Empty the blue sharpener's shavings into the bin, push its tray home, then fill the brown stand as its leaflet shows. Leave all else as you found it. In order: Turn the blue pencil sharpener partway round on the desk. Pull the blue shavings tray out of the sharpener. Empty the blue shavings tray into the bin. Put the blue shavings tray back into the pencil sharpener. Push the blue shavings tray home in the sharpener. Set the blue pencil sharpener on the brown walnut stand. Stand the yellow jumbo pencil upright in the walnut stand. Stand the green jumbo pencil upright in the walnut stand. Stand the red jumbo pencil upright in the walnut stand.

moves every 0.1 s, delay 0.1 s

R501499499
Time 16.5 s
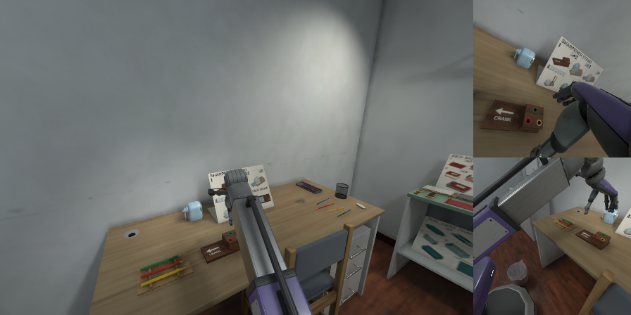C514 R497607423500600500493500600093t515490622i521603619m504605623r487605619l472601598e509569374 E496514

E510508
E534528
E568556
E601582
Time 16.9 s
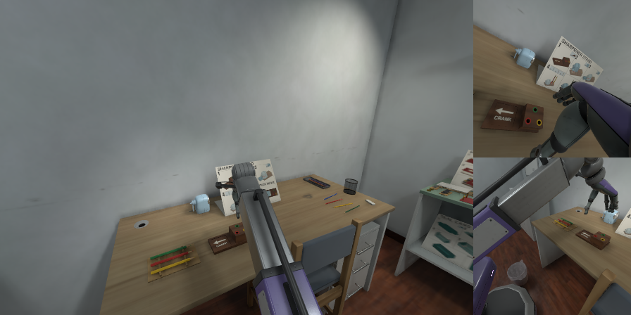C516 R505607423500600500496500600093t515490622i521603619m504605623r487605619l472601598e515568373 E500518

E623600
E629605
E616594
E587571
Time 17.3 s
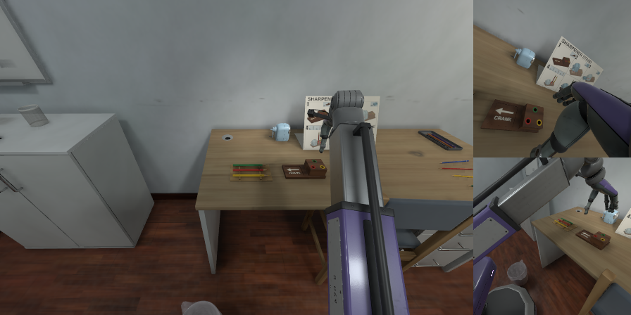C538 R587596402500600500540500591093t515490622i521603619m504605623r487605619l472601598e574557353 E528541

hold
hold
hold
hold
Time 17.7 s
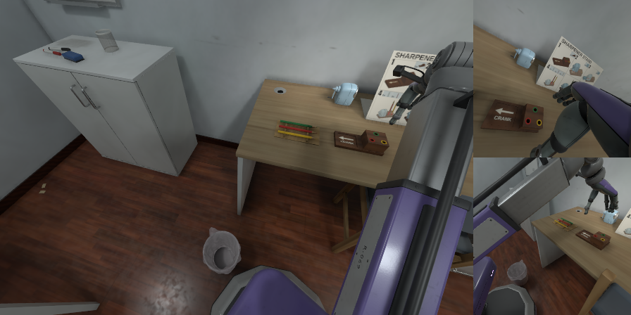C551 R634591371500600500566500575093t515490622i521603619m504605623r487605619l472601598e608552328 E541551

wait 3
E497500
E485501
E464502
E438504
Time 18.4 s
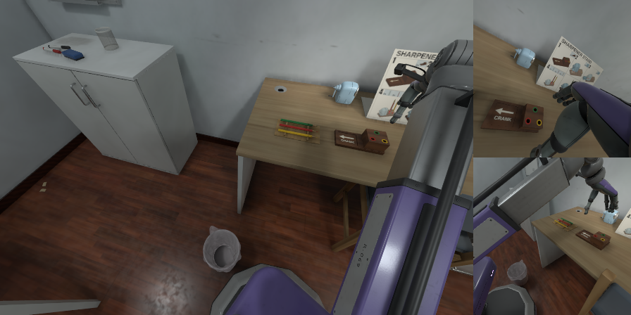C552 R634591371500600500566500575093t515490622i521603619m504605623r487605619l472601598e608552328 E541552

E410506
E385508
E362509
E345510
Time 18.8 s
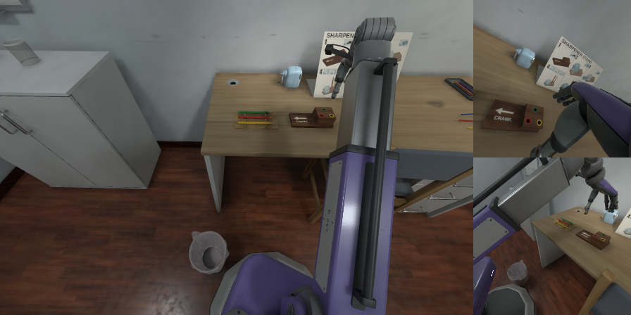C552 R590591402500600500544500590093t515490622i521603619m504605623r487605619l472601598e576552354 E522553

E331511
E322511
E318512
E320512
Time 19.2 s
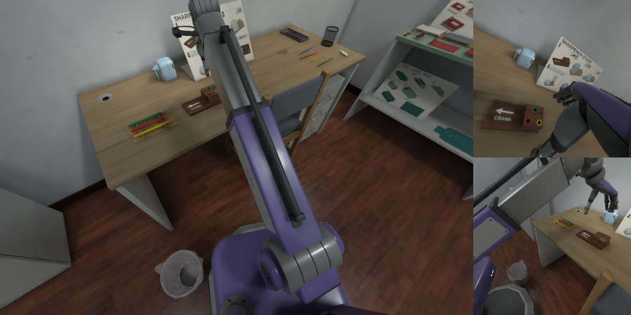C555 R472590425500600500480500598093t515490622i521603619m504605623r487605619l472601598e490552378 E483555

E326511
E337510
E354509
E375508
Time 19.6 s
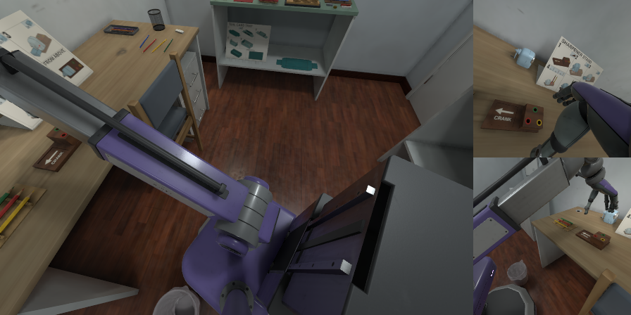C559 R347594351500600500418500558093t515490622i521603619m504605623r487605619l472601598e393556329 E440558

E398507
E425505
E454503
hold
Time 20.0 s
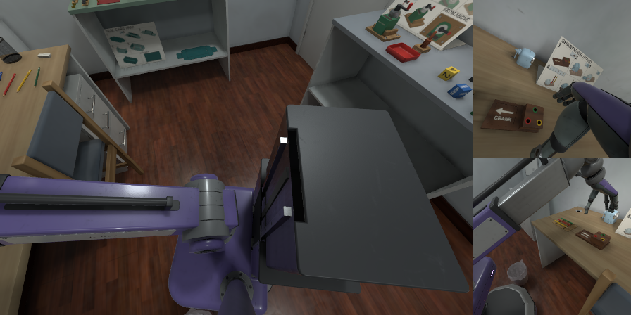C560 R308587254500600500400500508093t515490622i521603619m504605623r487605619l472601598e358548259 E413560

hold
hold
hold
hold
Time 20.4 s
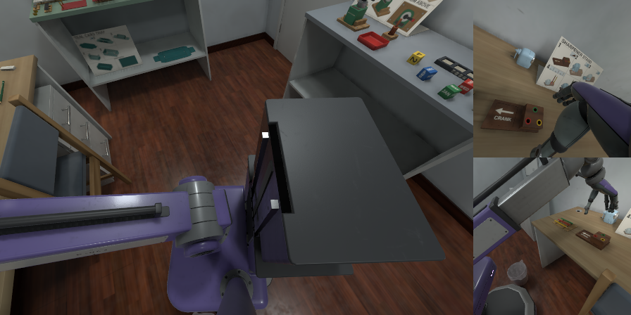C560 R306586232500600500400500497093t515490622i521603619m504605623r487605619l472601598e356548242 E408560

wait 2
E509499
E527496
E553493
E581488
E609485
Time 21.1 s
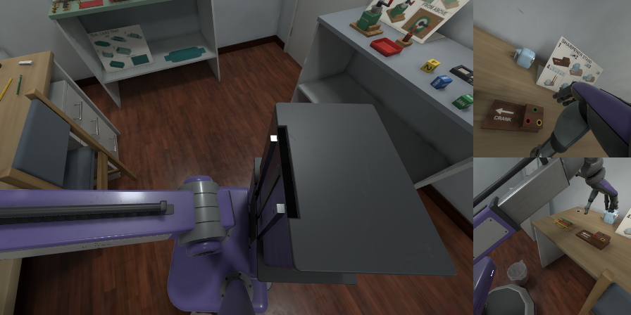C560 R307587242500600500400500502093t515490622i521603619m504605623r487605619l472601598e356548250 E413559

E633481
E652478
E667476
E676475
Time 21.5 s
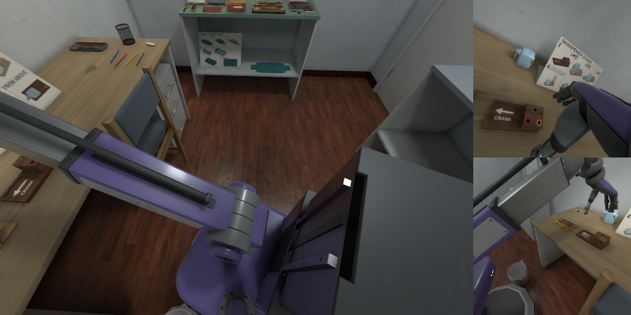C556 R332587325500600500411500545093t515490622i521603619m504605623r487605619l472601598e380549310 E442555

E679474
E675475
E666476
E652478
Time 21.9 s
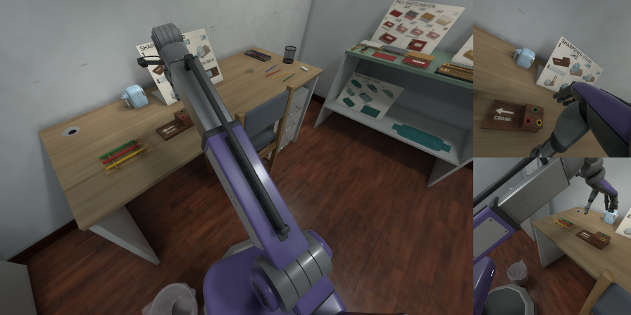C550 R440590416500600500466500594093t515490622i521603619m504605623r487605619l472601598e465552372 E485549

E632481
E607485
E579489
E549493
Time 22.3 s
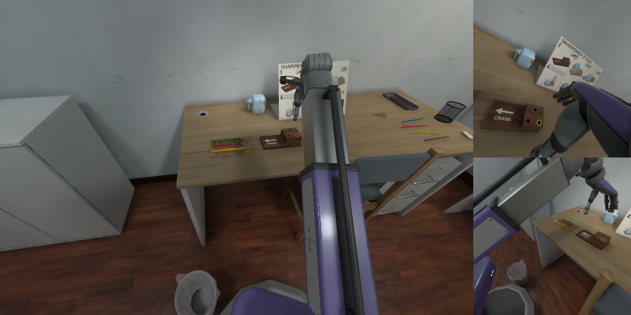C545 R560595415500600500525500597093t515490622i521603619m504605623r487605619l472601598e556556364 E519544

hold
hold
hold
hold
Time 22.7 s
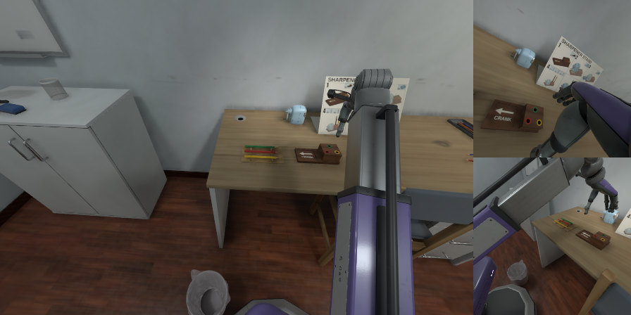C543 R599593396500600500548500588093t515490622i521603619m504605623r487605619l472601598e583554349 E528543

hold
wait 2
B505498505
B514494515
B527489528
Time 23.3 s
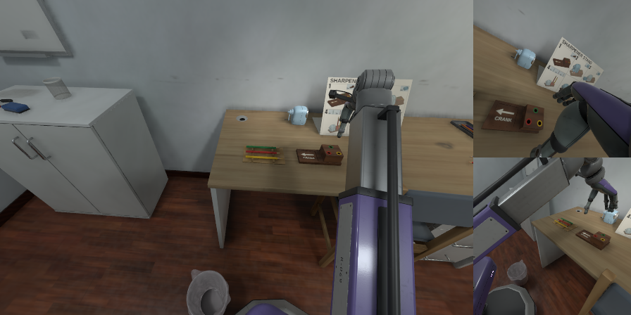C543 R600593396500600500548500588093t515490622i521603619m504605623r487605619l472601598e584554348 E529543

B538485540
B548481550
B555478557
B561477563
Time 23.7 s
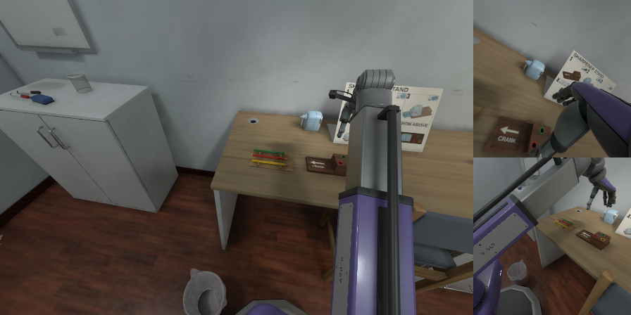C543 R598593398500600500546500589093t515490622i521603619m504605623r487605619l472601598e583555348 E529543

B562477565
B560478563
B557478560
B551480553
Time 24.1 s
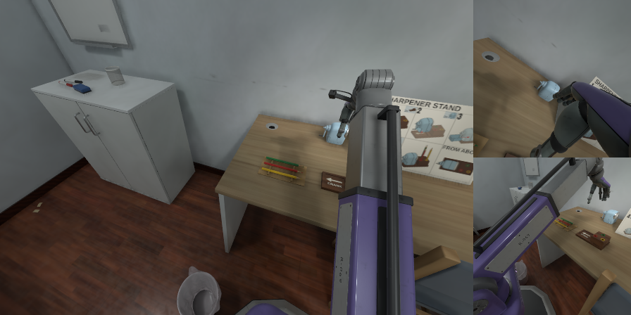C542 R597592401500600500546500589093t515490622i521603619m504605623r487605619l472601598e582554350 E529543

B542483543
B531488533
B518493520
hold
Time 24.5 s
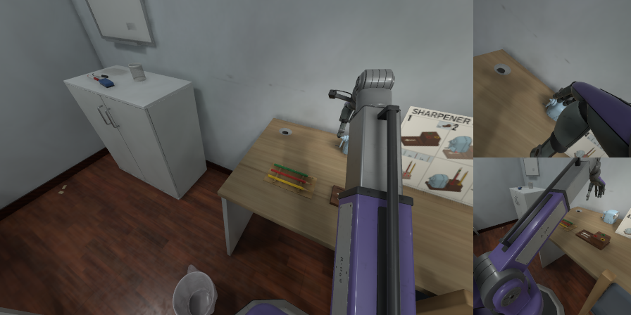C543 R596591399500600500548500588093t515490622i521603619m504605623r487605619l472601598e580552350 E529543

hold
hold
hold
hold
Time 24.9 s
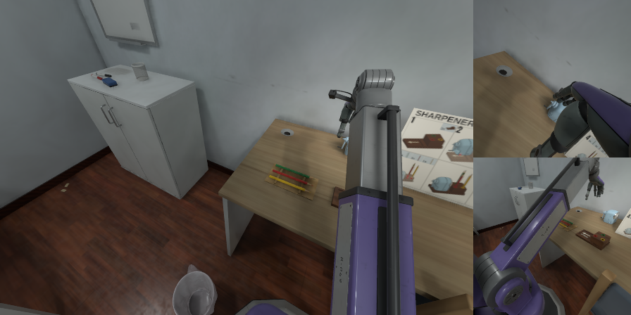C543 R597591398500600500548500588093t515490622i521603619m504605623r487605619l472601598e581552351 E529543

hold
R512504508498500496500t500501500i500499500m500499500r500499500l500499500
R524510518497501493500t500504500i500496501m500495500r500496500l500497502
R535515527495501489500t500505500r500495500
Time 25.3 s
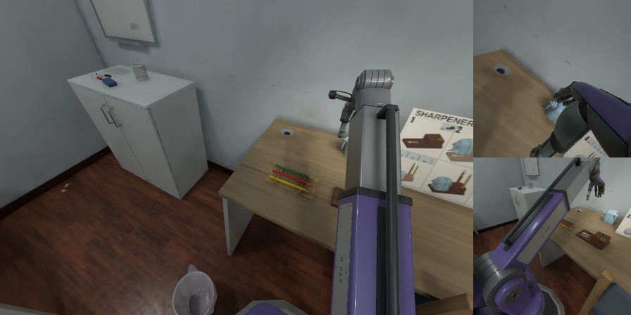C543 R600592400503600498548500588093t515491622i521603619m504605623r487605620l472601599e582553352 E529543

R540517529494500487500t500505500m500495500r500495500
R542518531494500486500t500504500m500497500l500498501
R543518532493500486500t500502500
R540517531493499487500t501500500i500504499m500499500
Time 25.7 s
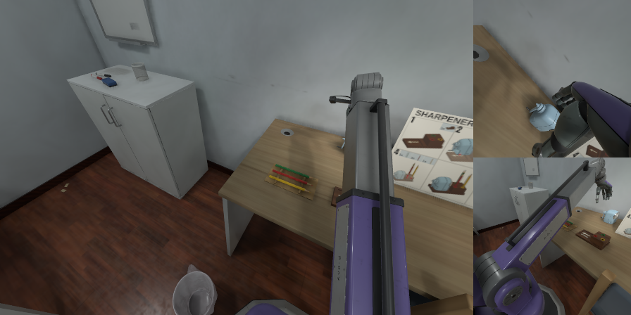C543 R617600412520597490549499587088t515497622i521600620m504599623r488599620l472598600e588558367 E529543

R538516529493499488500t500509501i500499501m500497500
R532513523495499489500t500501500i500502500m500499500l500502499
R525511517496499492500t500499500i500498501l501500500
R513505509498499495500t500499500l500499500
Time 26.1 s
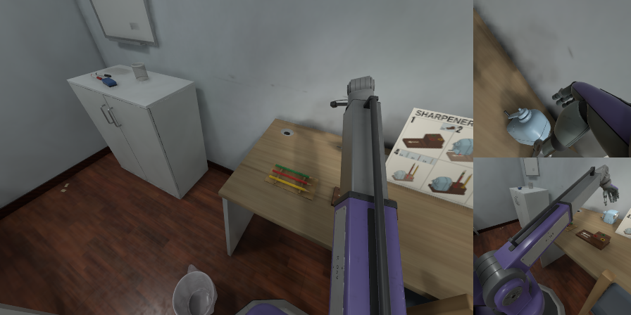C543 R631606423535592481548500588084t515501623i521601620m504597623r488599620l472598600e596565383 E529543

R505501502t500498500i500497501m500501500
Ri500497501
Rl501498501
hold
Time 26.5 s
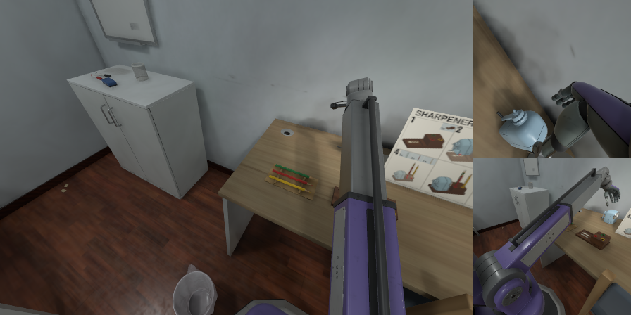C543 R634607425537591480547500588085t515498622i521598621m504598623r488599620l472596601e597567386 E529543

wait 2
Rl500501500
hold
Rl499502499
R500497498
hold
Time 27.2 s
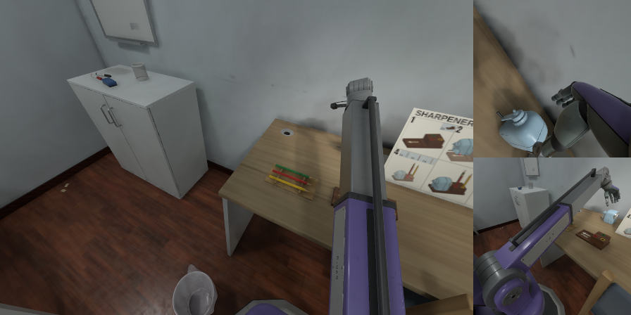C543 R634607425537591480547500588085t515498622i521597621m504598623r488599620l472596601e597567386 E529543

hold
hold
R505512495501501500500
R509525491501502500500
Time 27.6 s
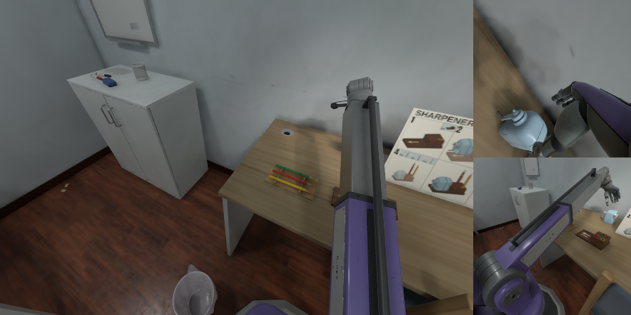C543 R634606424537591480547500588085t515498622i521597621m504598623r488599620l472597601e597567385 E529543

R512532490500502500500
R511530491500502500500
R510528493
R509525493
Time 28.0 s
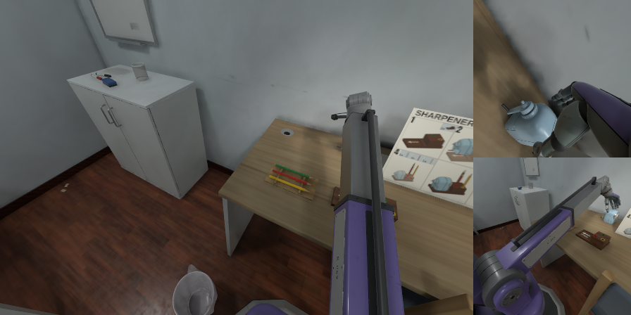C543 R638619421537591479550500587085t515498622i521597621m504598623r488599620l472597601e600577383 E529543

R508521494
R507518495
R504510497
R502503498
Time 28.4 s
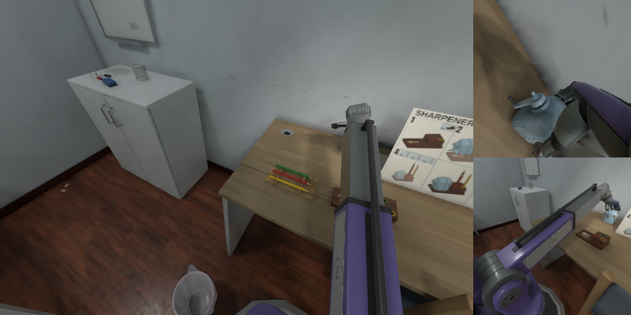C543 R641628419537591479550500587085t515498622i521597621m504598623r488599620l472597601e603585381 E529543

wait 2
Rt500502500i500497501m500497500r500497500l500497501
Rt500505500i500494502m500493500r500494500l500495502
Rt500508500i500491502m500490500r500491500l501492503
Rt500510499i500489501m500489500r500490500l500495502
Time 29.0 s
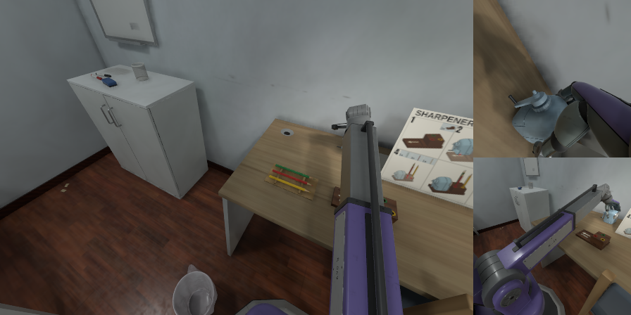C543 R641629419537591479550500587081t515499622i521595622m504595623r488596620l472594602e603586381 E529543

Rt500510500i500501500m500495500r500490500l500496502
Rt500499500m500495500r500496500l500495502
Rt500503501i500495501m500499500r500501500l500494502
Rt501515499i499486501m500495499r500499500
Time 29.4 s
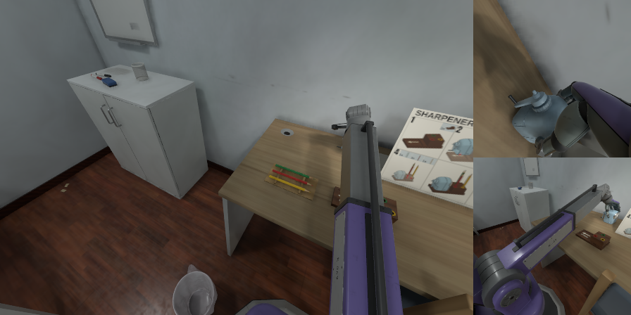C543 R641629419537591479550500587069t515505622i521592622m504587623r488587620l472588605e603586381 E529543

Rt501528496i499480501m500493499r500497500
Rt502532495m500491499
Rt502534494i500484500m500490499r500497500l501499500
Ri500484499r500497500l501497501
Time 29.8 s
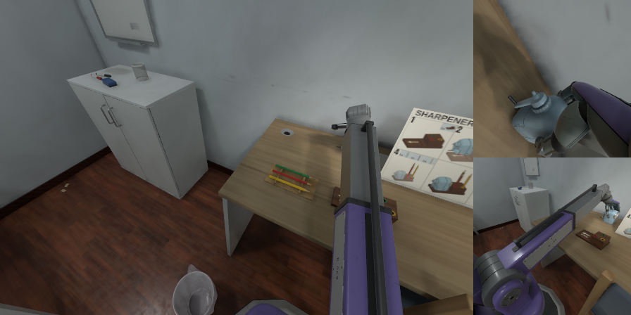C543 R641629419537591479550500587065t515506622i521585623m504585623r488586620l472583606e603586381 E529543

Rm500490499
Rt502532494r500496500
hold
hold
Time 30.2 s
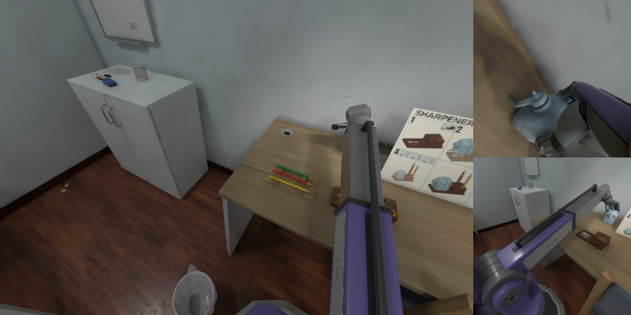C543 R641629419537591479550500587064t515507623i521585623m504585623r487586620l473581607e603586381 E529543

hold
R499487499499496500500t501529495i500486500r500497500
R498476498497491500500t501528495i500487500
R497478496498483500500t499526495m500490499
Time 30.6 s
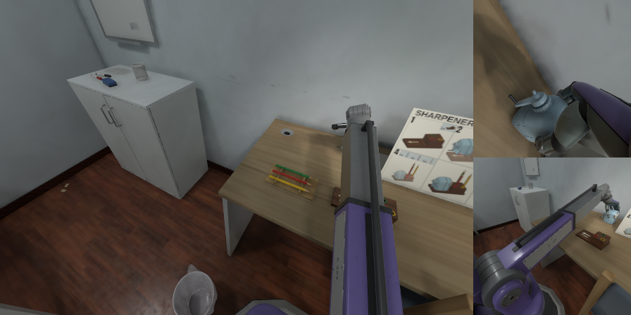C543 R641627419537591479548501588063t516507623i521585623m504585623r487586620l473581607e603585381 E529543

R496490495499476500500
R495497494500471500500t498525496i500487500
R496498494500470500500
R496498493501470500500
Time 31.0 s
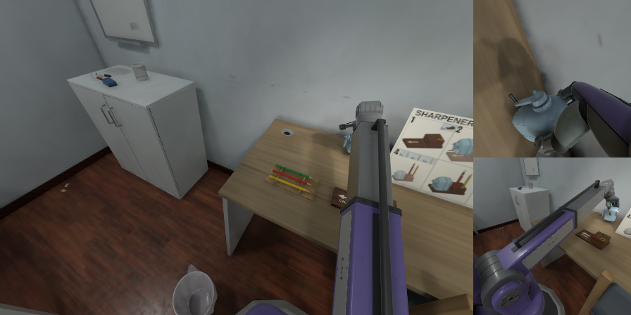C543 R639622418542590489520503598064t517507623i521585623m504585623r487586620l473581607e606580374 E529543

R496499494501470500500
R496499494501470501500t498525496m501491499
R497499494500471501500
R497501495500474501500
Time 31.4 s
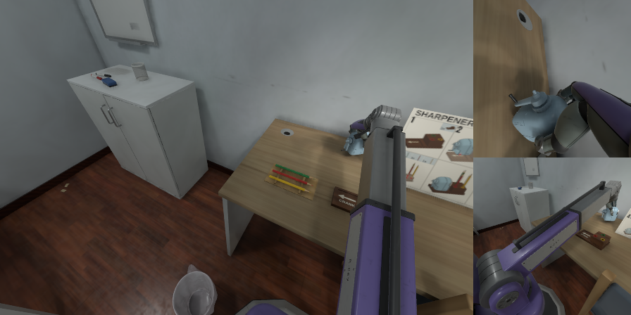C543 R638622417544590507478503598064t516507623i521585623m504586623r487586620l473581607e614581365 E529543

R498504495500478500500t498525496
R498510497500486500500
R500514498500493501500
R500512499500498501500
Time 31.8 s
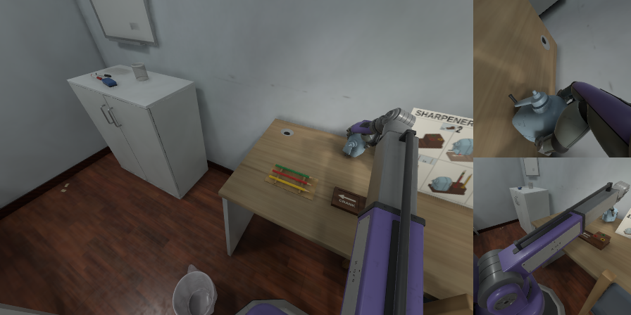C543 R636624416540590520450503587064t516507623i521585623m505586623r487586620l473581607e621582362 E529543

R500507499
hold
hold
hold
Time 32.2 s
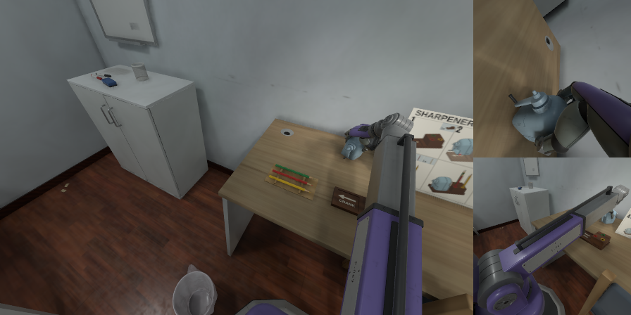C543 R636628416539590521448502586064t516507623i521585623m505586623r487586620l473581607e622586362 E529543

hold
hold
R500499499t498513499i500494501m500495500r500498500
Rt499500500i500501500m500501500r500501500
Rt500499500l500501500
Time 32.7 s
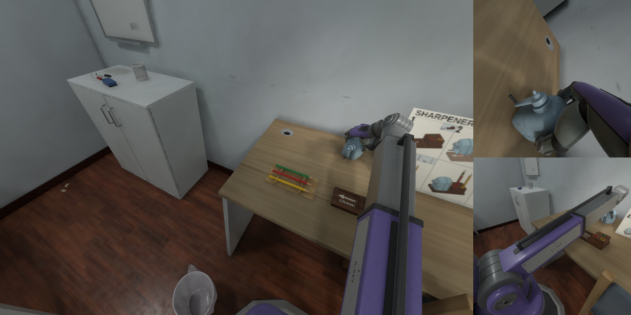C543 R636628416539590521449502586064t516507623i521586623m505586623r487586620l473581607e622586362 E529543

Rm500501500r500501500
Rt500500499i500501500m500501500r500501500l500502500
Rt500499500m500501500r500502500l500502500
Rt500496500i500505500m500505500r500505500l500505499
Rt499493499i500508498m500508500r500508500l500510497
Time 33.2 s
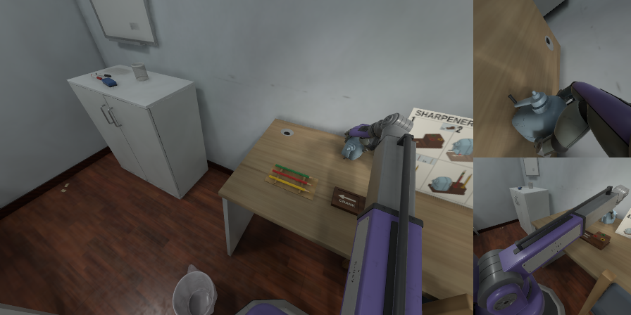C543 R636628416539590521449502586069t516504622i522589623m504588623r487588620l473582606e622586362 E529543

Rt499493499i499511497m500510500r500510500l500509497
Rt499493499m500509500r500510500l500511496
Rt500496500i500504499r500506500l499508497
Rt500498500r500502500
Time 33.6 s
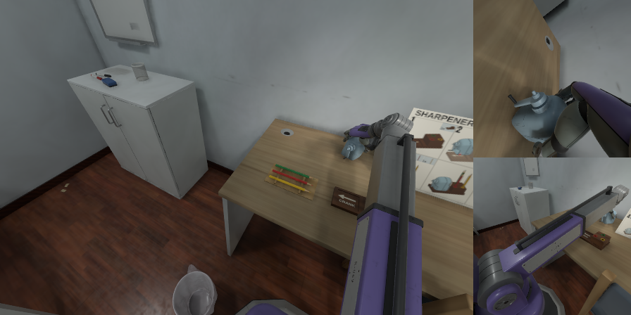C543 R636628416539590521449502586087t515497622i521599620m504598623r487599620l473593603e622586362 E529543

Ri500499500
hold
hold
hold
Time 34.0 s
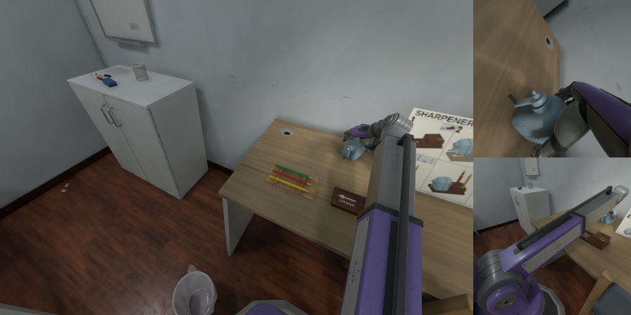C543 R636628416539590521449502586090t515495622i521599620m504600623r487601620l472598600e622586362 E529543

R499494498
R497485496501499501500
R494474494501499502500
R491466492501499502500
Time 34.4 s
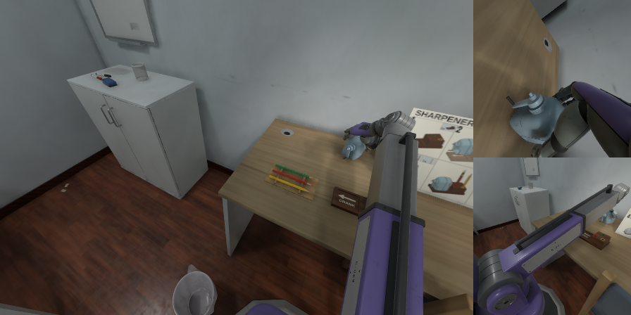C543 R635625415538590522448501585090t515495622i521599620m504600623r487601620l472598600e621584362 E529543

R488462491501500502500
R487465491
R490473493
R495485495
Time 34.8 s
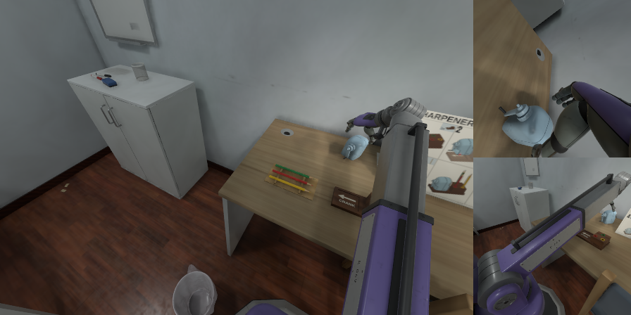C543 R631611413536591522448500585090t515495622i521599620m504600623r487601620l472598600e619573359 E529543

hold
hold
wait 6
Ri499501500m499493500r500498500
Rt500498500i497503499m499477497r500480501l501493503
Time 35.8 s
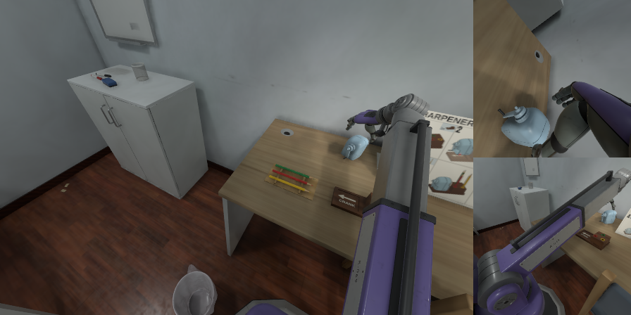C543 R630609412536591522448500585090t515495622i521599620m504600623r487601620l472598600e618570358 E529543

Rt500496500i496504499m500452484r501451489l503469505
Rt500496500i496503498m502447470r503440470l507445490
Rt500497500m503462473r504452460l509445471
Rr503476467l506465469
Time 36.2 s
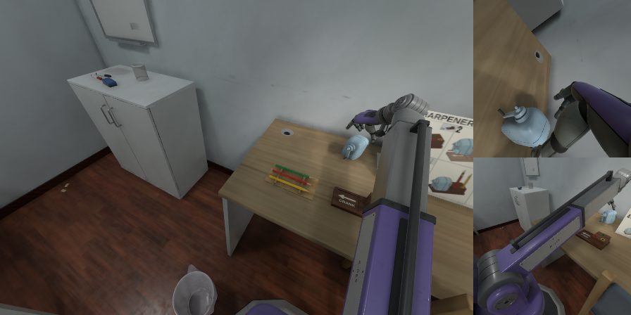C543 R630609412536591522448500585070t515491622i517603619m505548604r489545603l477557602e618570358 E529543

Rm501494492l504487480
Rm500496493r500499495
R500499499500501501500t500503500i500498500m500497494r500500498l502498494
R499499499497509504500t500506500i499496501r500500499l502499495
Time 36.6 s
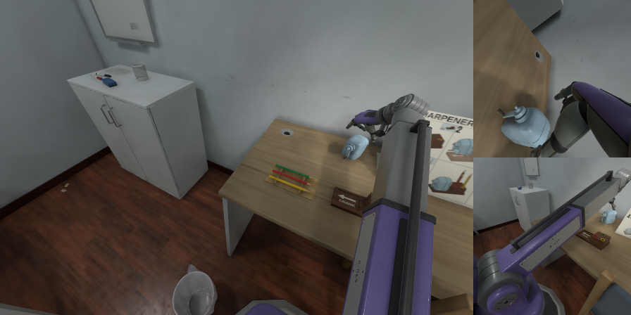C543 R630609412536591522448500585065t515490622i516603619m506537590r491532579l480533576e618570358 E529543

R497499498494517507500m500500498
R496499496492524510500t500505500i500498501
R495500496491527512500t500505500
R496500496491529512500
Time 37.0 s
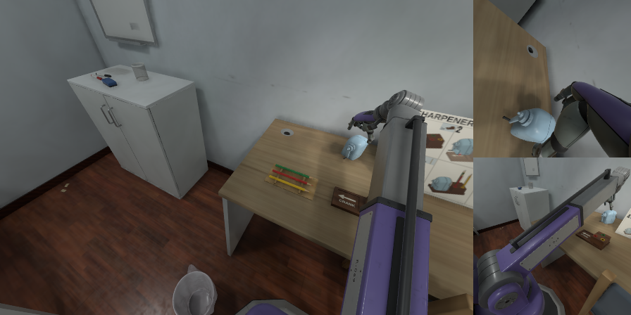C543 R629609411529596506471503596057t515496622i515600620m506536587r491532578l481532571e615568360 E529543

R496500495492530511500i500497501
R496500494494531510500i500496501
R495500495495532508500i500499500
R496500495496532506500t500509501i500493502m500499499r500499498l501500499
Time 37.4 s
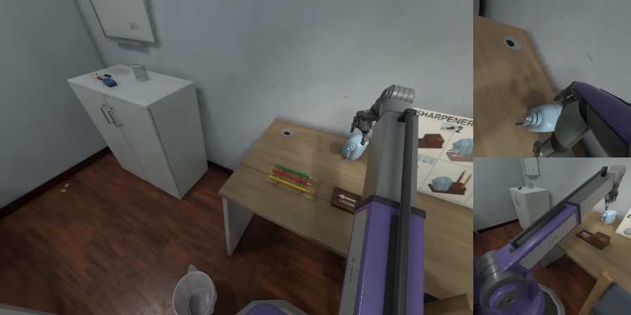C543 R626610408512599487512511599052t515500622i516596621m506536587r491532578l481532571e611565365 E529543

R496500494497533505500t500501500i500501500m501500500r500499500l501500500
R496501493499533504500t500499500i499500500m500500501
R496501493500533503500i500501500m500500501
R495501493502533502500i500499500
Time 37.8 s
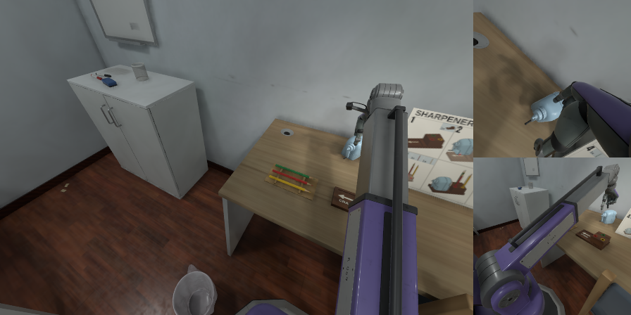C543 R624611406497598482554517582050t515502622i515596621m506536587r491531578l482532571e605565368 E529543

R495500493503532500500r500500499
R495500492505532498500
R494500492506532497500
R494501492507533496500
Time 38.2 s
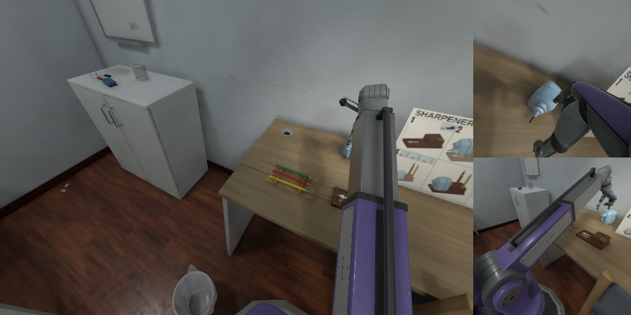C543 R622611404491599491585513551050t515500622i515594621m506536587r491531578l482532571e598566369 E529543

R494501492508532496500
R493501492510531495500
R493500491512530493500
R493501491513529492500
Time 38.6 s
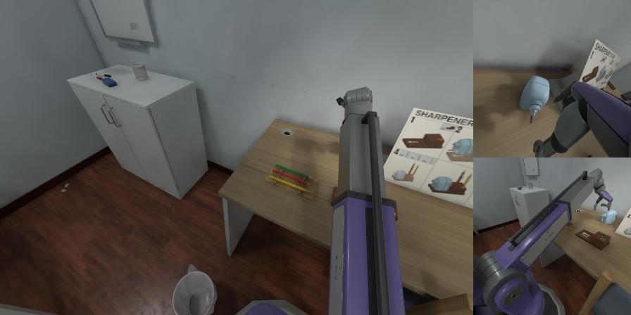C543 R619612401496600507600503509050t515500622i515594621m506536587r491531578l482532571e589569369 E529543

R493501492514528491500
R492502492515528490500
R492502492516528490500
R493502492518526489500
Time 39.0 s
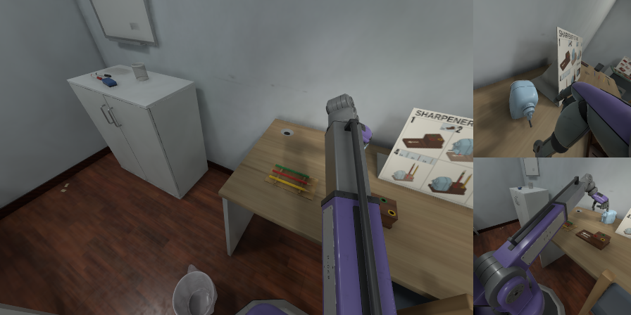C543 R617613399516596525595493469050t515500622i515594621m506536587r491531578l482532571e578574368 E529543

R492502493519525488500
R492503492520523487500
R492503493521522487500
R493505493521522486500
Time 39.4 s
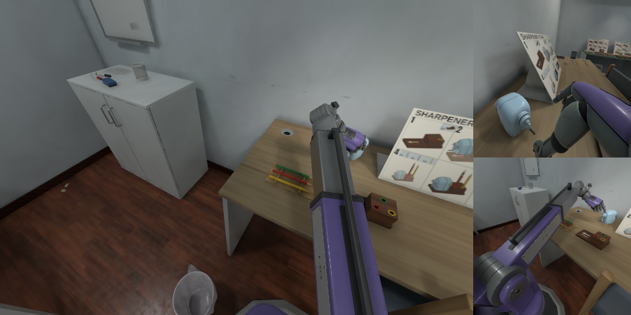C543 R615614397542582540577491437050t515500622i515594621m506536587r491531578l482532571e568582368 E529543

R495511495521521487500
R500526499517517489500
R505539502513513492500
R508542504507507495500
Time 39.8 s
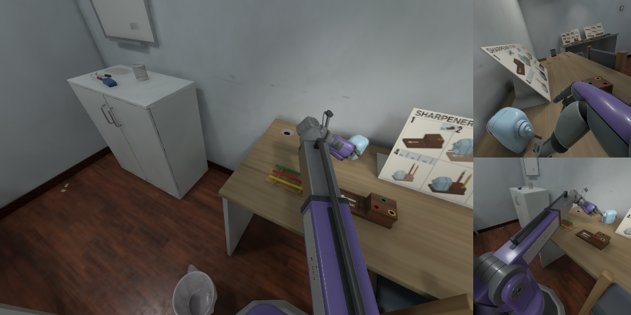C543 R614620396566561544557499418050t515500622i515594621m506536587r491531578l482532571e561594370 E529543

R508533504
R505518502
R502506500500500501500
hold
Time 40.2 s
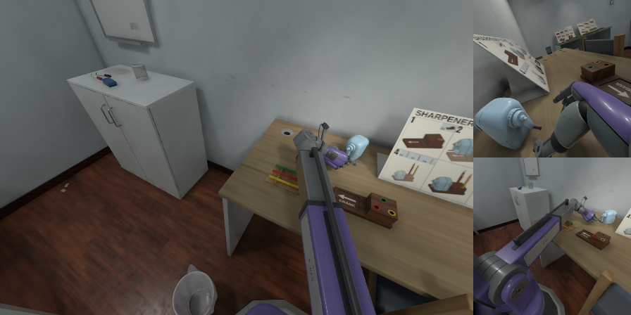C543 R617632397569557544554500416050t515500622i515594621m506536587r491531578l482532571e562608373 E529543

hold
hold
hold
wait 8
R515505498
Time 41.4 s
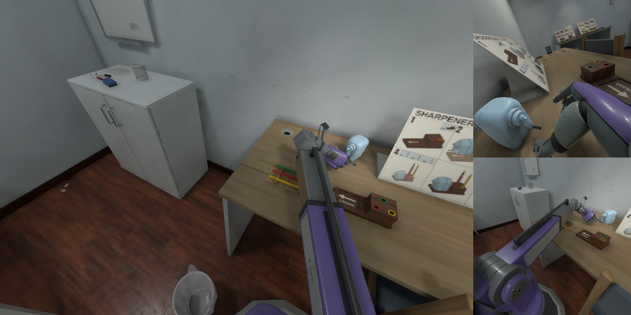C543 R617632397569557544554501416050t515500622i515594621m506536587r491531578l482532571e563608373 E529543

R528510499500501500500
R533509504
R526504508
R518501503
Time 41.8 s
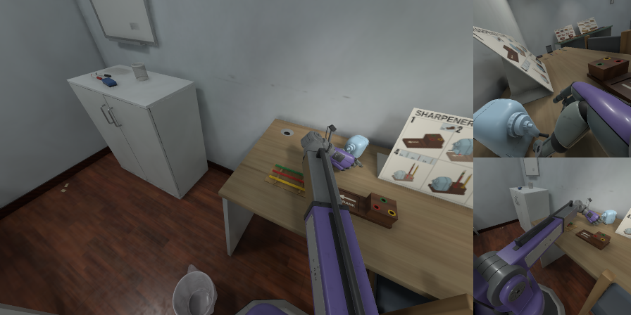C543 R626635398570557543553500415050t515500622i515594621m506536587r491531578l482532571e570610374 E529543

R511500494
R507499488
R507497487
R508495487
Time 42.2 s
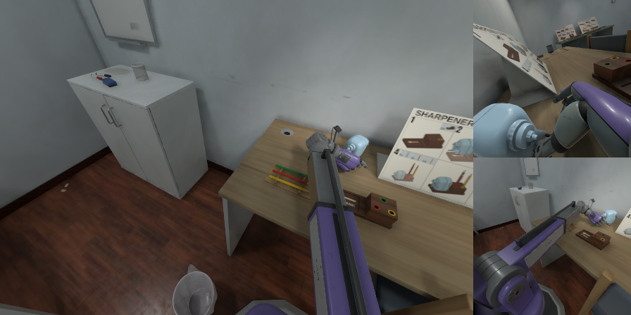C543 R631636397569557543553500415051t515500622i515594621m506536587r491531578l482532571e575611373 E529543

R507494488501500499500
R506493490502500496500
R504491491503500494500
R503489493504500494500
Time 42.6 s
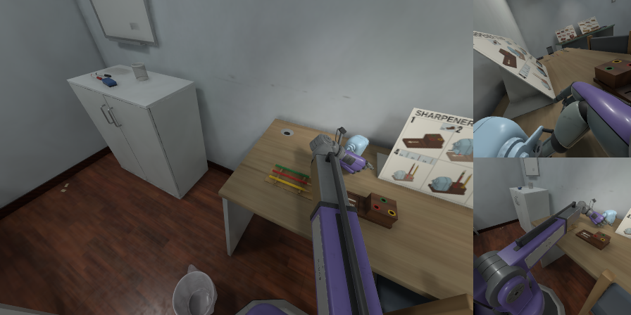C543 R634633393571554545553500415051t515500622i515594621m506536587r491531578l482532571e576610369 E529543

R502488494504500494500
R501488496504500494500
R500489498504500494500
R500489500505500493500
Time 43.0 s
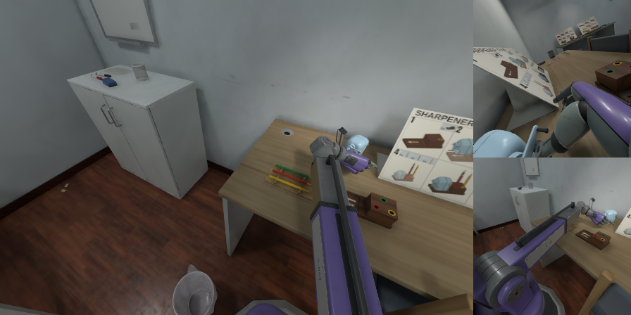C543 R634628391575546547553500415051t515500622i515594621m506536587r491531578l482532571e575610365 E529543

R499489501505500493500
R498489502504500494500
R497490501503501495500
R491495495
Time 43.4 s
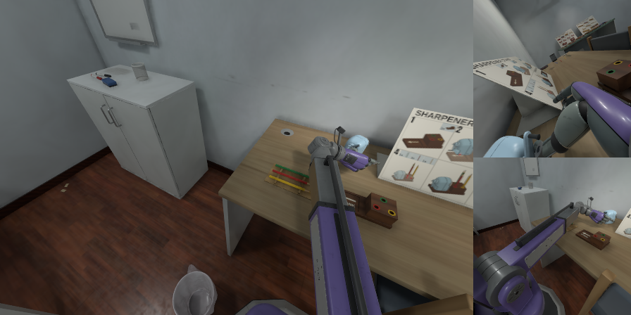C543 R634624392579536550553500415050t515500622i515594621m506536587r491531578l482532571e574611365 E529543

R484501491500500500500
R478508499497500505500
R477514513495500509500
R479518525493500511500
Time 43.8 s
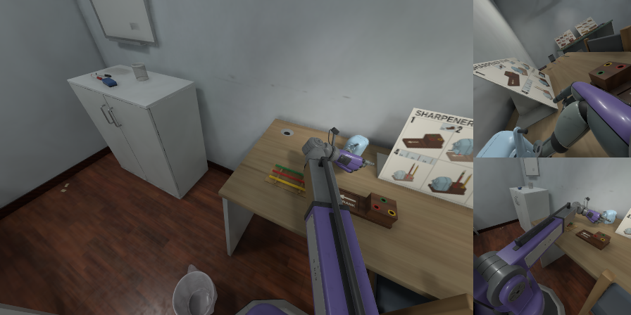C543 R627626391578539549553500415051t515500622i515594621m506536587r491531578l482532571e569611364 E529543

R482519530492500512500
R486516528493500511500
R491511521495500509500
R495506511
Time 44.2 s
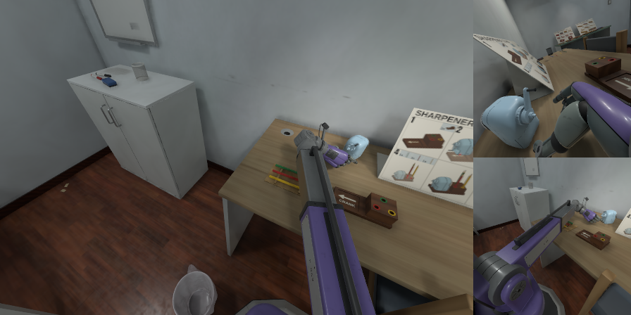C543 R620634402571555544552500415051t515500622i515594621m506536587r491531578l482532571e565611377 E529543

hold
hold
hold
hold
hold
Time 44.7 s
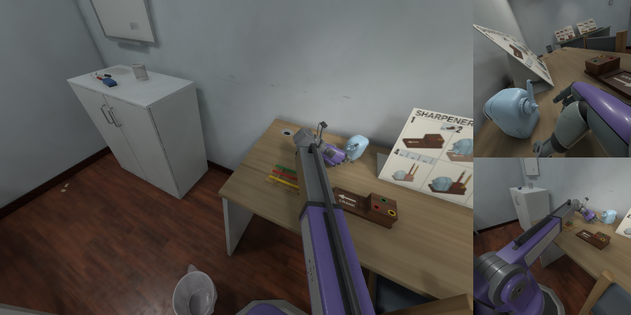C543 R619635404570557543553500415051t515500622i515594621m506536587r491531578l482532571e564610380 E529543

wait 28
R512501506t500503500i500503500
R523502513500499501500t500504500i500501500
R527503516
R523501513i500497501
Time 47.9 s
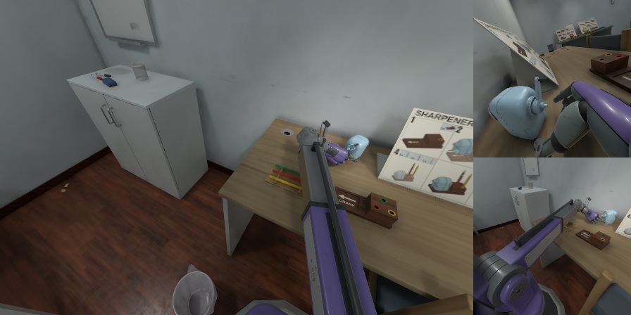C543 R625636408569558543553500415049t515503622i515596621m506536587r491531578l482532571e568611383 E529543

R517500510i500496501
R513499507t500502500i500497500m500500499
R508499503t500513500i500488502m500499497r500500497l501500498
Rt500499500i500501500m500500499r500501500l501500500
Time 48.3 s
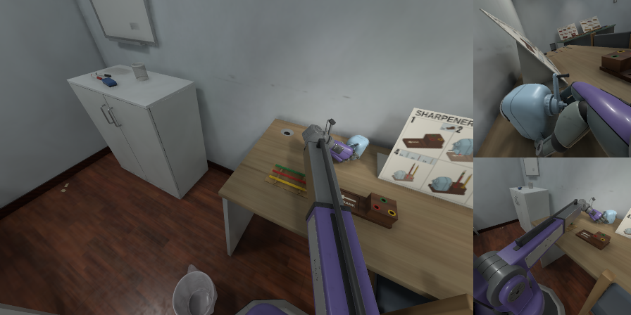C543 R631636412569558543553500415045t515504622i515592622m506536587r491531578l482532571e575611388 E529543

Rt500501500i500498501m500500501
Rt500495500i500503500r500500501
hold
hold
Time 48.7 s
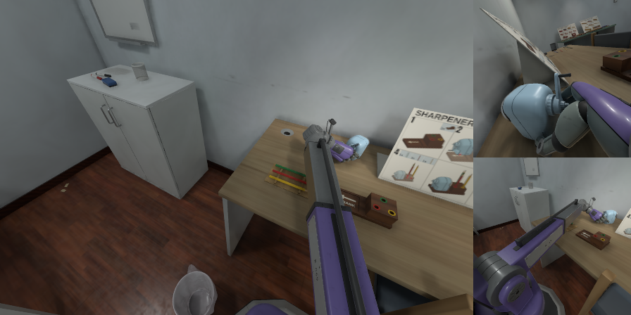C543 R631636412569558544553500415043t515505622i515590622m506536587r491532578l482532570e576611388 E529543

hold
Rt500504500i500496501
Rt500508500i500493501
Rt500511500i499490501
Rt500502500i500497501m500500499r500500499
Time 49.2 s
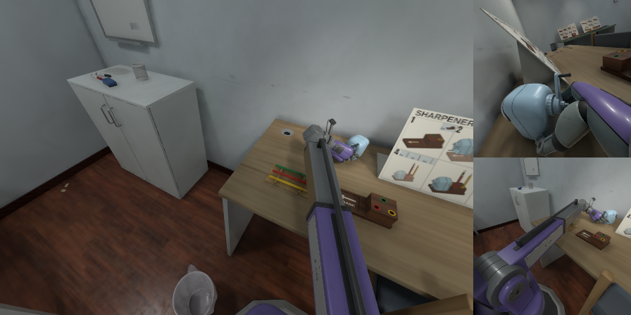C543 R631636412569558544553500415039t515508622i515588623m506536587r492531578l482532570e576611388 E529543

Rt500502500i500496501m500499496r500499496l501500497
Rm500498496l501499496
Rt500505500i500494501m500498496r500499496
Rm500498496r500499496l501499496
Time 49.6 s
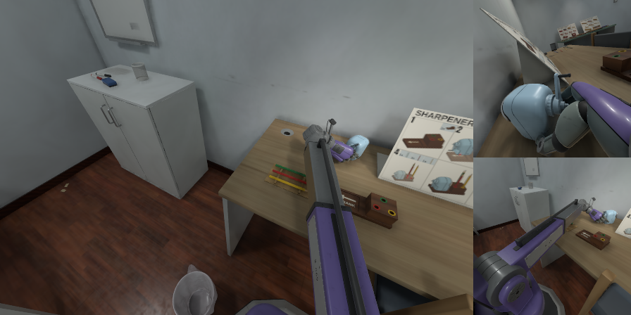C543 R631636412569558544553500415038t515508622i515587623m506535584r492531575l482531567e576611388 E529543

Rm500499496r500499496
Rt500506499r500499496
Rm500500497r500499496l501501498
Rm500500497r500500497
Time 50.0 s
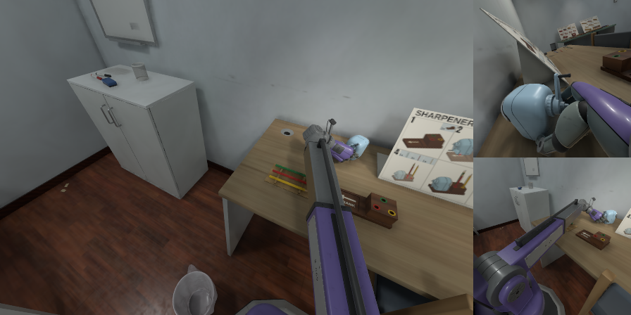C543 R631636412569558544553500415037t515508622i515586623m506533580r492530571l482530564e576611388 E529543

hold
R500500499
hold
R498501498
R497502497
R496502497
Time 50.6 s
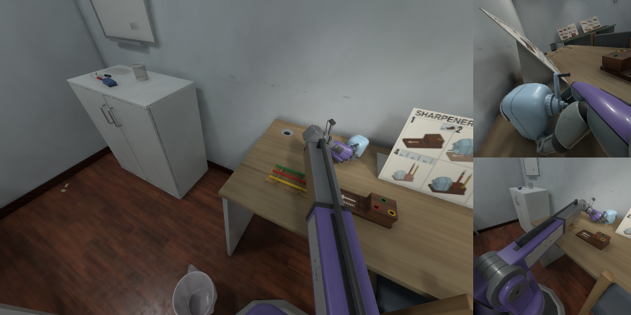C543 R631637412569558544553500415036t516508622i515586623m506533577r492530570l483531562e575612388 E529543

R496501496
R496501496
R496501496
R495500496
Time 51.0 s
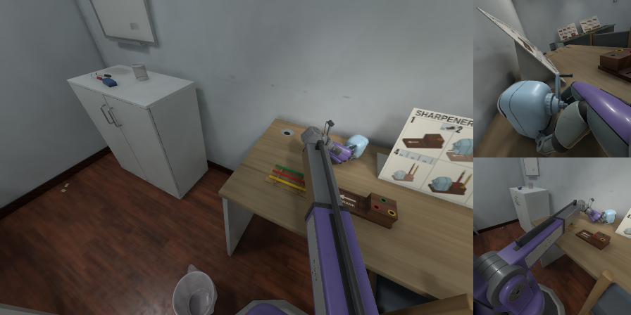C543 R629638411569558544553500415035t516509622i515585623m506533577r492530570l483531562e574612387 E529543

R494498495t497504500
R493497494
R492496493
hold
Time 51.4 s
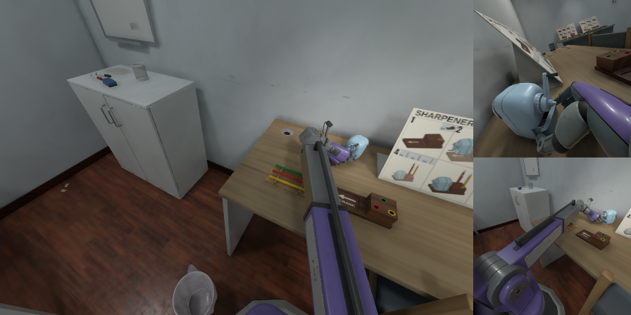C543 R626637409569558544553500415036t515509622i515585623m506533577r492530570l483531562e572612385 E529543

hold
hold
hold
R500499499
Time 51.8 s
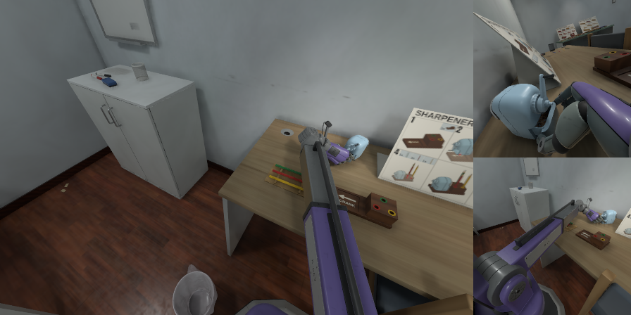C543 R626637409569558544553500415035t514509622i515585623m506533577r492530570l483531562e570612384 E529543

Rt501504500
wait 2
Rt500502500i500498500
Rt499500500i500501500r500500499
Rr500500499
Rt499499500i500501500r499500500
Rt500499500i500501500r499500500
Rt500498500i500501500r500499500
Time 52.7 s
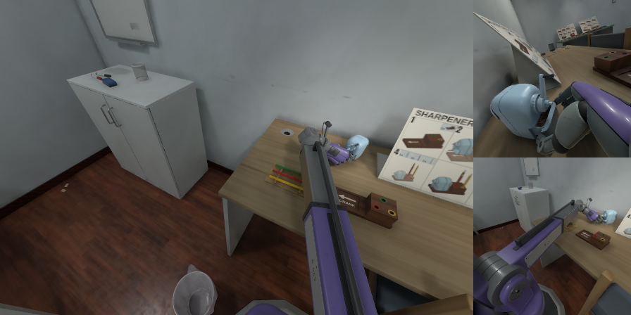C543 R625637409569558544553500415037t514508622i515586623m506533577r492530570l483531562e570612384 E529543

Rt500496500i500504499r501500500
Ri500504499m500500502r500500501l500500502
Rm500502506r500501503l500500504
Rm500502507r499502504l500500505
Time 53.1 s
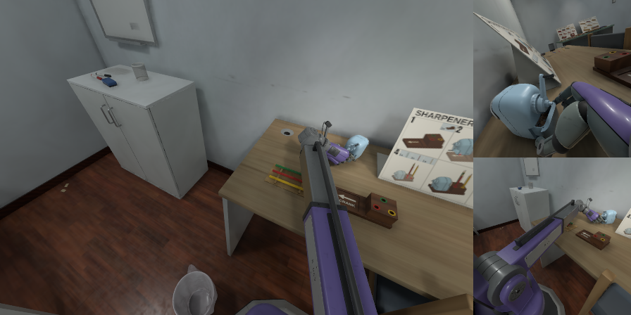C543 R625637409569558544553500415042t514504622i515590622m506533577r492529571l483531562e570612384 E529543

Rt501500500m500502507r499501503l500500505
Rr499501503l500500504
R501499499m500501503r500500502l500501502
R503499500r500500502l500501502
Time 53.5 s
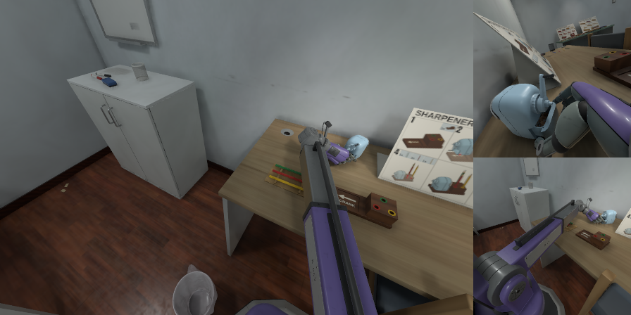C543 R625637409569558544553500415045t515504622i515591622m506535585r491531576l482531568e570612384 E529543

R504499500500499500500l500501502
R505499500l500501502
hold
R502499499
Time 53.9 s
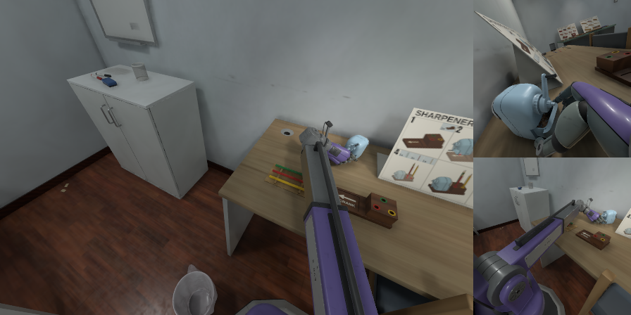C543 R627637409569558544554500416045t515504622i515591622m506536586r491531578l482532570e571612384 E529543

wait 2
Rt500503500i500497501
Rt500506500i500493501
Rt500510500i500490501
Rt500510500i500489501
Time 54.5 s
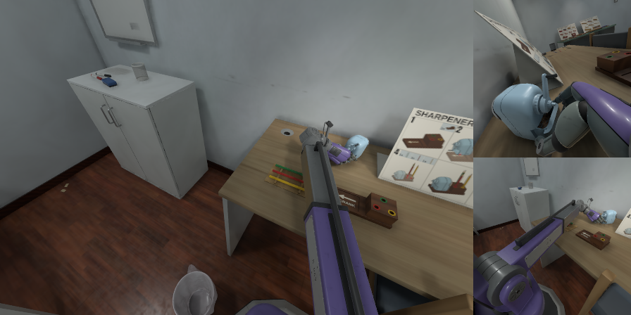C543 R627637409569558544554500416039t515507622i515587623m506536586r491531578l482532570e572612384 E529543

Rt500506500i500498500
Rt500501500i501493500m500500499r500500499l501500500
Rt500508499i501485500m500499496r500499496l501499497
Rt501514498i502479499m500498496l502499496
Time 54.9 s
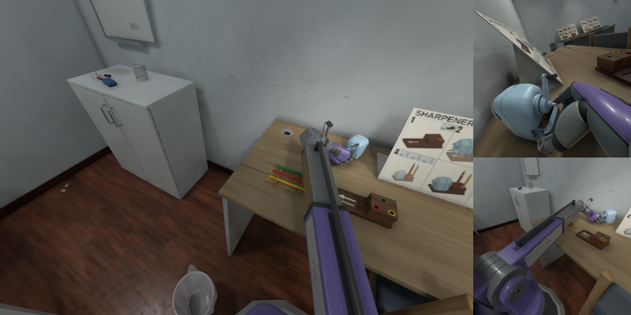C543 R627637409569558544554500416035t515509622i515583623m506536586r491531578l482532570e572612384 E529543

Rt501517498i501483499m500498496r500499496
Rt501521497i502480498m500498496r500499496l502500496
Ri501481498m500498496r500499496l501499496
Rt500519497m500499496r500499496
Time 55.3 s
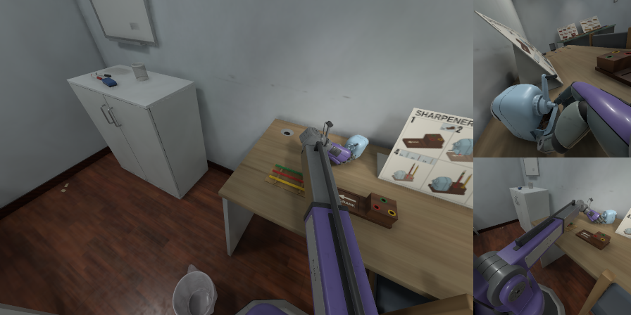C543 R627637409569558544554500416031t515510622i515580623m507534581r492530573l483531565e572612384 E529543

Rt501518497m500499496r500499496l501499496
Rm500499496r500499496l501500496
Rm500499496r500499496
Ri502480498m500499496r500499496
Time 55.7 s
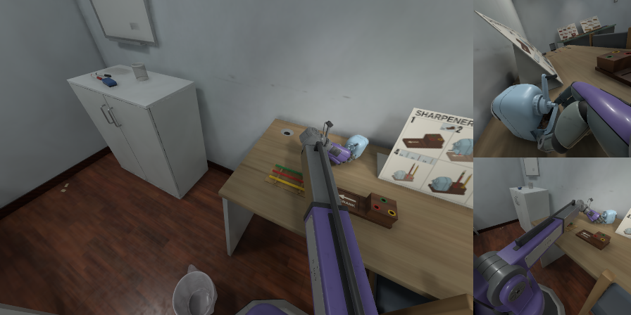C543 R627637409569558544554500416030t515511622i515580623m507532576r492529569l484530560e572612384 E529543

Rm500500496r500500496l500501498
hold
hold
Rm500501498r500500497
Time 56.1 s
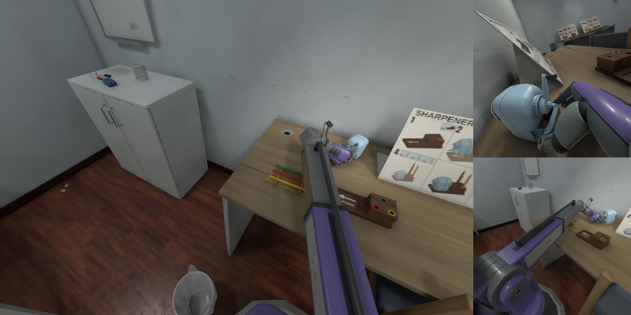C543 R627637409569558544554500416030t515511622i515580623m507532572r492528566l483531557e572612384 E529543

hold
R499499498
R493499494
R488499490
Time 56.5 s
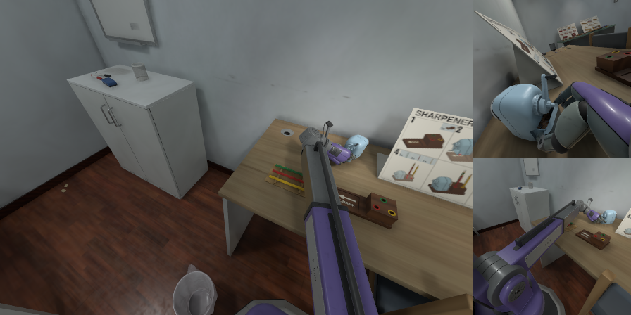C543 R627637409569558544554500416030t515511622i515580623m507533570r492528565l483531556e572612384 E529543

R484499488
R483499488
R483499488
R481498486
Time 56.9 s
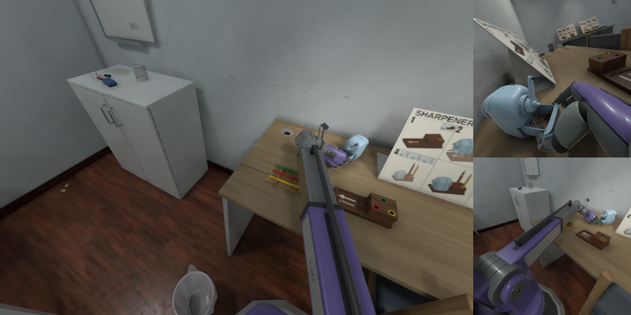C543 R620637404569558544554500416030t516511622i515580623m507533570r492528565l483531556e566612380 E529543

R475498483
R472494481
R476477483
R482458486
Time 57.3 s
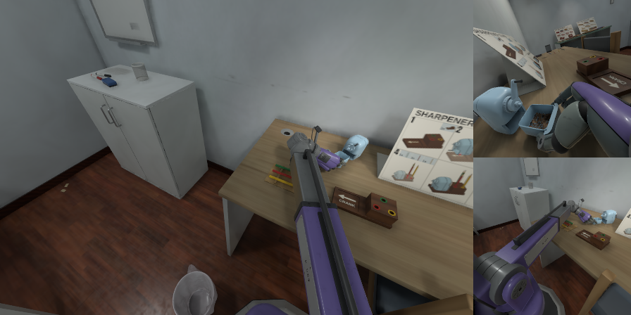C543 R610636398569558544554500416030t515511622i515580623m507533570r492528565l483531556e558611374 E529543

R487444490500500500500
R489438492
R491437492
R492442492
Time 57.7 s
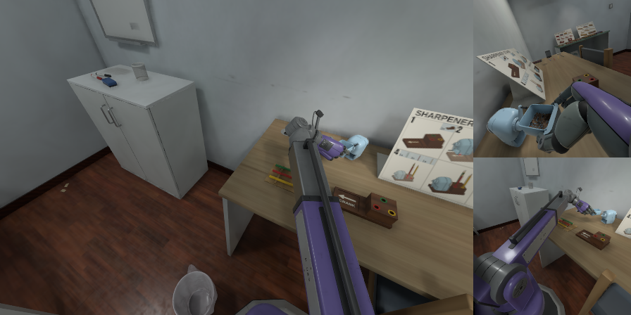C543 R604613394568558544554500416030t515511622i515580623m507533570r492528564l483531556e552594369 E529543

R493452493501500499500
R495464495
R498480497
hold
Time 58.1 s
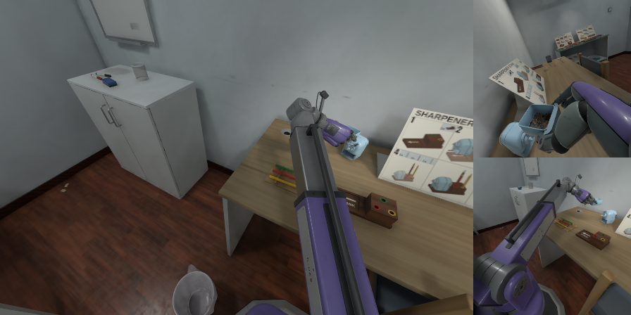C543 R601596392568557545554501416030t515511622i515580623m507533570r492528564l483531556e550578367 E529543

hold
hold
hold
hold
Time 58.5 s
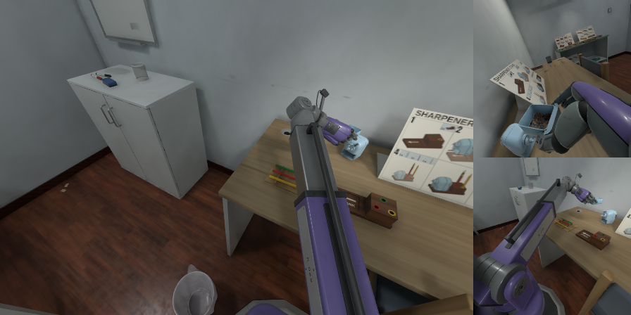C543 R601595392569557545554501416030t515511622i515580623m507533570r492528564l483531556e550577367 E529543

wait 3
B500500501
B495501507
B487504516
B477506527
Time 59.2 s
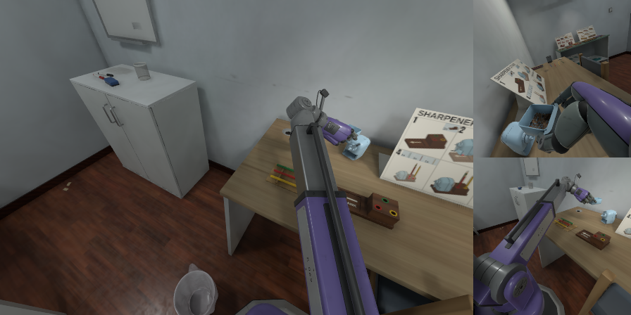C543 R600596392568557545555501416030t515511622i515580623m507533570r492528564l483531556e549577367 E529543

B469508538
B461510549
B453511558
B446512566
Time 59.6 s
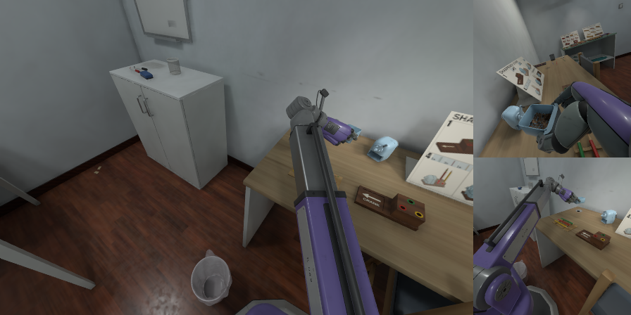C543 R593597385567557547557501418030t515511622i515580623m507533570r492528564l483531556e547579361 E529543

B441513572
R501499499 B438514577
B435514581
Rt500517497r500501498 B433514583
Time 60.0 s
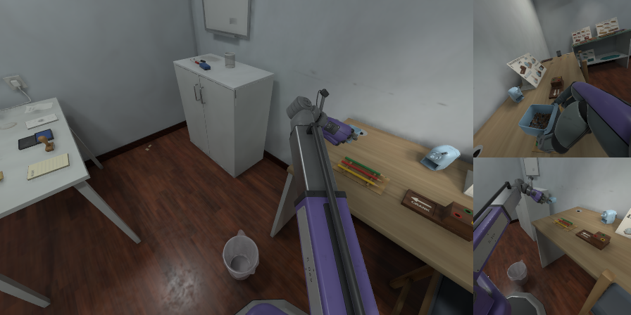C543 R596601388567557547558500418030t515511622i515580623m507533570r492528564l483531556e552582363 E529543

B432515583
B433515581
B436514579
B441513573
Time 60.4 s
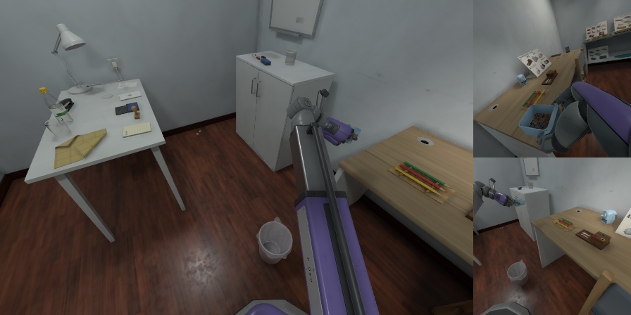C543 R602598391567557547557500418030t515511622i515580623m507533570r492529564l483531556e558580367 E529543

B445512567
B452511559
B459510551
B468508540
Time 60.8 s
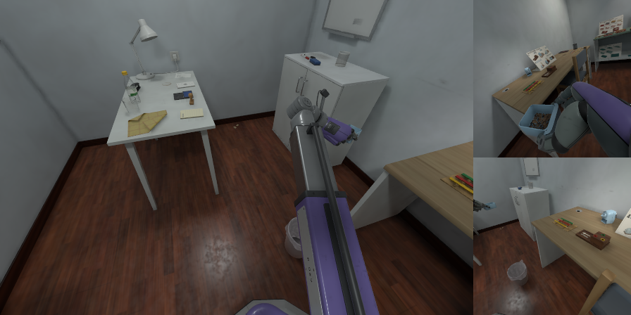C543 R599597386569557545554501416030t515511622i515580623m507533570r492529564l483531556e552579363 E529543

B476506530
B485504519
hold
hold
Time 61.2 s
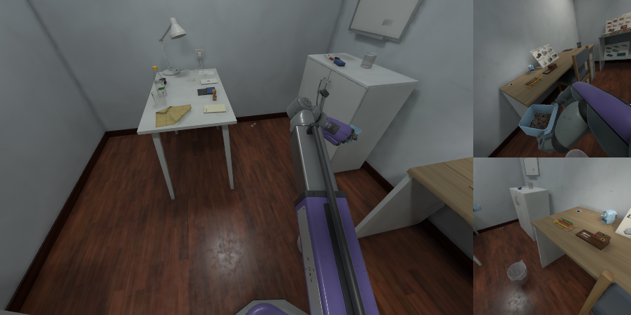C543 R599601385569557545555501416030t515511622i515580623m507533570r492529564l483531556e548583361 E529543

hold
hold
R501502498500499500500
R505518496499492500500
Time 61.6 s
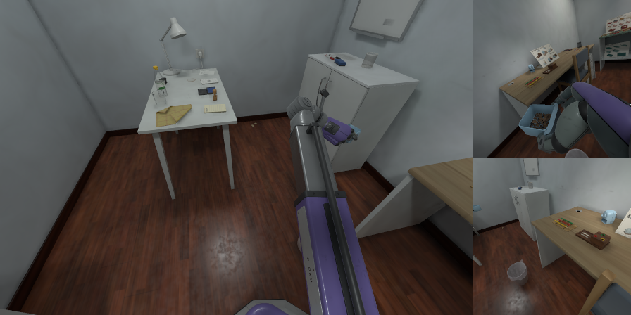C544 R599602385569557545555501416030t515511622i515580623m507533570r492529564l483531556e548583361 E529543

R510537494497484500500
R514553491495478500500
R517561490495474500500
R518565489495472501500
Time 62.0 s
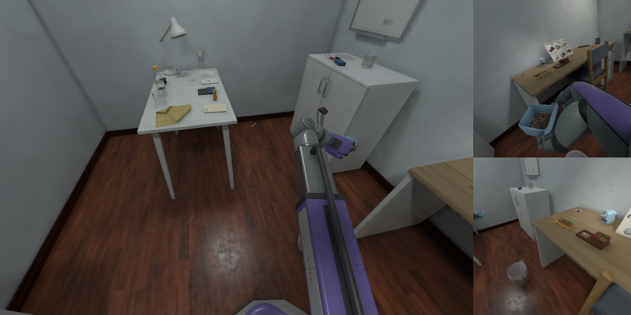C543 R603618384557559557572497431030t515511622i515580623m507533570r492529564l483531556e551594351 E529543

R518566490494471501500
R518565495494471501500
R520566501494471501500
R523567505495472501500
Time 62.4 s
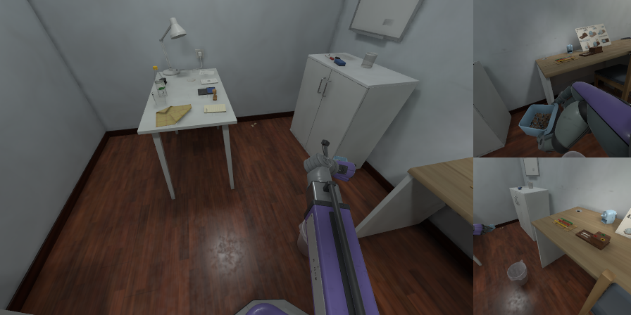C543 R610645382531565569593493465030t515511622i515580623m507533570r492529564l483531556e561616332 E529543

R524568506495472500500t502517497
R523568501494471500500
R521567494494472501500
R517560486495474501500
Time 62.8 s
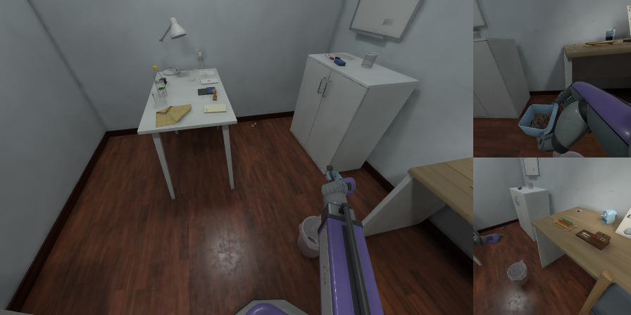C543 R617673384503571571600492504030t515511622i515580623m507533570r492529564l483531556e577636323 E529543

R512551481496478501500
R509544481496480500500
R509543483496480500500
R509542486496480500500
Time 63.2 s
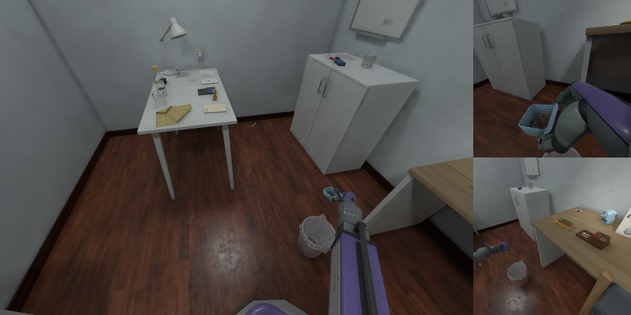C543 R621694378482575564594493534030t515511622i515580623m507533570r492529564l483531556e592652313 E529543

R510545488496479500500
R513554491495476500500
R516561494494473499500
R516565496492472497500
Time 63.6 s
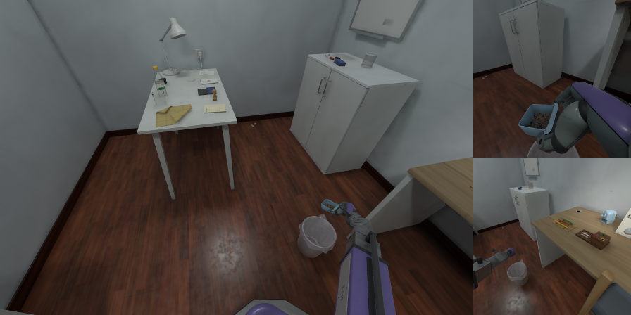C543 R625715373464578550579497562030t515511622i515580623m507533570r492529564l483531556e606667310 E529543

R512559497488476493500
R506547499484482485500
R500533501480489478500
R495519503480495474500
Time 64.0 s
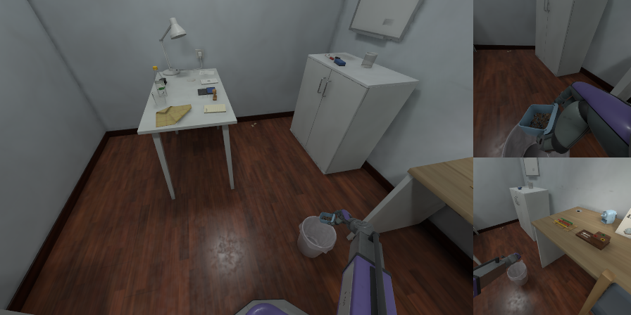C543 R629738371464590524556501583030t515511622i515580623m507533570r492529564l483531556e620683316 E529543

R492511505480499471500
R491508506481500470500
R491507507482500470500
R492505506482500471500
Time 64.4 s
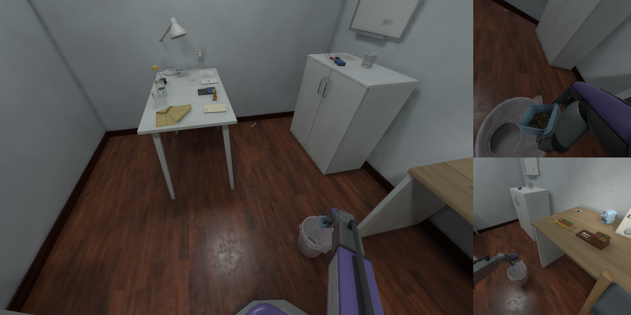C543 R627744372501600496555503584030t516511622i515580623m507533570r492529564l483531556e606682328 E529543

R491503506482500470500
R492501506482500470500
R492500506482500470500
R492500506482500470500
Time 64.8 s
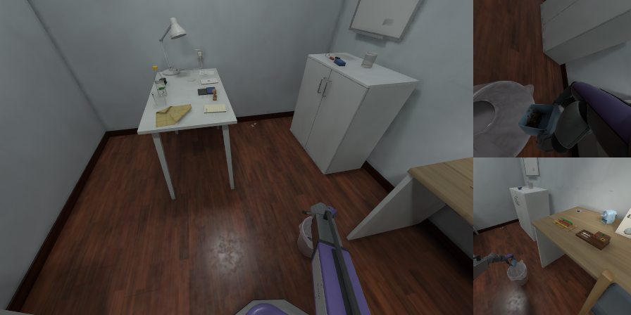C543 R626746373540587472555502583030t516511622i515580623m507533570r492529564l483531556e588687340 E529543

R492500506482500470500
R492501506482500470500
R492502505482500471500
R493503504482500472500
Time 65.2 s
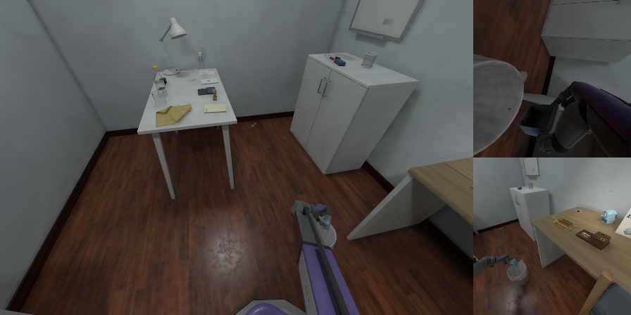C543 R624745375569555454556500583030t516511622i515580623m507533570r492529564l483531556e572699351 E529543

R494503503482500473500
R495503502485500476500
R496501502489500482500
hold
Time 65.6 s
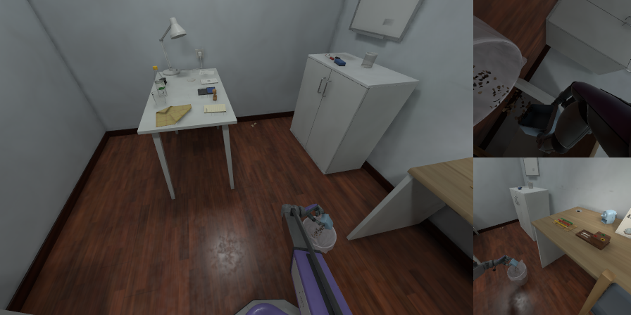C544 R622745376582517445555499583030t516511622i515580623m507533570r492529564l483531556e564717359 E529543

R500499500498500497500
hold
hold
hold
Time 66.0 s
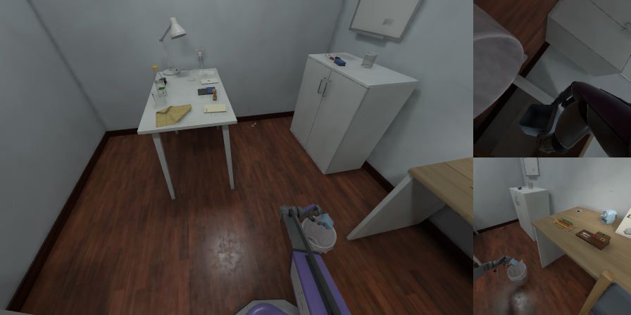C543 R622745376583510445555499583030t516511622i515580623m507533570r492529564l483531556e563721360 E529543

hold
hold
R499499500
hold
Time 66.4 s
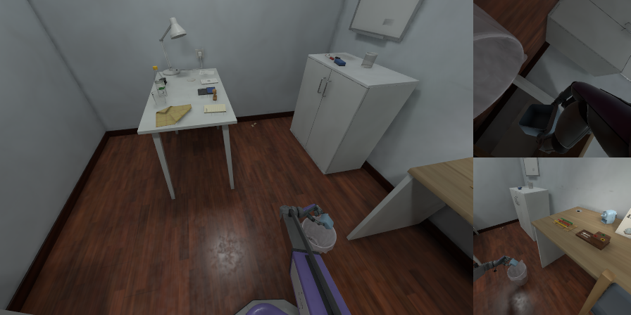C543 R622745376583511445555499583030t516511622i515580623m507533570r492529564l483531556e563721360 E529543

hold
hold
R497484500509502500500
R493468500518504501500
R489454500526506501500
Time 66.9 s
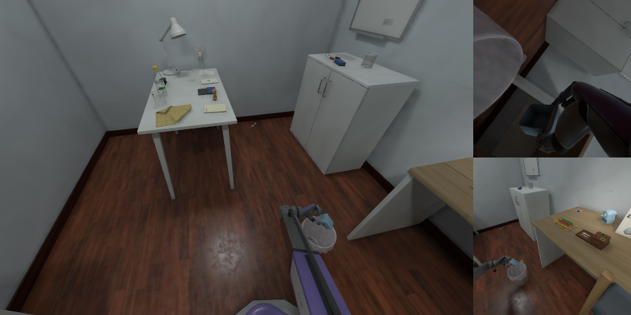C544 R621743376582513445556496583030t516511622i515580623m507533570r492529564l483531556e562720360 E529543

R488448500529507501500t500517497
R488445500531507501500
R488444500531508501500
R487444500531508501500
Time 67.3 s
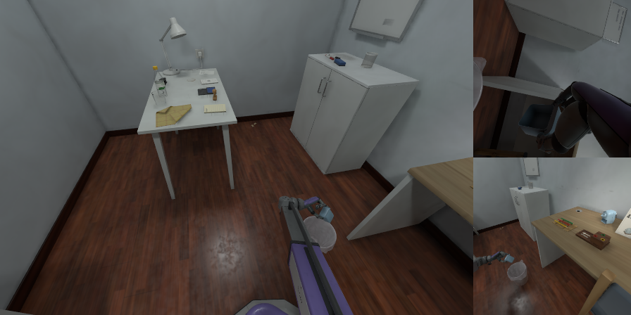C544 R616724376577536447563467570030t515511622i515580623m507533570r492529564l483531556e558700360 E529543

R487445500531508500500
R487444499532508500500
R488444498531508500500
R488445498530508501500
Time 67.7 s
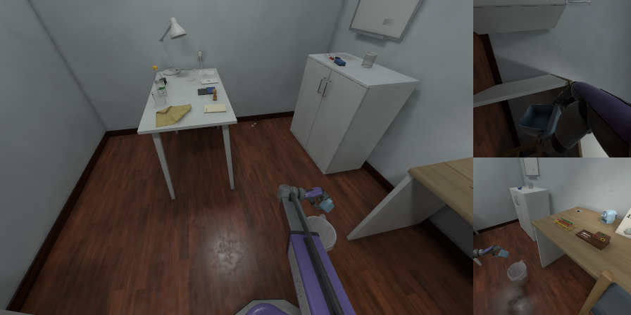C543 R611703377571558461570442541030t515511622i515580623m507533570r492529564l483531556e554678359 E529543

R487445498531508501500
R487445499531508501500
R487444498531509501500
R487445498530509501500
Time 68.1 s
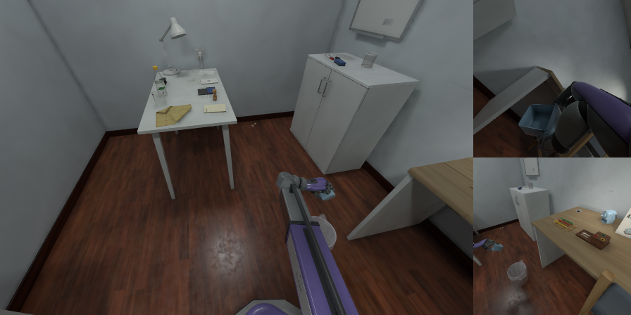C543 R605681377567572482574433505030t515511622i515580623m507533570r492529564l483531556e550656357 E529543

R487445498530509501500
R487446498530510501500
R487445498531510501500
R487446498530510501500
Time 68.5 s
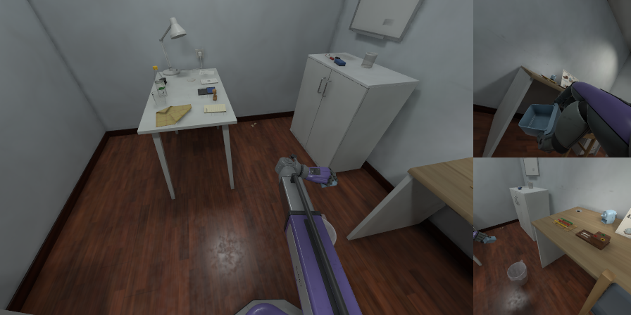C543 R599659378564577506574441468030t515511622i515580623m507533570r492529564l483531556e546635355 E529543

R486444498530511502500
R486445499530511502500
R486445499530511502500
R487447499528511502500
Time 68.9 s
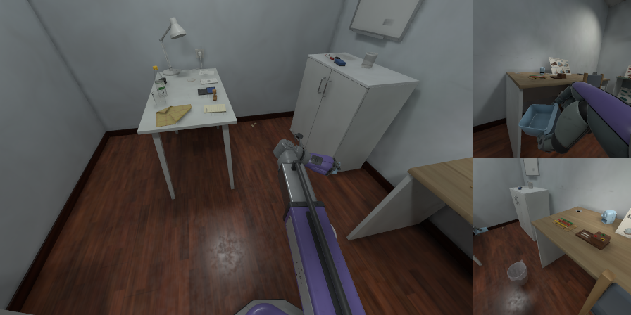C543 R593636378565571529568464436030t515511622i515580623m507533570r492529564l483531556e542615354 E529543

R487449499527511503500
R489458499523509502500
R492468499517507502500
R496482499509504501500
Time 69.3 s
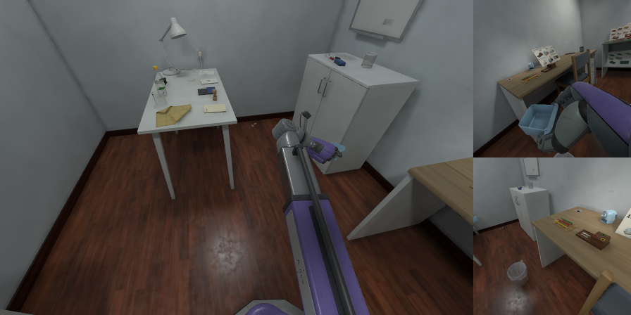C543 R588616379568559544558494419030t515511622i515580623m507533570r492529564l483531556e538596353 E529543

R499492500504501500500
hold
hold
hold
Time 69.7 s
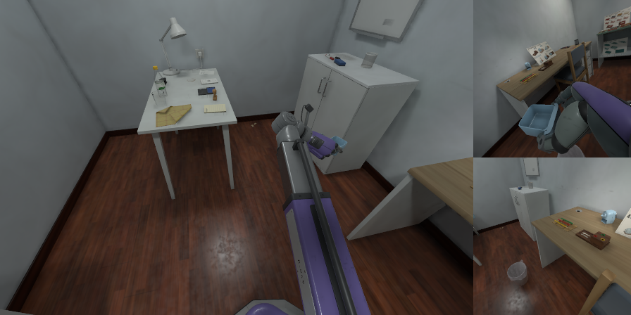C543 R587611379569556547555502417030t515511622i515580623m507533570r492529564l483531556e537592353 E529543

B502500498
B508498491
B517495480
B526492468
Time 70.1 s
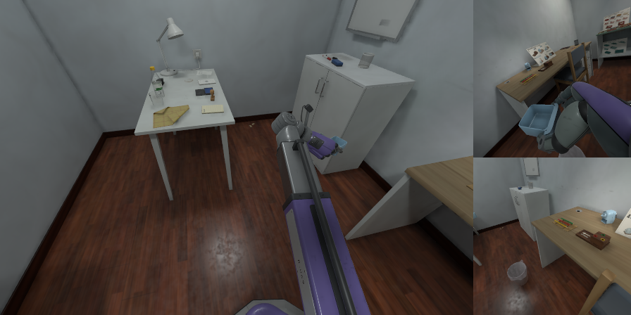C543 R589611379569556546555502416030t515511622i515580623m507533570r492529564l483531556e538592353 E529543

B534489457
B541487448
B548484440
B555481431
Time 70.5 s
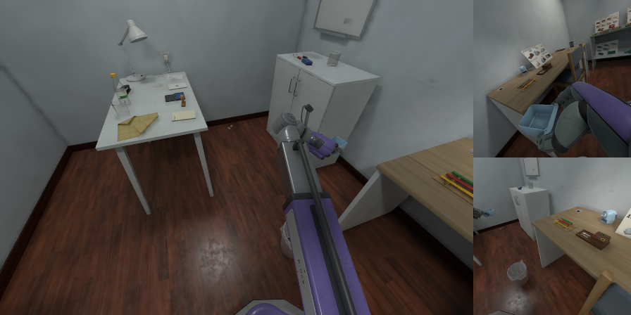C542 R596607384570556546554502416030t515511622i515580623m507533570r492529564l483531556e541588357 E529543

B558480426
B563478420
B565477417
B565477417
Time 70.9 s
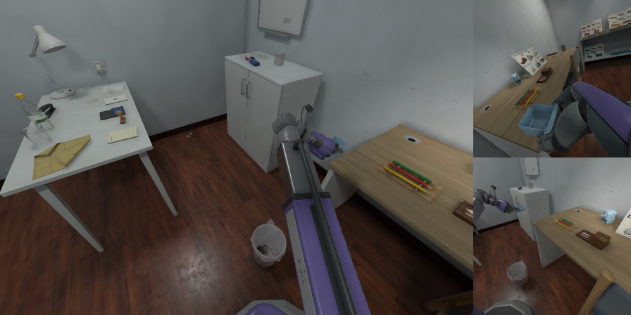C543 R603609386569556546554502416030t515511622i515580623m507533570r492529564l483531556e546589358 E529543

B564478418
B563478421
B560479424
B556481430
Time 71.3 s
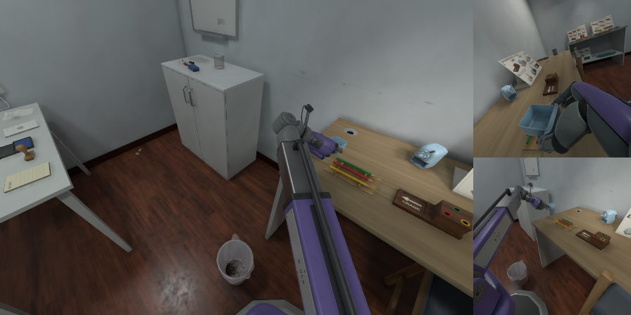C543 R599610382570556545553502416030t515511622i515580623m507533570r492529564l483531556e543590355 E529543

Rt502517497 B550483436
B544486445
B536489455
B529491464
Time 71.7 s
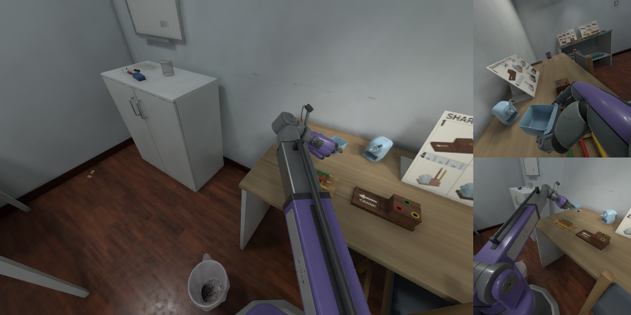C543 R594608383569556546554502416030t516511622i515580623m507533570r492529564l483531556e540588357 E529543

B519494476
B510497487
hold
hold
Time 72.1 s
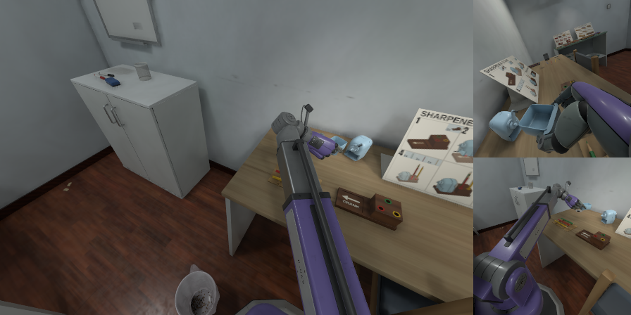C543 R594608386568556547555502417030t516511622i515580623m507533570r492529564l483531556e543589360 E529543

hold
hold
hold
R502501500
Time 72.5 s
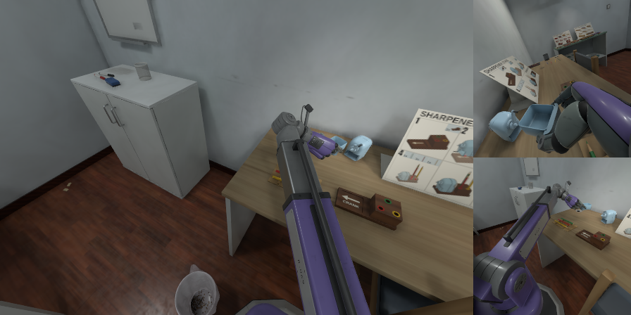C543 R594608386568556547556502417030t516511622i515580623m507533570r492529564l483531556e544589361 E529543

R510510503498500503500
R519520507496501506500
R527530511495501508500
R531535514494501509500
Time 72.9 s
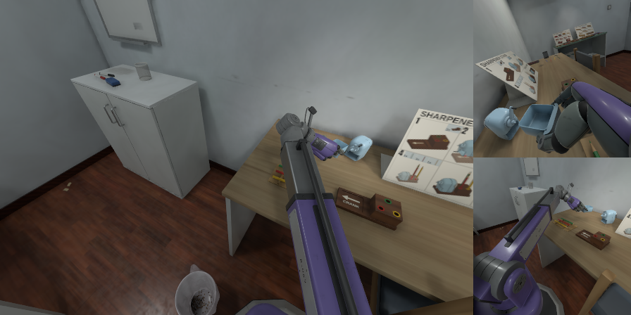C543 R599614389566561544555502416030t516511622i515580623m507533570r492529564l483531556e548591363 E529543

R535538515493501510500
R535536515494501510500
R533530515495501508500
R531522516496500506500
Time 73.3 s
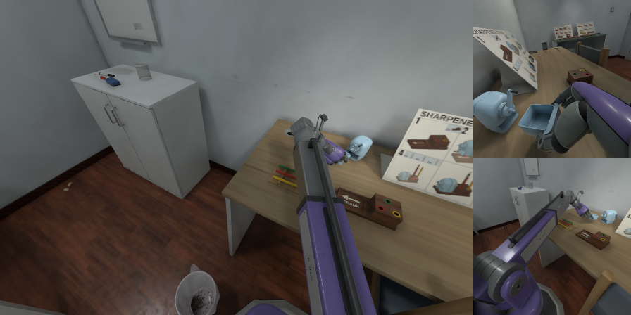C543 R612630395558573537553501415030t516511622i515580623m507533570r492529564l483531556e562599372 E529543

R525514514498500504500
R520508510499500503500
R510503505
R504500501
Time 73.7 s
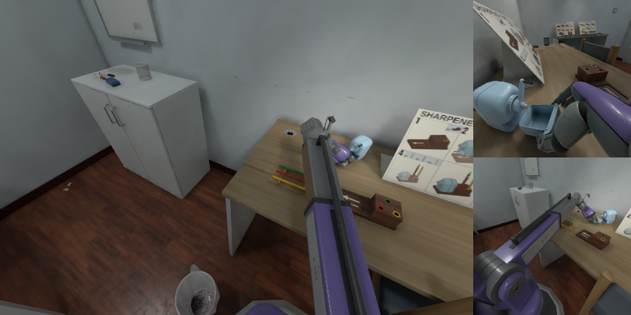C543 R621636400554577534553501415030t516511622i515580623m507533570r492529564l483531556e573603380 E529543

hold
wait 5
Rt500517497
hold
hold
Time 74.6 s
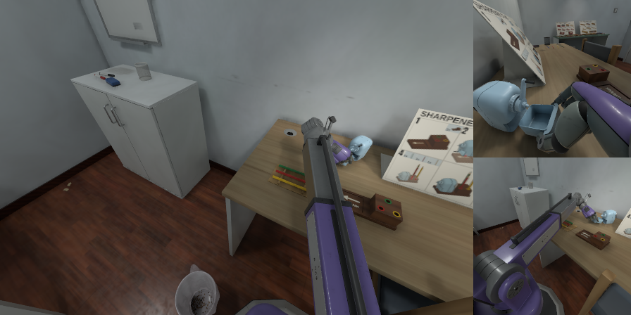C543 R622636400554577535553501415030t516511622i515580623m507533570r492529564l483531556e574603380 E529543

hold
R501499499
R502499498
hold
hold
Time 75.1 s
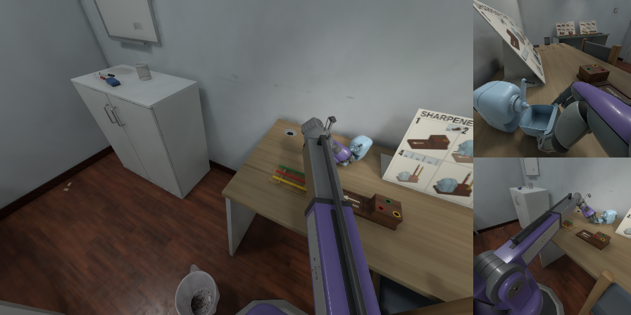C543 R622636400554577535553501415030t515511622i515580623m507533570r492529564l483531556e574603380 E529543

hold
R505500502
R510501504500500499500
R512501505
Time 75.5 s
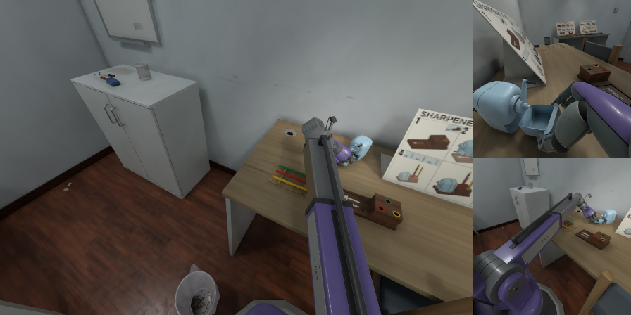C543 R623637401554577535553501415030t515511622i515580623m507533570r492529564l483531556e575603380 E529543

R510500504
R507498502501500499500
R504497500502500497500
R501498499504500495500
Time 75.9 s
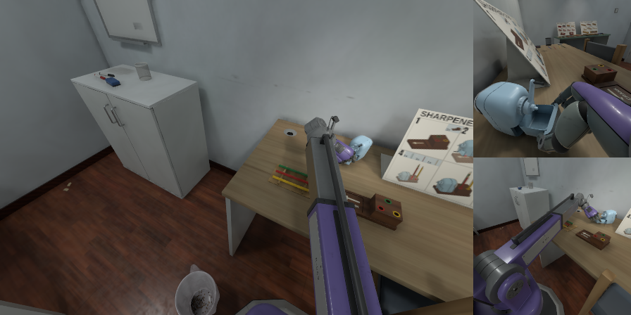C543 R627637403555576535553501415030t515511622i515580623m507533570r492529564l483531556e578604383 E529543

R500500499505500493500
R499503499506500491500
R500505499506500490500
R501506499506500491500
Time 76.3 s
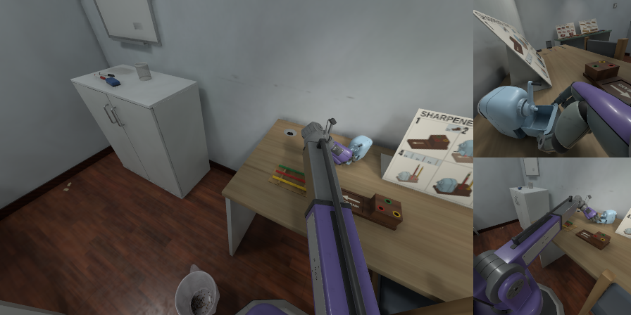C543 R627637403563567540553501415030t515511622i515580623m507533570r492529564l483531556e575607381 E529543

R503506501505500492500
R504505501504500493500
R505504502503500495500
R503501501502500497500
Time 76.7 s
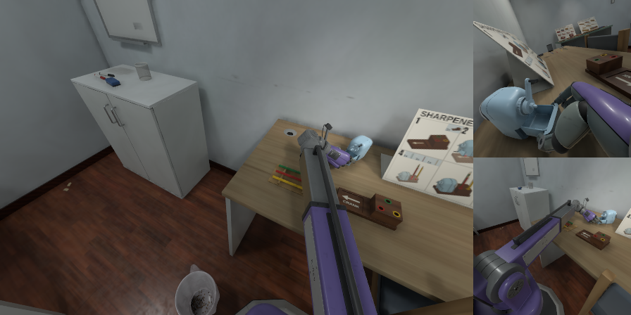C543 R628640404570557544553500415030t515511622i515580623m507533570r492529564l483531556e573614379 E529543

R502500500
hold
hold
R504499501500498500500
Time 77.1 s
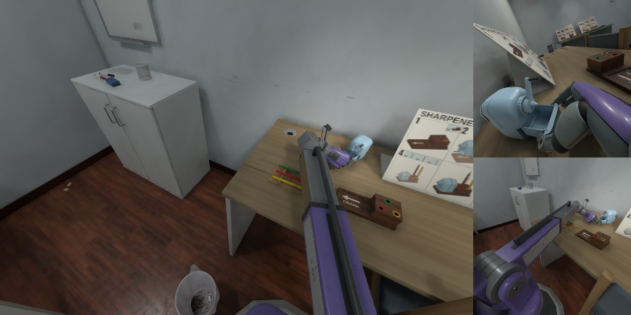C543 R629640404570555544553500415030t515511622i515580623m507533570r492529564l483531556e573616379 E529543

R509499504500497500500
R512499506
R512499506
R512499506t502517497
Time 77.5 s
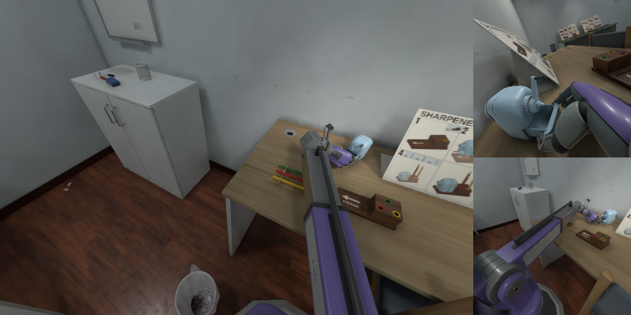C543 R632640406569555546555500417030t515511622i515580623m507533570r492529564l483531556e576616380 E529543

R511499506
R509499505
R506499503
R504499501
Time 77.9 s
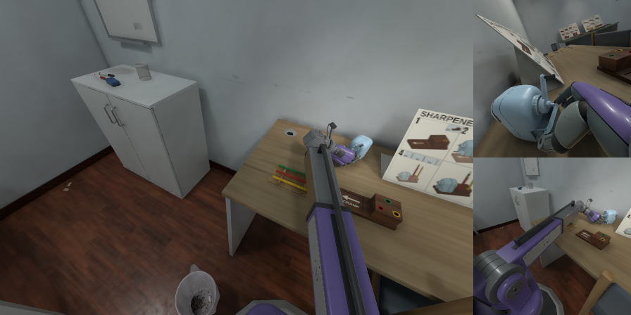C543 R636640409569555546555500417030t516511622i515580623m507533570r492529564l483531556e579616383 E529543

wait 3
Rt501509499i501490500r500500499
Rt499500500i500499500r500500501l501500500
Rt500499500i500501500r499500500l499500500
Rr500500499l499500500
Rt500499500i500499500r500500499l500500501
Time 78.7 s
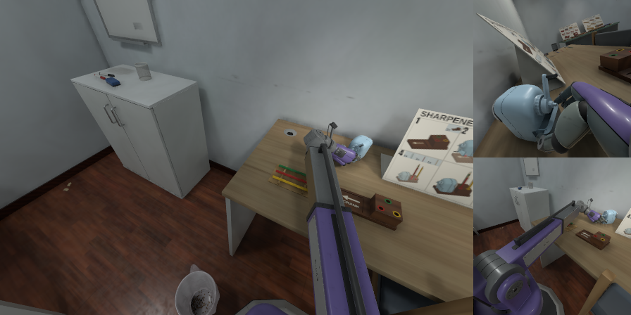C543 R637640409569555546555500417034t515509622i515583623m507533570r492529564l482531556e580616383 E529543

Rt500499500i500500501l501500500
Rt500495500i500504500m500500501r500500501l501500501
Rt500492499i500510499m500501508r499501507l500500506
Rt500489499i501513498m500502509r499500506l500500509
Rt500493499i501509498m500502509r500500507l500501510
Rt500498500i500503499m500503508r500501507l500500504
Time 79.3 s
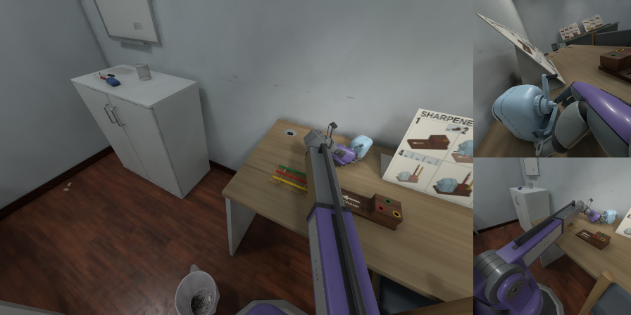C543 R637640409569555546555500417046t515501622i515592622m507533576r492529569l483531561e580616383 E529543

Rt500502500m500502507r499502505l500500502
Rm500501506r499502504l500501502
Rl500501505
hold
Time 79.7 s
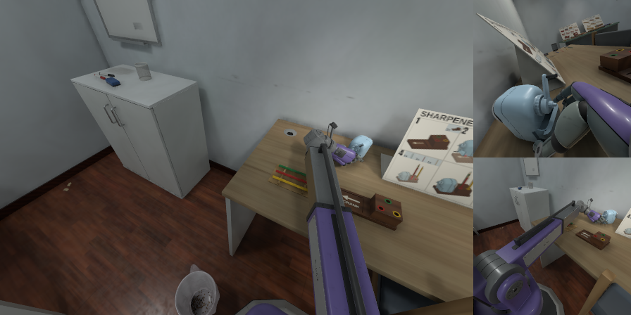C543 R637640409569555546555500417050t515500622i515595621m507536586r491531577l482532566e580616383 E529543

Rr500500501l500501502
Rl500501502
hold
hold
Rl500500501
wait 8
R496499496500499501500
R488499491
R485499483499499501500
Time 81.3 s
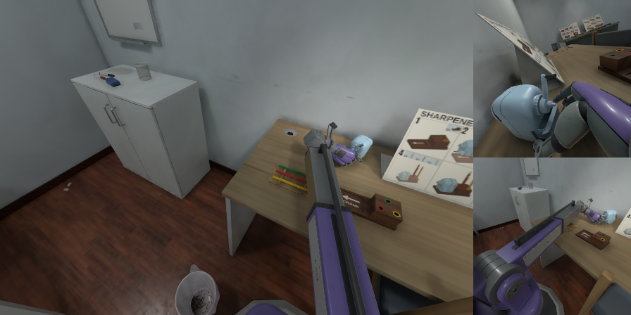C543 R636640409569556547556501417050t515500622i515595621m507536587r491531579l482532570e580616383 E529543

R489500474
R499500469499499501500
R510499471
R516499481
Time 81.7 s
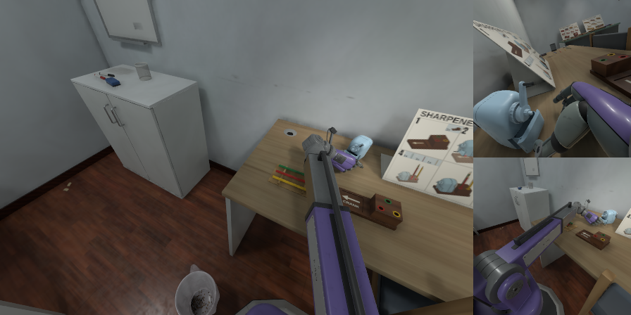C543 R633641399567557547557500418050t515500622i515595621m507536587r491531579l482532570e576616373 E529543

R517499494
R515499503
R512499506
R510499506
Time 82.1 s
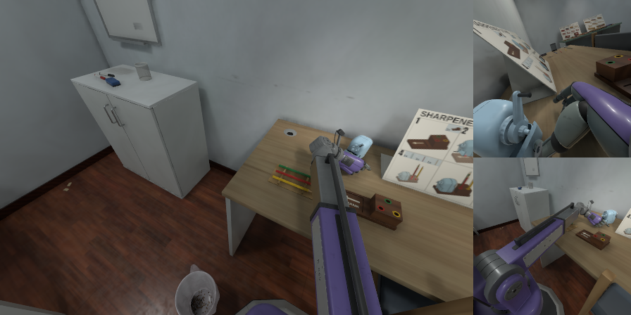C543 R639641397567557547557500418050t515500622i515595621m507536587r491531579l482532570e582616370 E529543

R510499506
R508499505
R506499503
R504499501
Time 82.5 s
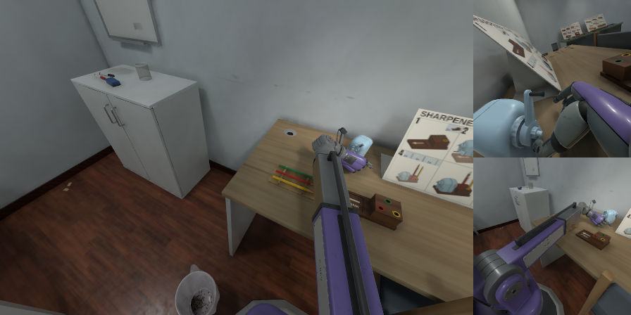C543 R642641399567557547557500418050t515500622i515595621m507536587r491531579l482532570e585616373 E529543

hold
R497498497
R489497493t500500501
R481492491
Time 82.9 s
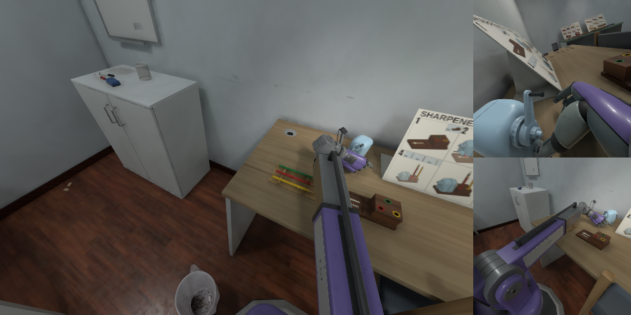C543 R642640399567557547557500418050t515500622i515595621m507536587r491531579l482532570e585616373 E529543

R476485491
R477480493
R482480495
R489485498
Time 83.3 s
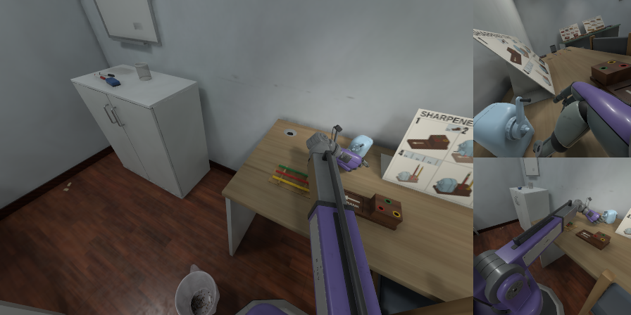C543 R633635396567557547557500418050t515500622i515595621m507536587r491531579l482532570e578611370 E529543

R495491499
hold
hold
hold
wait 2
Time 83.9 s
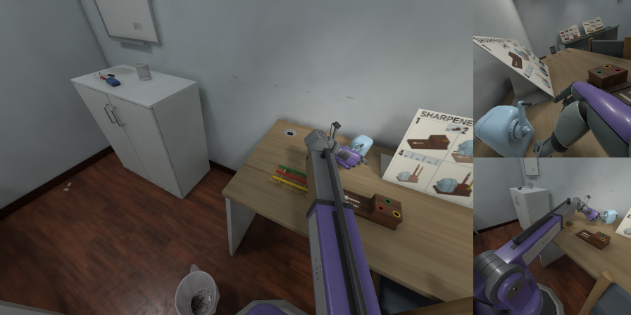C543 R631632396567557547557500418050t515500622i515595621m507536587r491531579l482532570e575608369 E529543

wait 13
R504486496500501500500
R509473494
R514470496
R518475501
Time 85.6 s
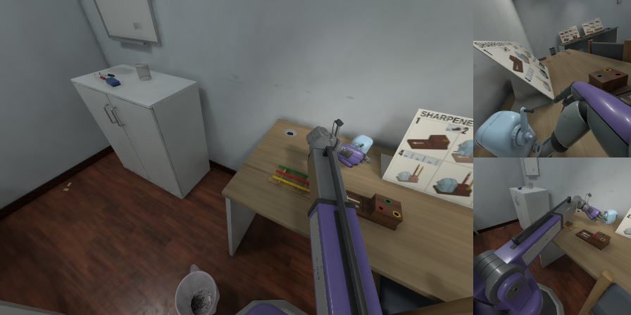C543 R632627395568557546556500417050t515500622i515595621m507536587r491531579l482532570e577604369 E529543

R519485507
R519494508
R515500502
R511501493
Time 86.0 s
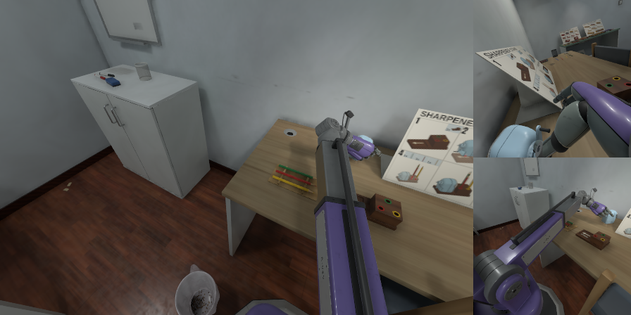C543 R639620397568558546556500417050t515500622i515595621m507536587r491531579l482532570e583598372 E529543

R508503487
R507505487
R507507489
R506508490
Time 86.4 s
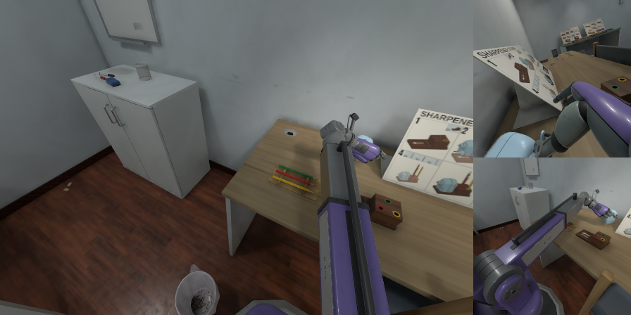C543 R643622394568557546556500417050t515500622i515595621m507536587r491531579l482532570e586600368 E529543

R505510492
R504512493
R504513495
R502513496
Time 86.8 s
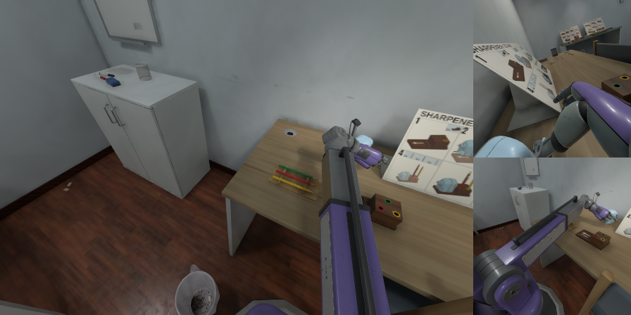C543 R645626391568557546556500417050t515500622i515595621m507536587r491531579l482532570e587604365 E529543

R500513499
R499513501
R498513503
R497512504
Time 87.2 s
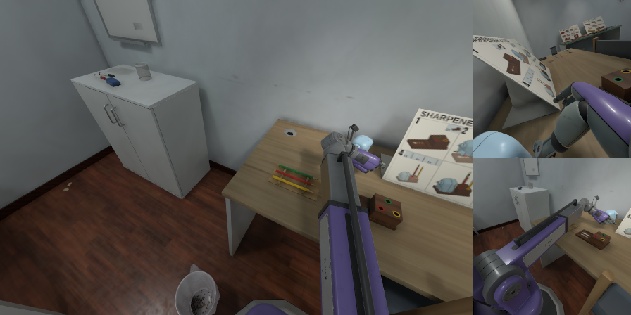C543 R646632391568557546556500417050t515500622i515595621m507536587r491531579l482532570e588609365 E529543

R495511506
R494509506
R490503497
R485496488
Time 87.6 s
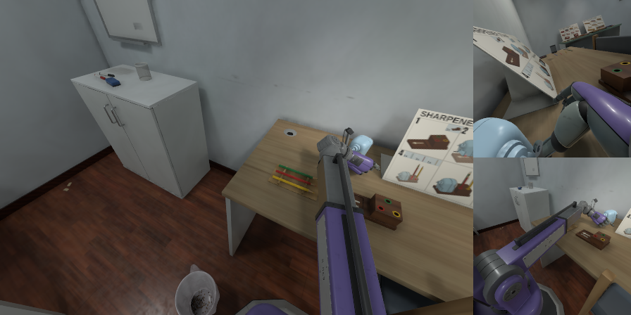C543 R644637393568557546556500417050t515500622i515595621m507536587r491531579l482532570e586613367 E529543

R477485485
R472476491
R470469500
R472467507
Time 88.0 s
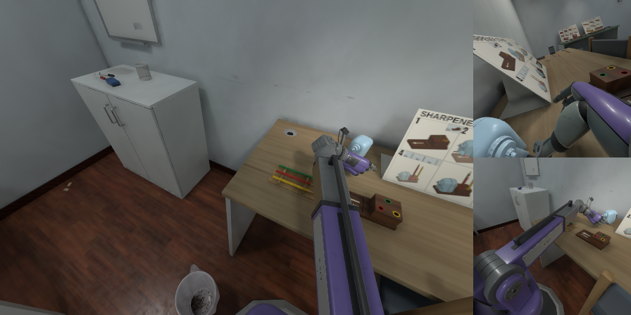C543 R635632389568557546556500417050t515500622i515595621m507536587r491531579l482532570e579609363 E529543

R477470509
R483477507
R491487504
R497495501
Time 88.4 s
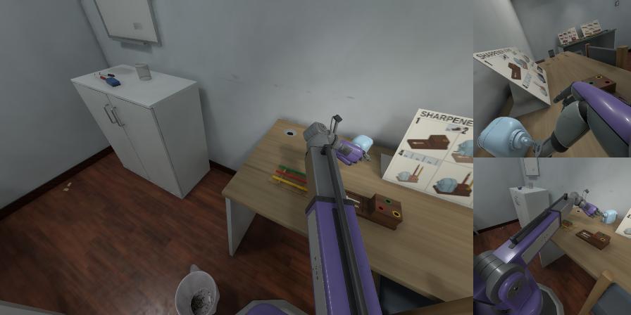C543 R625621392568557546556500417050t515500622i515595621m507536587r491531579l482532570e571599366 E529543

hold
hold
R501499499
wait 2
Rm500501501
Rt500497500i502503500m499507510r500501503l500500502
Rt500494500i504506499m498524528r498511525l498506516
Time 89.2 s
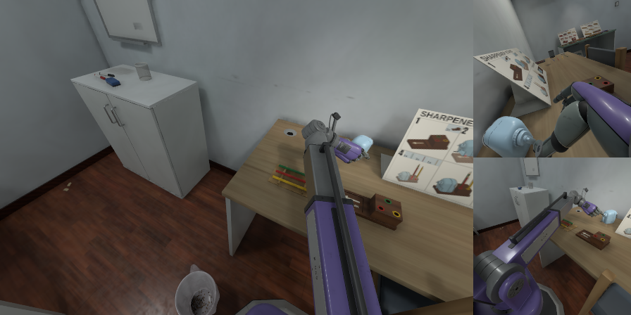C543 R624620393568557546556500417051t515500622i515595621m507536587r491531579l482532570e570598367 E529543

Rt500491500i505508499m497553535r495541542l494527532
Rt500492499i504506498m498561525r495565536l491556530
Rm500546510r498562517l492561513
Rm500523500r502536502l495540500
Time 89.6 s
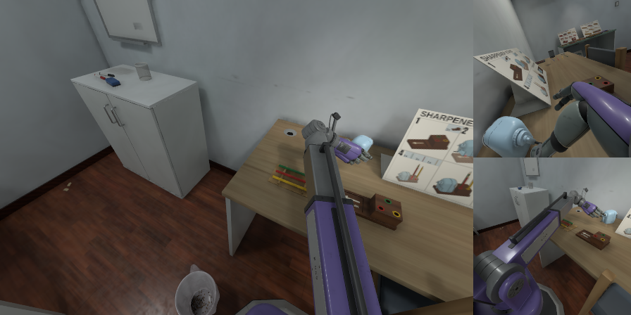C543 R624620393568557546556500417091t515491622i520603619m504591624r486579622l475569606e570598367 E529543

Rr502515497l500516495
Rt500501500m500501499l500506497
R502498500496497503500t500505500i500497501m500496500r500499499l500501499
R504496502490491507500t500506500i500496501m500495500
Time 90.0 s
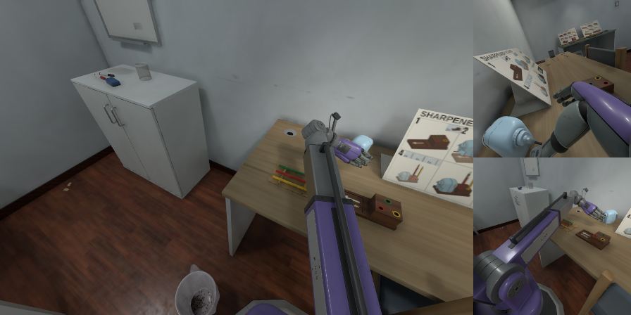C543 R624620393568558546557500418093t515491622i521604619m504604623r488604620l472598600e570598367 E529543

R506494503484485511500t500505500m500495500l500499501
R507494505480482513500t500503500i500498501r500498499l500501500
R507494506479479514500r500498499
R508494506479478514500l500499500
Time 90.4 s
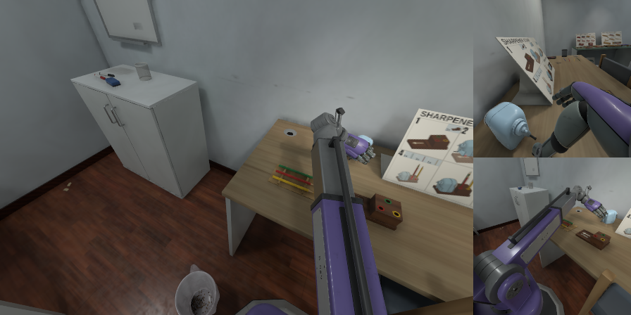C543 R626619395548577542573492432088t515497622i521600620m504598623r488600620l472598601e575591366 E529543

R508493506480477513500i500498500r500499500
R508494506481476512500
R507494506482474512500i500499500
R508495506483473511500
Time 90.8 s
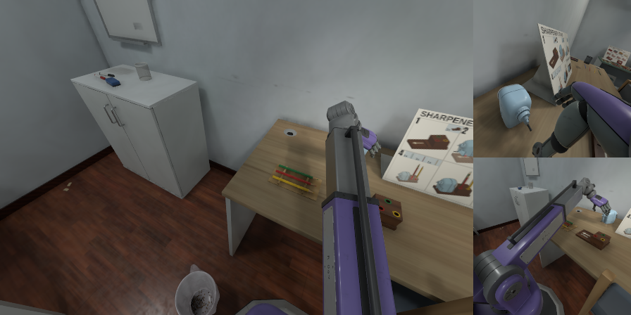C543 R628618397520594529592492462086t515497622i521598620m504598623r488599619l472596601e584582366 E529543

R507495507484472510500l500501500
R507495507485471509500i500499500
R507495507487470508500
R506496507489470508500
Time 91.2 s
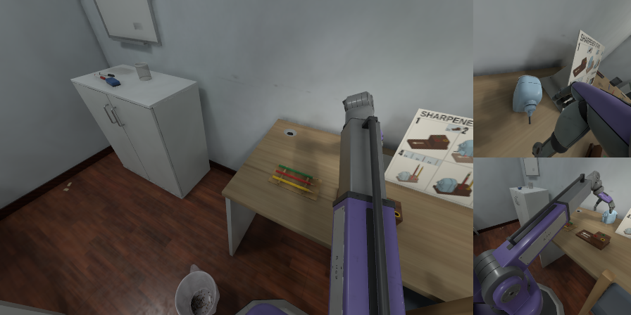C543 R630616400499600510600501503086t515497622i521597621m504598623r488599620l472597601e594575368 E529543

R506495506490469507500
R506495507491468505500i500501500
R506495506493468504500
R505496506494467503500
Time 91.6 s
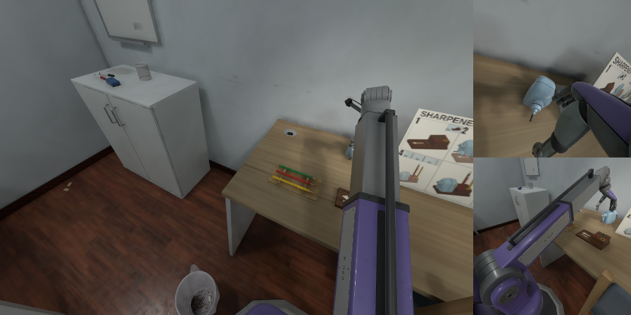C543 R632615402490599492589513544086t515497622i521597620m504598623r488599620l472597601e604570368 E529543

R504496506496467502500i500499501
R504496506497467500500
R504496505498466499500i501500500
R504496505500466498500
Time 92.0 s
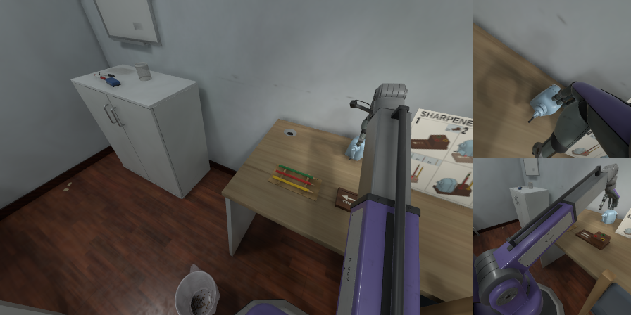C543 R634614405494598482559518578086t515497622i521597621m504598623r488599620l472597601e612568369 E529543

R503496505502467497500
R503495505503467495500
R504495504504467494500
R504496503506468493500
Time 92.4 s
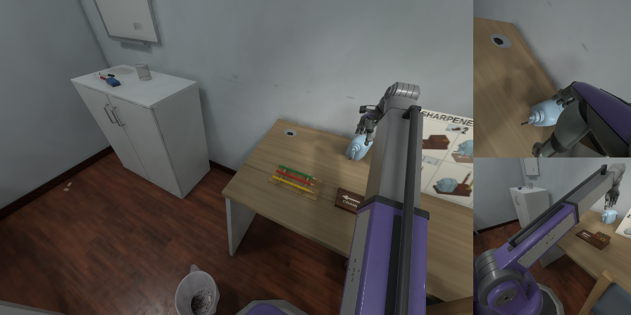C543 R635612408508598484518514597086t515497622i522598621m504598623r488599620l472597601e619567367 E529543

R503496503507469491500
R503496503508470490500
R503496503509470489500
R503497502510471488500
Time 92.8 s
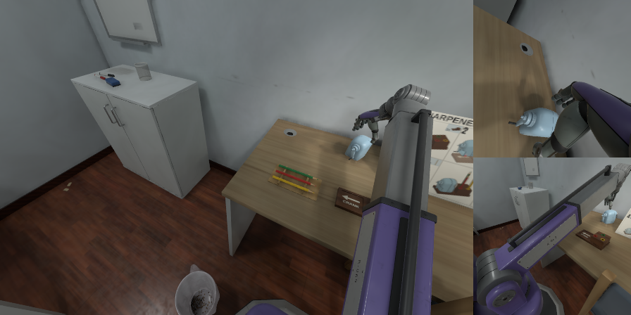C543 R637611410525597501475505597086t515497622i522598621m504598623r488599620l472597601e623568363 E529543

R503497501509476489500
R503498501508481491500
R502498500505487495500
hold
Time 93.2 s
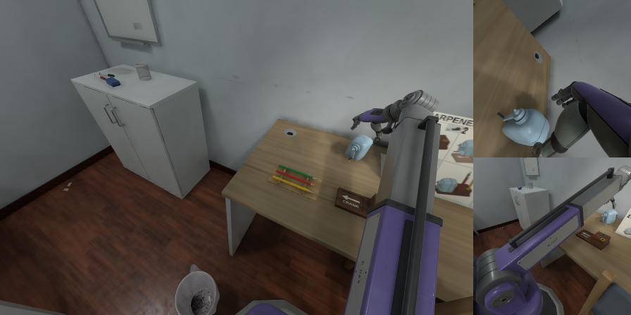C543 R639610412535591522446500584086t515497622i522598621m504598623r488599620l472597601e626570359 E529543

R501498499
hold
hold
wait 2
R503512502501500499500
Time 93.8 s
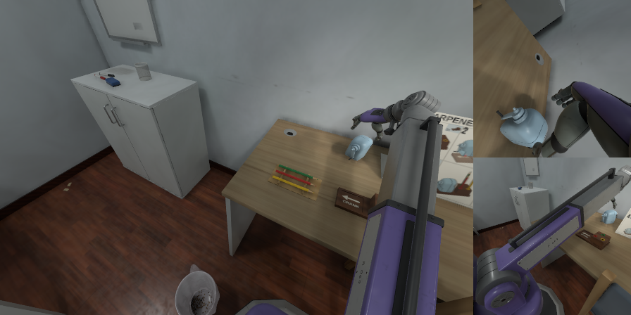C543 R639610412535591523444500583086t515497622i522598621m504598623r488599620l472597601e628570359 E529543

R507526504
R510533506
R510530506
R509526505
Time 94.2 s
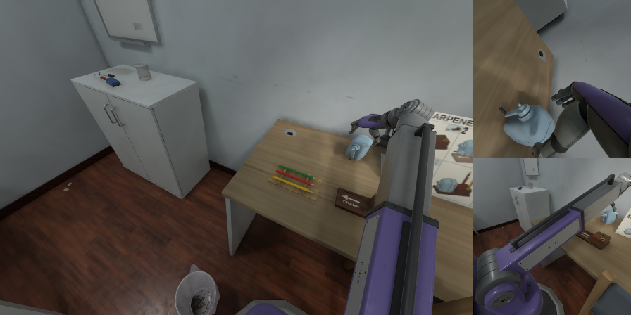C543 R641618414535590524444500583086t515497622i522598621m504598623r488599620l472597601e629578360 E529543

R508524504
R507522504
R506517504
R503510502
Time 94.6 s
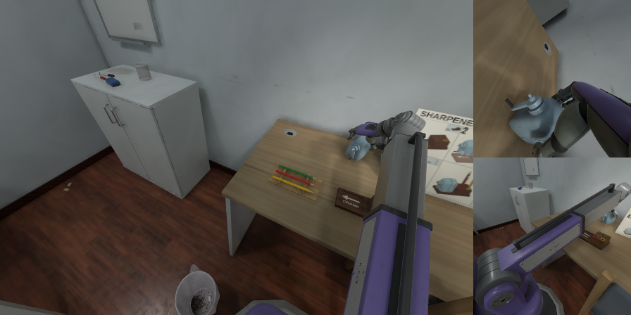C543 R645629416535590524444500583086t515497622i522598621m504598623r488599620l472597601e632587362 E529543

hold
hold
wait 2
Rt500502500i500498500m500498500r500499500
Rt500506500i499495501m500494500r500495500l500498501
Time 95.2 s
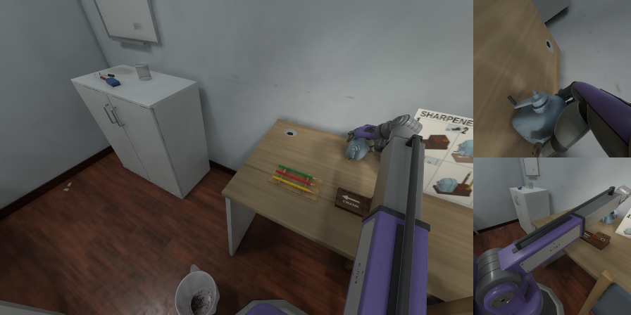C543 R645632417535590524444500583086t515497622i522598621m504598623r488599620l472597601e633590363 E529543

Rt500509500i499492502m500491500r500492500l500495502
Rt500511500i500492502m500489500r500490500l500493503
Rt500511500i500491501m500490500r500489500l500493503
Rt500501500i500497500m500495500r500496500l500495502
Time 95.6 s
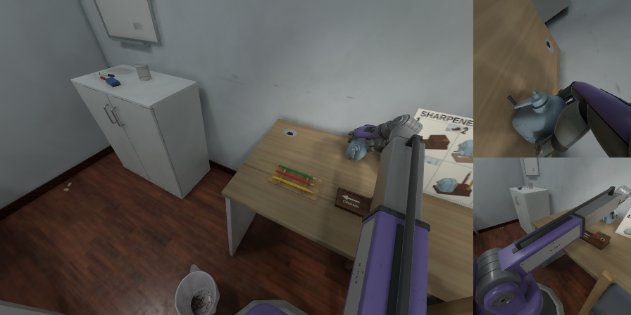C543 R645632417535590524444500583071t515505622i521591622m504590623r488591620l472593603e633590363 E529543

Rt500499500i500499500m500499500r500496500l501494502
Rt500511500i500497501m500497500r500499500l501495502
Rt501524498i500489501m500494499r500498500
Rt502532496i499484501m500492499r500497500
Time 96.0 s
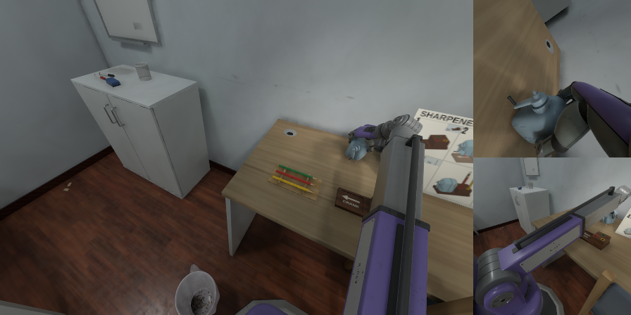C543 R645632417535590524444500583068t515505622i521588623m504586623r488586620l472586605e633590363 E529543

Rm500492499
Rt502533494i499482500m500489499r500496500l500497501
hold
Rm501491499
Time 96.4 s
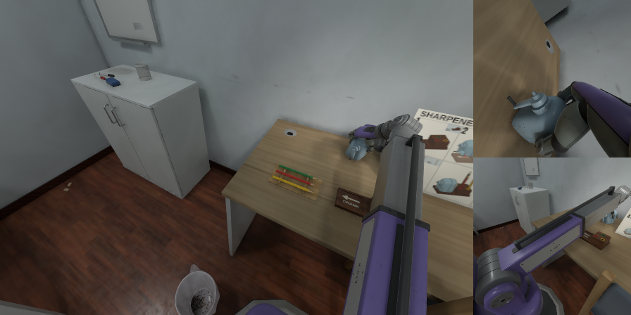C543 R645632417535590524444500583065t515505623i521586623m504584623r488585620l473584606e633589363 E529543

Ri500485500r500497500
hold
R500491499500500500500
R499476498499502499500
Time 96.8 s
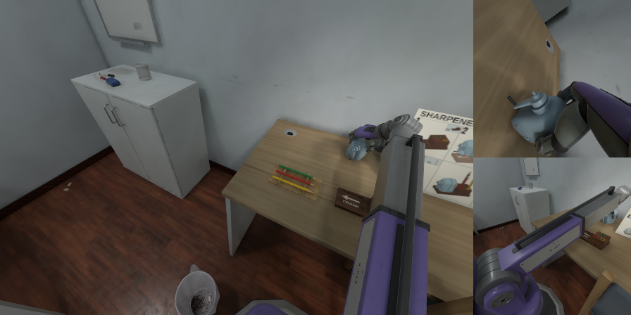C543 R645631417536590524444500583064t516506623i521585623m504585623r487585620l473581606e633589363 E529543

R493466496499508498500
R484468491499518499500
R476475488500526500500t500533493
R474481488500528500500
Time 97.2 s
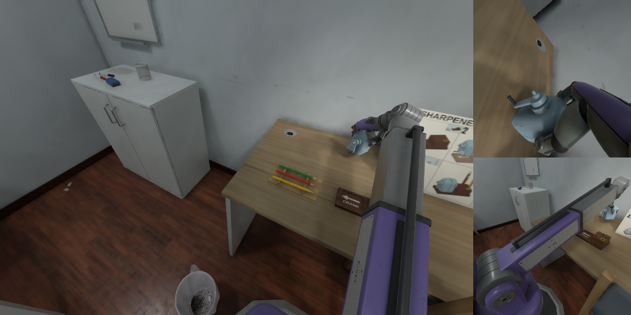C543 R641620415540590516459502591064t516506623i521585623m504585623r487585620l473581607e626580362 E529543

R474485488500529499500
R474485488500529499500
R474485488500530500500
R475485488500529500500
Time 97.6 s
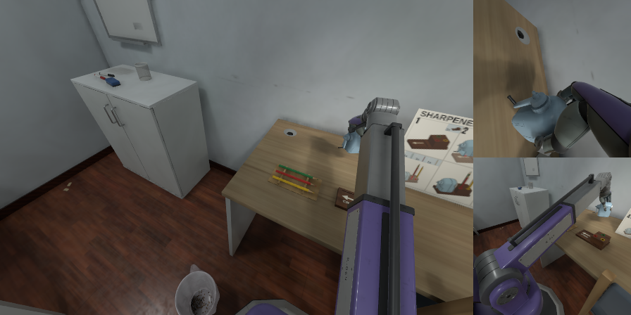C543 R631614409543590499498502600064t516506623i521585623m504585623r487585620l473581607e606575360 E529543

R476486488500528500500t499532493m500490499
R477487488499527500500
R480488490499524500500
R483489492499520500500
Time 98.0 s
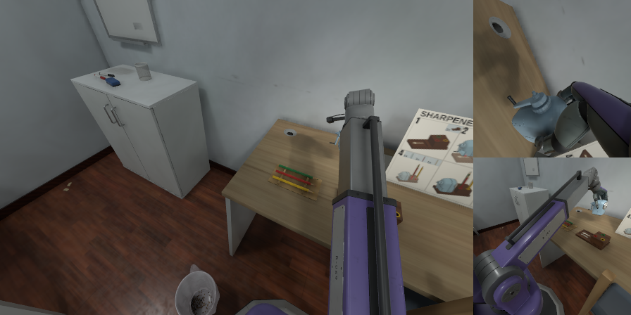C543 R621610404539590482537503593064t516506623i521585623m504585623r487586620l473581607e590571363 E529543

R489492494499513500500
hold
hold
R501499499500500500500
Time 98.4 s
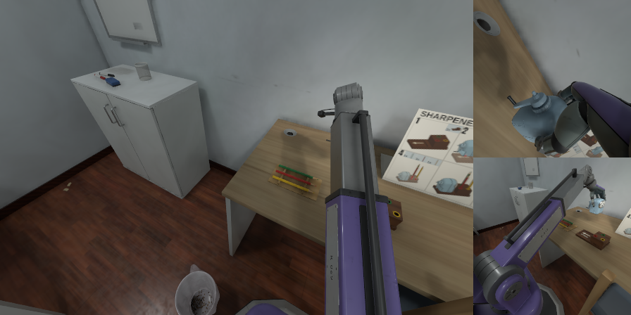C543 R617607402536590476550503586064t516506623i521585623m504585623r487586620l473581607e583568366 E529543

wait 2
R500498498 B493499499
B480497499
B465495500
B453494500
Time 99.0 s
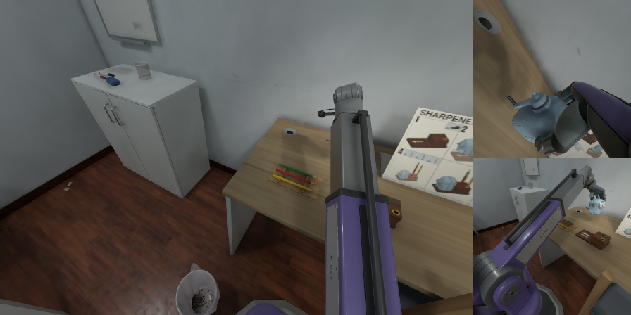C543 R617608400536590476550503586064t515506623i521585623m504585623r487586620l473581607e582568363 E529543

Rt498532493r501496500 B444493499
B439492499
B439492499
B443493499
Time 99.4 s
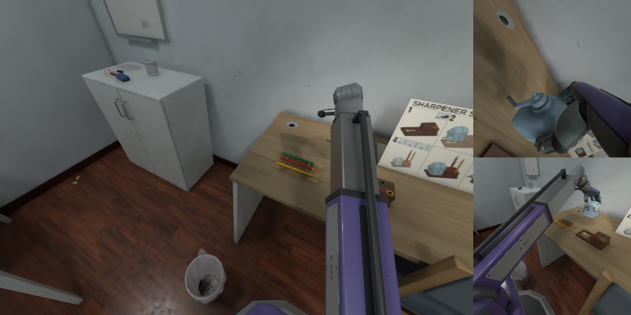C543 R613609394536590476551503586064t514506623i521585623m504585623r488586620l473581607e578570358 E529543

B450494499
B461495500
B475497500
Rt501532493r500496500 B489499500
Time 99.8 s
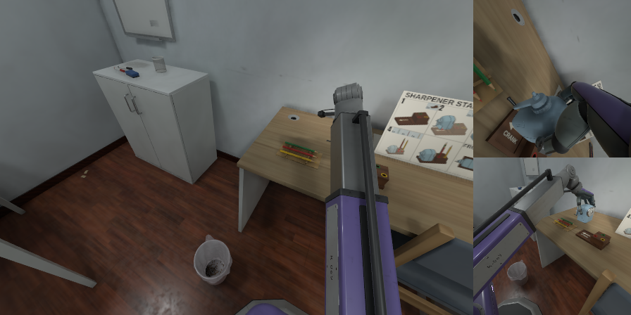C543 R617607392536590476551503586064t514506623i521585623m504585623r488586620l473581607e582568356 E529543

hold
hold
hold
hold
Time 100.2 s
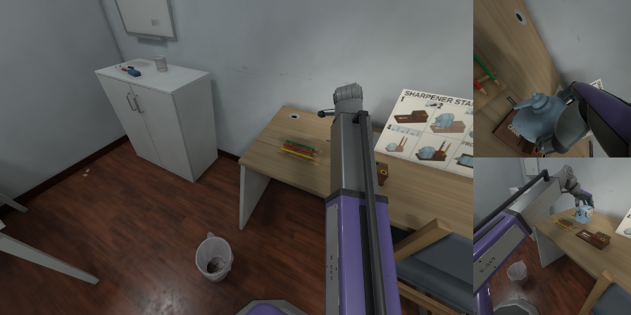C543 R614609398536590476550503587064t514506623i521585623m504585623r488586620l473581607e580570361 E529543

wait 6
Rt502532493
hold
R499498498
hold
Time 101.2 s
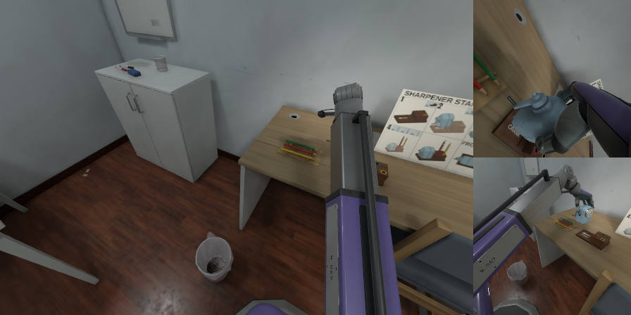C543 R614609398536590476550503586064t515506623i521585623m504585623r488586620l473581607e580570361 E529543

R500498499
hold
hold
R509508493
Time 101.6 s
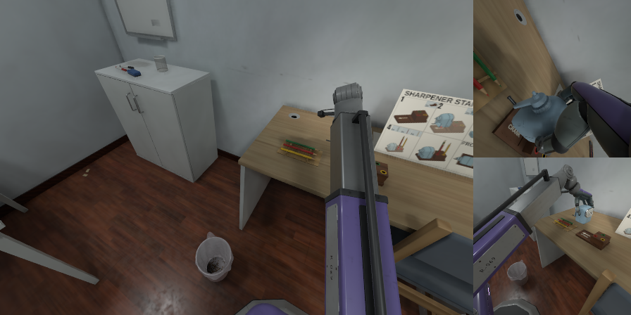C543 R614609398536590476550503586064t515506623i521585623m504585623r488586620l473581607e580570361 E529543

R518518488
R523527486500499500500
R521529487500499499500
R516530490
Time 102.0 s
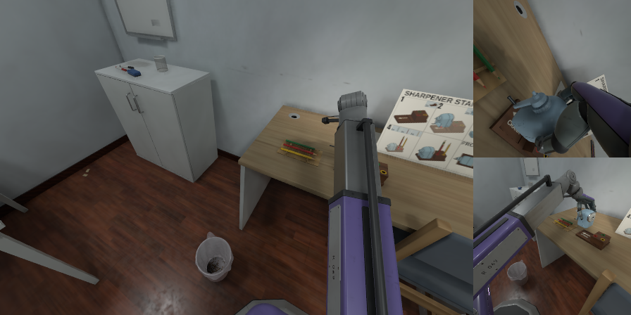C543 R620616394536590476550503587064t515506623i521585623m504585623r488586620l473581607e585576357 E529543

R508527494
R503521497
R501514498
R501508499
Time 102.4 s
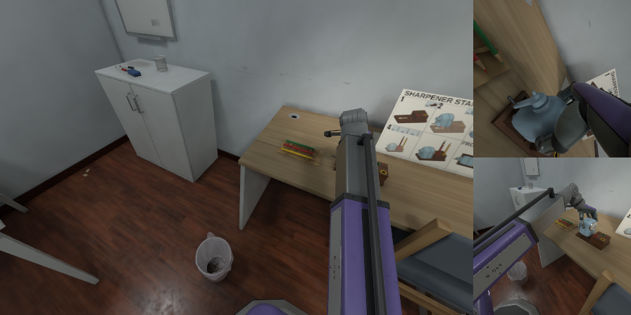C543 R624628392537590476549503587064t515506623i521585623m504585623r488586620l473581607e588587355 E529543

R500504499
R500502499
R500501499
hold
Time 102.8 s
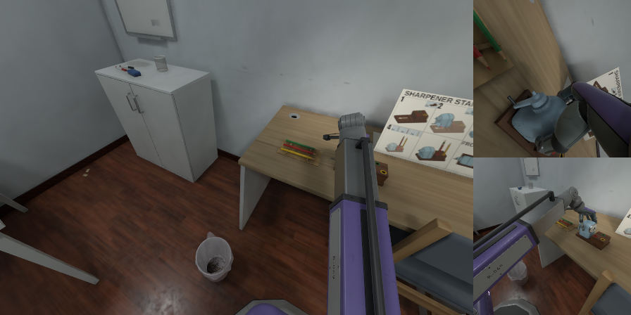C543 R624631392537590476549503587064t515506623i521585623m504585623r488586620l473581607e588589354 E529543

hold
R500499499t500524496i500488500m500492499r500497500
Rt500508499i500496500m500497500r500499500
Rt500499500i500501500m500501500r500501500
Rl500501500
Rt500499500m500501500r500501500l500502500
Ri500499500m500501500r500501500
Rt500498500i500502500m500503500r500503500l500503499
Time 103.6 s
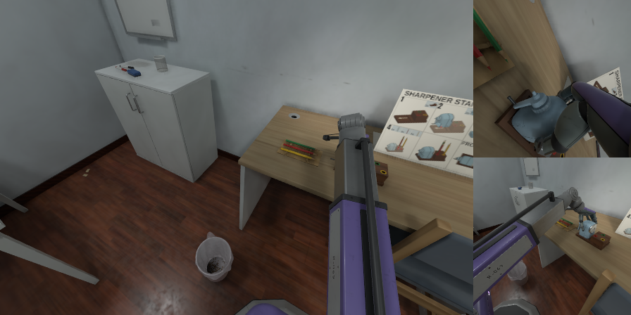C543 R624631392537590476549503587069t515504623i521588623m504587623r488587620l473582606e588589355 E529543

Rt500494499i500506499m500506500r500507500l500508498
Rt500492499i500511498m500509500r500509500l501508497
Rt500492499i500512497m500511500r500510500l500511496
Ri500507498
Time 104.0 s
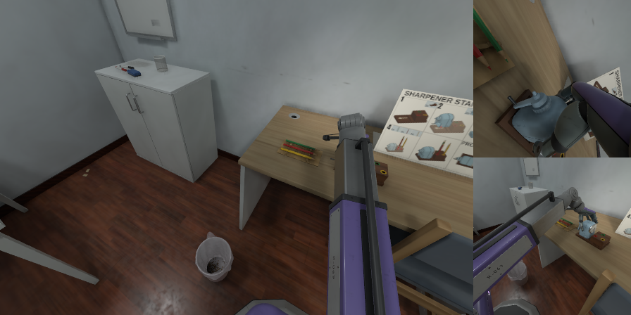C543 R624631392537590476549503587083t515497622i521596621m504594623r488595620l473590604e588589355 E529543

Rt500498500i500502500r500504500l499507497
hold
Rt500501500
Ri500499500
hold
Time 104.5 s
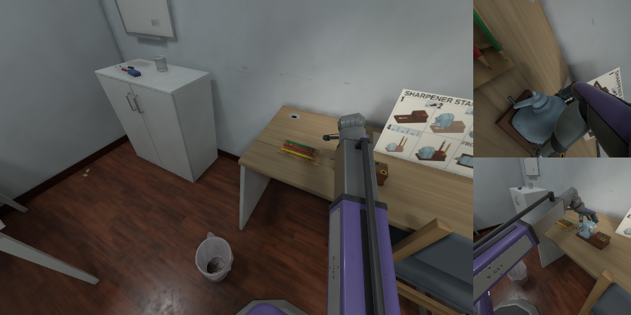C543 R624631392537590476549503587091t515494622i521600620m504600623r488600620l472598600e588589355 E529543

R500498499
R498490500501500500500
R495480501503499500500
R492469503
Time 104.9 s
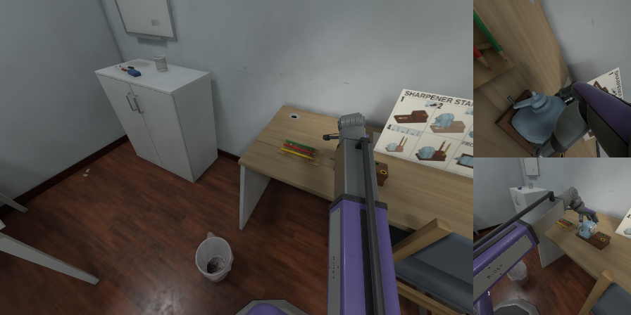C543 R624630392537590476549503587090t515495622i521599620m504600623r488600620l472598600e588588355 E529543

R489463505502499500500
R488463506
R488468505
R493480503
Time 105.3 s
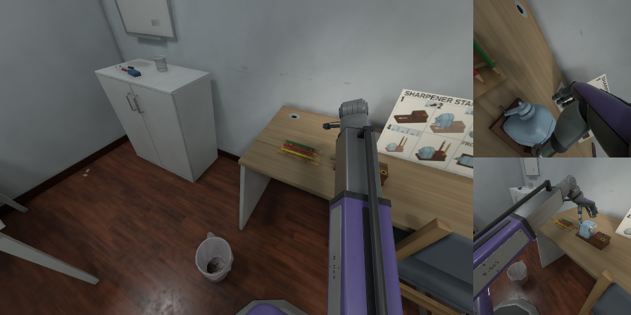C543 R620617394537591480548500588090t515495622i521599620m504600623r488600620l472598600e584578355 E529543

R497491501
hold
hold
hold
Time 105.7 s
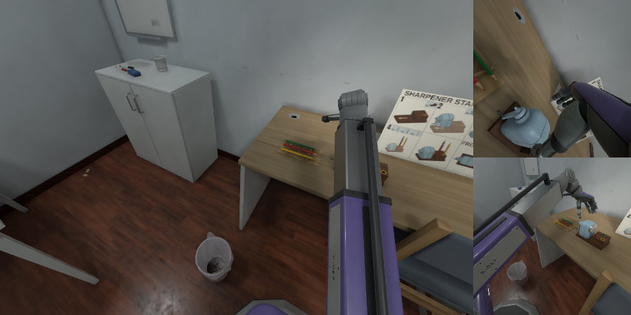C543 R618612395537591480548500588090t515495622i521599620m504600623r488600620l472598600e583573357 E529543

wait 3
Rt500499500m500497500
Rt500498500i498502500m500484500r500491501l500497502
Rt500496500i496503499m501456488r500465496l501479505
Rt500496500i495504499m502445472r502440476l506451497
Rt500497500m502457471r503445464l509442477
Rm502477475r503466466l508457469
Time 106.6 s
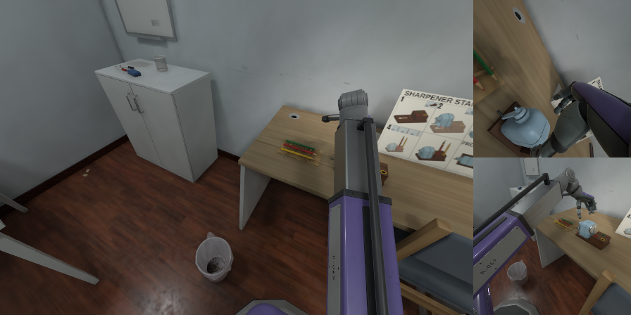C543 R618612395537591480548500588074t515492622i518602619m504560614r488567616l473577606e583573357 E529543

Rt500499500l504480474
Rm500496492l503494486
R500499499501500501500t500501500i500499500r501498494l502498493
R488504502504500505500t500505500i499496501
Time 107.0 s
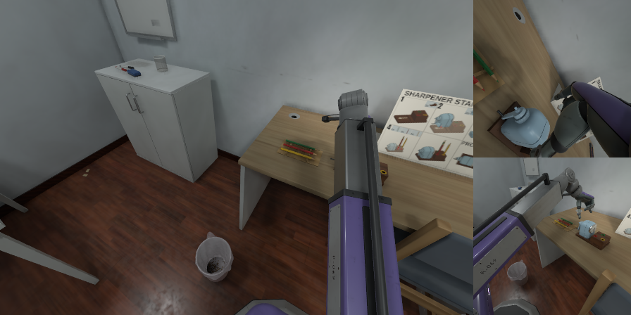C543 R618612395537591480548500588065t515490622i516603619m506537589r491533583l481533575e583573357 E529543

R472510506508499511500t500508500i499493502
R458516510512499517500t500510500i499491503
R450519512514499522500t500510499i500490502
R446521513515500525500t500511494i500491498
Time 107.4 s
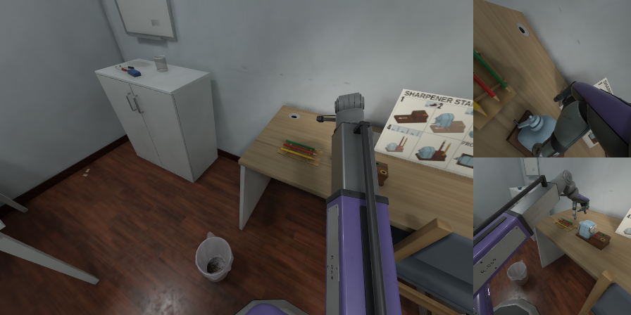C543 R607616398524596489548498588054t515498622i515597620m506537587r492532579l482532571e579575354 E529543

R445522514514501526500t500511488i500491492
R448525513512501525500t500510487i500491487
R454529511510501523500t501510489i501491486
R471532507507501516500t501510493i501490491
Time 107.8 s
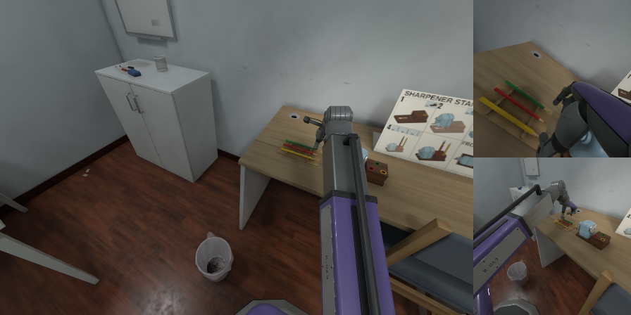C543 R584625405491599507549498587034t515512612i515584615m506537587r492532579l482532571e574584351 E529543

R487532503t502510495i502490495
R497523500t501510497i501490498
Rt501505499i501494500
Rt500504500i500495500
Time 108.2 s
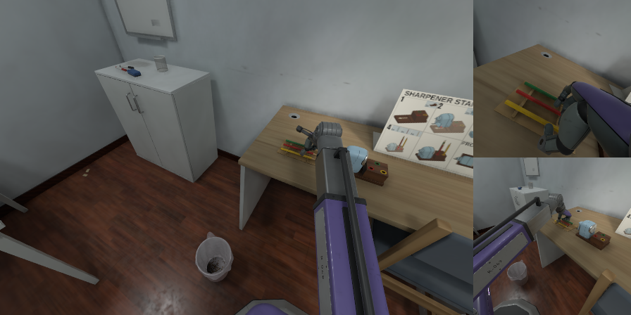C543 R576637407478597513550500586016t517523604i517572605m506536587r492532579l482532571e572595350 E529543

Rt500502500i500496500
hold
Rt500502500
Rt500501499i501496498r500500499
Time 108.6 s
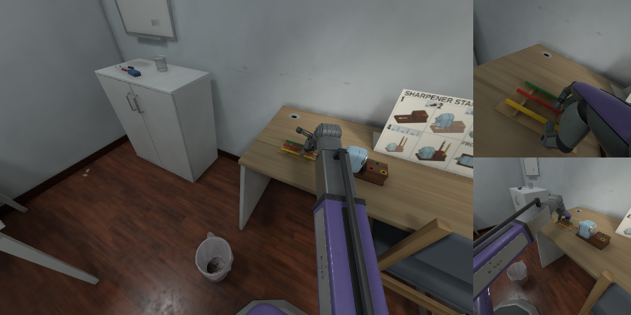C543 R576638407478597513550500587009t517528604i518567605m506536587r492532579l482532571e572596350 E529543

Rt500499500i500499500
Rt500499500i500499500
Rt500501501i499501501
Rt500501500i500501500
R502504499
R504515499
R505522499500499500500
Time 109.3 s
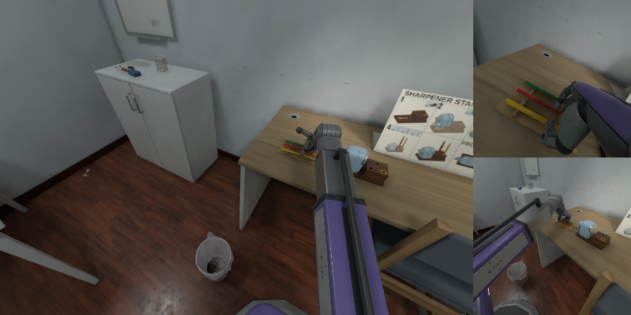C543 R576638407478597513550500587008t517529604i518566605m506536587r492532578l482532571e572596350 E529543

R504521499
R502514499
R501506499
hold
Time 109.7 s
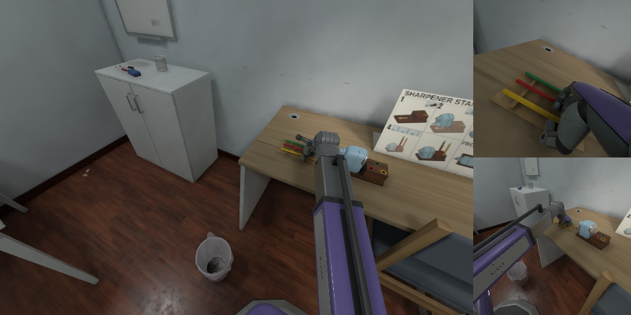C543 R577647407477597513549500587008t517529604i518566605m506536587r492532578l482532571e573603350 E529543

hold
Rt500501500i500499500
Rt500504500i500496499
Rt500505500i500495499
hold
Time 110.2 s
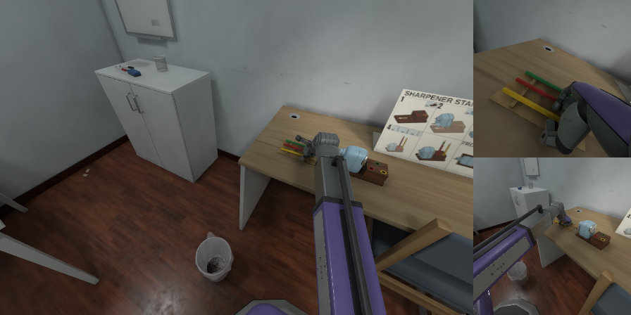C543 R577647407478597513549500587005t517531604i518564605m506536587r492532578l482532571e573603350 E529543

Ri500496500
Rt500502500i500496500
Ri501496499
Rt501503500i501495499
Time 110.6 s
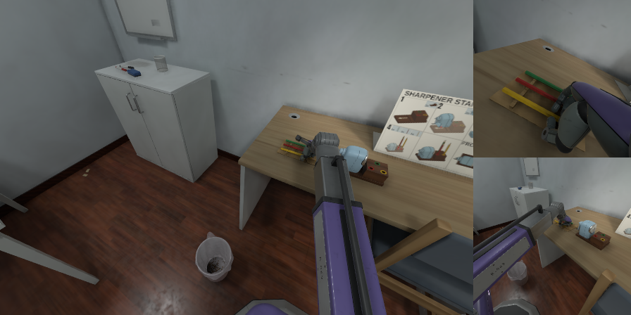C543 R577647407478597513549500587000t517535604i519559604m506536587r492532578l482532571e573603350 E529543

Rt500503500i501495499
Rt500504500i500496499
Rt500500499i500499499
Rt500502498i500498498m500499498r500499497l501500498
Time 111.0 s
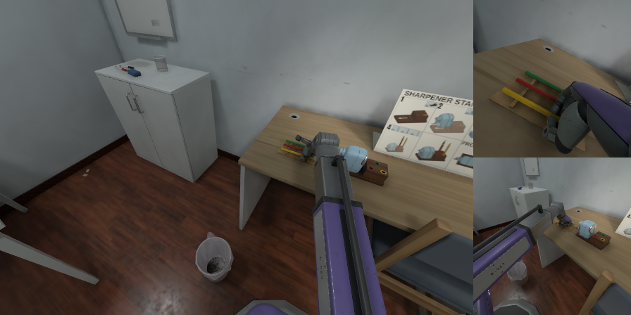C543 R577647407478597513549500587000t517537605i519556604m506536587r492532578l482532571e573603350 E529543

Rt501503497i501497498m500498496r500499496l501499496
Rt501504498i501496498r500499496l502499496
Rm501498496r500499496l502499496
Rt500504498m501498496r500499496l501499496
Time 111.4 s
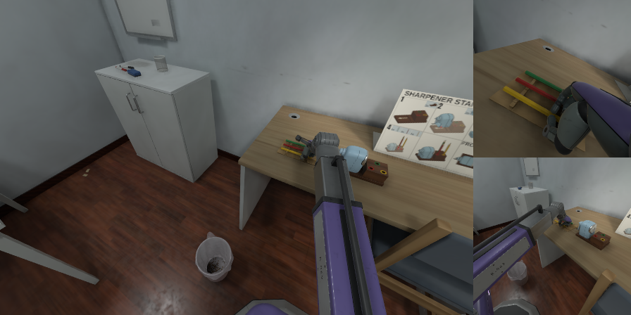C543 R577647407478597513549500587000t518537604i520555603m506535583r492531575l483531567e573603350 E529543

Rm500498496r500499496l501499496
Rm500499496r500499496l501500497
R501493498t500504497m500499496r500499496l501500497
R502476497
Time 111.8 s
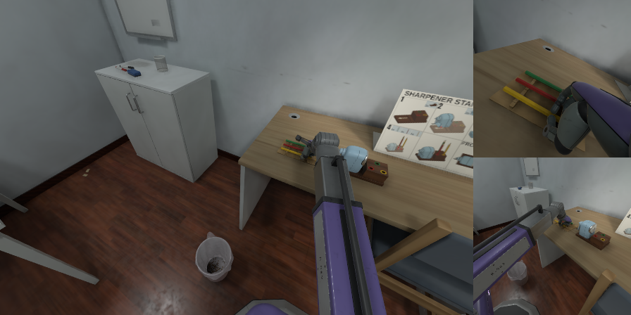C543 R577647407478597513549500587000t518537604i520555603m507533578r492529571l484530562e573603350 E529543

R506462490499499496500m500499496r500499496l500500498
R514457475498497489500
R523460463496495482500
R529463458494495478500m500501498r500500497
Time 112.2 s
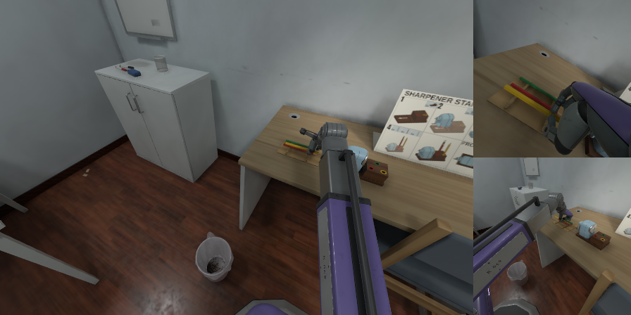C543 R582633401487599511547497588000t518537604i520555603m507532574r492528568l483530559e573593347 E529543

R533465459492494476500
R537467461491494476500
R541469466489495475500
R545469469488496475500
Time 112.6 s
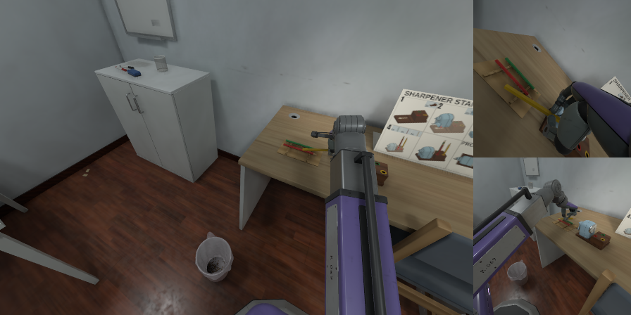C543 R596620384519598501538492592000t518537604i520555603m507533573r492529567l483530559e574582335 E529543

R547471473487496475500
R550472478485496475500
R553475482484497475500
R556476487483498476500
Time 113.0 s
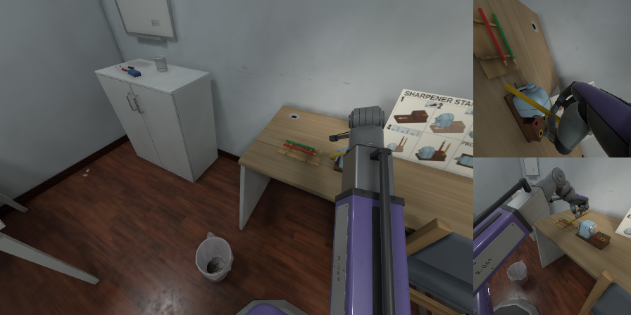C543 R617608374551585486531498595000t518538604i520555603m507533573r492529566l483530559e579575331 E529543

R558478492482498477500
R559481499481499478500
R557488503482500480500
R552500505485500483500
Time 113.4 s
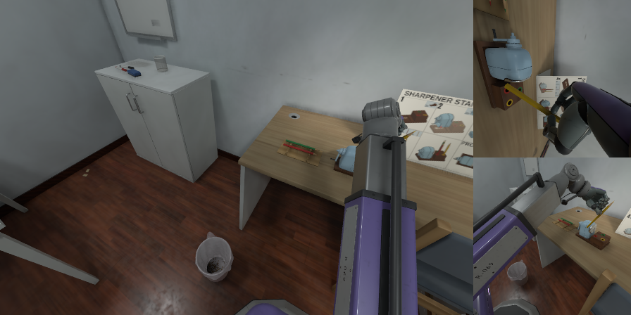C543 R641599371574560469530512595000t518538604i520555603m507533573r492529566l483530559e588572337 E529543

R541511505489500487500
R525520502494500492500
R510521500
R502513499
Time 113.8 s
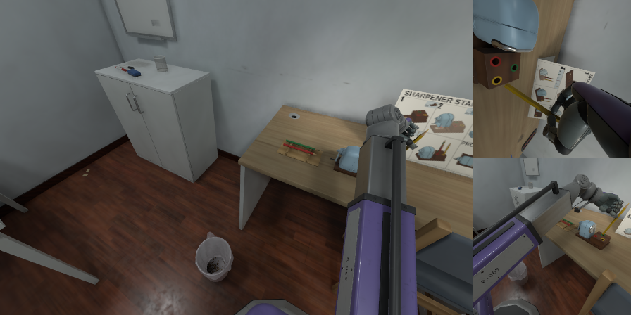C543 R655603372581544462533520592000t518538604i520555603m507533573r492529566l483530559e598579344 E529543

hold
R500500499
hold
hold
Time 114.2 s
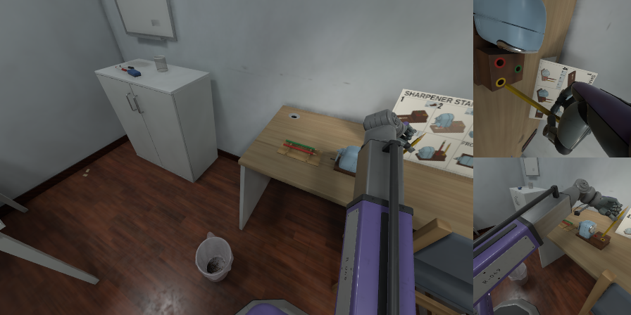C543 R655605372581544462533520592000t518538604i520555603m507533573r492529566l483530559e598582344 E529543

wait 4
R502505500499500500500
R503510502497499500500
R503511502
R502507501498500501500
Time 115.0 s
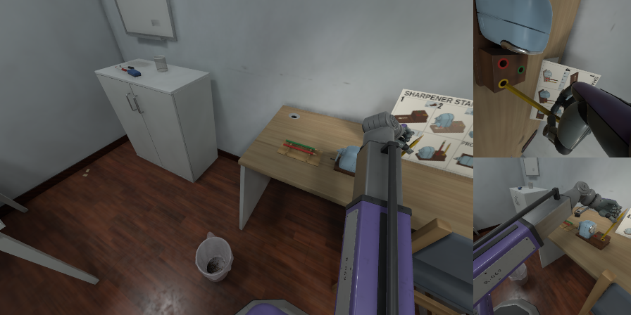C543 R656608373582543461532522592000t518538604i520555603m507533573r492529566l483530559e598584345 E529543

R503505500499500501500
R503503500
R503502500
R503502500
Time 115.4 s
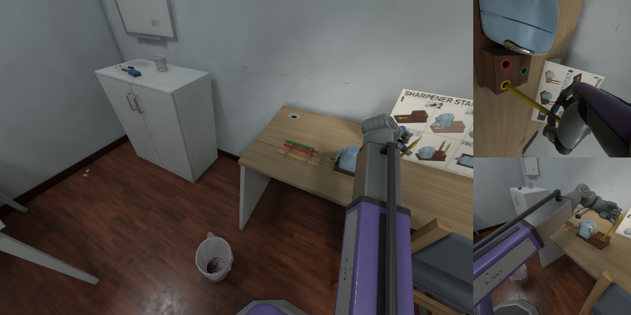C543 R657610374582543461532523592000t518538604i520555603m507533573r492529566l483530559e599586346 E529543

R503502500
R503501499
R502501499
R500502499
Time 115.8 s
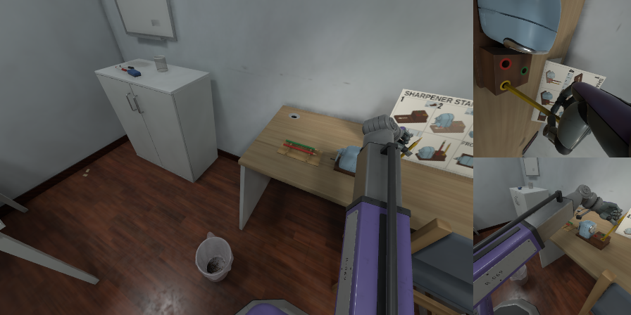C543 R658611374581543461532523592000t518538604i520555603m507533573r492529566l483530559e600587346 E529543

R498502499
R498502498
hold
hold
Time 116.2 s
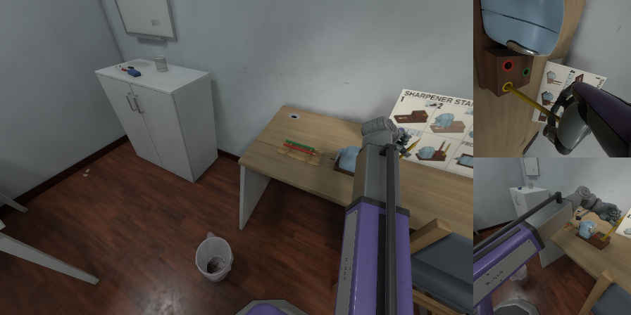C543 R658613374581543461532523592000t518538604i520555603m507533573r492529566l483530559e600588346 E529543

hold
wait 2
R491501497504500497500
R483503494508501494500
R482506494508501493500
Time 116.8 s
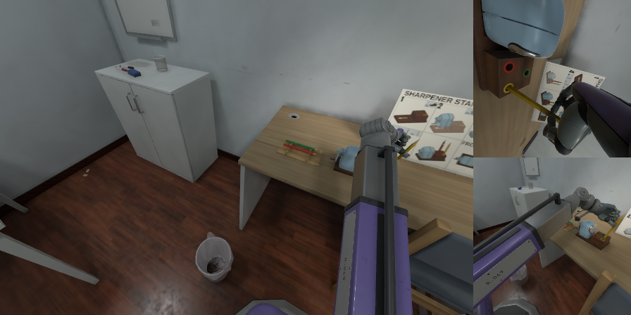C543 R655613373582542462533519593000t518538604i520555603m507533573r492529566l483530559e599588345 E529543

R489509496506501495500
R493511497504500496500
R495511498503500498500
R497509498
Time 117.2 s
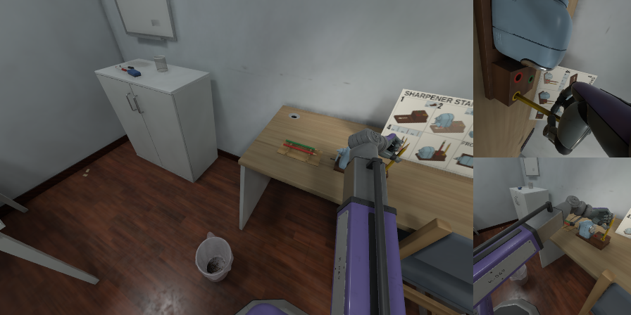C543 R651617372585539465534509593000t518538604i520555603m507533573r492529566l483530559e592596341 E529543

R499507499
hold
R500501499
hold
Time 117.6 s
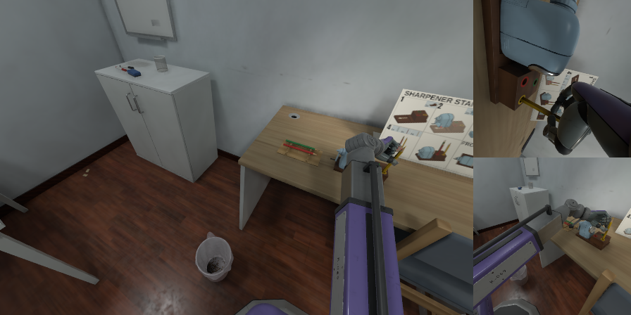C543 R650619372585539465535509593000t518538604i520555603m507533573r492529566l483530559e591599340 E529543

hold
hold
Rt500502498i500498499r500500499
Rt501500500i500500499r500499500
Rt500499500i500501500r499500500
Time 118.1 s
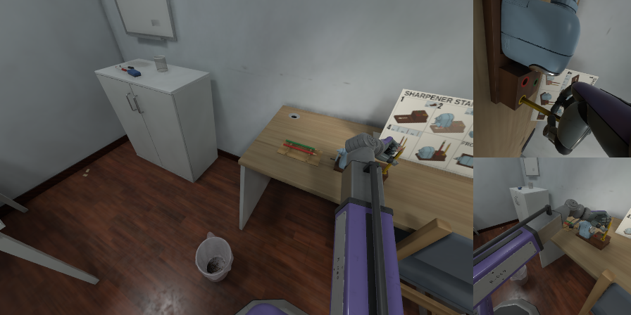C543 R650620372585539465535509593000t518538604i520556603m507533573r492529567l483530559e591599340 E529543

Rr500500499
Rt500498500i500501501r500500499
Rt500498500i500502501
Rt500495501i499505501m500500501r500501500l500500501
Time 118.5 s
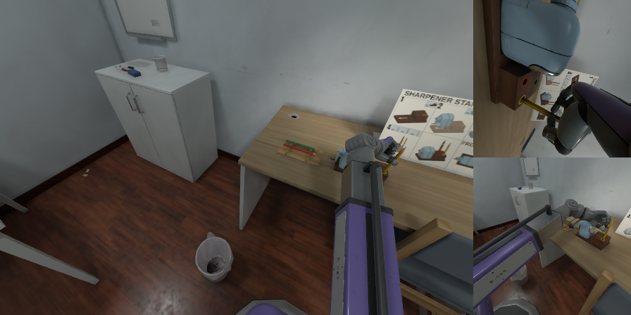C543 R650620372585539465535509593000t518536604i520557603m507533573r492528567l483530559e591599340 E529543

Rt500492500i499509501m500501507r500500503l499501504
Rt500494501m500502509l500500505
Rt500497499i499505500m500503509r499500503l500500506
Ri499502500m499502507r499501503l500501507
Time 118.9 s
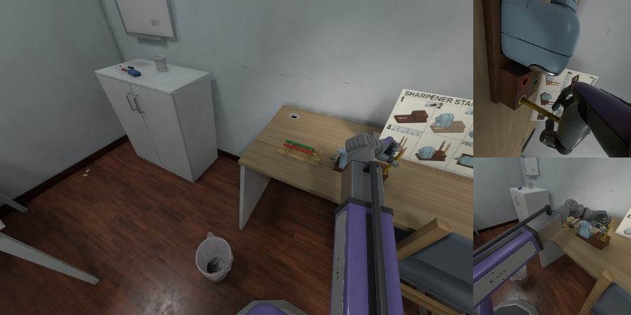C543 R650619372585539465535509593005t518529605i519564605m507534578r492528569l482531562e591599340 E529543

Rm499502505r499503506
Rl500502505
Rm500501502r500501503
Rr500500502l500501502
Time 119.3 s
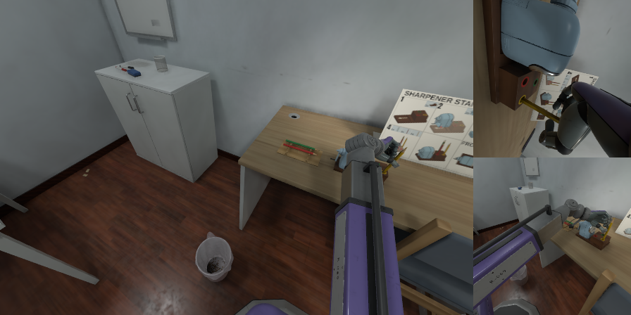C543 R650619372585539465535509593008t518529604i518567605m506536585r491531576l482532568e591599340 E529543

Rr500500501
R493495502m500500501l500500502
R480487508
R468482516503501505500
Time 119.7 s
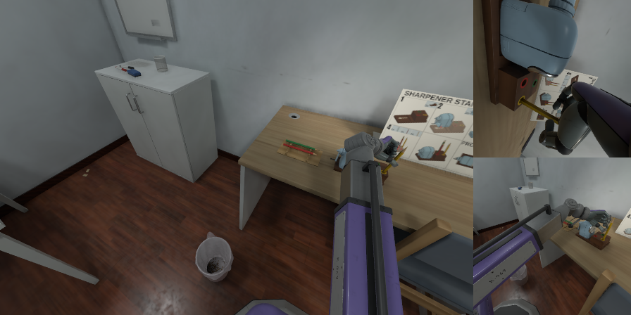C543 R648618373585539465534509593008t518529604i518567605m506536586r491531578l481532570e590598340 E529543

R461483524508502513500
R460488529512503520500
R462493531514504525500
R463497533514505528500
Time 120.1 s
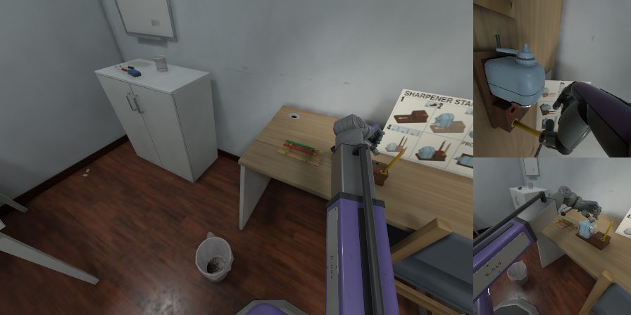C543 R633613383575558468536505593008t518529604i518567605m506536587r491531578l481532571e582588347 E529543

R463500534514505529500
R464503534513506529500
R464506534513506530500
R464508534512506531500
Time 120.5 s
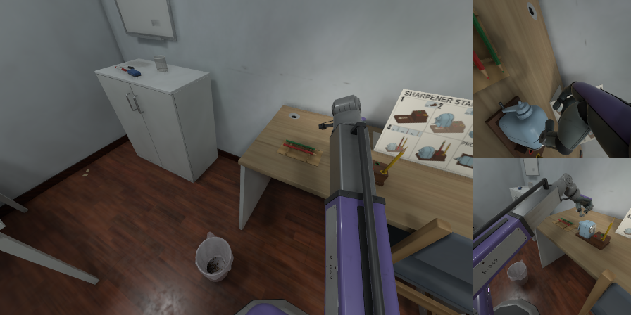C543 R616615397543587477542503591008t518529604i518567605m506536587r491531578l481532571e580578357 E529543

R464510534510506531500
R464513534508506531500
R463517535507507532500
R465522533506506531500
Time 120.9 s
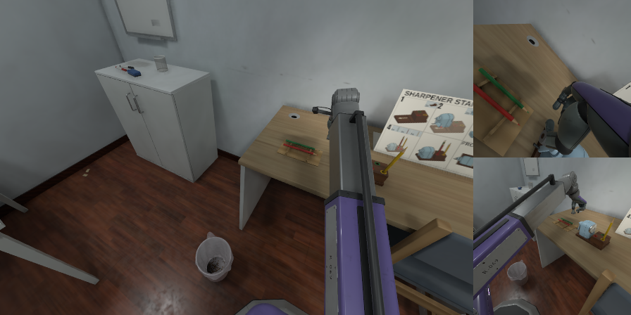C543 R600621411502599487547511588008t518529604i518567605m506536587r491531578l481532571e583575367 E529543

R468529530505506528500
R477533522504504521500
R488535511
R497526502501501504500
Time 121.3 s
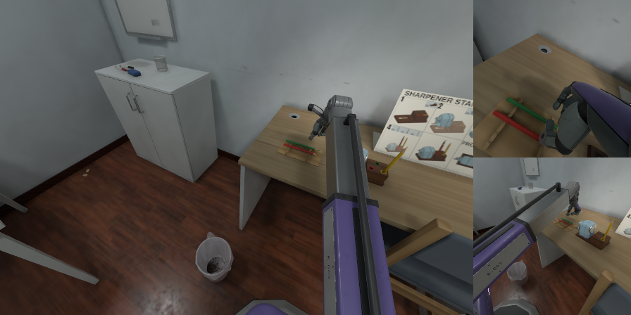C543 R587633423468595493547523585008t518529604i518567605m506536587r491531578l481532571e586584377 E529543

R500512499
R501503499
hold
hold
hold
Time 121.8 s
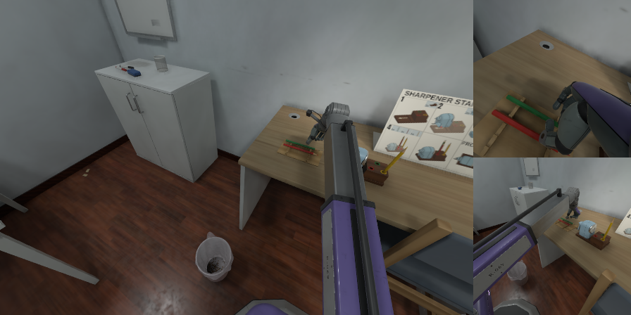C543 R586638423467594493547523585008t518529604i518567605m506536587r491531578l481532571e587590377 E529543

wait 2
R501510498501500500500
R502521498501501500500
R502523499
R501517499
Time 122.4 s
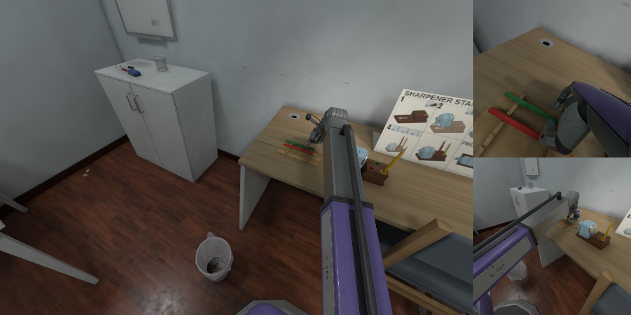C543 R587643423467594494548522585008t518529604i518567605m506536587r491531578l481532571e587594376 E529543

R500509499
hold
hold
hold
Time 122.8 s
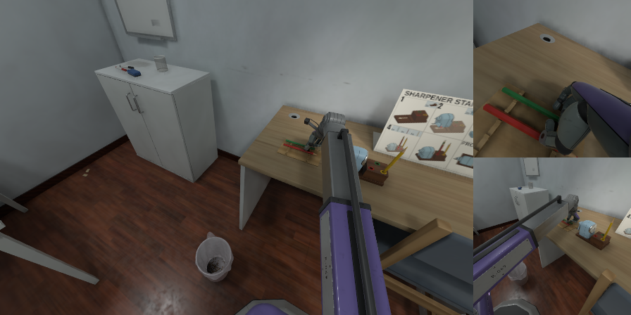C543 R587647423467594494548522585008t518529604i518567605m506536587r491531578l481532571e587599376 E529543

Rt499503500i500497500
Rt500505500i501496500
Ri501495499
Rt500503500i501495499
Ri501495499
Rt499501500i500496499
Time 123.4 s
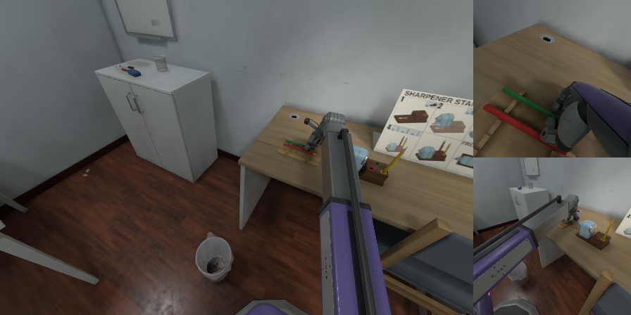C543 R587647423467594494548522585001t518533604i519562604m506536587r491531578l481532571e587598376 E529543

Rt500502500i500496499
Rt500503500i500496499
Rt501504500i501496499
Rt500504500i500496499
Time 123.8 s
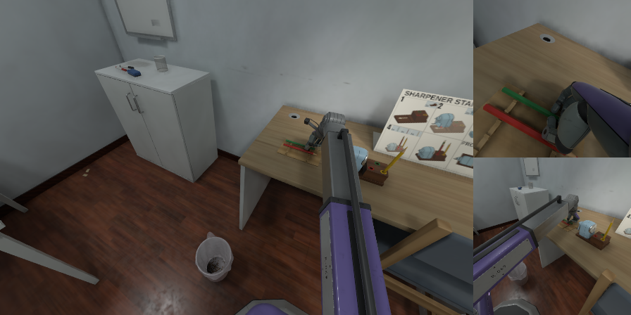C543 R587647423467594494548522585000t517536604i519557603m506536587r491531578l481532571e587598376 E529543

Rt500501498i500499499m500500499r500500499l501500499
Rt500503497i500498498m500498496r500499496l502500497
Rl502499496
Rt501505498i501496499m500498496r500499496l502499496
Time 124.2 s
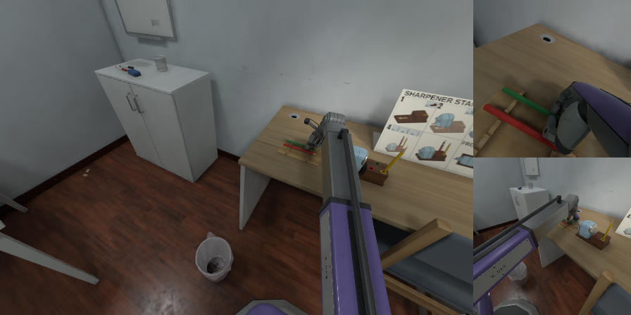C543 R587647423467594494548522585000t517537604i519556603m506535585r492531576l482532569e587598376 E529543

Rm500498496r500499496l502499496
Ri501496498m500498496r500499496l501499496
Rm500499496r500499496l501499496
R501496499t500504497m501499496r500499496l501500497
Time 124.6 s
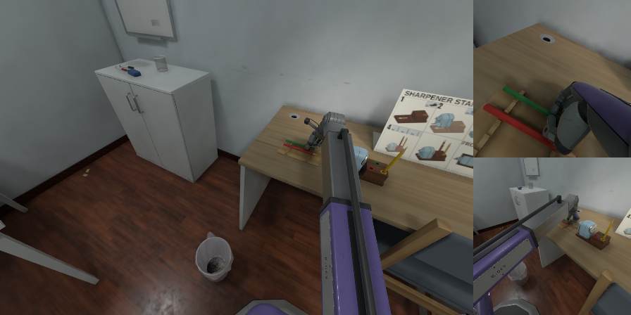C543 R587647423467594494548522585000t518537604i520555603m506533580r492530572l483530563e587598376 E529543

R502481498m501499496r500499496
R505464498500499498500
R514451497499498493500m500500497r500500496l500501498
R525447495497496487500
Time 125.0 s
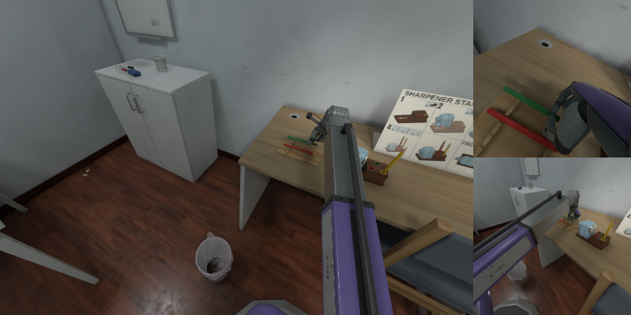C543 R588638423469595494548521585000t518537604i520555603m507532576r492529569l484530561e587593376 E529543

R534447492496495482500
R537450490496494480500m500500498r500500497
R539452488494494479500
R541454485493494477500
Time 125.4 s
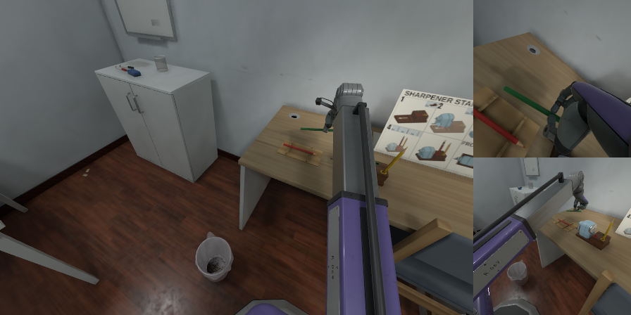C543 R602618420493599487546514588000t518537604i520555603m507532574r492529566l483531559e590574377 E529543

R542459482491494476500
R544462479490493475500
R545466476488494474500
R546471472486494473500
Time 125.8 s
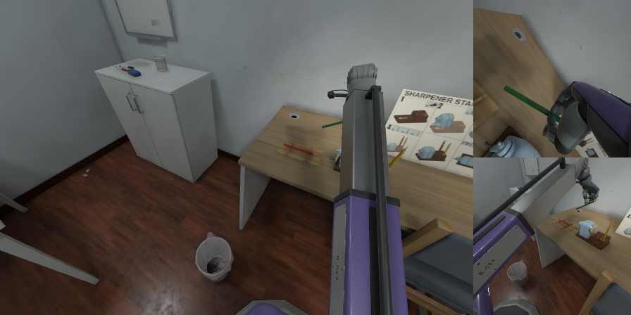C543 R621601412527593476542511590000t518537604i520555603m507532573r492529566l483531558e592561376 E529543

R547478469484495473500
R547485466483496473500
R546495462481497473500
R543505460481498474500
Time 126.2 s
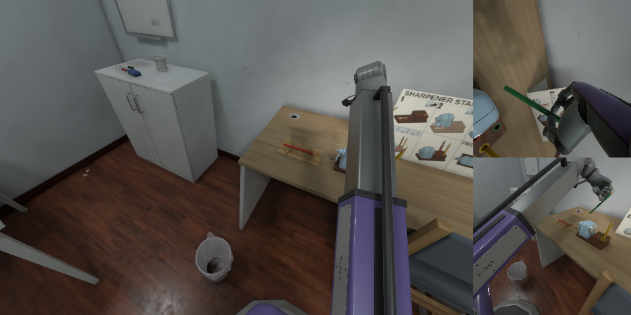C543 R641593400559570461541515590000t518537604i520555603m507532573r492529566l483531558e595559372 E529543

R536518463483499478500
R528528469487500483500
R517530481492500491500
R509527491
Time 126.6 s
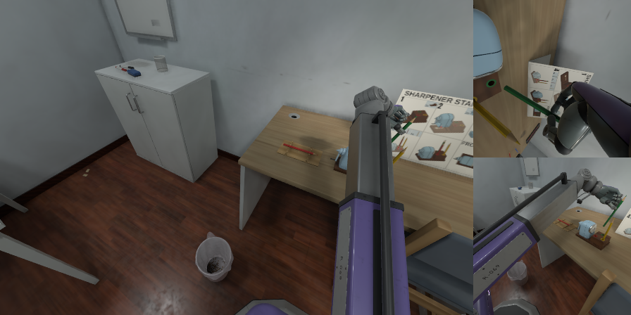C543 R655599386575543450545522587000t518537604i520555603m507532573r492529566l483531558e598574365 E529543

R503516497
hold
R500501499
R500500499
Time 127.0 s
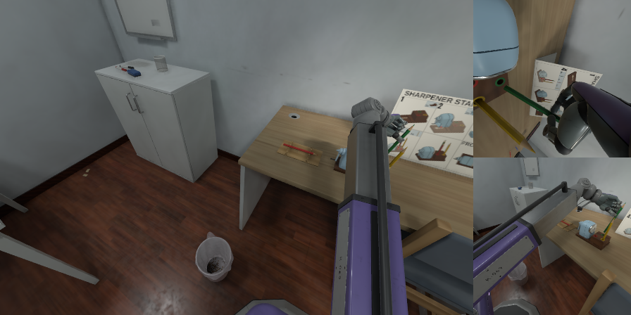C543 R656605385576541449545523586000t518537604i520555603m507532573r492529566l483531558e599582363 E529543

hold
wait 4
R502504499501500501500
R503509499501500502500
R503510499500500503500
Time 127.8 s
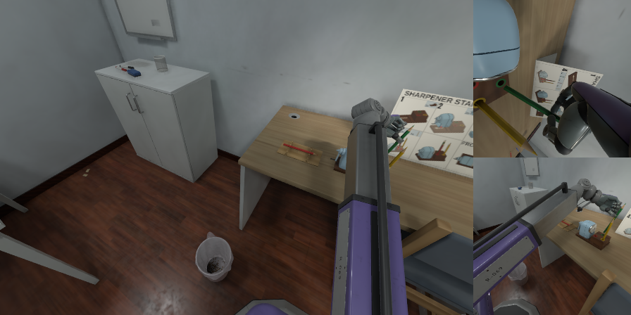C543 R656607385575542450545523586000t518537604i520555603m507532573r492529566l483531558e599582363 E529543

R502507500
R502505500
R503503500
R503502499
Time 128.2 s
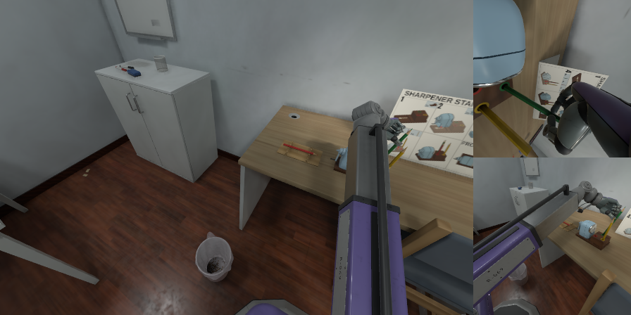C543 R657610385575543449545524586000t518537604i520555603m507532573r492529566l483531558e601584364 E529543

R503501500
R503502500
hold
R501502499
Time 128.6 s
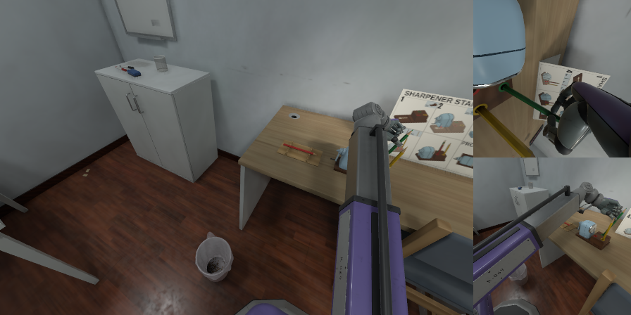C543 R659611386575543449545524586000t518537604i520556603m507532573r492529566l483531558e602585364 E529543

R500502498
R499502498
R498501498
R498501499
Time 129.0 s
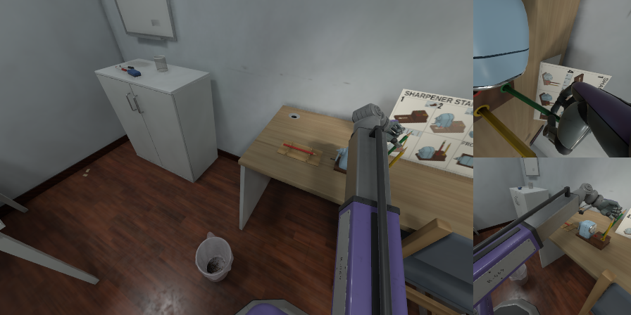C543 R658612386575543450544524586000t518537604i520556603m507532573r492529566l483531558e602586364 E529543

hold
Rt500504497i500497499
hold
hold
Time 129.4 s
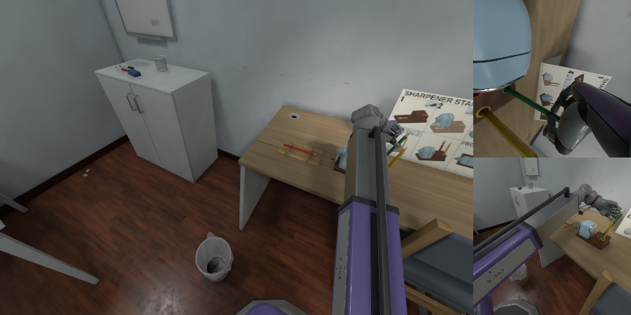C543 R658613386575543449544524586000t518537604i519556603m507532573r492529566l483531558e601587364 E529543

R491500496505500497500
R483503494510501494500
R483506494510501493500
R490509495508501494500
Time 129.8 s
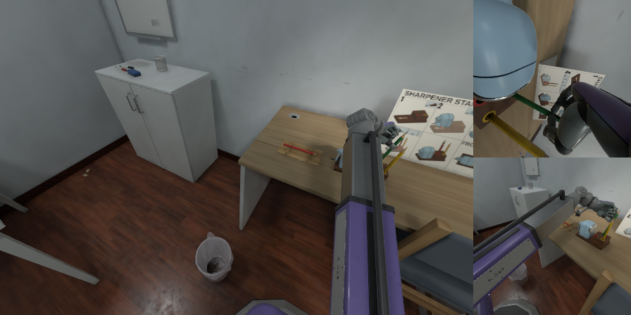C543 R654614384576544453546514588000t517538604i519556603m507532573r492529566l483531558e597589361 E529543

R494510497505500496500
R495510497503500498500
R497509498
R499507498
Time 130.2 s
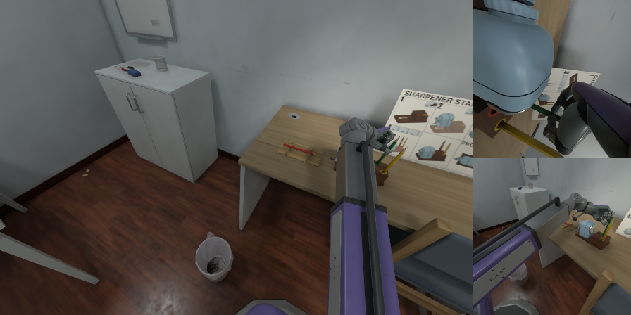C543 R651618384578543455547506588000t517538604i519556604m507532573r492529566l483531558e593595358 E529543

R500504499
hold
hold
hold
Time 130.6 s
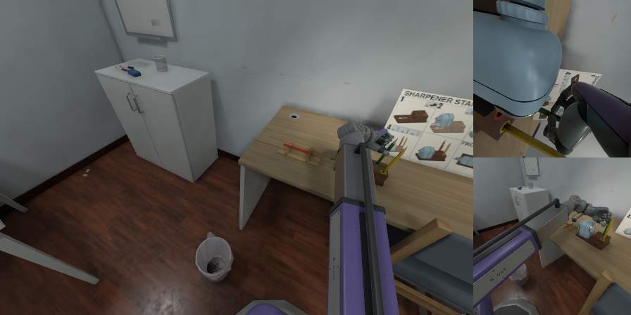C543 R651620384578543455547506588000t517538604i519556604m507532573r492529566l483531558e592597357 E529543

Rt500502499i500498499r500500499
Rt501500500i500501500r500500499
Rt500499500r499500500
Rr499500500
Rt500498500i500501500r500500499
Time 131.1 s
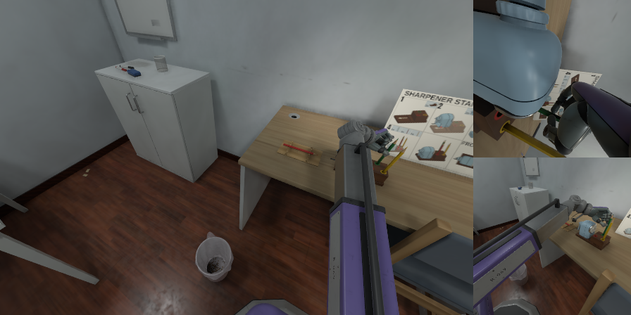C543 R651620384578543455547506588000t517537604i519557604m507532573r492529566l483531558e592597357 E529543

Rt500498500r500500499
Rt500495500i499505501m500500502r500500501l500500501
Rt500492501i498509502m500502507r500501504l499501504
Rt500494501m500501506r500501506l500500508
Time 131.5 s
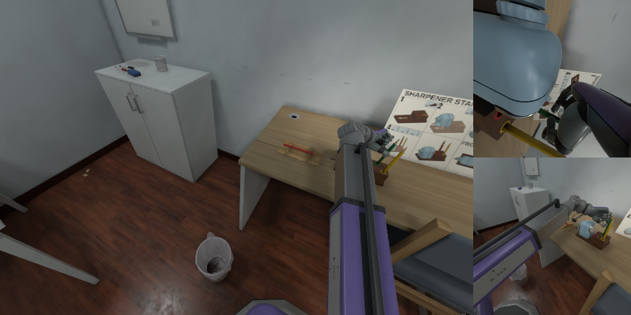C543 R651620384578543455547506588000t517533604i519560604m507532574r492529567l483531559e592597357 E529543

Rt500497500r500501506l500500505
Ri500502500m499501503r499502505l501500506
Rm499501503r499501503l500501506
Rr499501503
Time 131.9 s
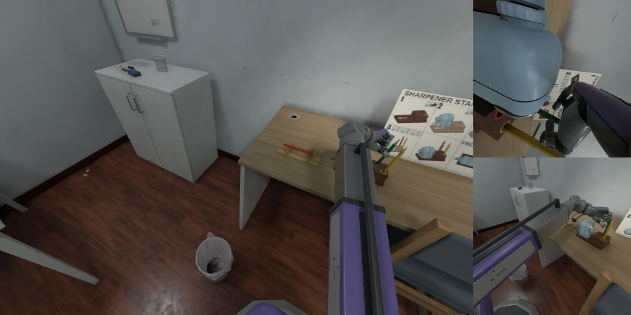C543 R651620384578543455547506588006t517529604i518566606m507534580r492531574l482531566e592597357 E529543

Rm500501503r500500502l500501502
Rm500501503r500500502l500501502
Rm500501503r500500501
R494495503m500501503
R482487509m500501503
R469483515503500504500
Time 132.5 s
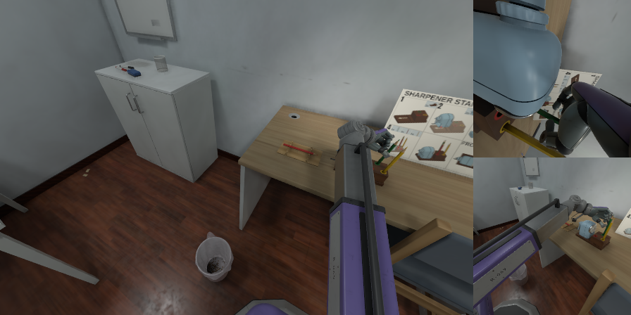C543 R650619384578543455547506588007t517529604i518567605m506535584r491531578l482532570e592597358 E529543

R460483519508499511500
R457487520513498517500
R456492519516498522500
R457497518518498524500
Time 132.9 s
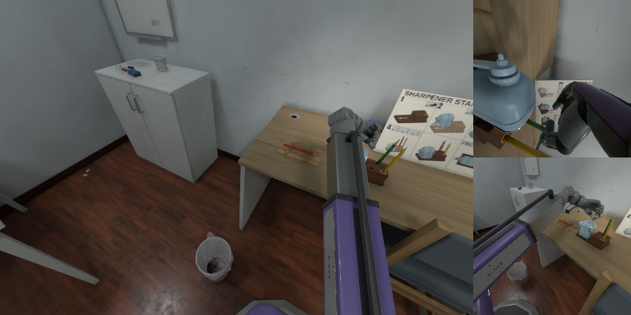C543 R635614392573557461545504589008t517529604i518567605m506536586r491531579l482532570e582587362 E529543

R457500517518499526500
R458504517517499527500
R458506518516500527500
R458509518516500527500
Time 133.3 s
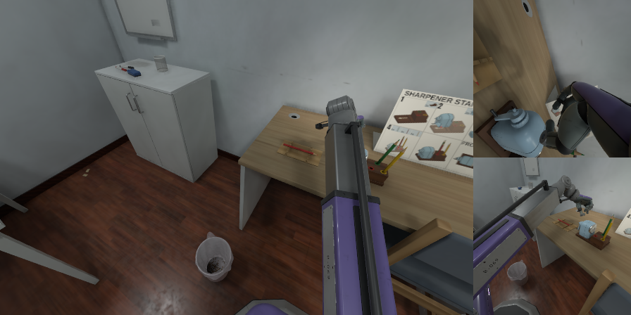C543 R617615400548585479543498590008t517529604i518567605m506536586r491531579l482532570e578579360 E529543

R458511518516501528500
R458514518515501529500
R459517518514501529500
R462522517512501528500
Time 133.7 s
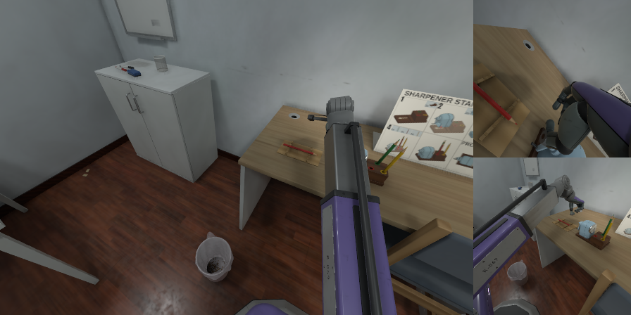C543 R598620408513599498545496589008t517529604i518567605m506536586r491531579l482532570e577579359 E529543

R466529515510501525500
R475533511508501519500
R488533505
R497525500502500504500
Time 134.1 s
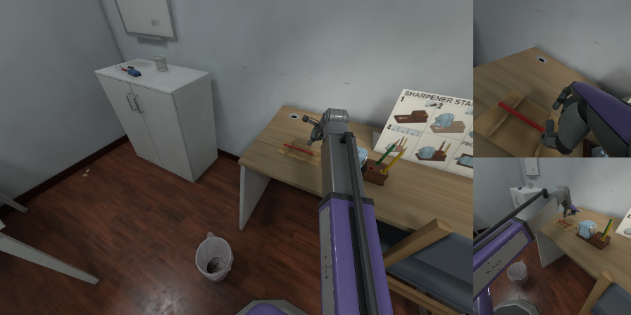C543 R583631415481598511548499588008t517529604i518567605m506536586r491531579l482532570e577589359 E529543

R500512499
hold
R501499499
hold
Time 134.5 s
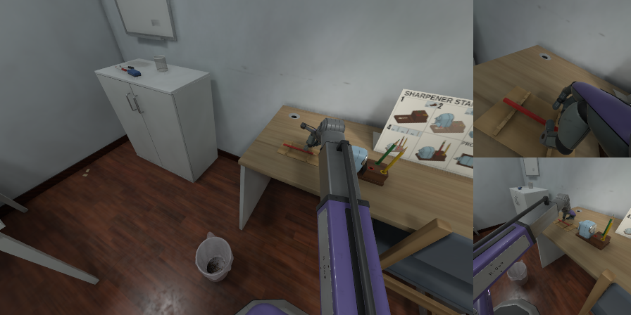C543 R582638415478597513548499588008t517529604i518567605m506536586r491531579l482532570e578596359 E529543

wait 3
R501510498500501500500
R501521497500502500500
R501523498
R500516498
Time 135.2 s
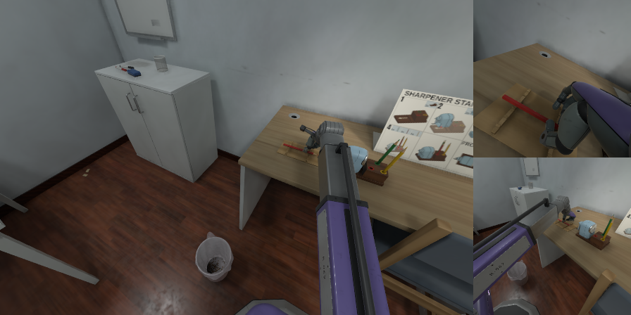C543 R582642415478597513549500587008t517529604i518567605m506536586r491531579l482532570e578599358 E529543

R500508499
hold
hold
hold
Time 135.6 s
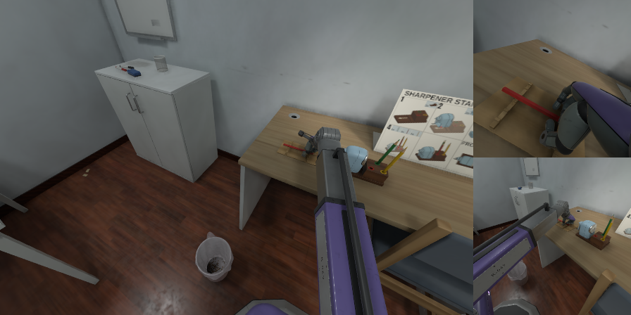C543 R582647415478597513549500587008t517529604i518567605m506536586r491531579l482532570e577603358 E529543

Rt500504500i500496499
Rt500505500i500495499
hold
Ri501495499
Ri501495499
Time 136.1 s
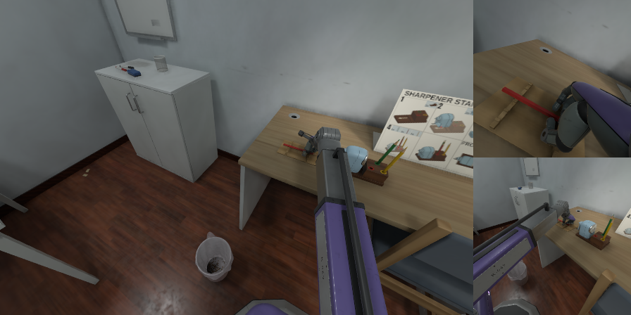C543 R582647415478597513549500587001t517533604i518563605m506536586r491531579l482532570e577603358 E529543

Rt500501500
Rt500502500i500496499
Rt500504500i500496499
Rt500504500i500496499
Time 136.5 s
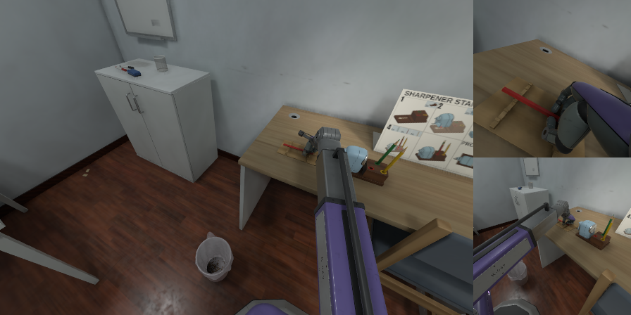C543 R582647415478597513549500587000t517535604i519558604m506536586r491531579l482532570e577603358 E529543

Rt500504499i500496499
Rt500501498i500499499r500500499
Rt501503497i501497498m500499496r500499496l501499497
Rm500498496l502499496
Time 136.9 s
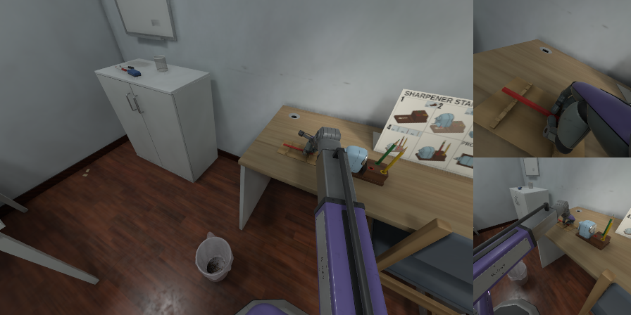C543 R582647415478597513549500587000t517537605i519556604m506536586r491531578l482532570e577603358 E529543

Rt501504498i501496498m500498496r500499496
Rm500498496r500499496l502499496
Rt500502498i500497498m500498496r500499496l501499496
Rm500499496r500499496
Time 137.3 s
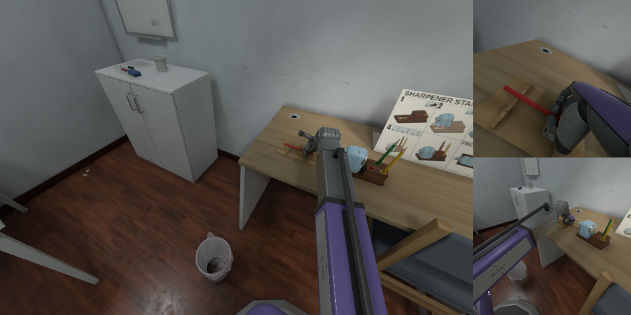C543 R582647415478597513549500587000t518537604i520555603m507534582r491530575l483531566e577603358 E529543

R501496499r500499496l500501499
R502481498500499500500t500502499m500501498r500500497
R503465495500497498500l500501501
R509454487501490493500
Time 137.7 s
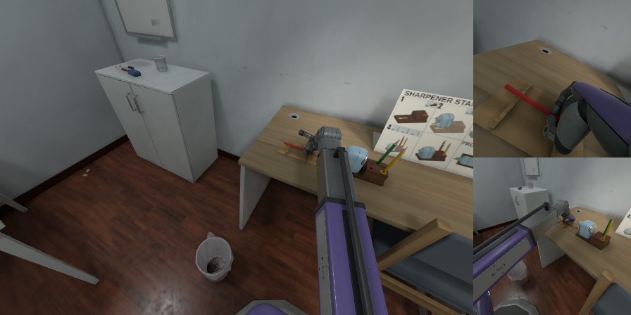C543 R582645415478597513549500587000t518537604i519555603m507533578r492529571l483531562e578601358 E529543

R515452478501482488500
R520455473501477484500
R521459473502475482500
R523465474502475481500t500502498r500500498
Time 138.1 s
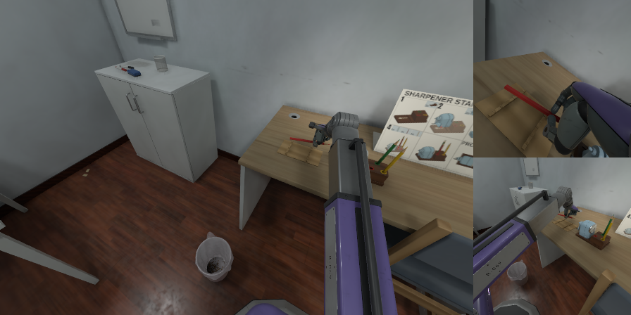C543 R588627408490599511529493596000t518537604i519555603m507534577r492530571l483531562e582586351 E529543

R524467476503475480500t500503498i501496498m500500499r500500497l501500500
R524471478503477480500m500499498r500500496l501500499
R525473478504477479500m500499497l501500498
R525475479504478479500m500499497r500500496
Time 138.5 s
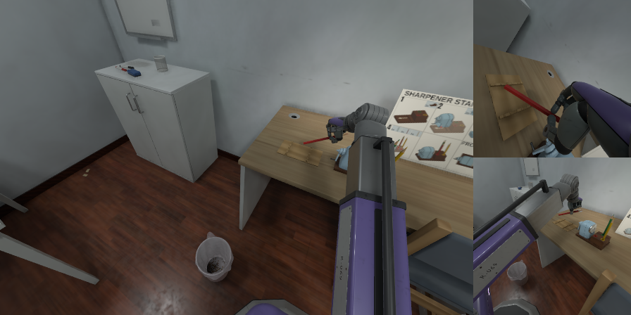C543 R598613398514598515492486599000t518537604i520555603m507533577r492530570l483531561e589576341 E529543

R526477481504478478500r500500496
R527480483504479478500m500500498l501500500
R527482483505480477500
R528484484506481476500
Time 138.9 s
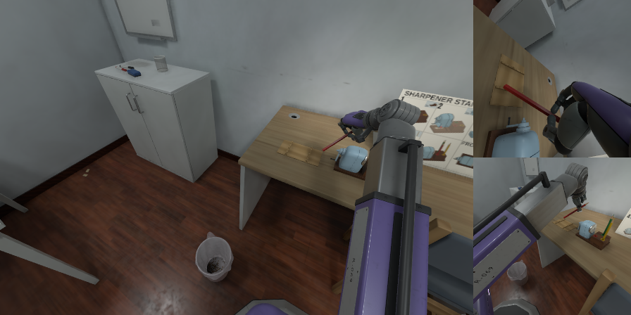C543 R609604391536589529458488590000t518537604i520555603m507533574r492529567l483531559e597571332 E529543

R528486485506481476500
R529489487505482475500m500500501
R530491488505482475500t499502498i500497498m500500502r500500499l500500502
R531494490506483474500m500500503r500500501l500500503
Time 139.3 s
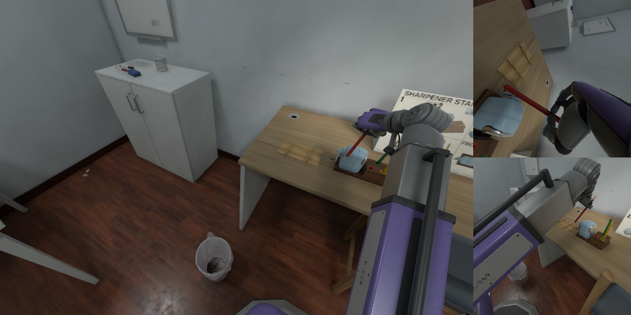C543 R621597386553570548433500574000t518537604i520555603m507533573r492529567l483531559e604570324 E529543

R532498492506484474500m500501503l500500504
R529508495505487477500m500501503r499500502
R525517497504490481500
R515523500503494489500
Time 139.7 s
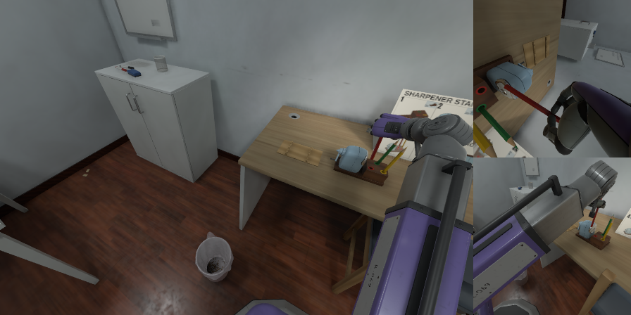C543 R634596384560546565422520559000t518537604i519555603m507533576r492529569l483531562e613574318 E529543

R507523501
R502515501
hold
hold
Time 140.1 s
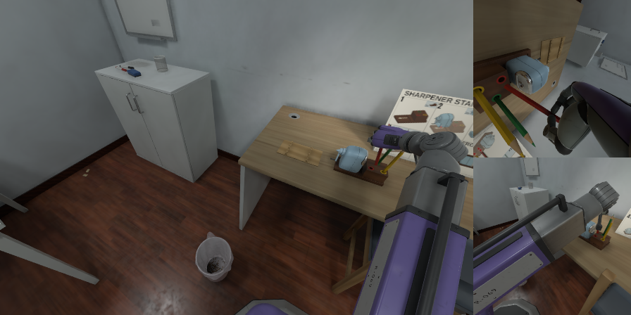C543 R638605385561538570421526555000t518537604i519555603m507534577r492529570l483531562e615583317 E529543

hold
hold
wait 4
R499505500499500499500
R498510502498499499500
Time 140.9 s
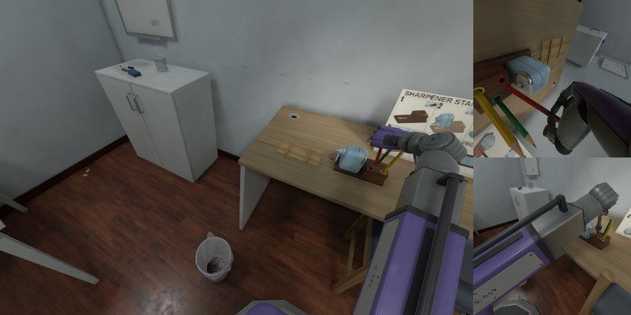C543 R638605385561538569421527555000t518537604i519555603m507534577r492529570l483531562e615583318 E529543

R498511502497499500500
R498508501
R499505501499500500500
R499503502
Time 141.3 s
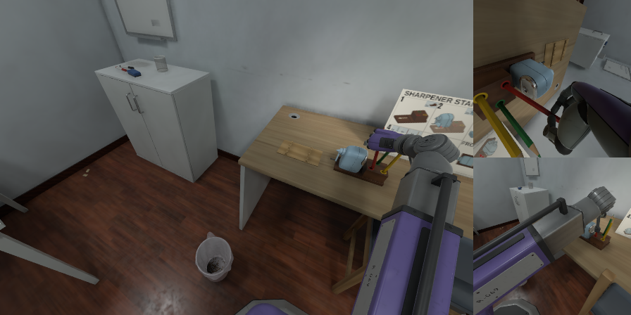C543 R637609386561540569420529553000t518537604i519555603m507534577r492529570l483531562e615585319 E529543

R499502503
R499502503
R499502502
R499501501
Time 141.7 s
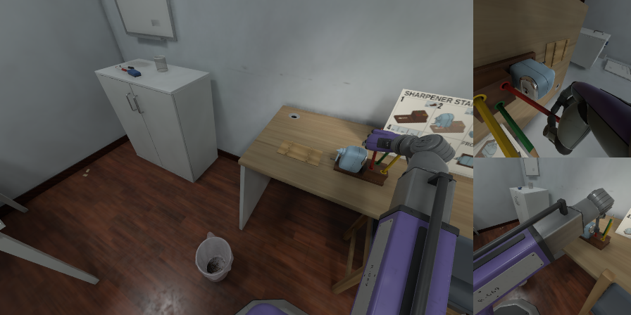C543 R637611387561540569421529553000t518537604i519555603m507534577r492529570l483531562e615586320 E529543

R500501500
R500501499
R501502498
R501502497
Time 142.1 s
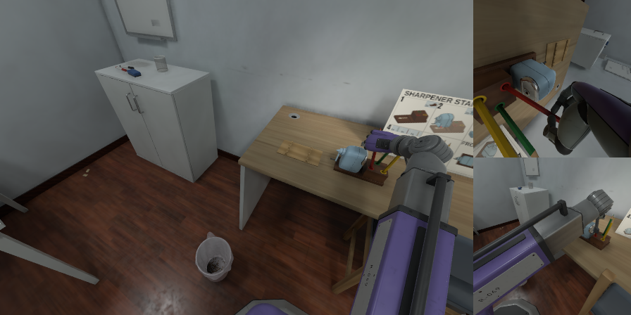C543 R637611387561540569420529553000t517537604i519556603m507534577r492529570l483531562e614587321 E529543

hold
hold
R500499499
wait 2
R503501490504501505500
R505503482507502510500
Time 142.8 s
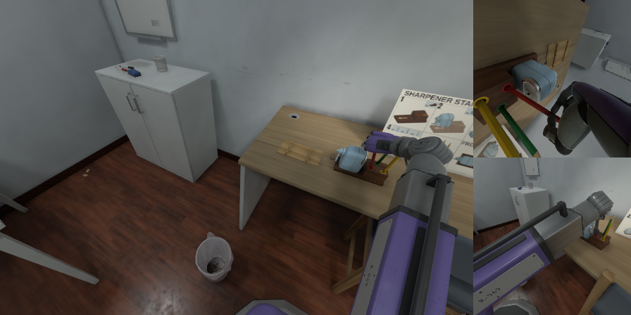C543 R637612387561540569420529553000t517537604i519556603m507534577r492529570l483531562e615588320 E529543

R505506482508501511500
R503509489506501509500
R503511492504500506500
R502510493502500503500i501496498r500500498
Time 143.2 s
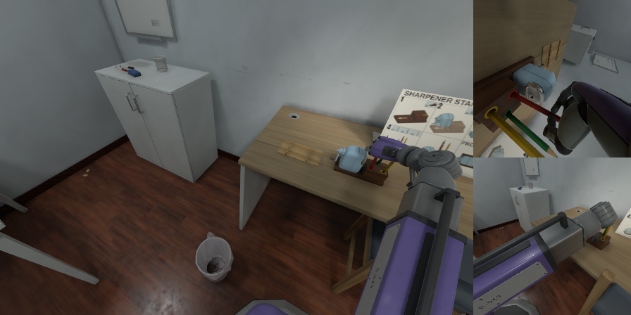C543 R638615381557541571419513557000t517537604i519556603m507534577r492529570l483531562e618593313 E529543

R501509495t500501499
R501507498r500500499
R500504499i501497498
Rm500500501
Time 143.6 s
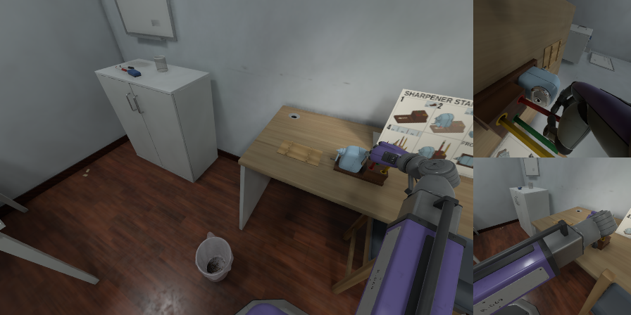C543 R639619380555542572418510557000t517537605i520555603m507534577r492530570l483531562e618597311 E529543

R500499499500500501500
hold
hold
Rt500501499i500498499
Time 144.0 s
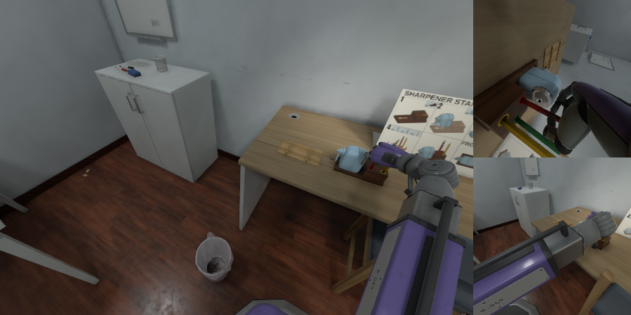C543 R639619380555542572418509557000t518537605i520556603m507534578r492529570l483531562e619598310 E529543

Rt499500500i499500500r500500499l501500500
Rt500499500i500501500r500500499l501500500
Rr499500500l500500501
Rt500498500i500501500r499500500l500500501
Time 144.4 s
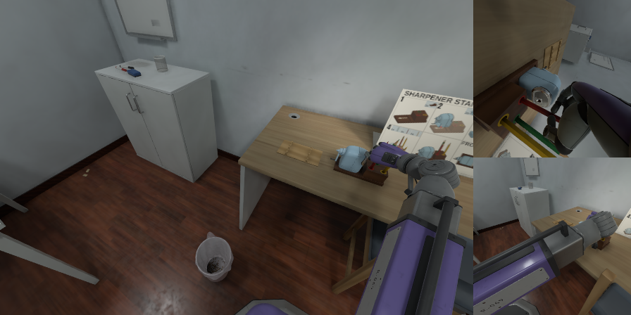C543 R639619380555542572418509557000t517537605i520556603m507534578r492530570l483531562e619598311 E529543

Rt500497500i499504501m500501503r500500502l500500502
Rt500494501i498507502m500502505r500501503l500501504
Rt500492500i498510502m500502506r500501503l500502504
Rt499491499i498511501r500501503l500502504
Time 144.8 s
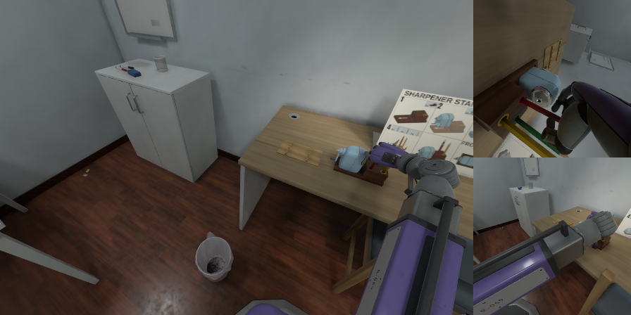C543 R639619380555542572418509557001t517532605i519561605m507535582r491530573l482531564e619598311 E529543

Rt499490501i499511500m499501503r500501503l500501502
Rt499492501i499509500m499501502r500501503l500501502
Rt500496501m500501502l500500502
Rr500500502l500500504
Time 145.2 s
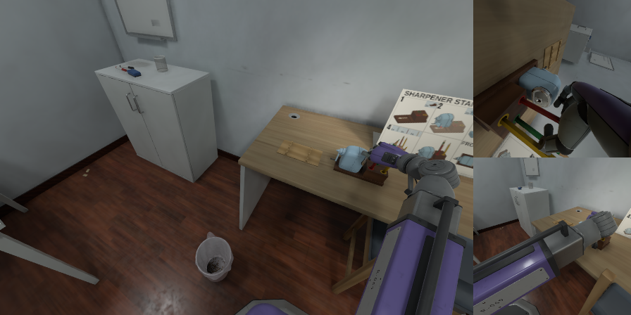C543 R639619380555542572418509557019t516521606i517574605m506536585r491531576l482533567e619598311 E529543

Rm500500501
Rl501500501
Rl501500501
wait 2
R495495493
R486486481
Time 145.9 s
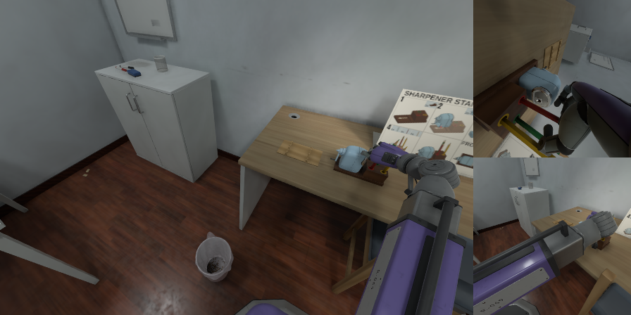C543 R639619380555542572418509557020t517521605i517575605m506536587r491531578l482532570e619598311 E529543

R480472472
R479458470
R482447473
R485443476
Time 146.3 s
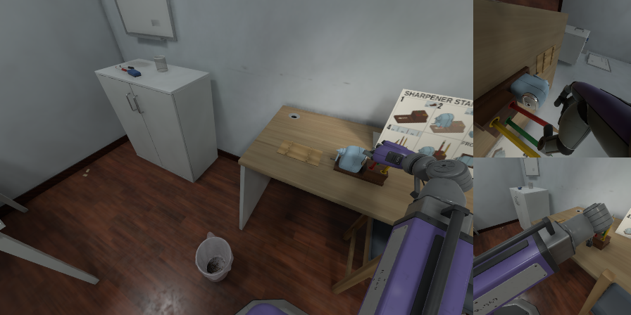C543 R632609370555542572418509557020t517521605i517575605m506536587r491531579l482532571e612590302 E529543

R488448480
R490457484
R493471489
R497485495
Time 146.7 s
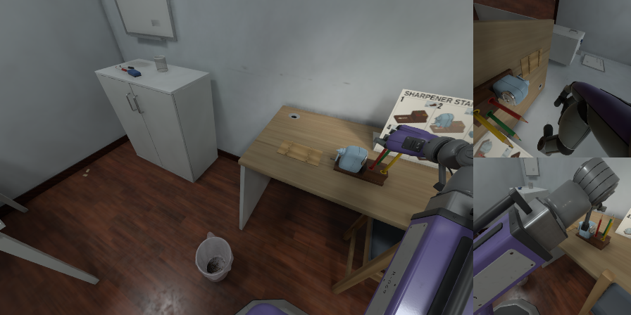C543 R627589362555542572418509557020t517521605i517575605m506536587r491531579l482532571e608574295 E529543

hold
hold
hold
hold
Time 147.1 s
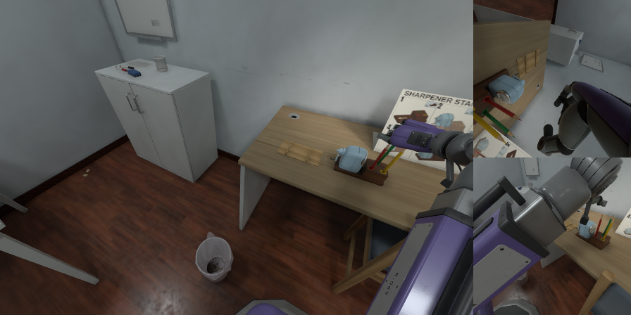C543 R626585361555542572418509557020t517521605i517575605m506536587r491531579l482532571e607571294 E529543

hold
hold
hold
hold
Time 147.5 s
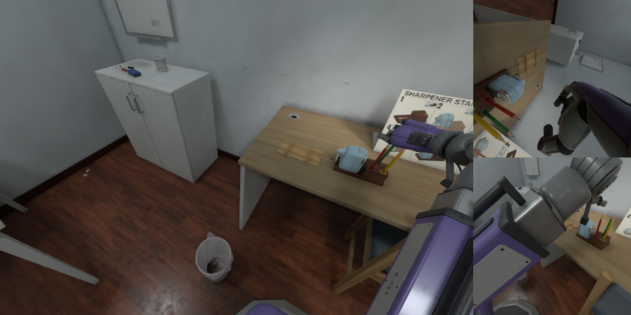C543 R626585361555542572418509557020t517521605i517575605m506536587r491531579l482532571e607571294 E529543

hold
hold
hold
hold
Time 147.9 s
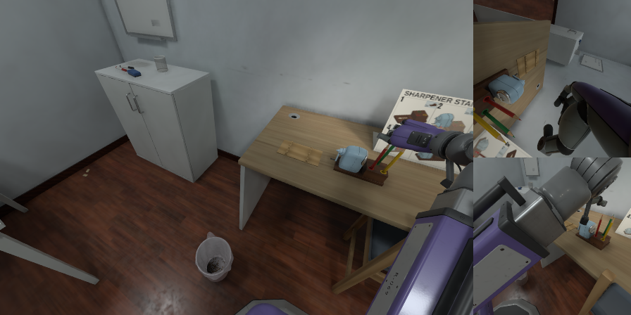C543 R626585361555542572418509557020t517521605i517575605m506536587r491531579l482532571e607571294 E529543

done
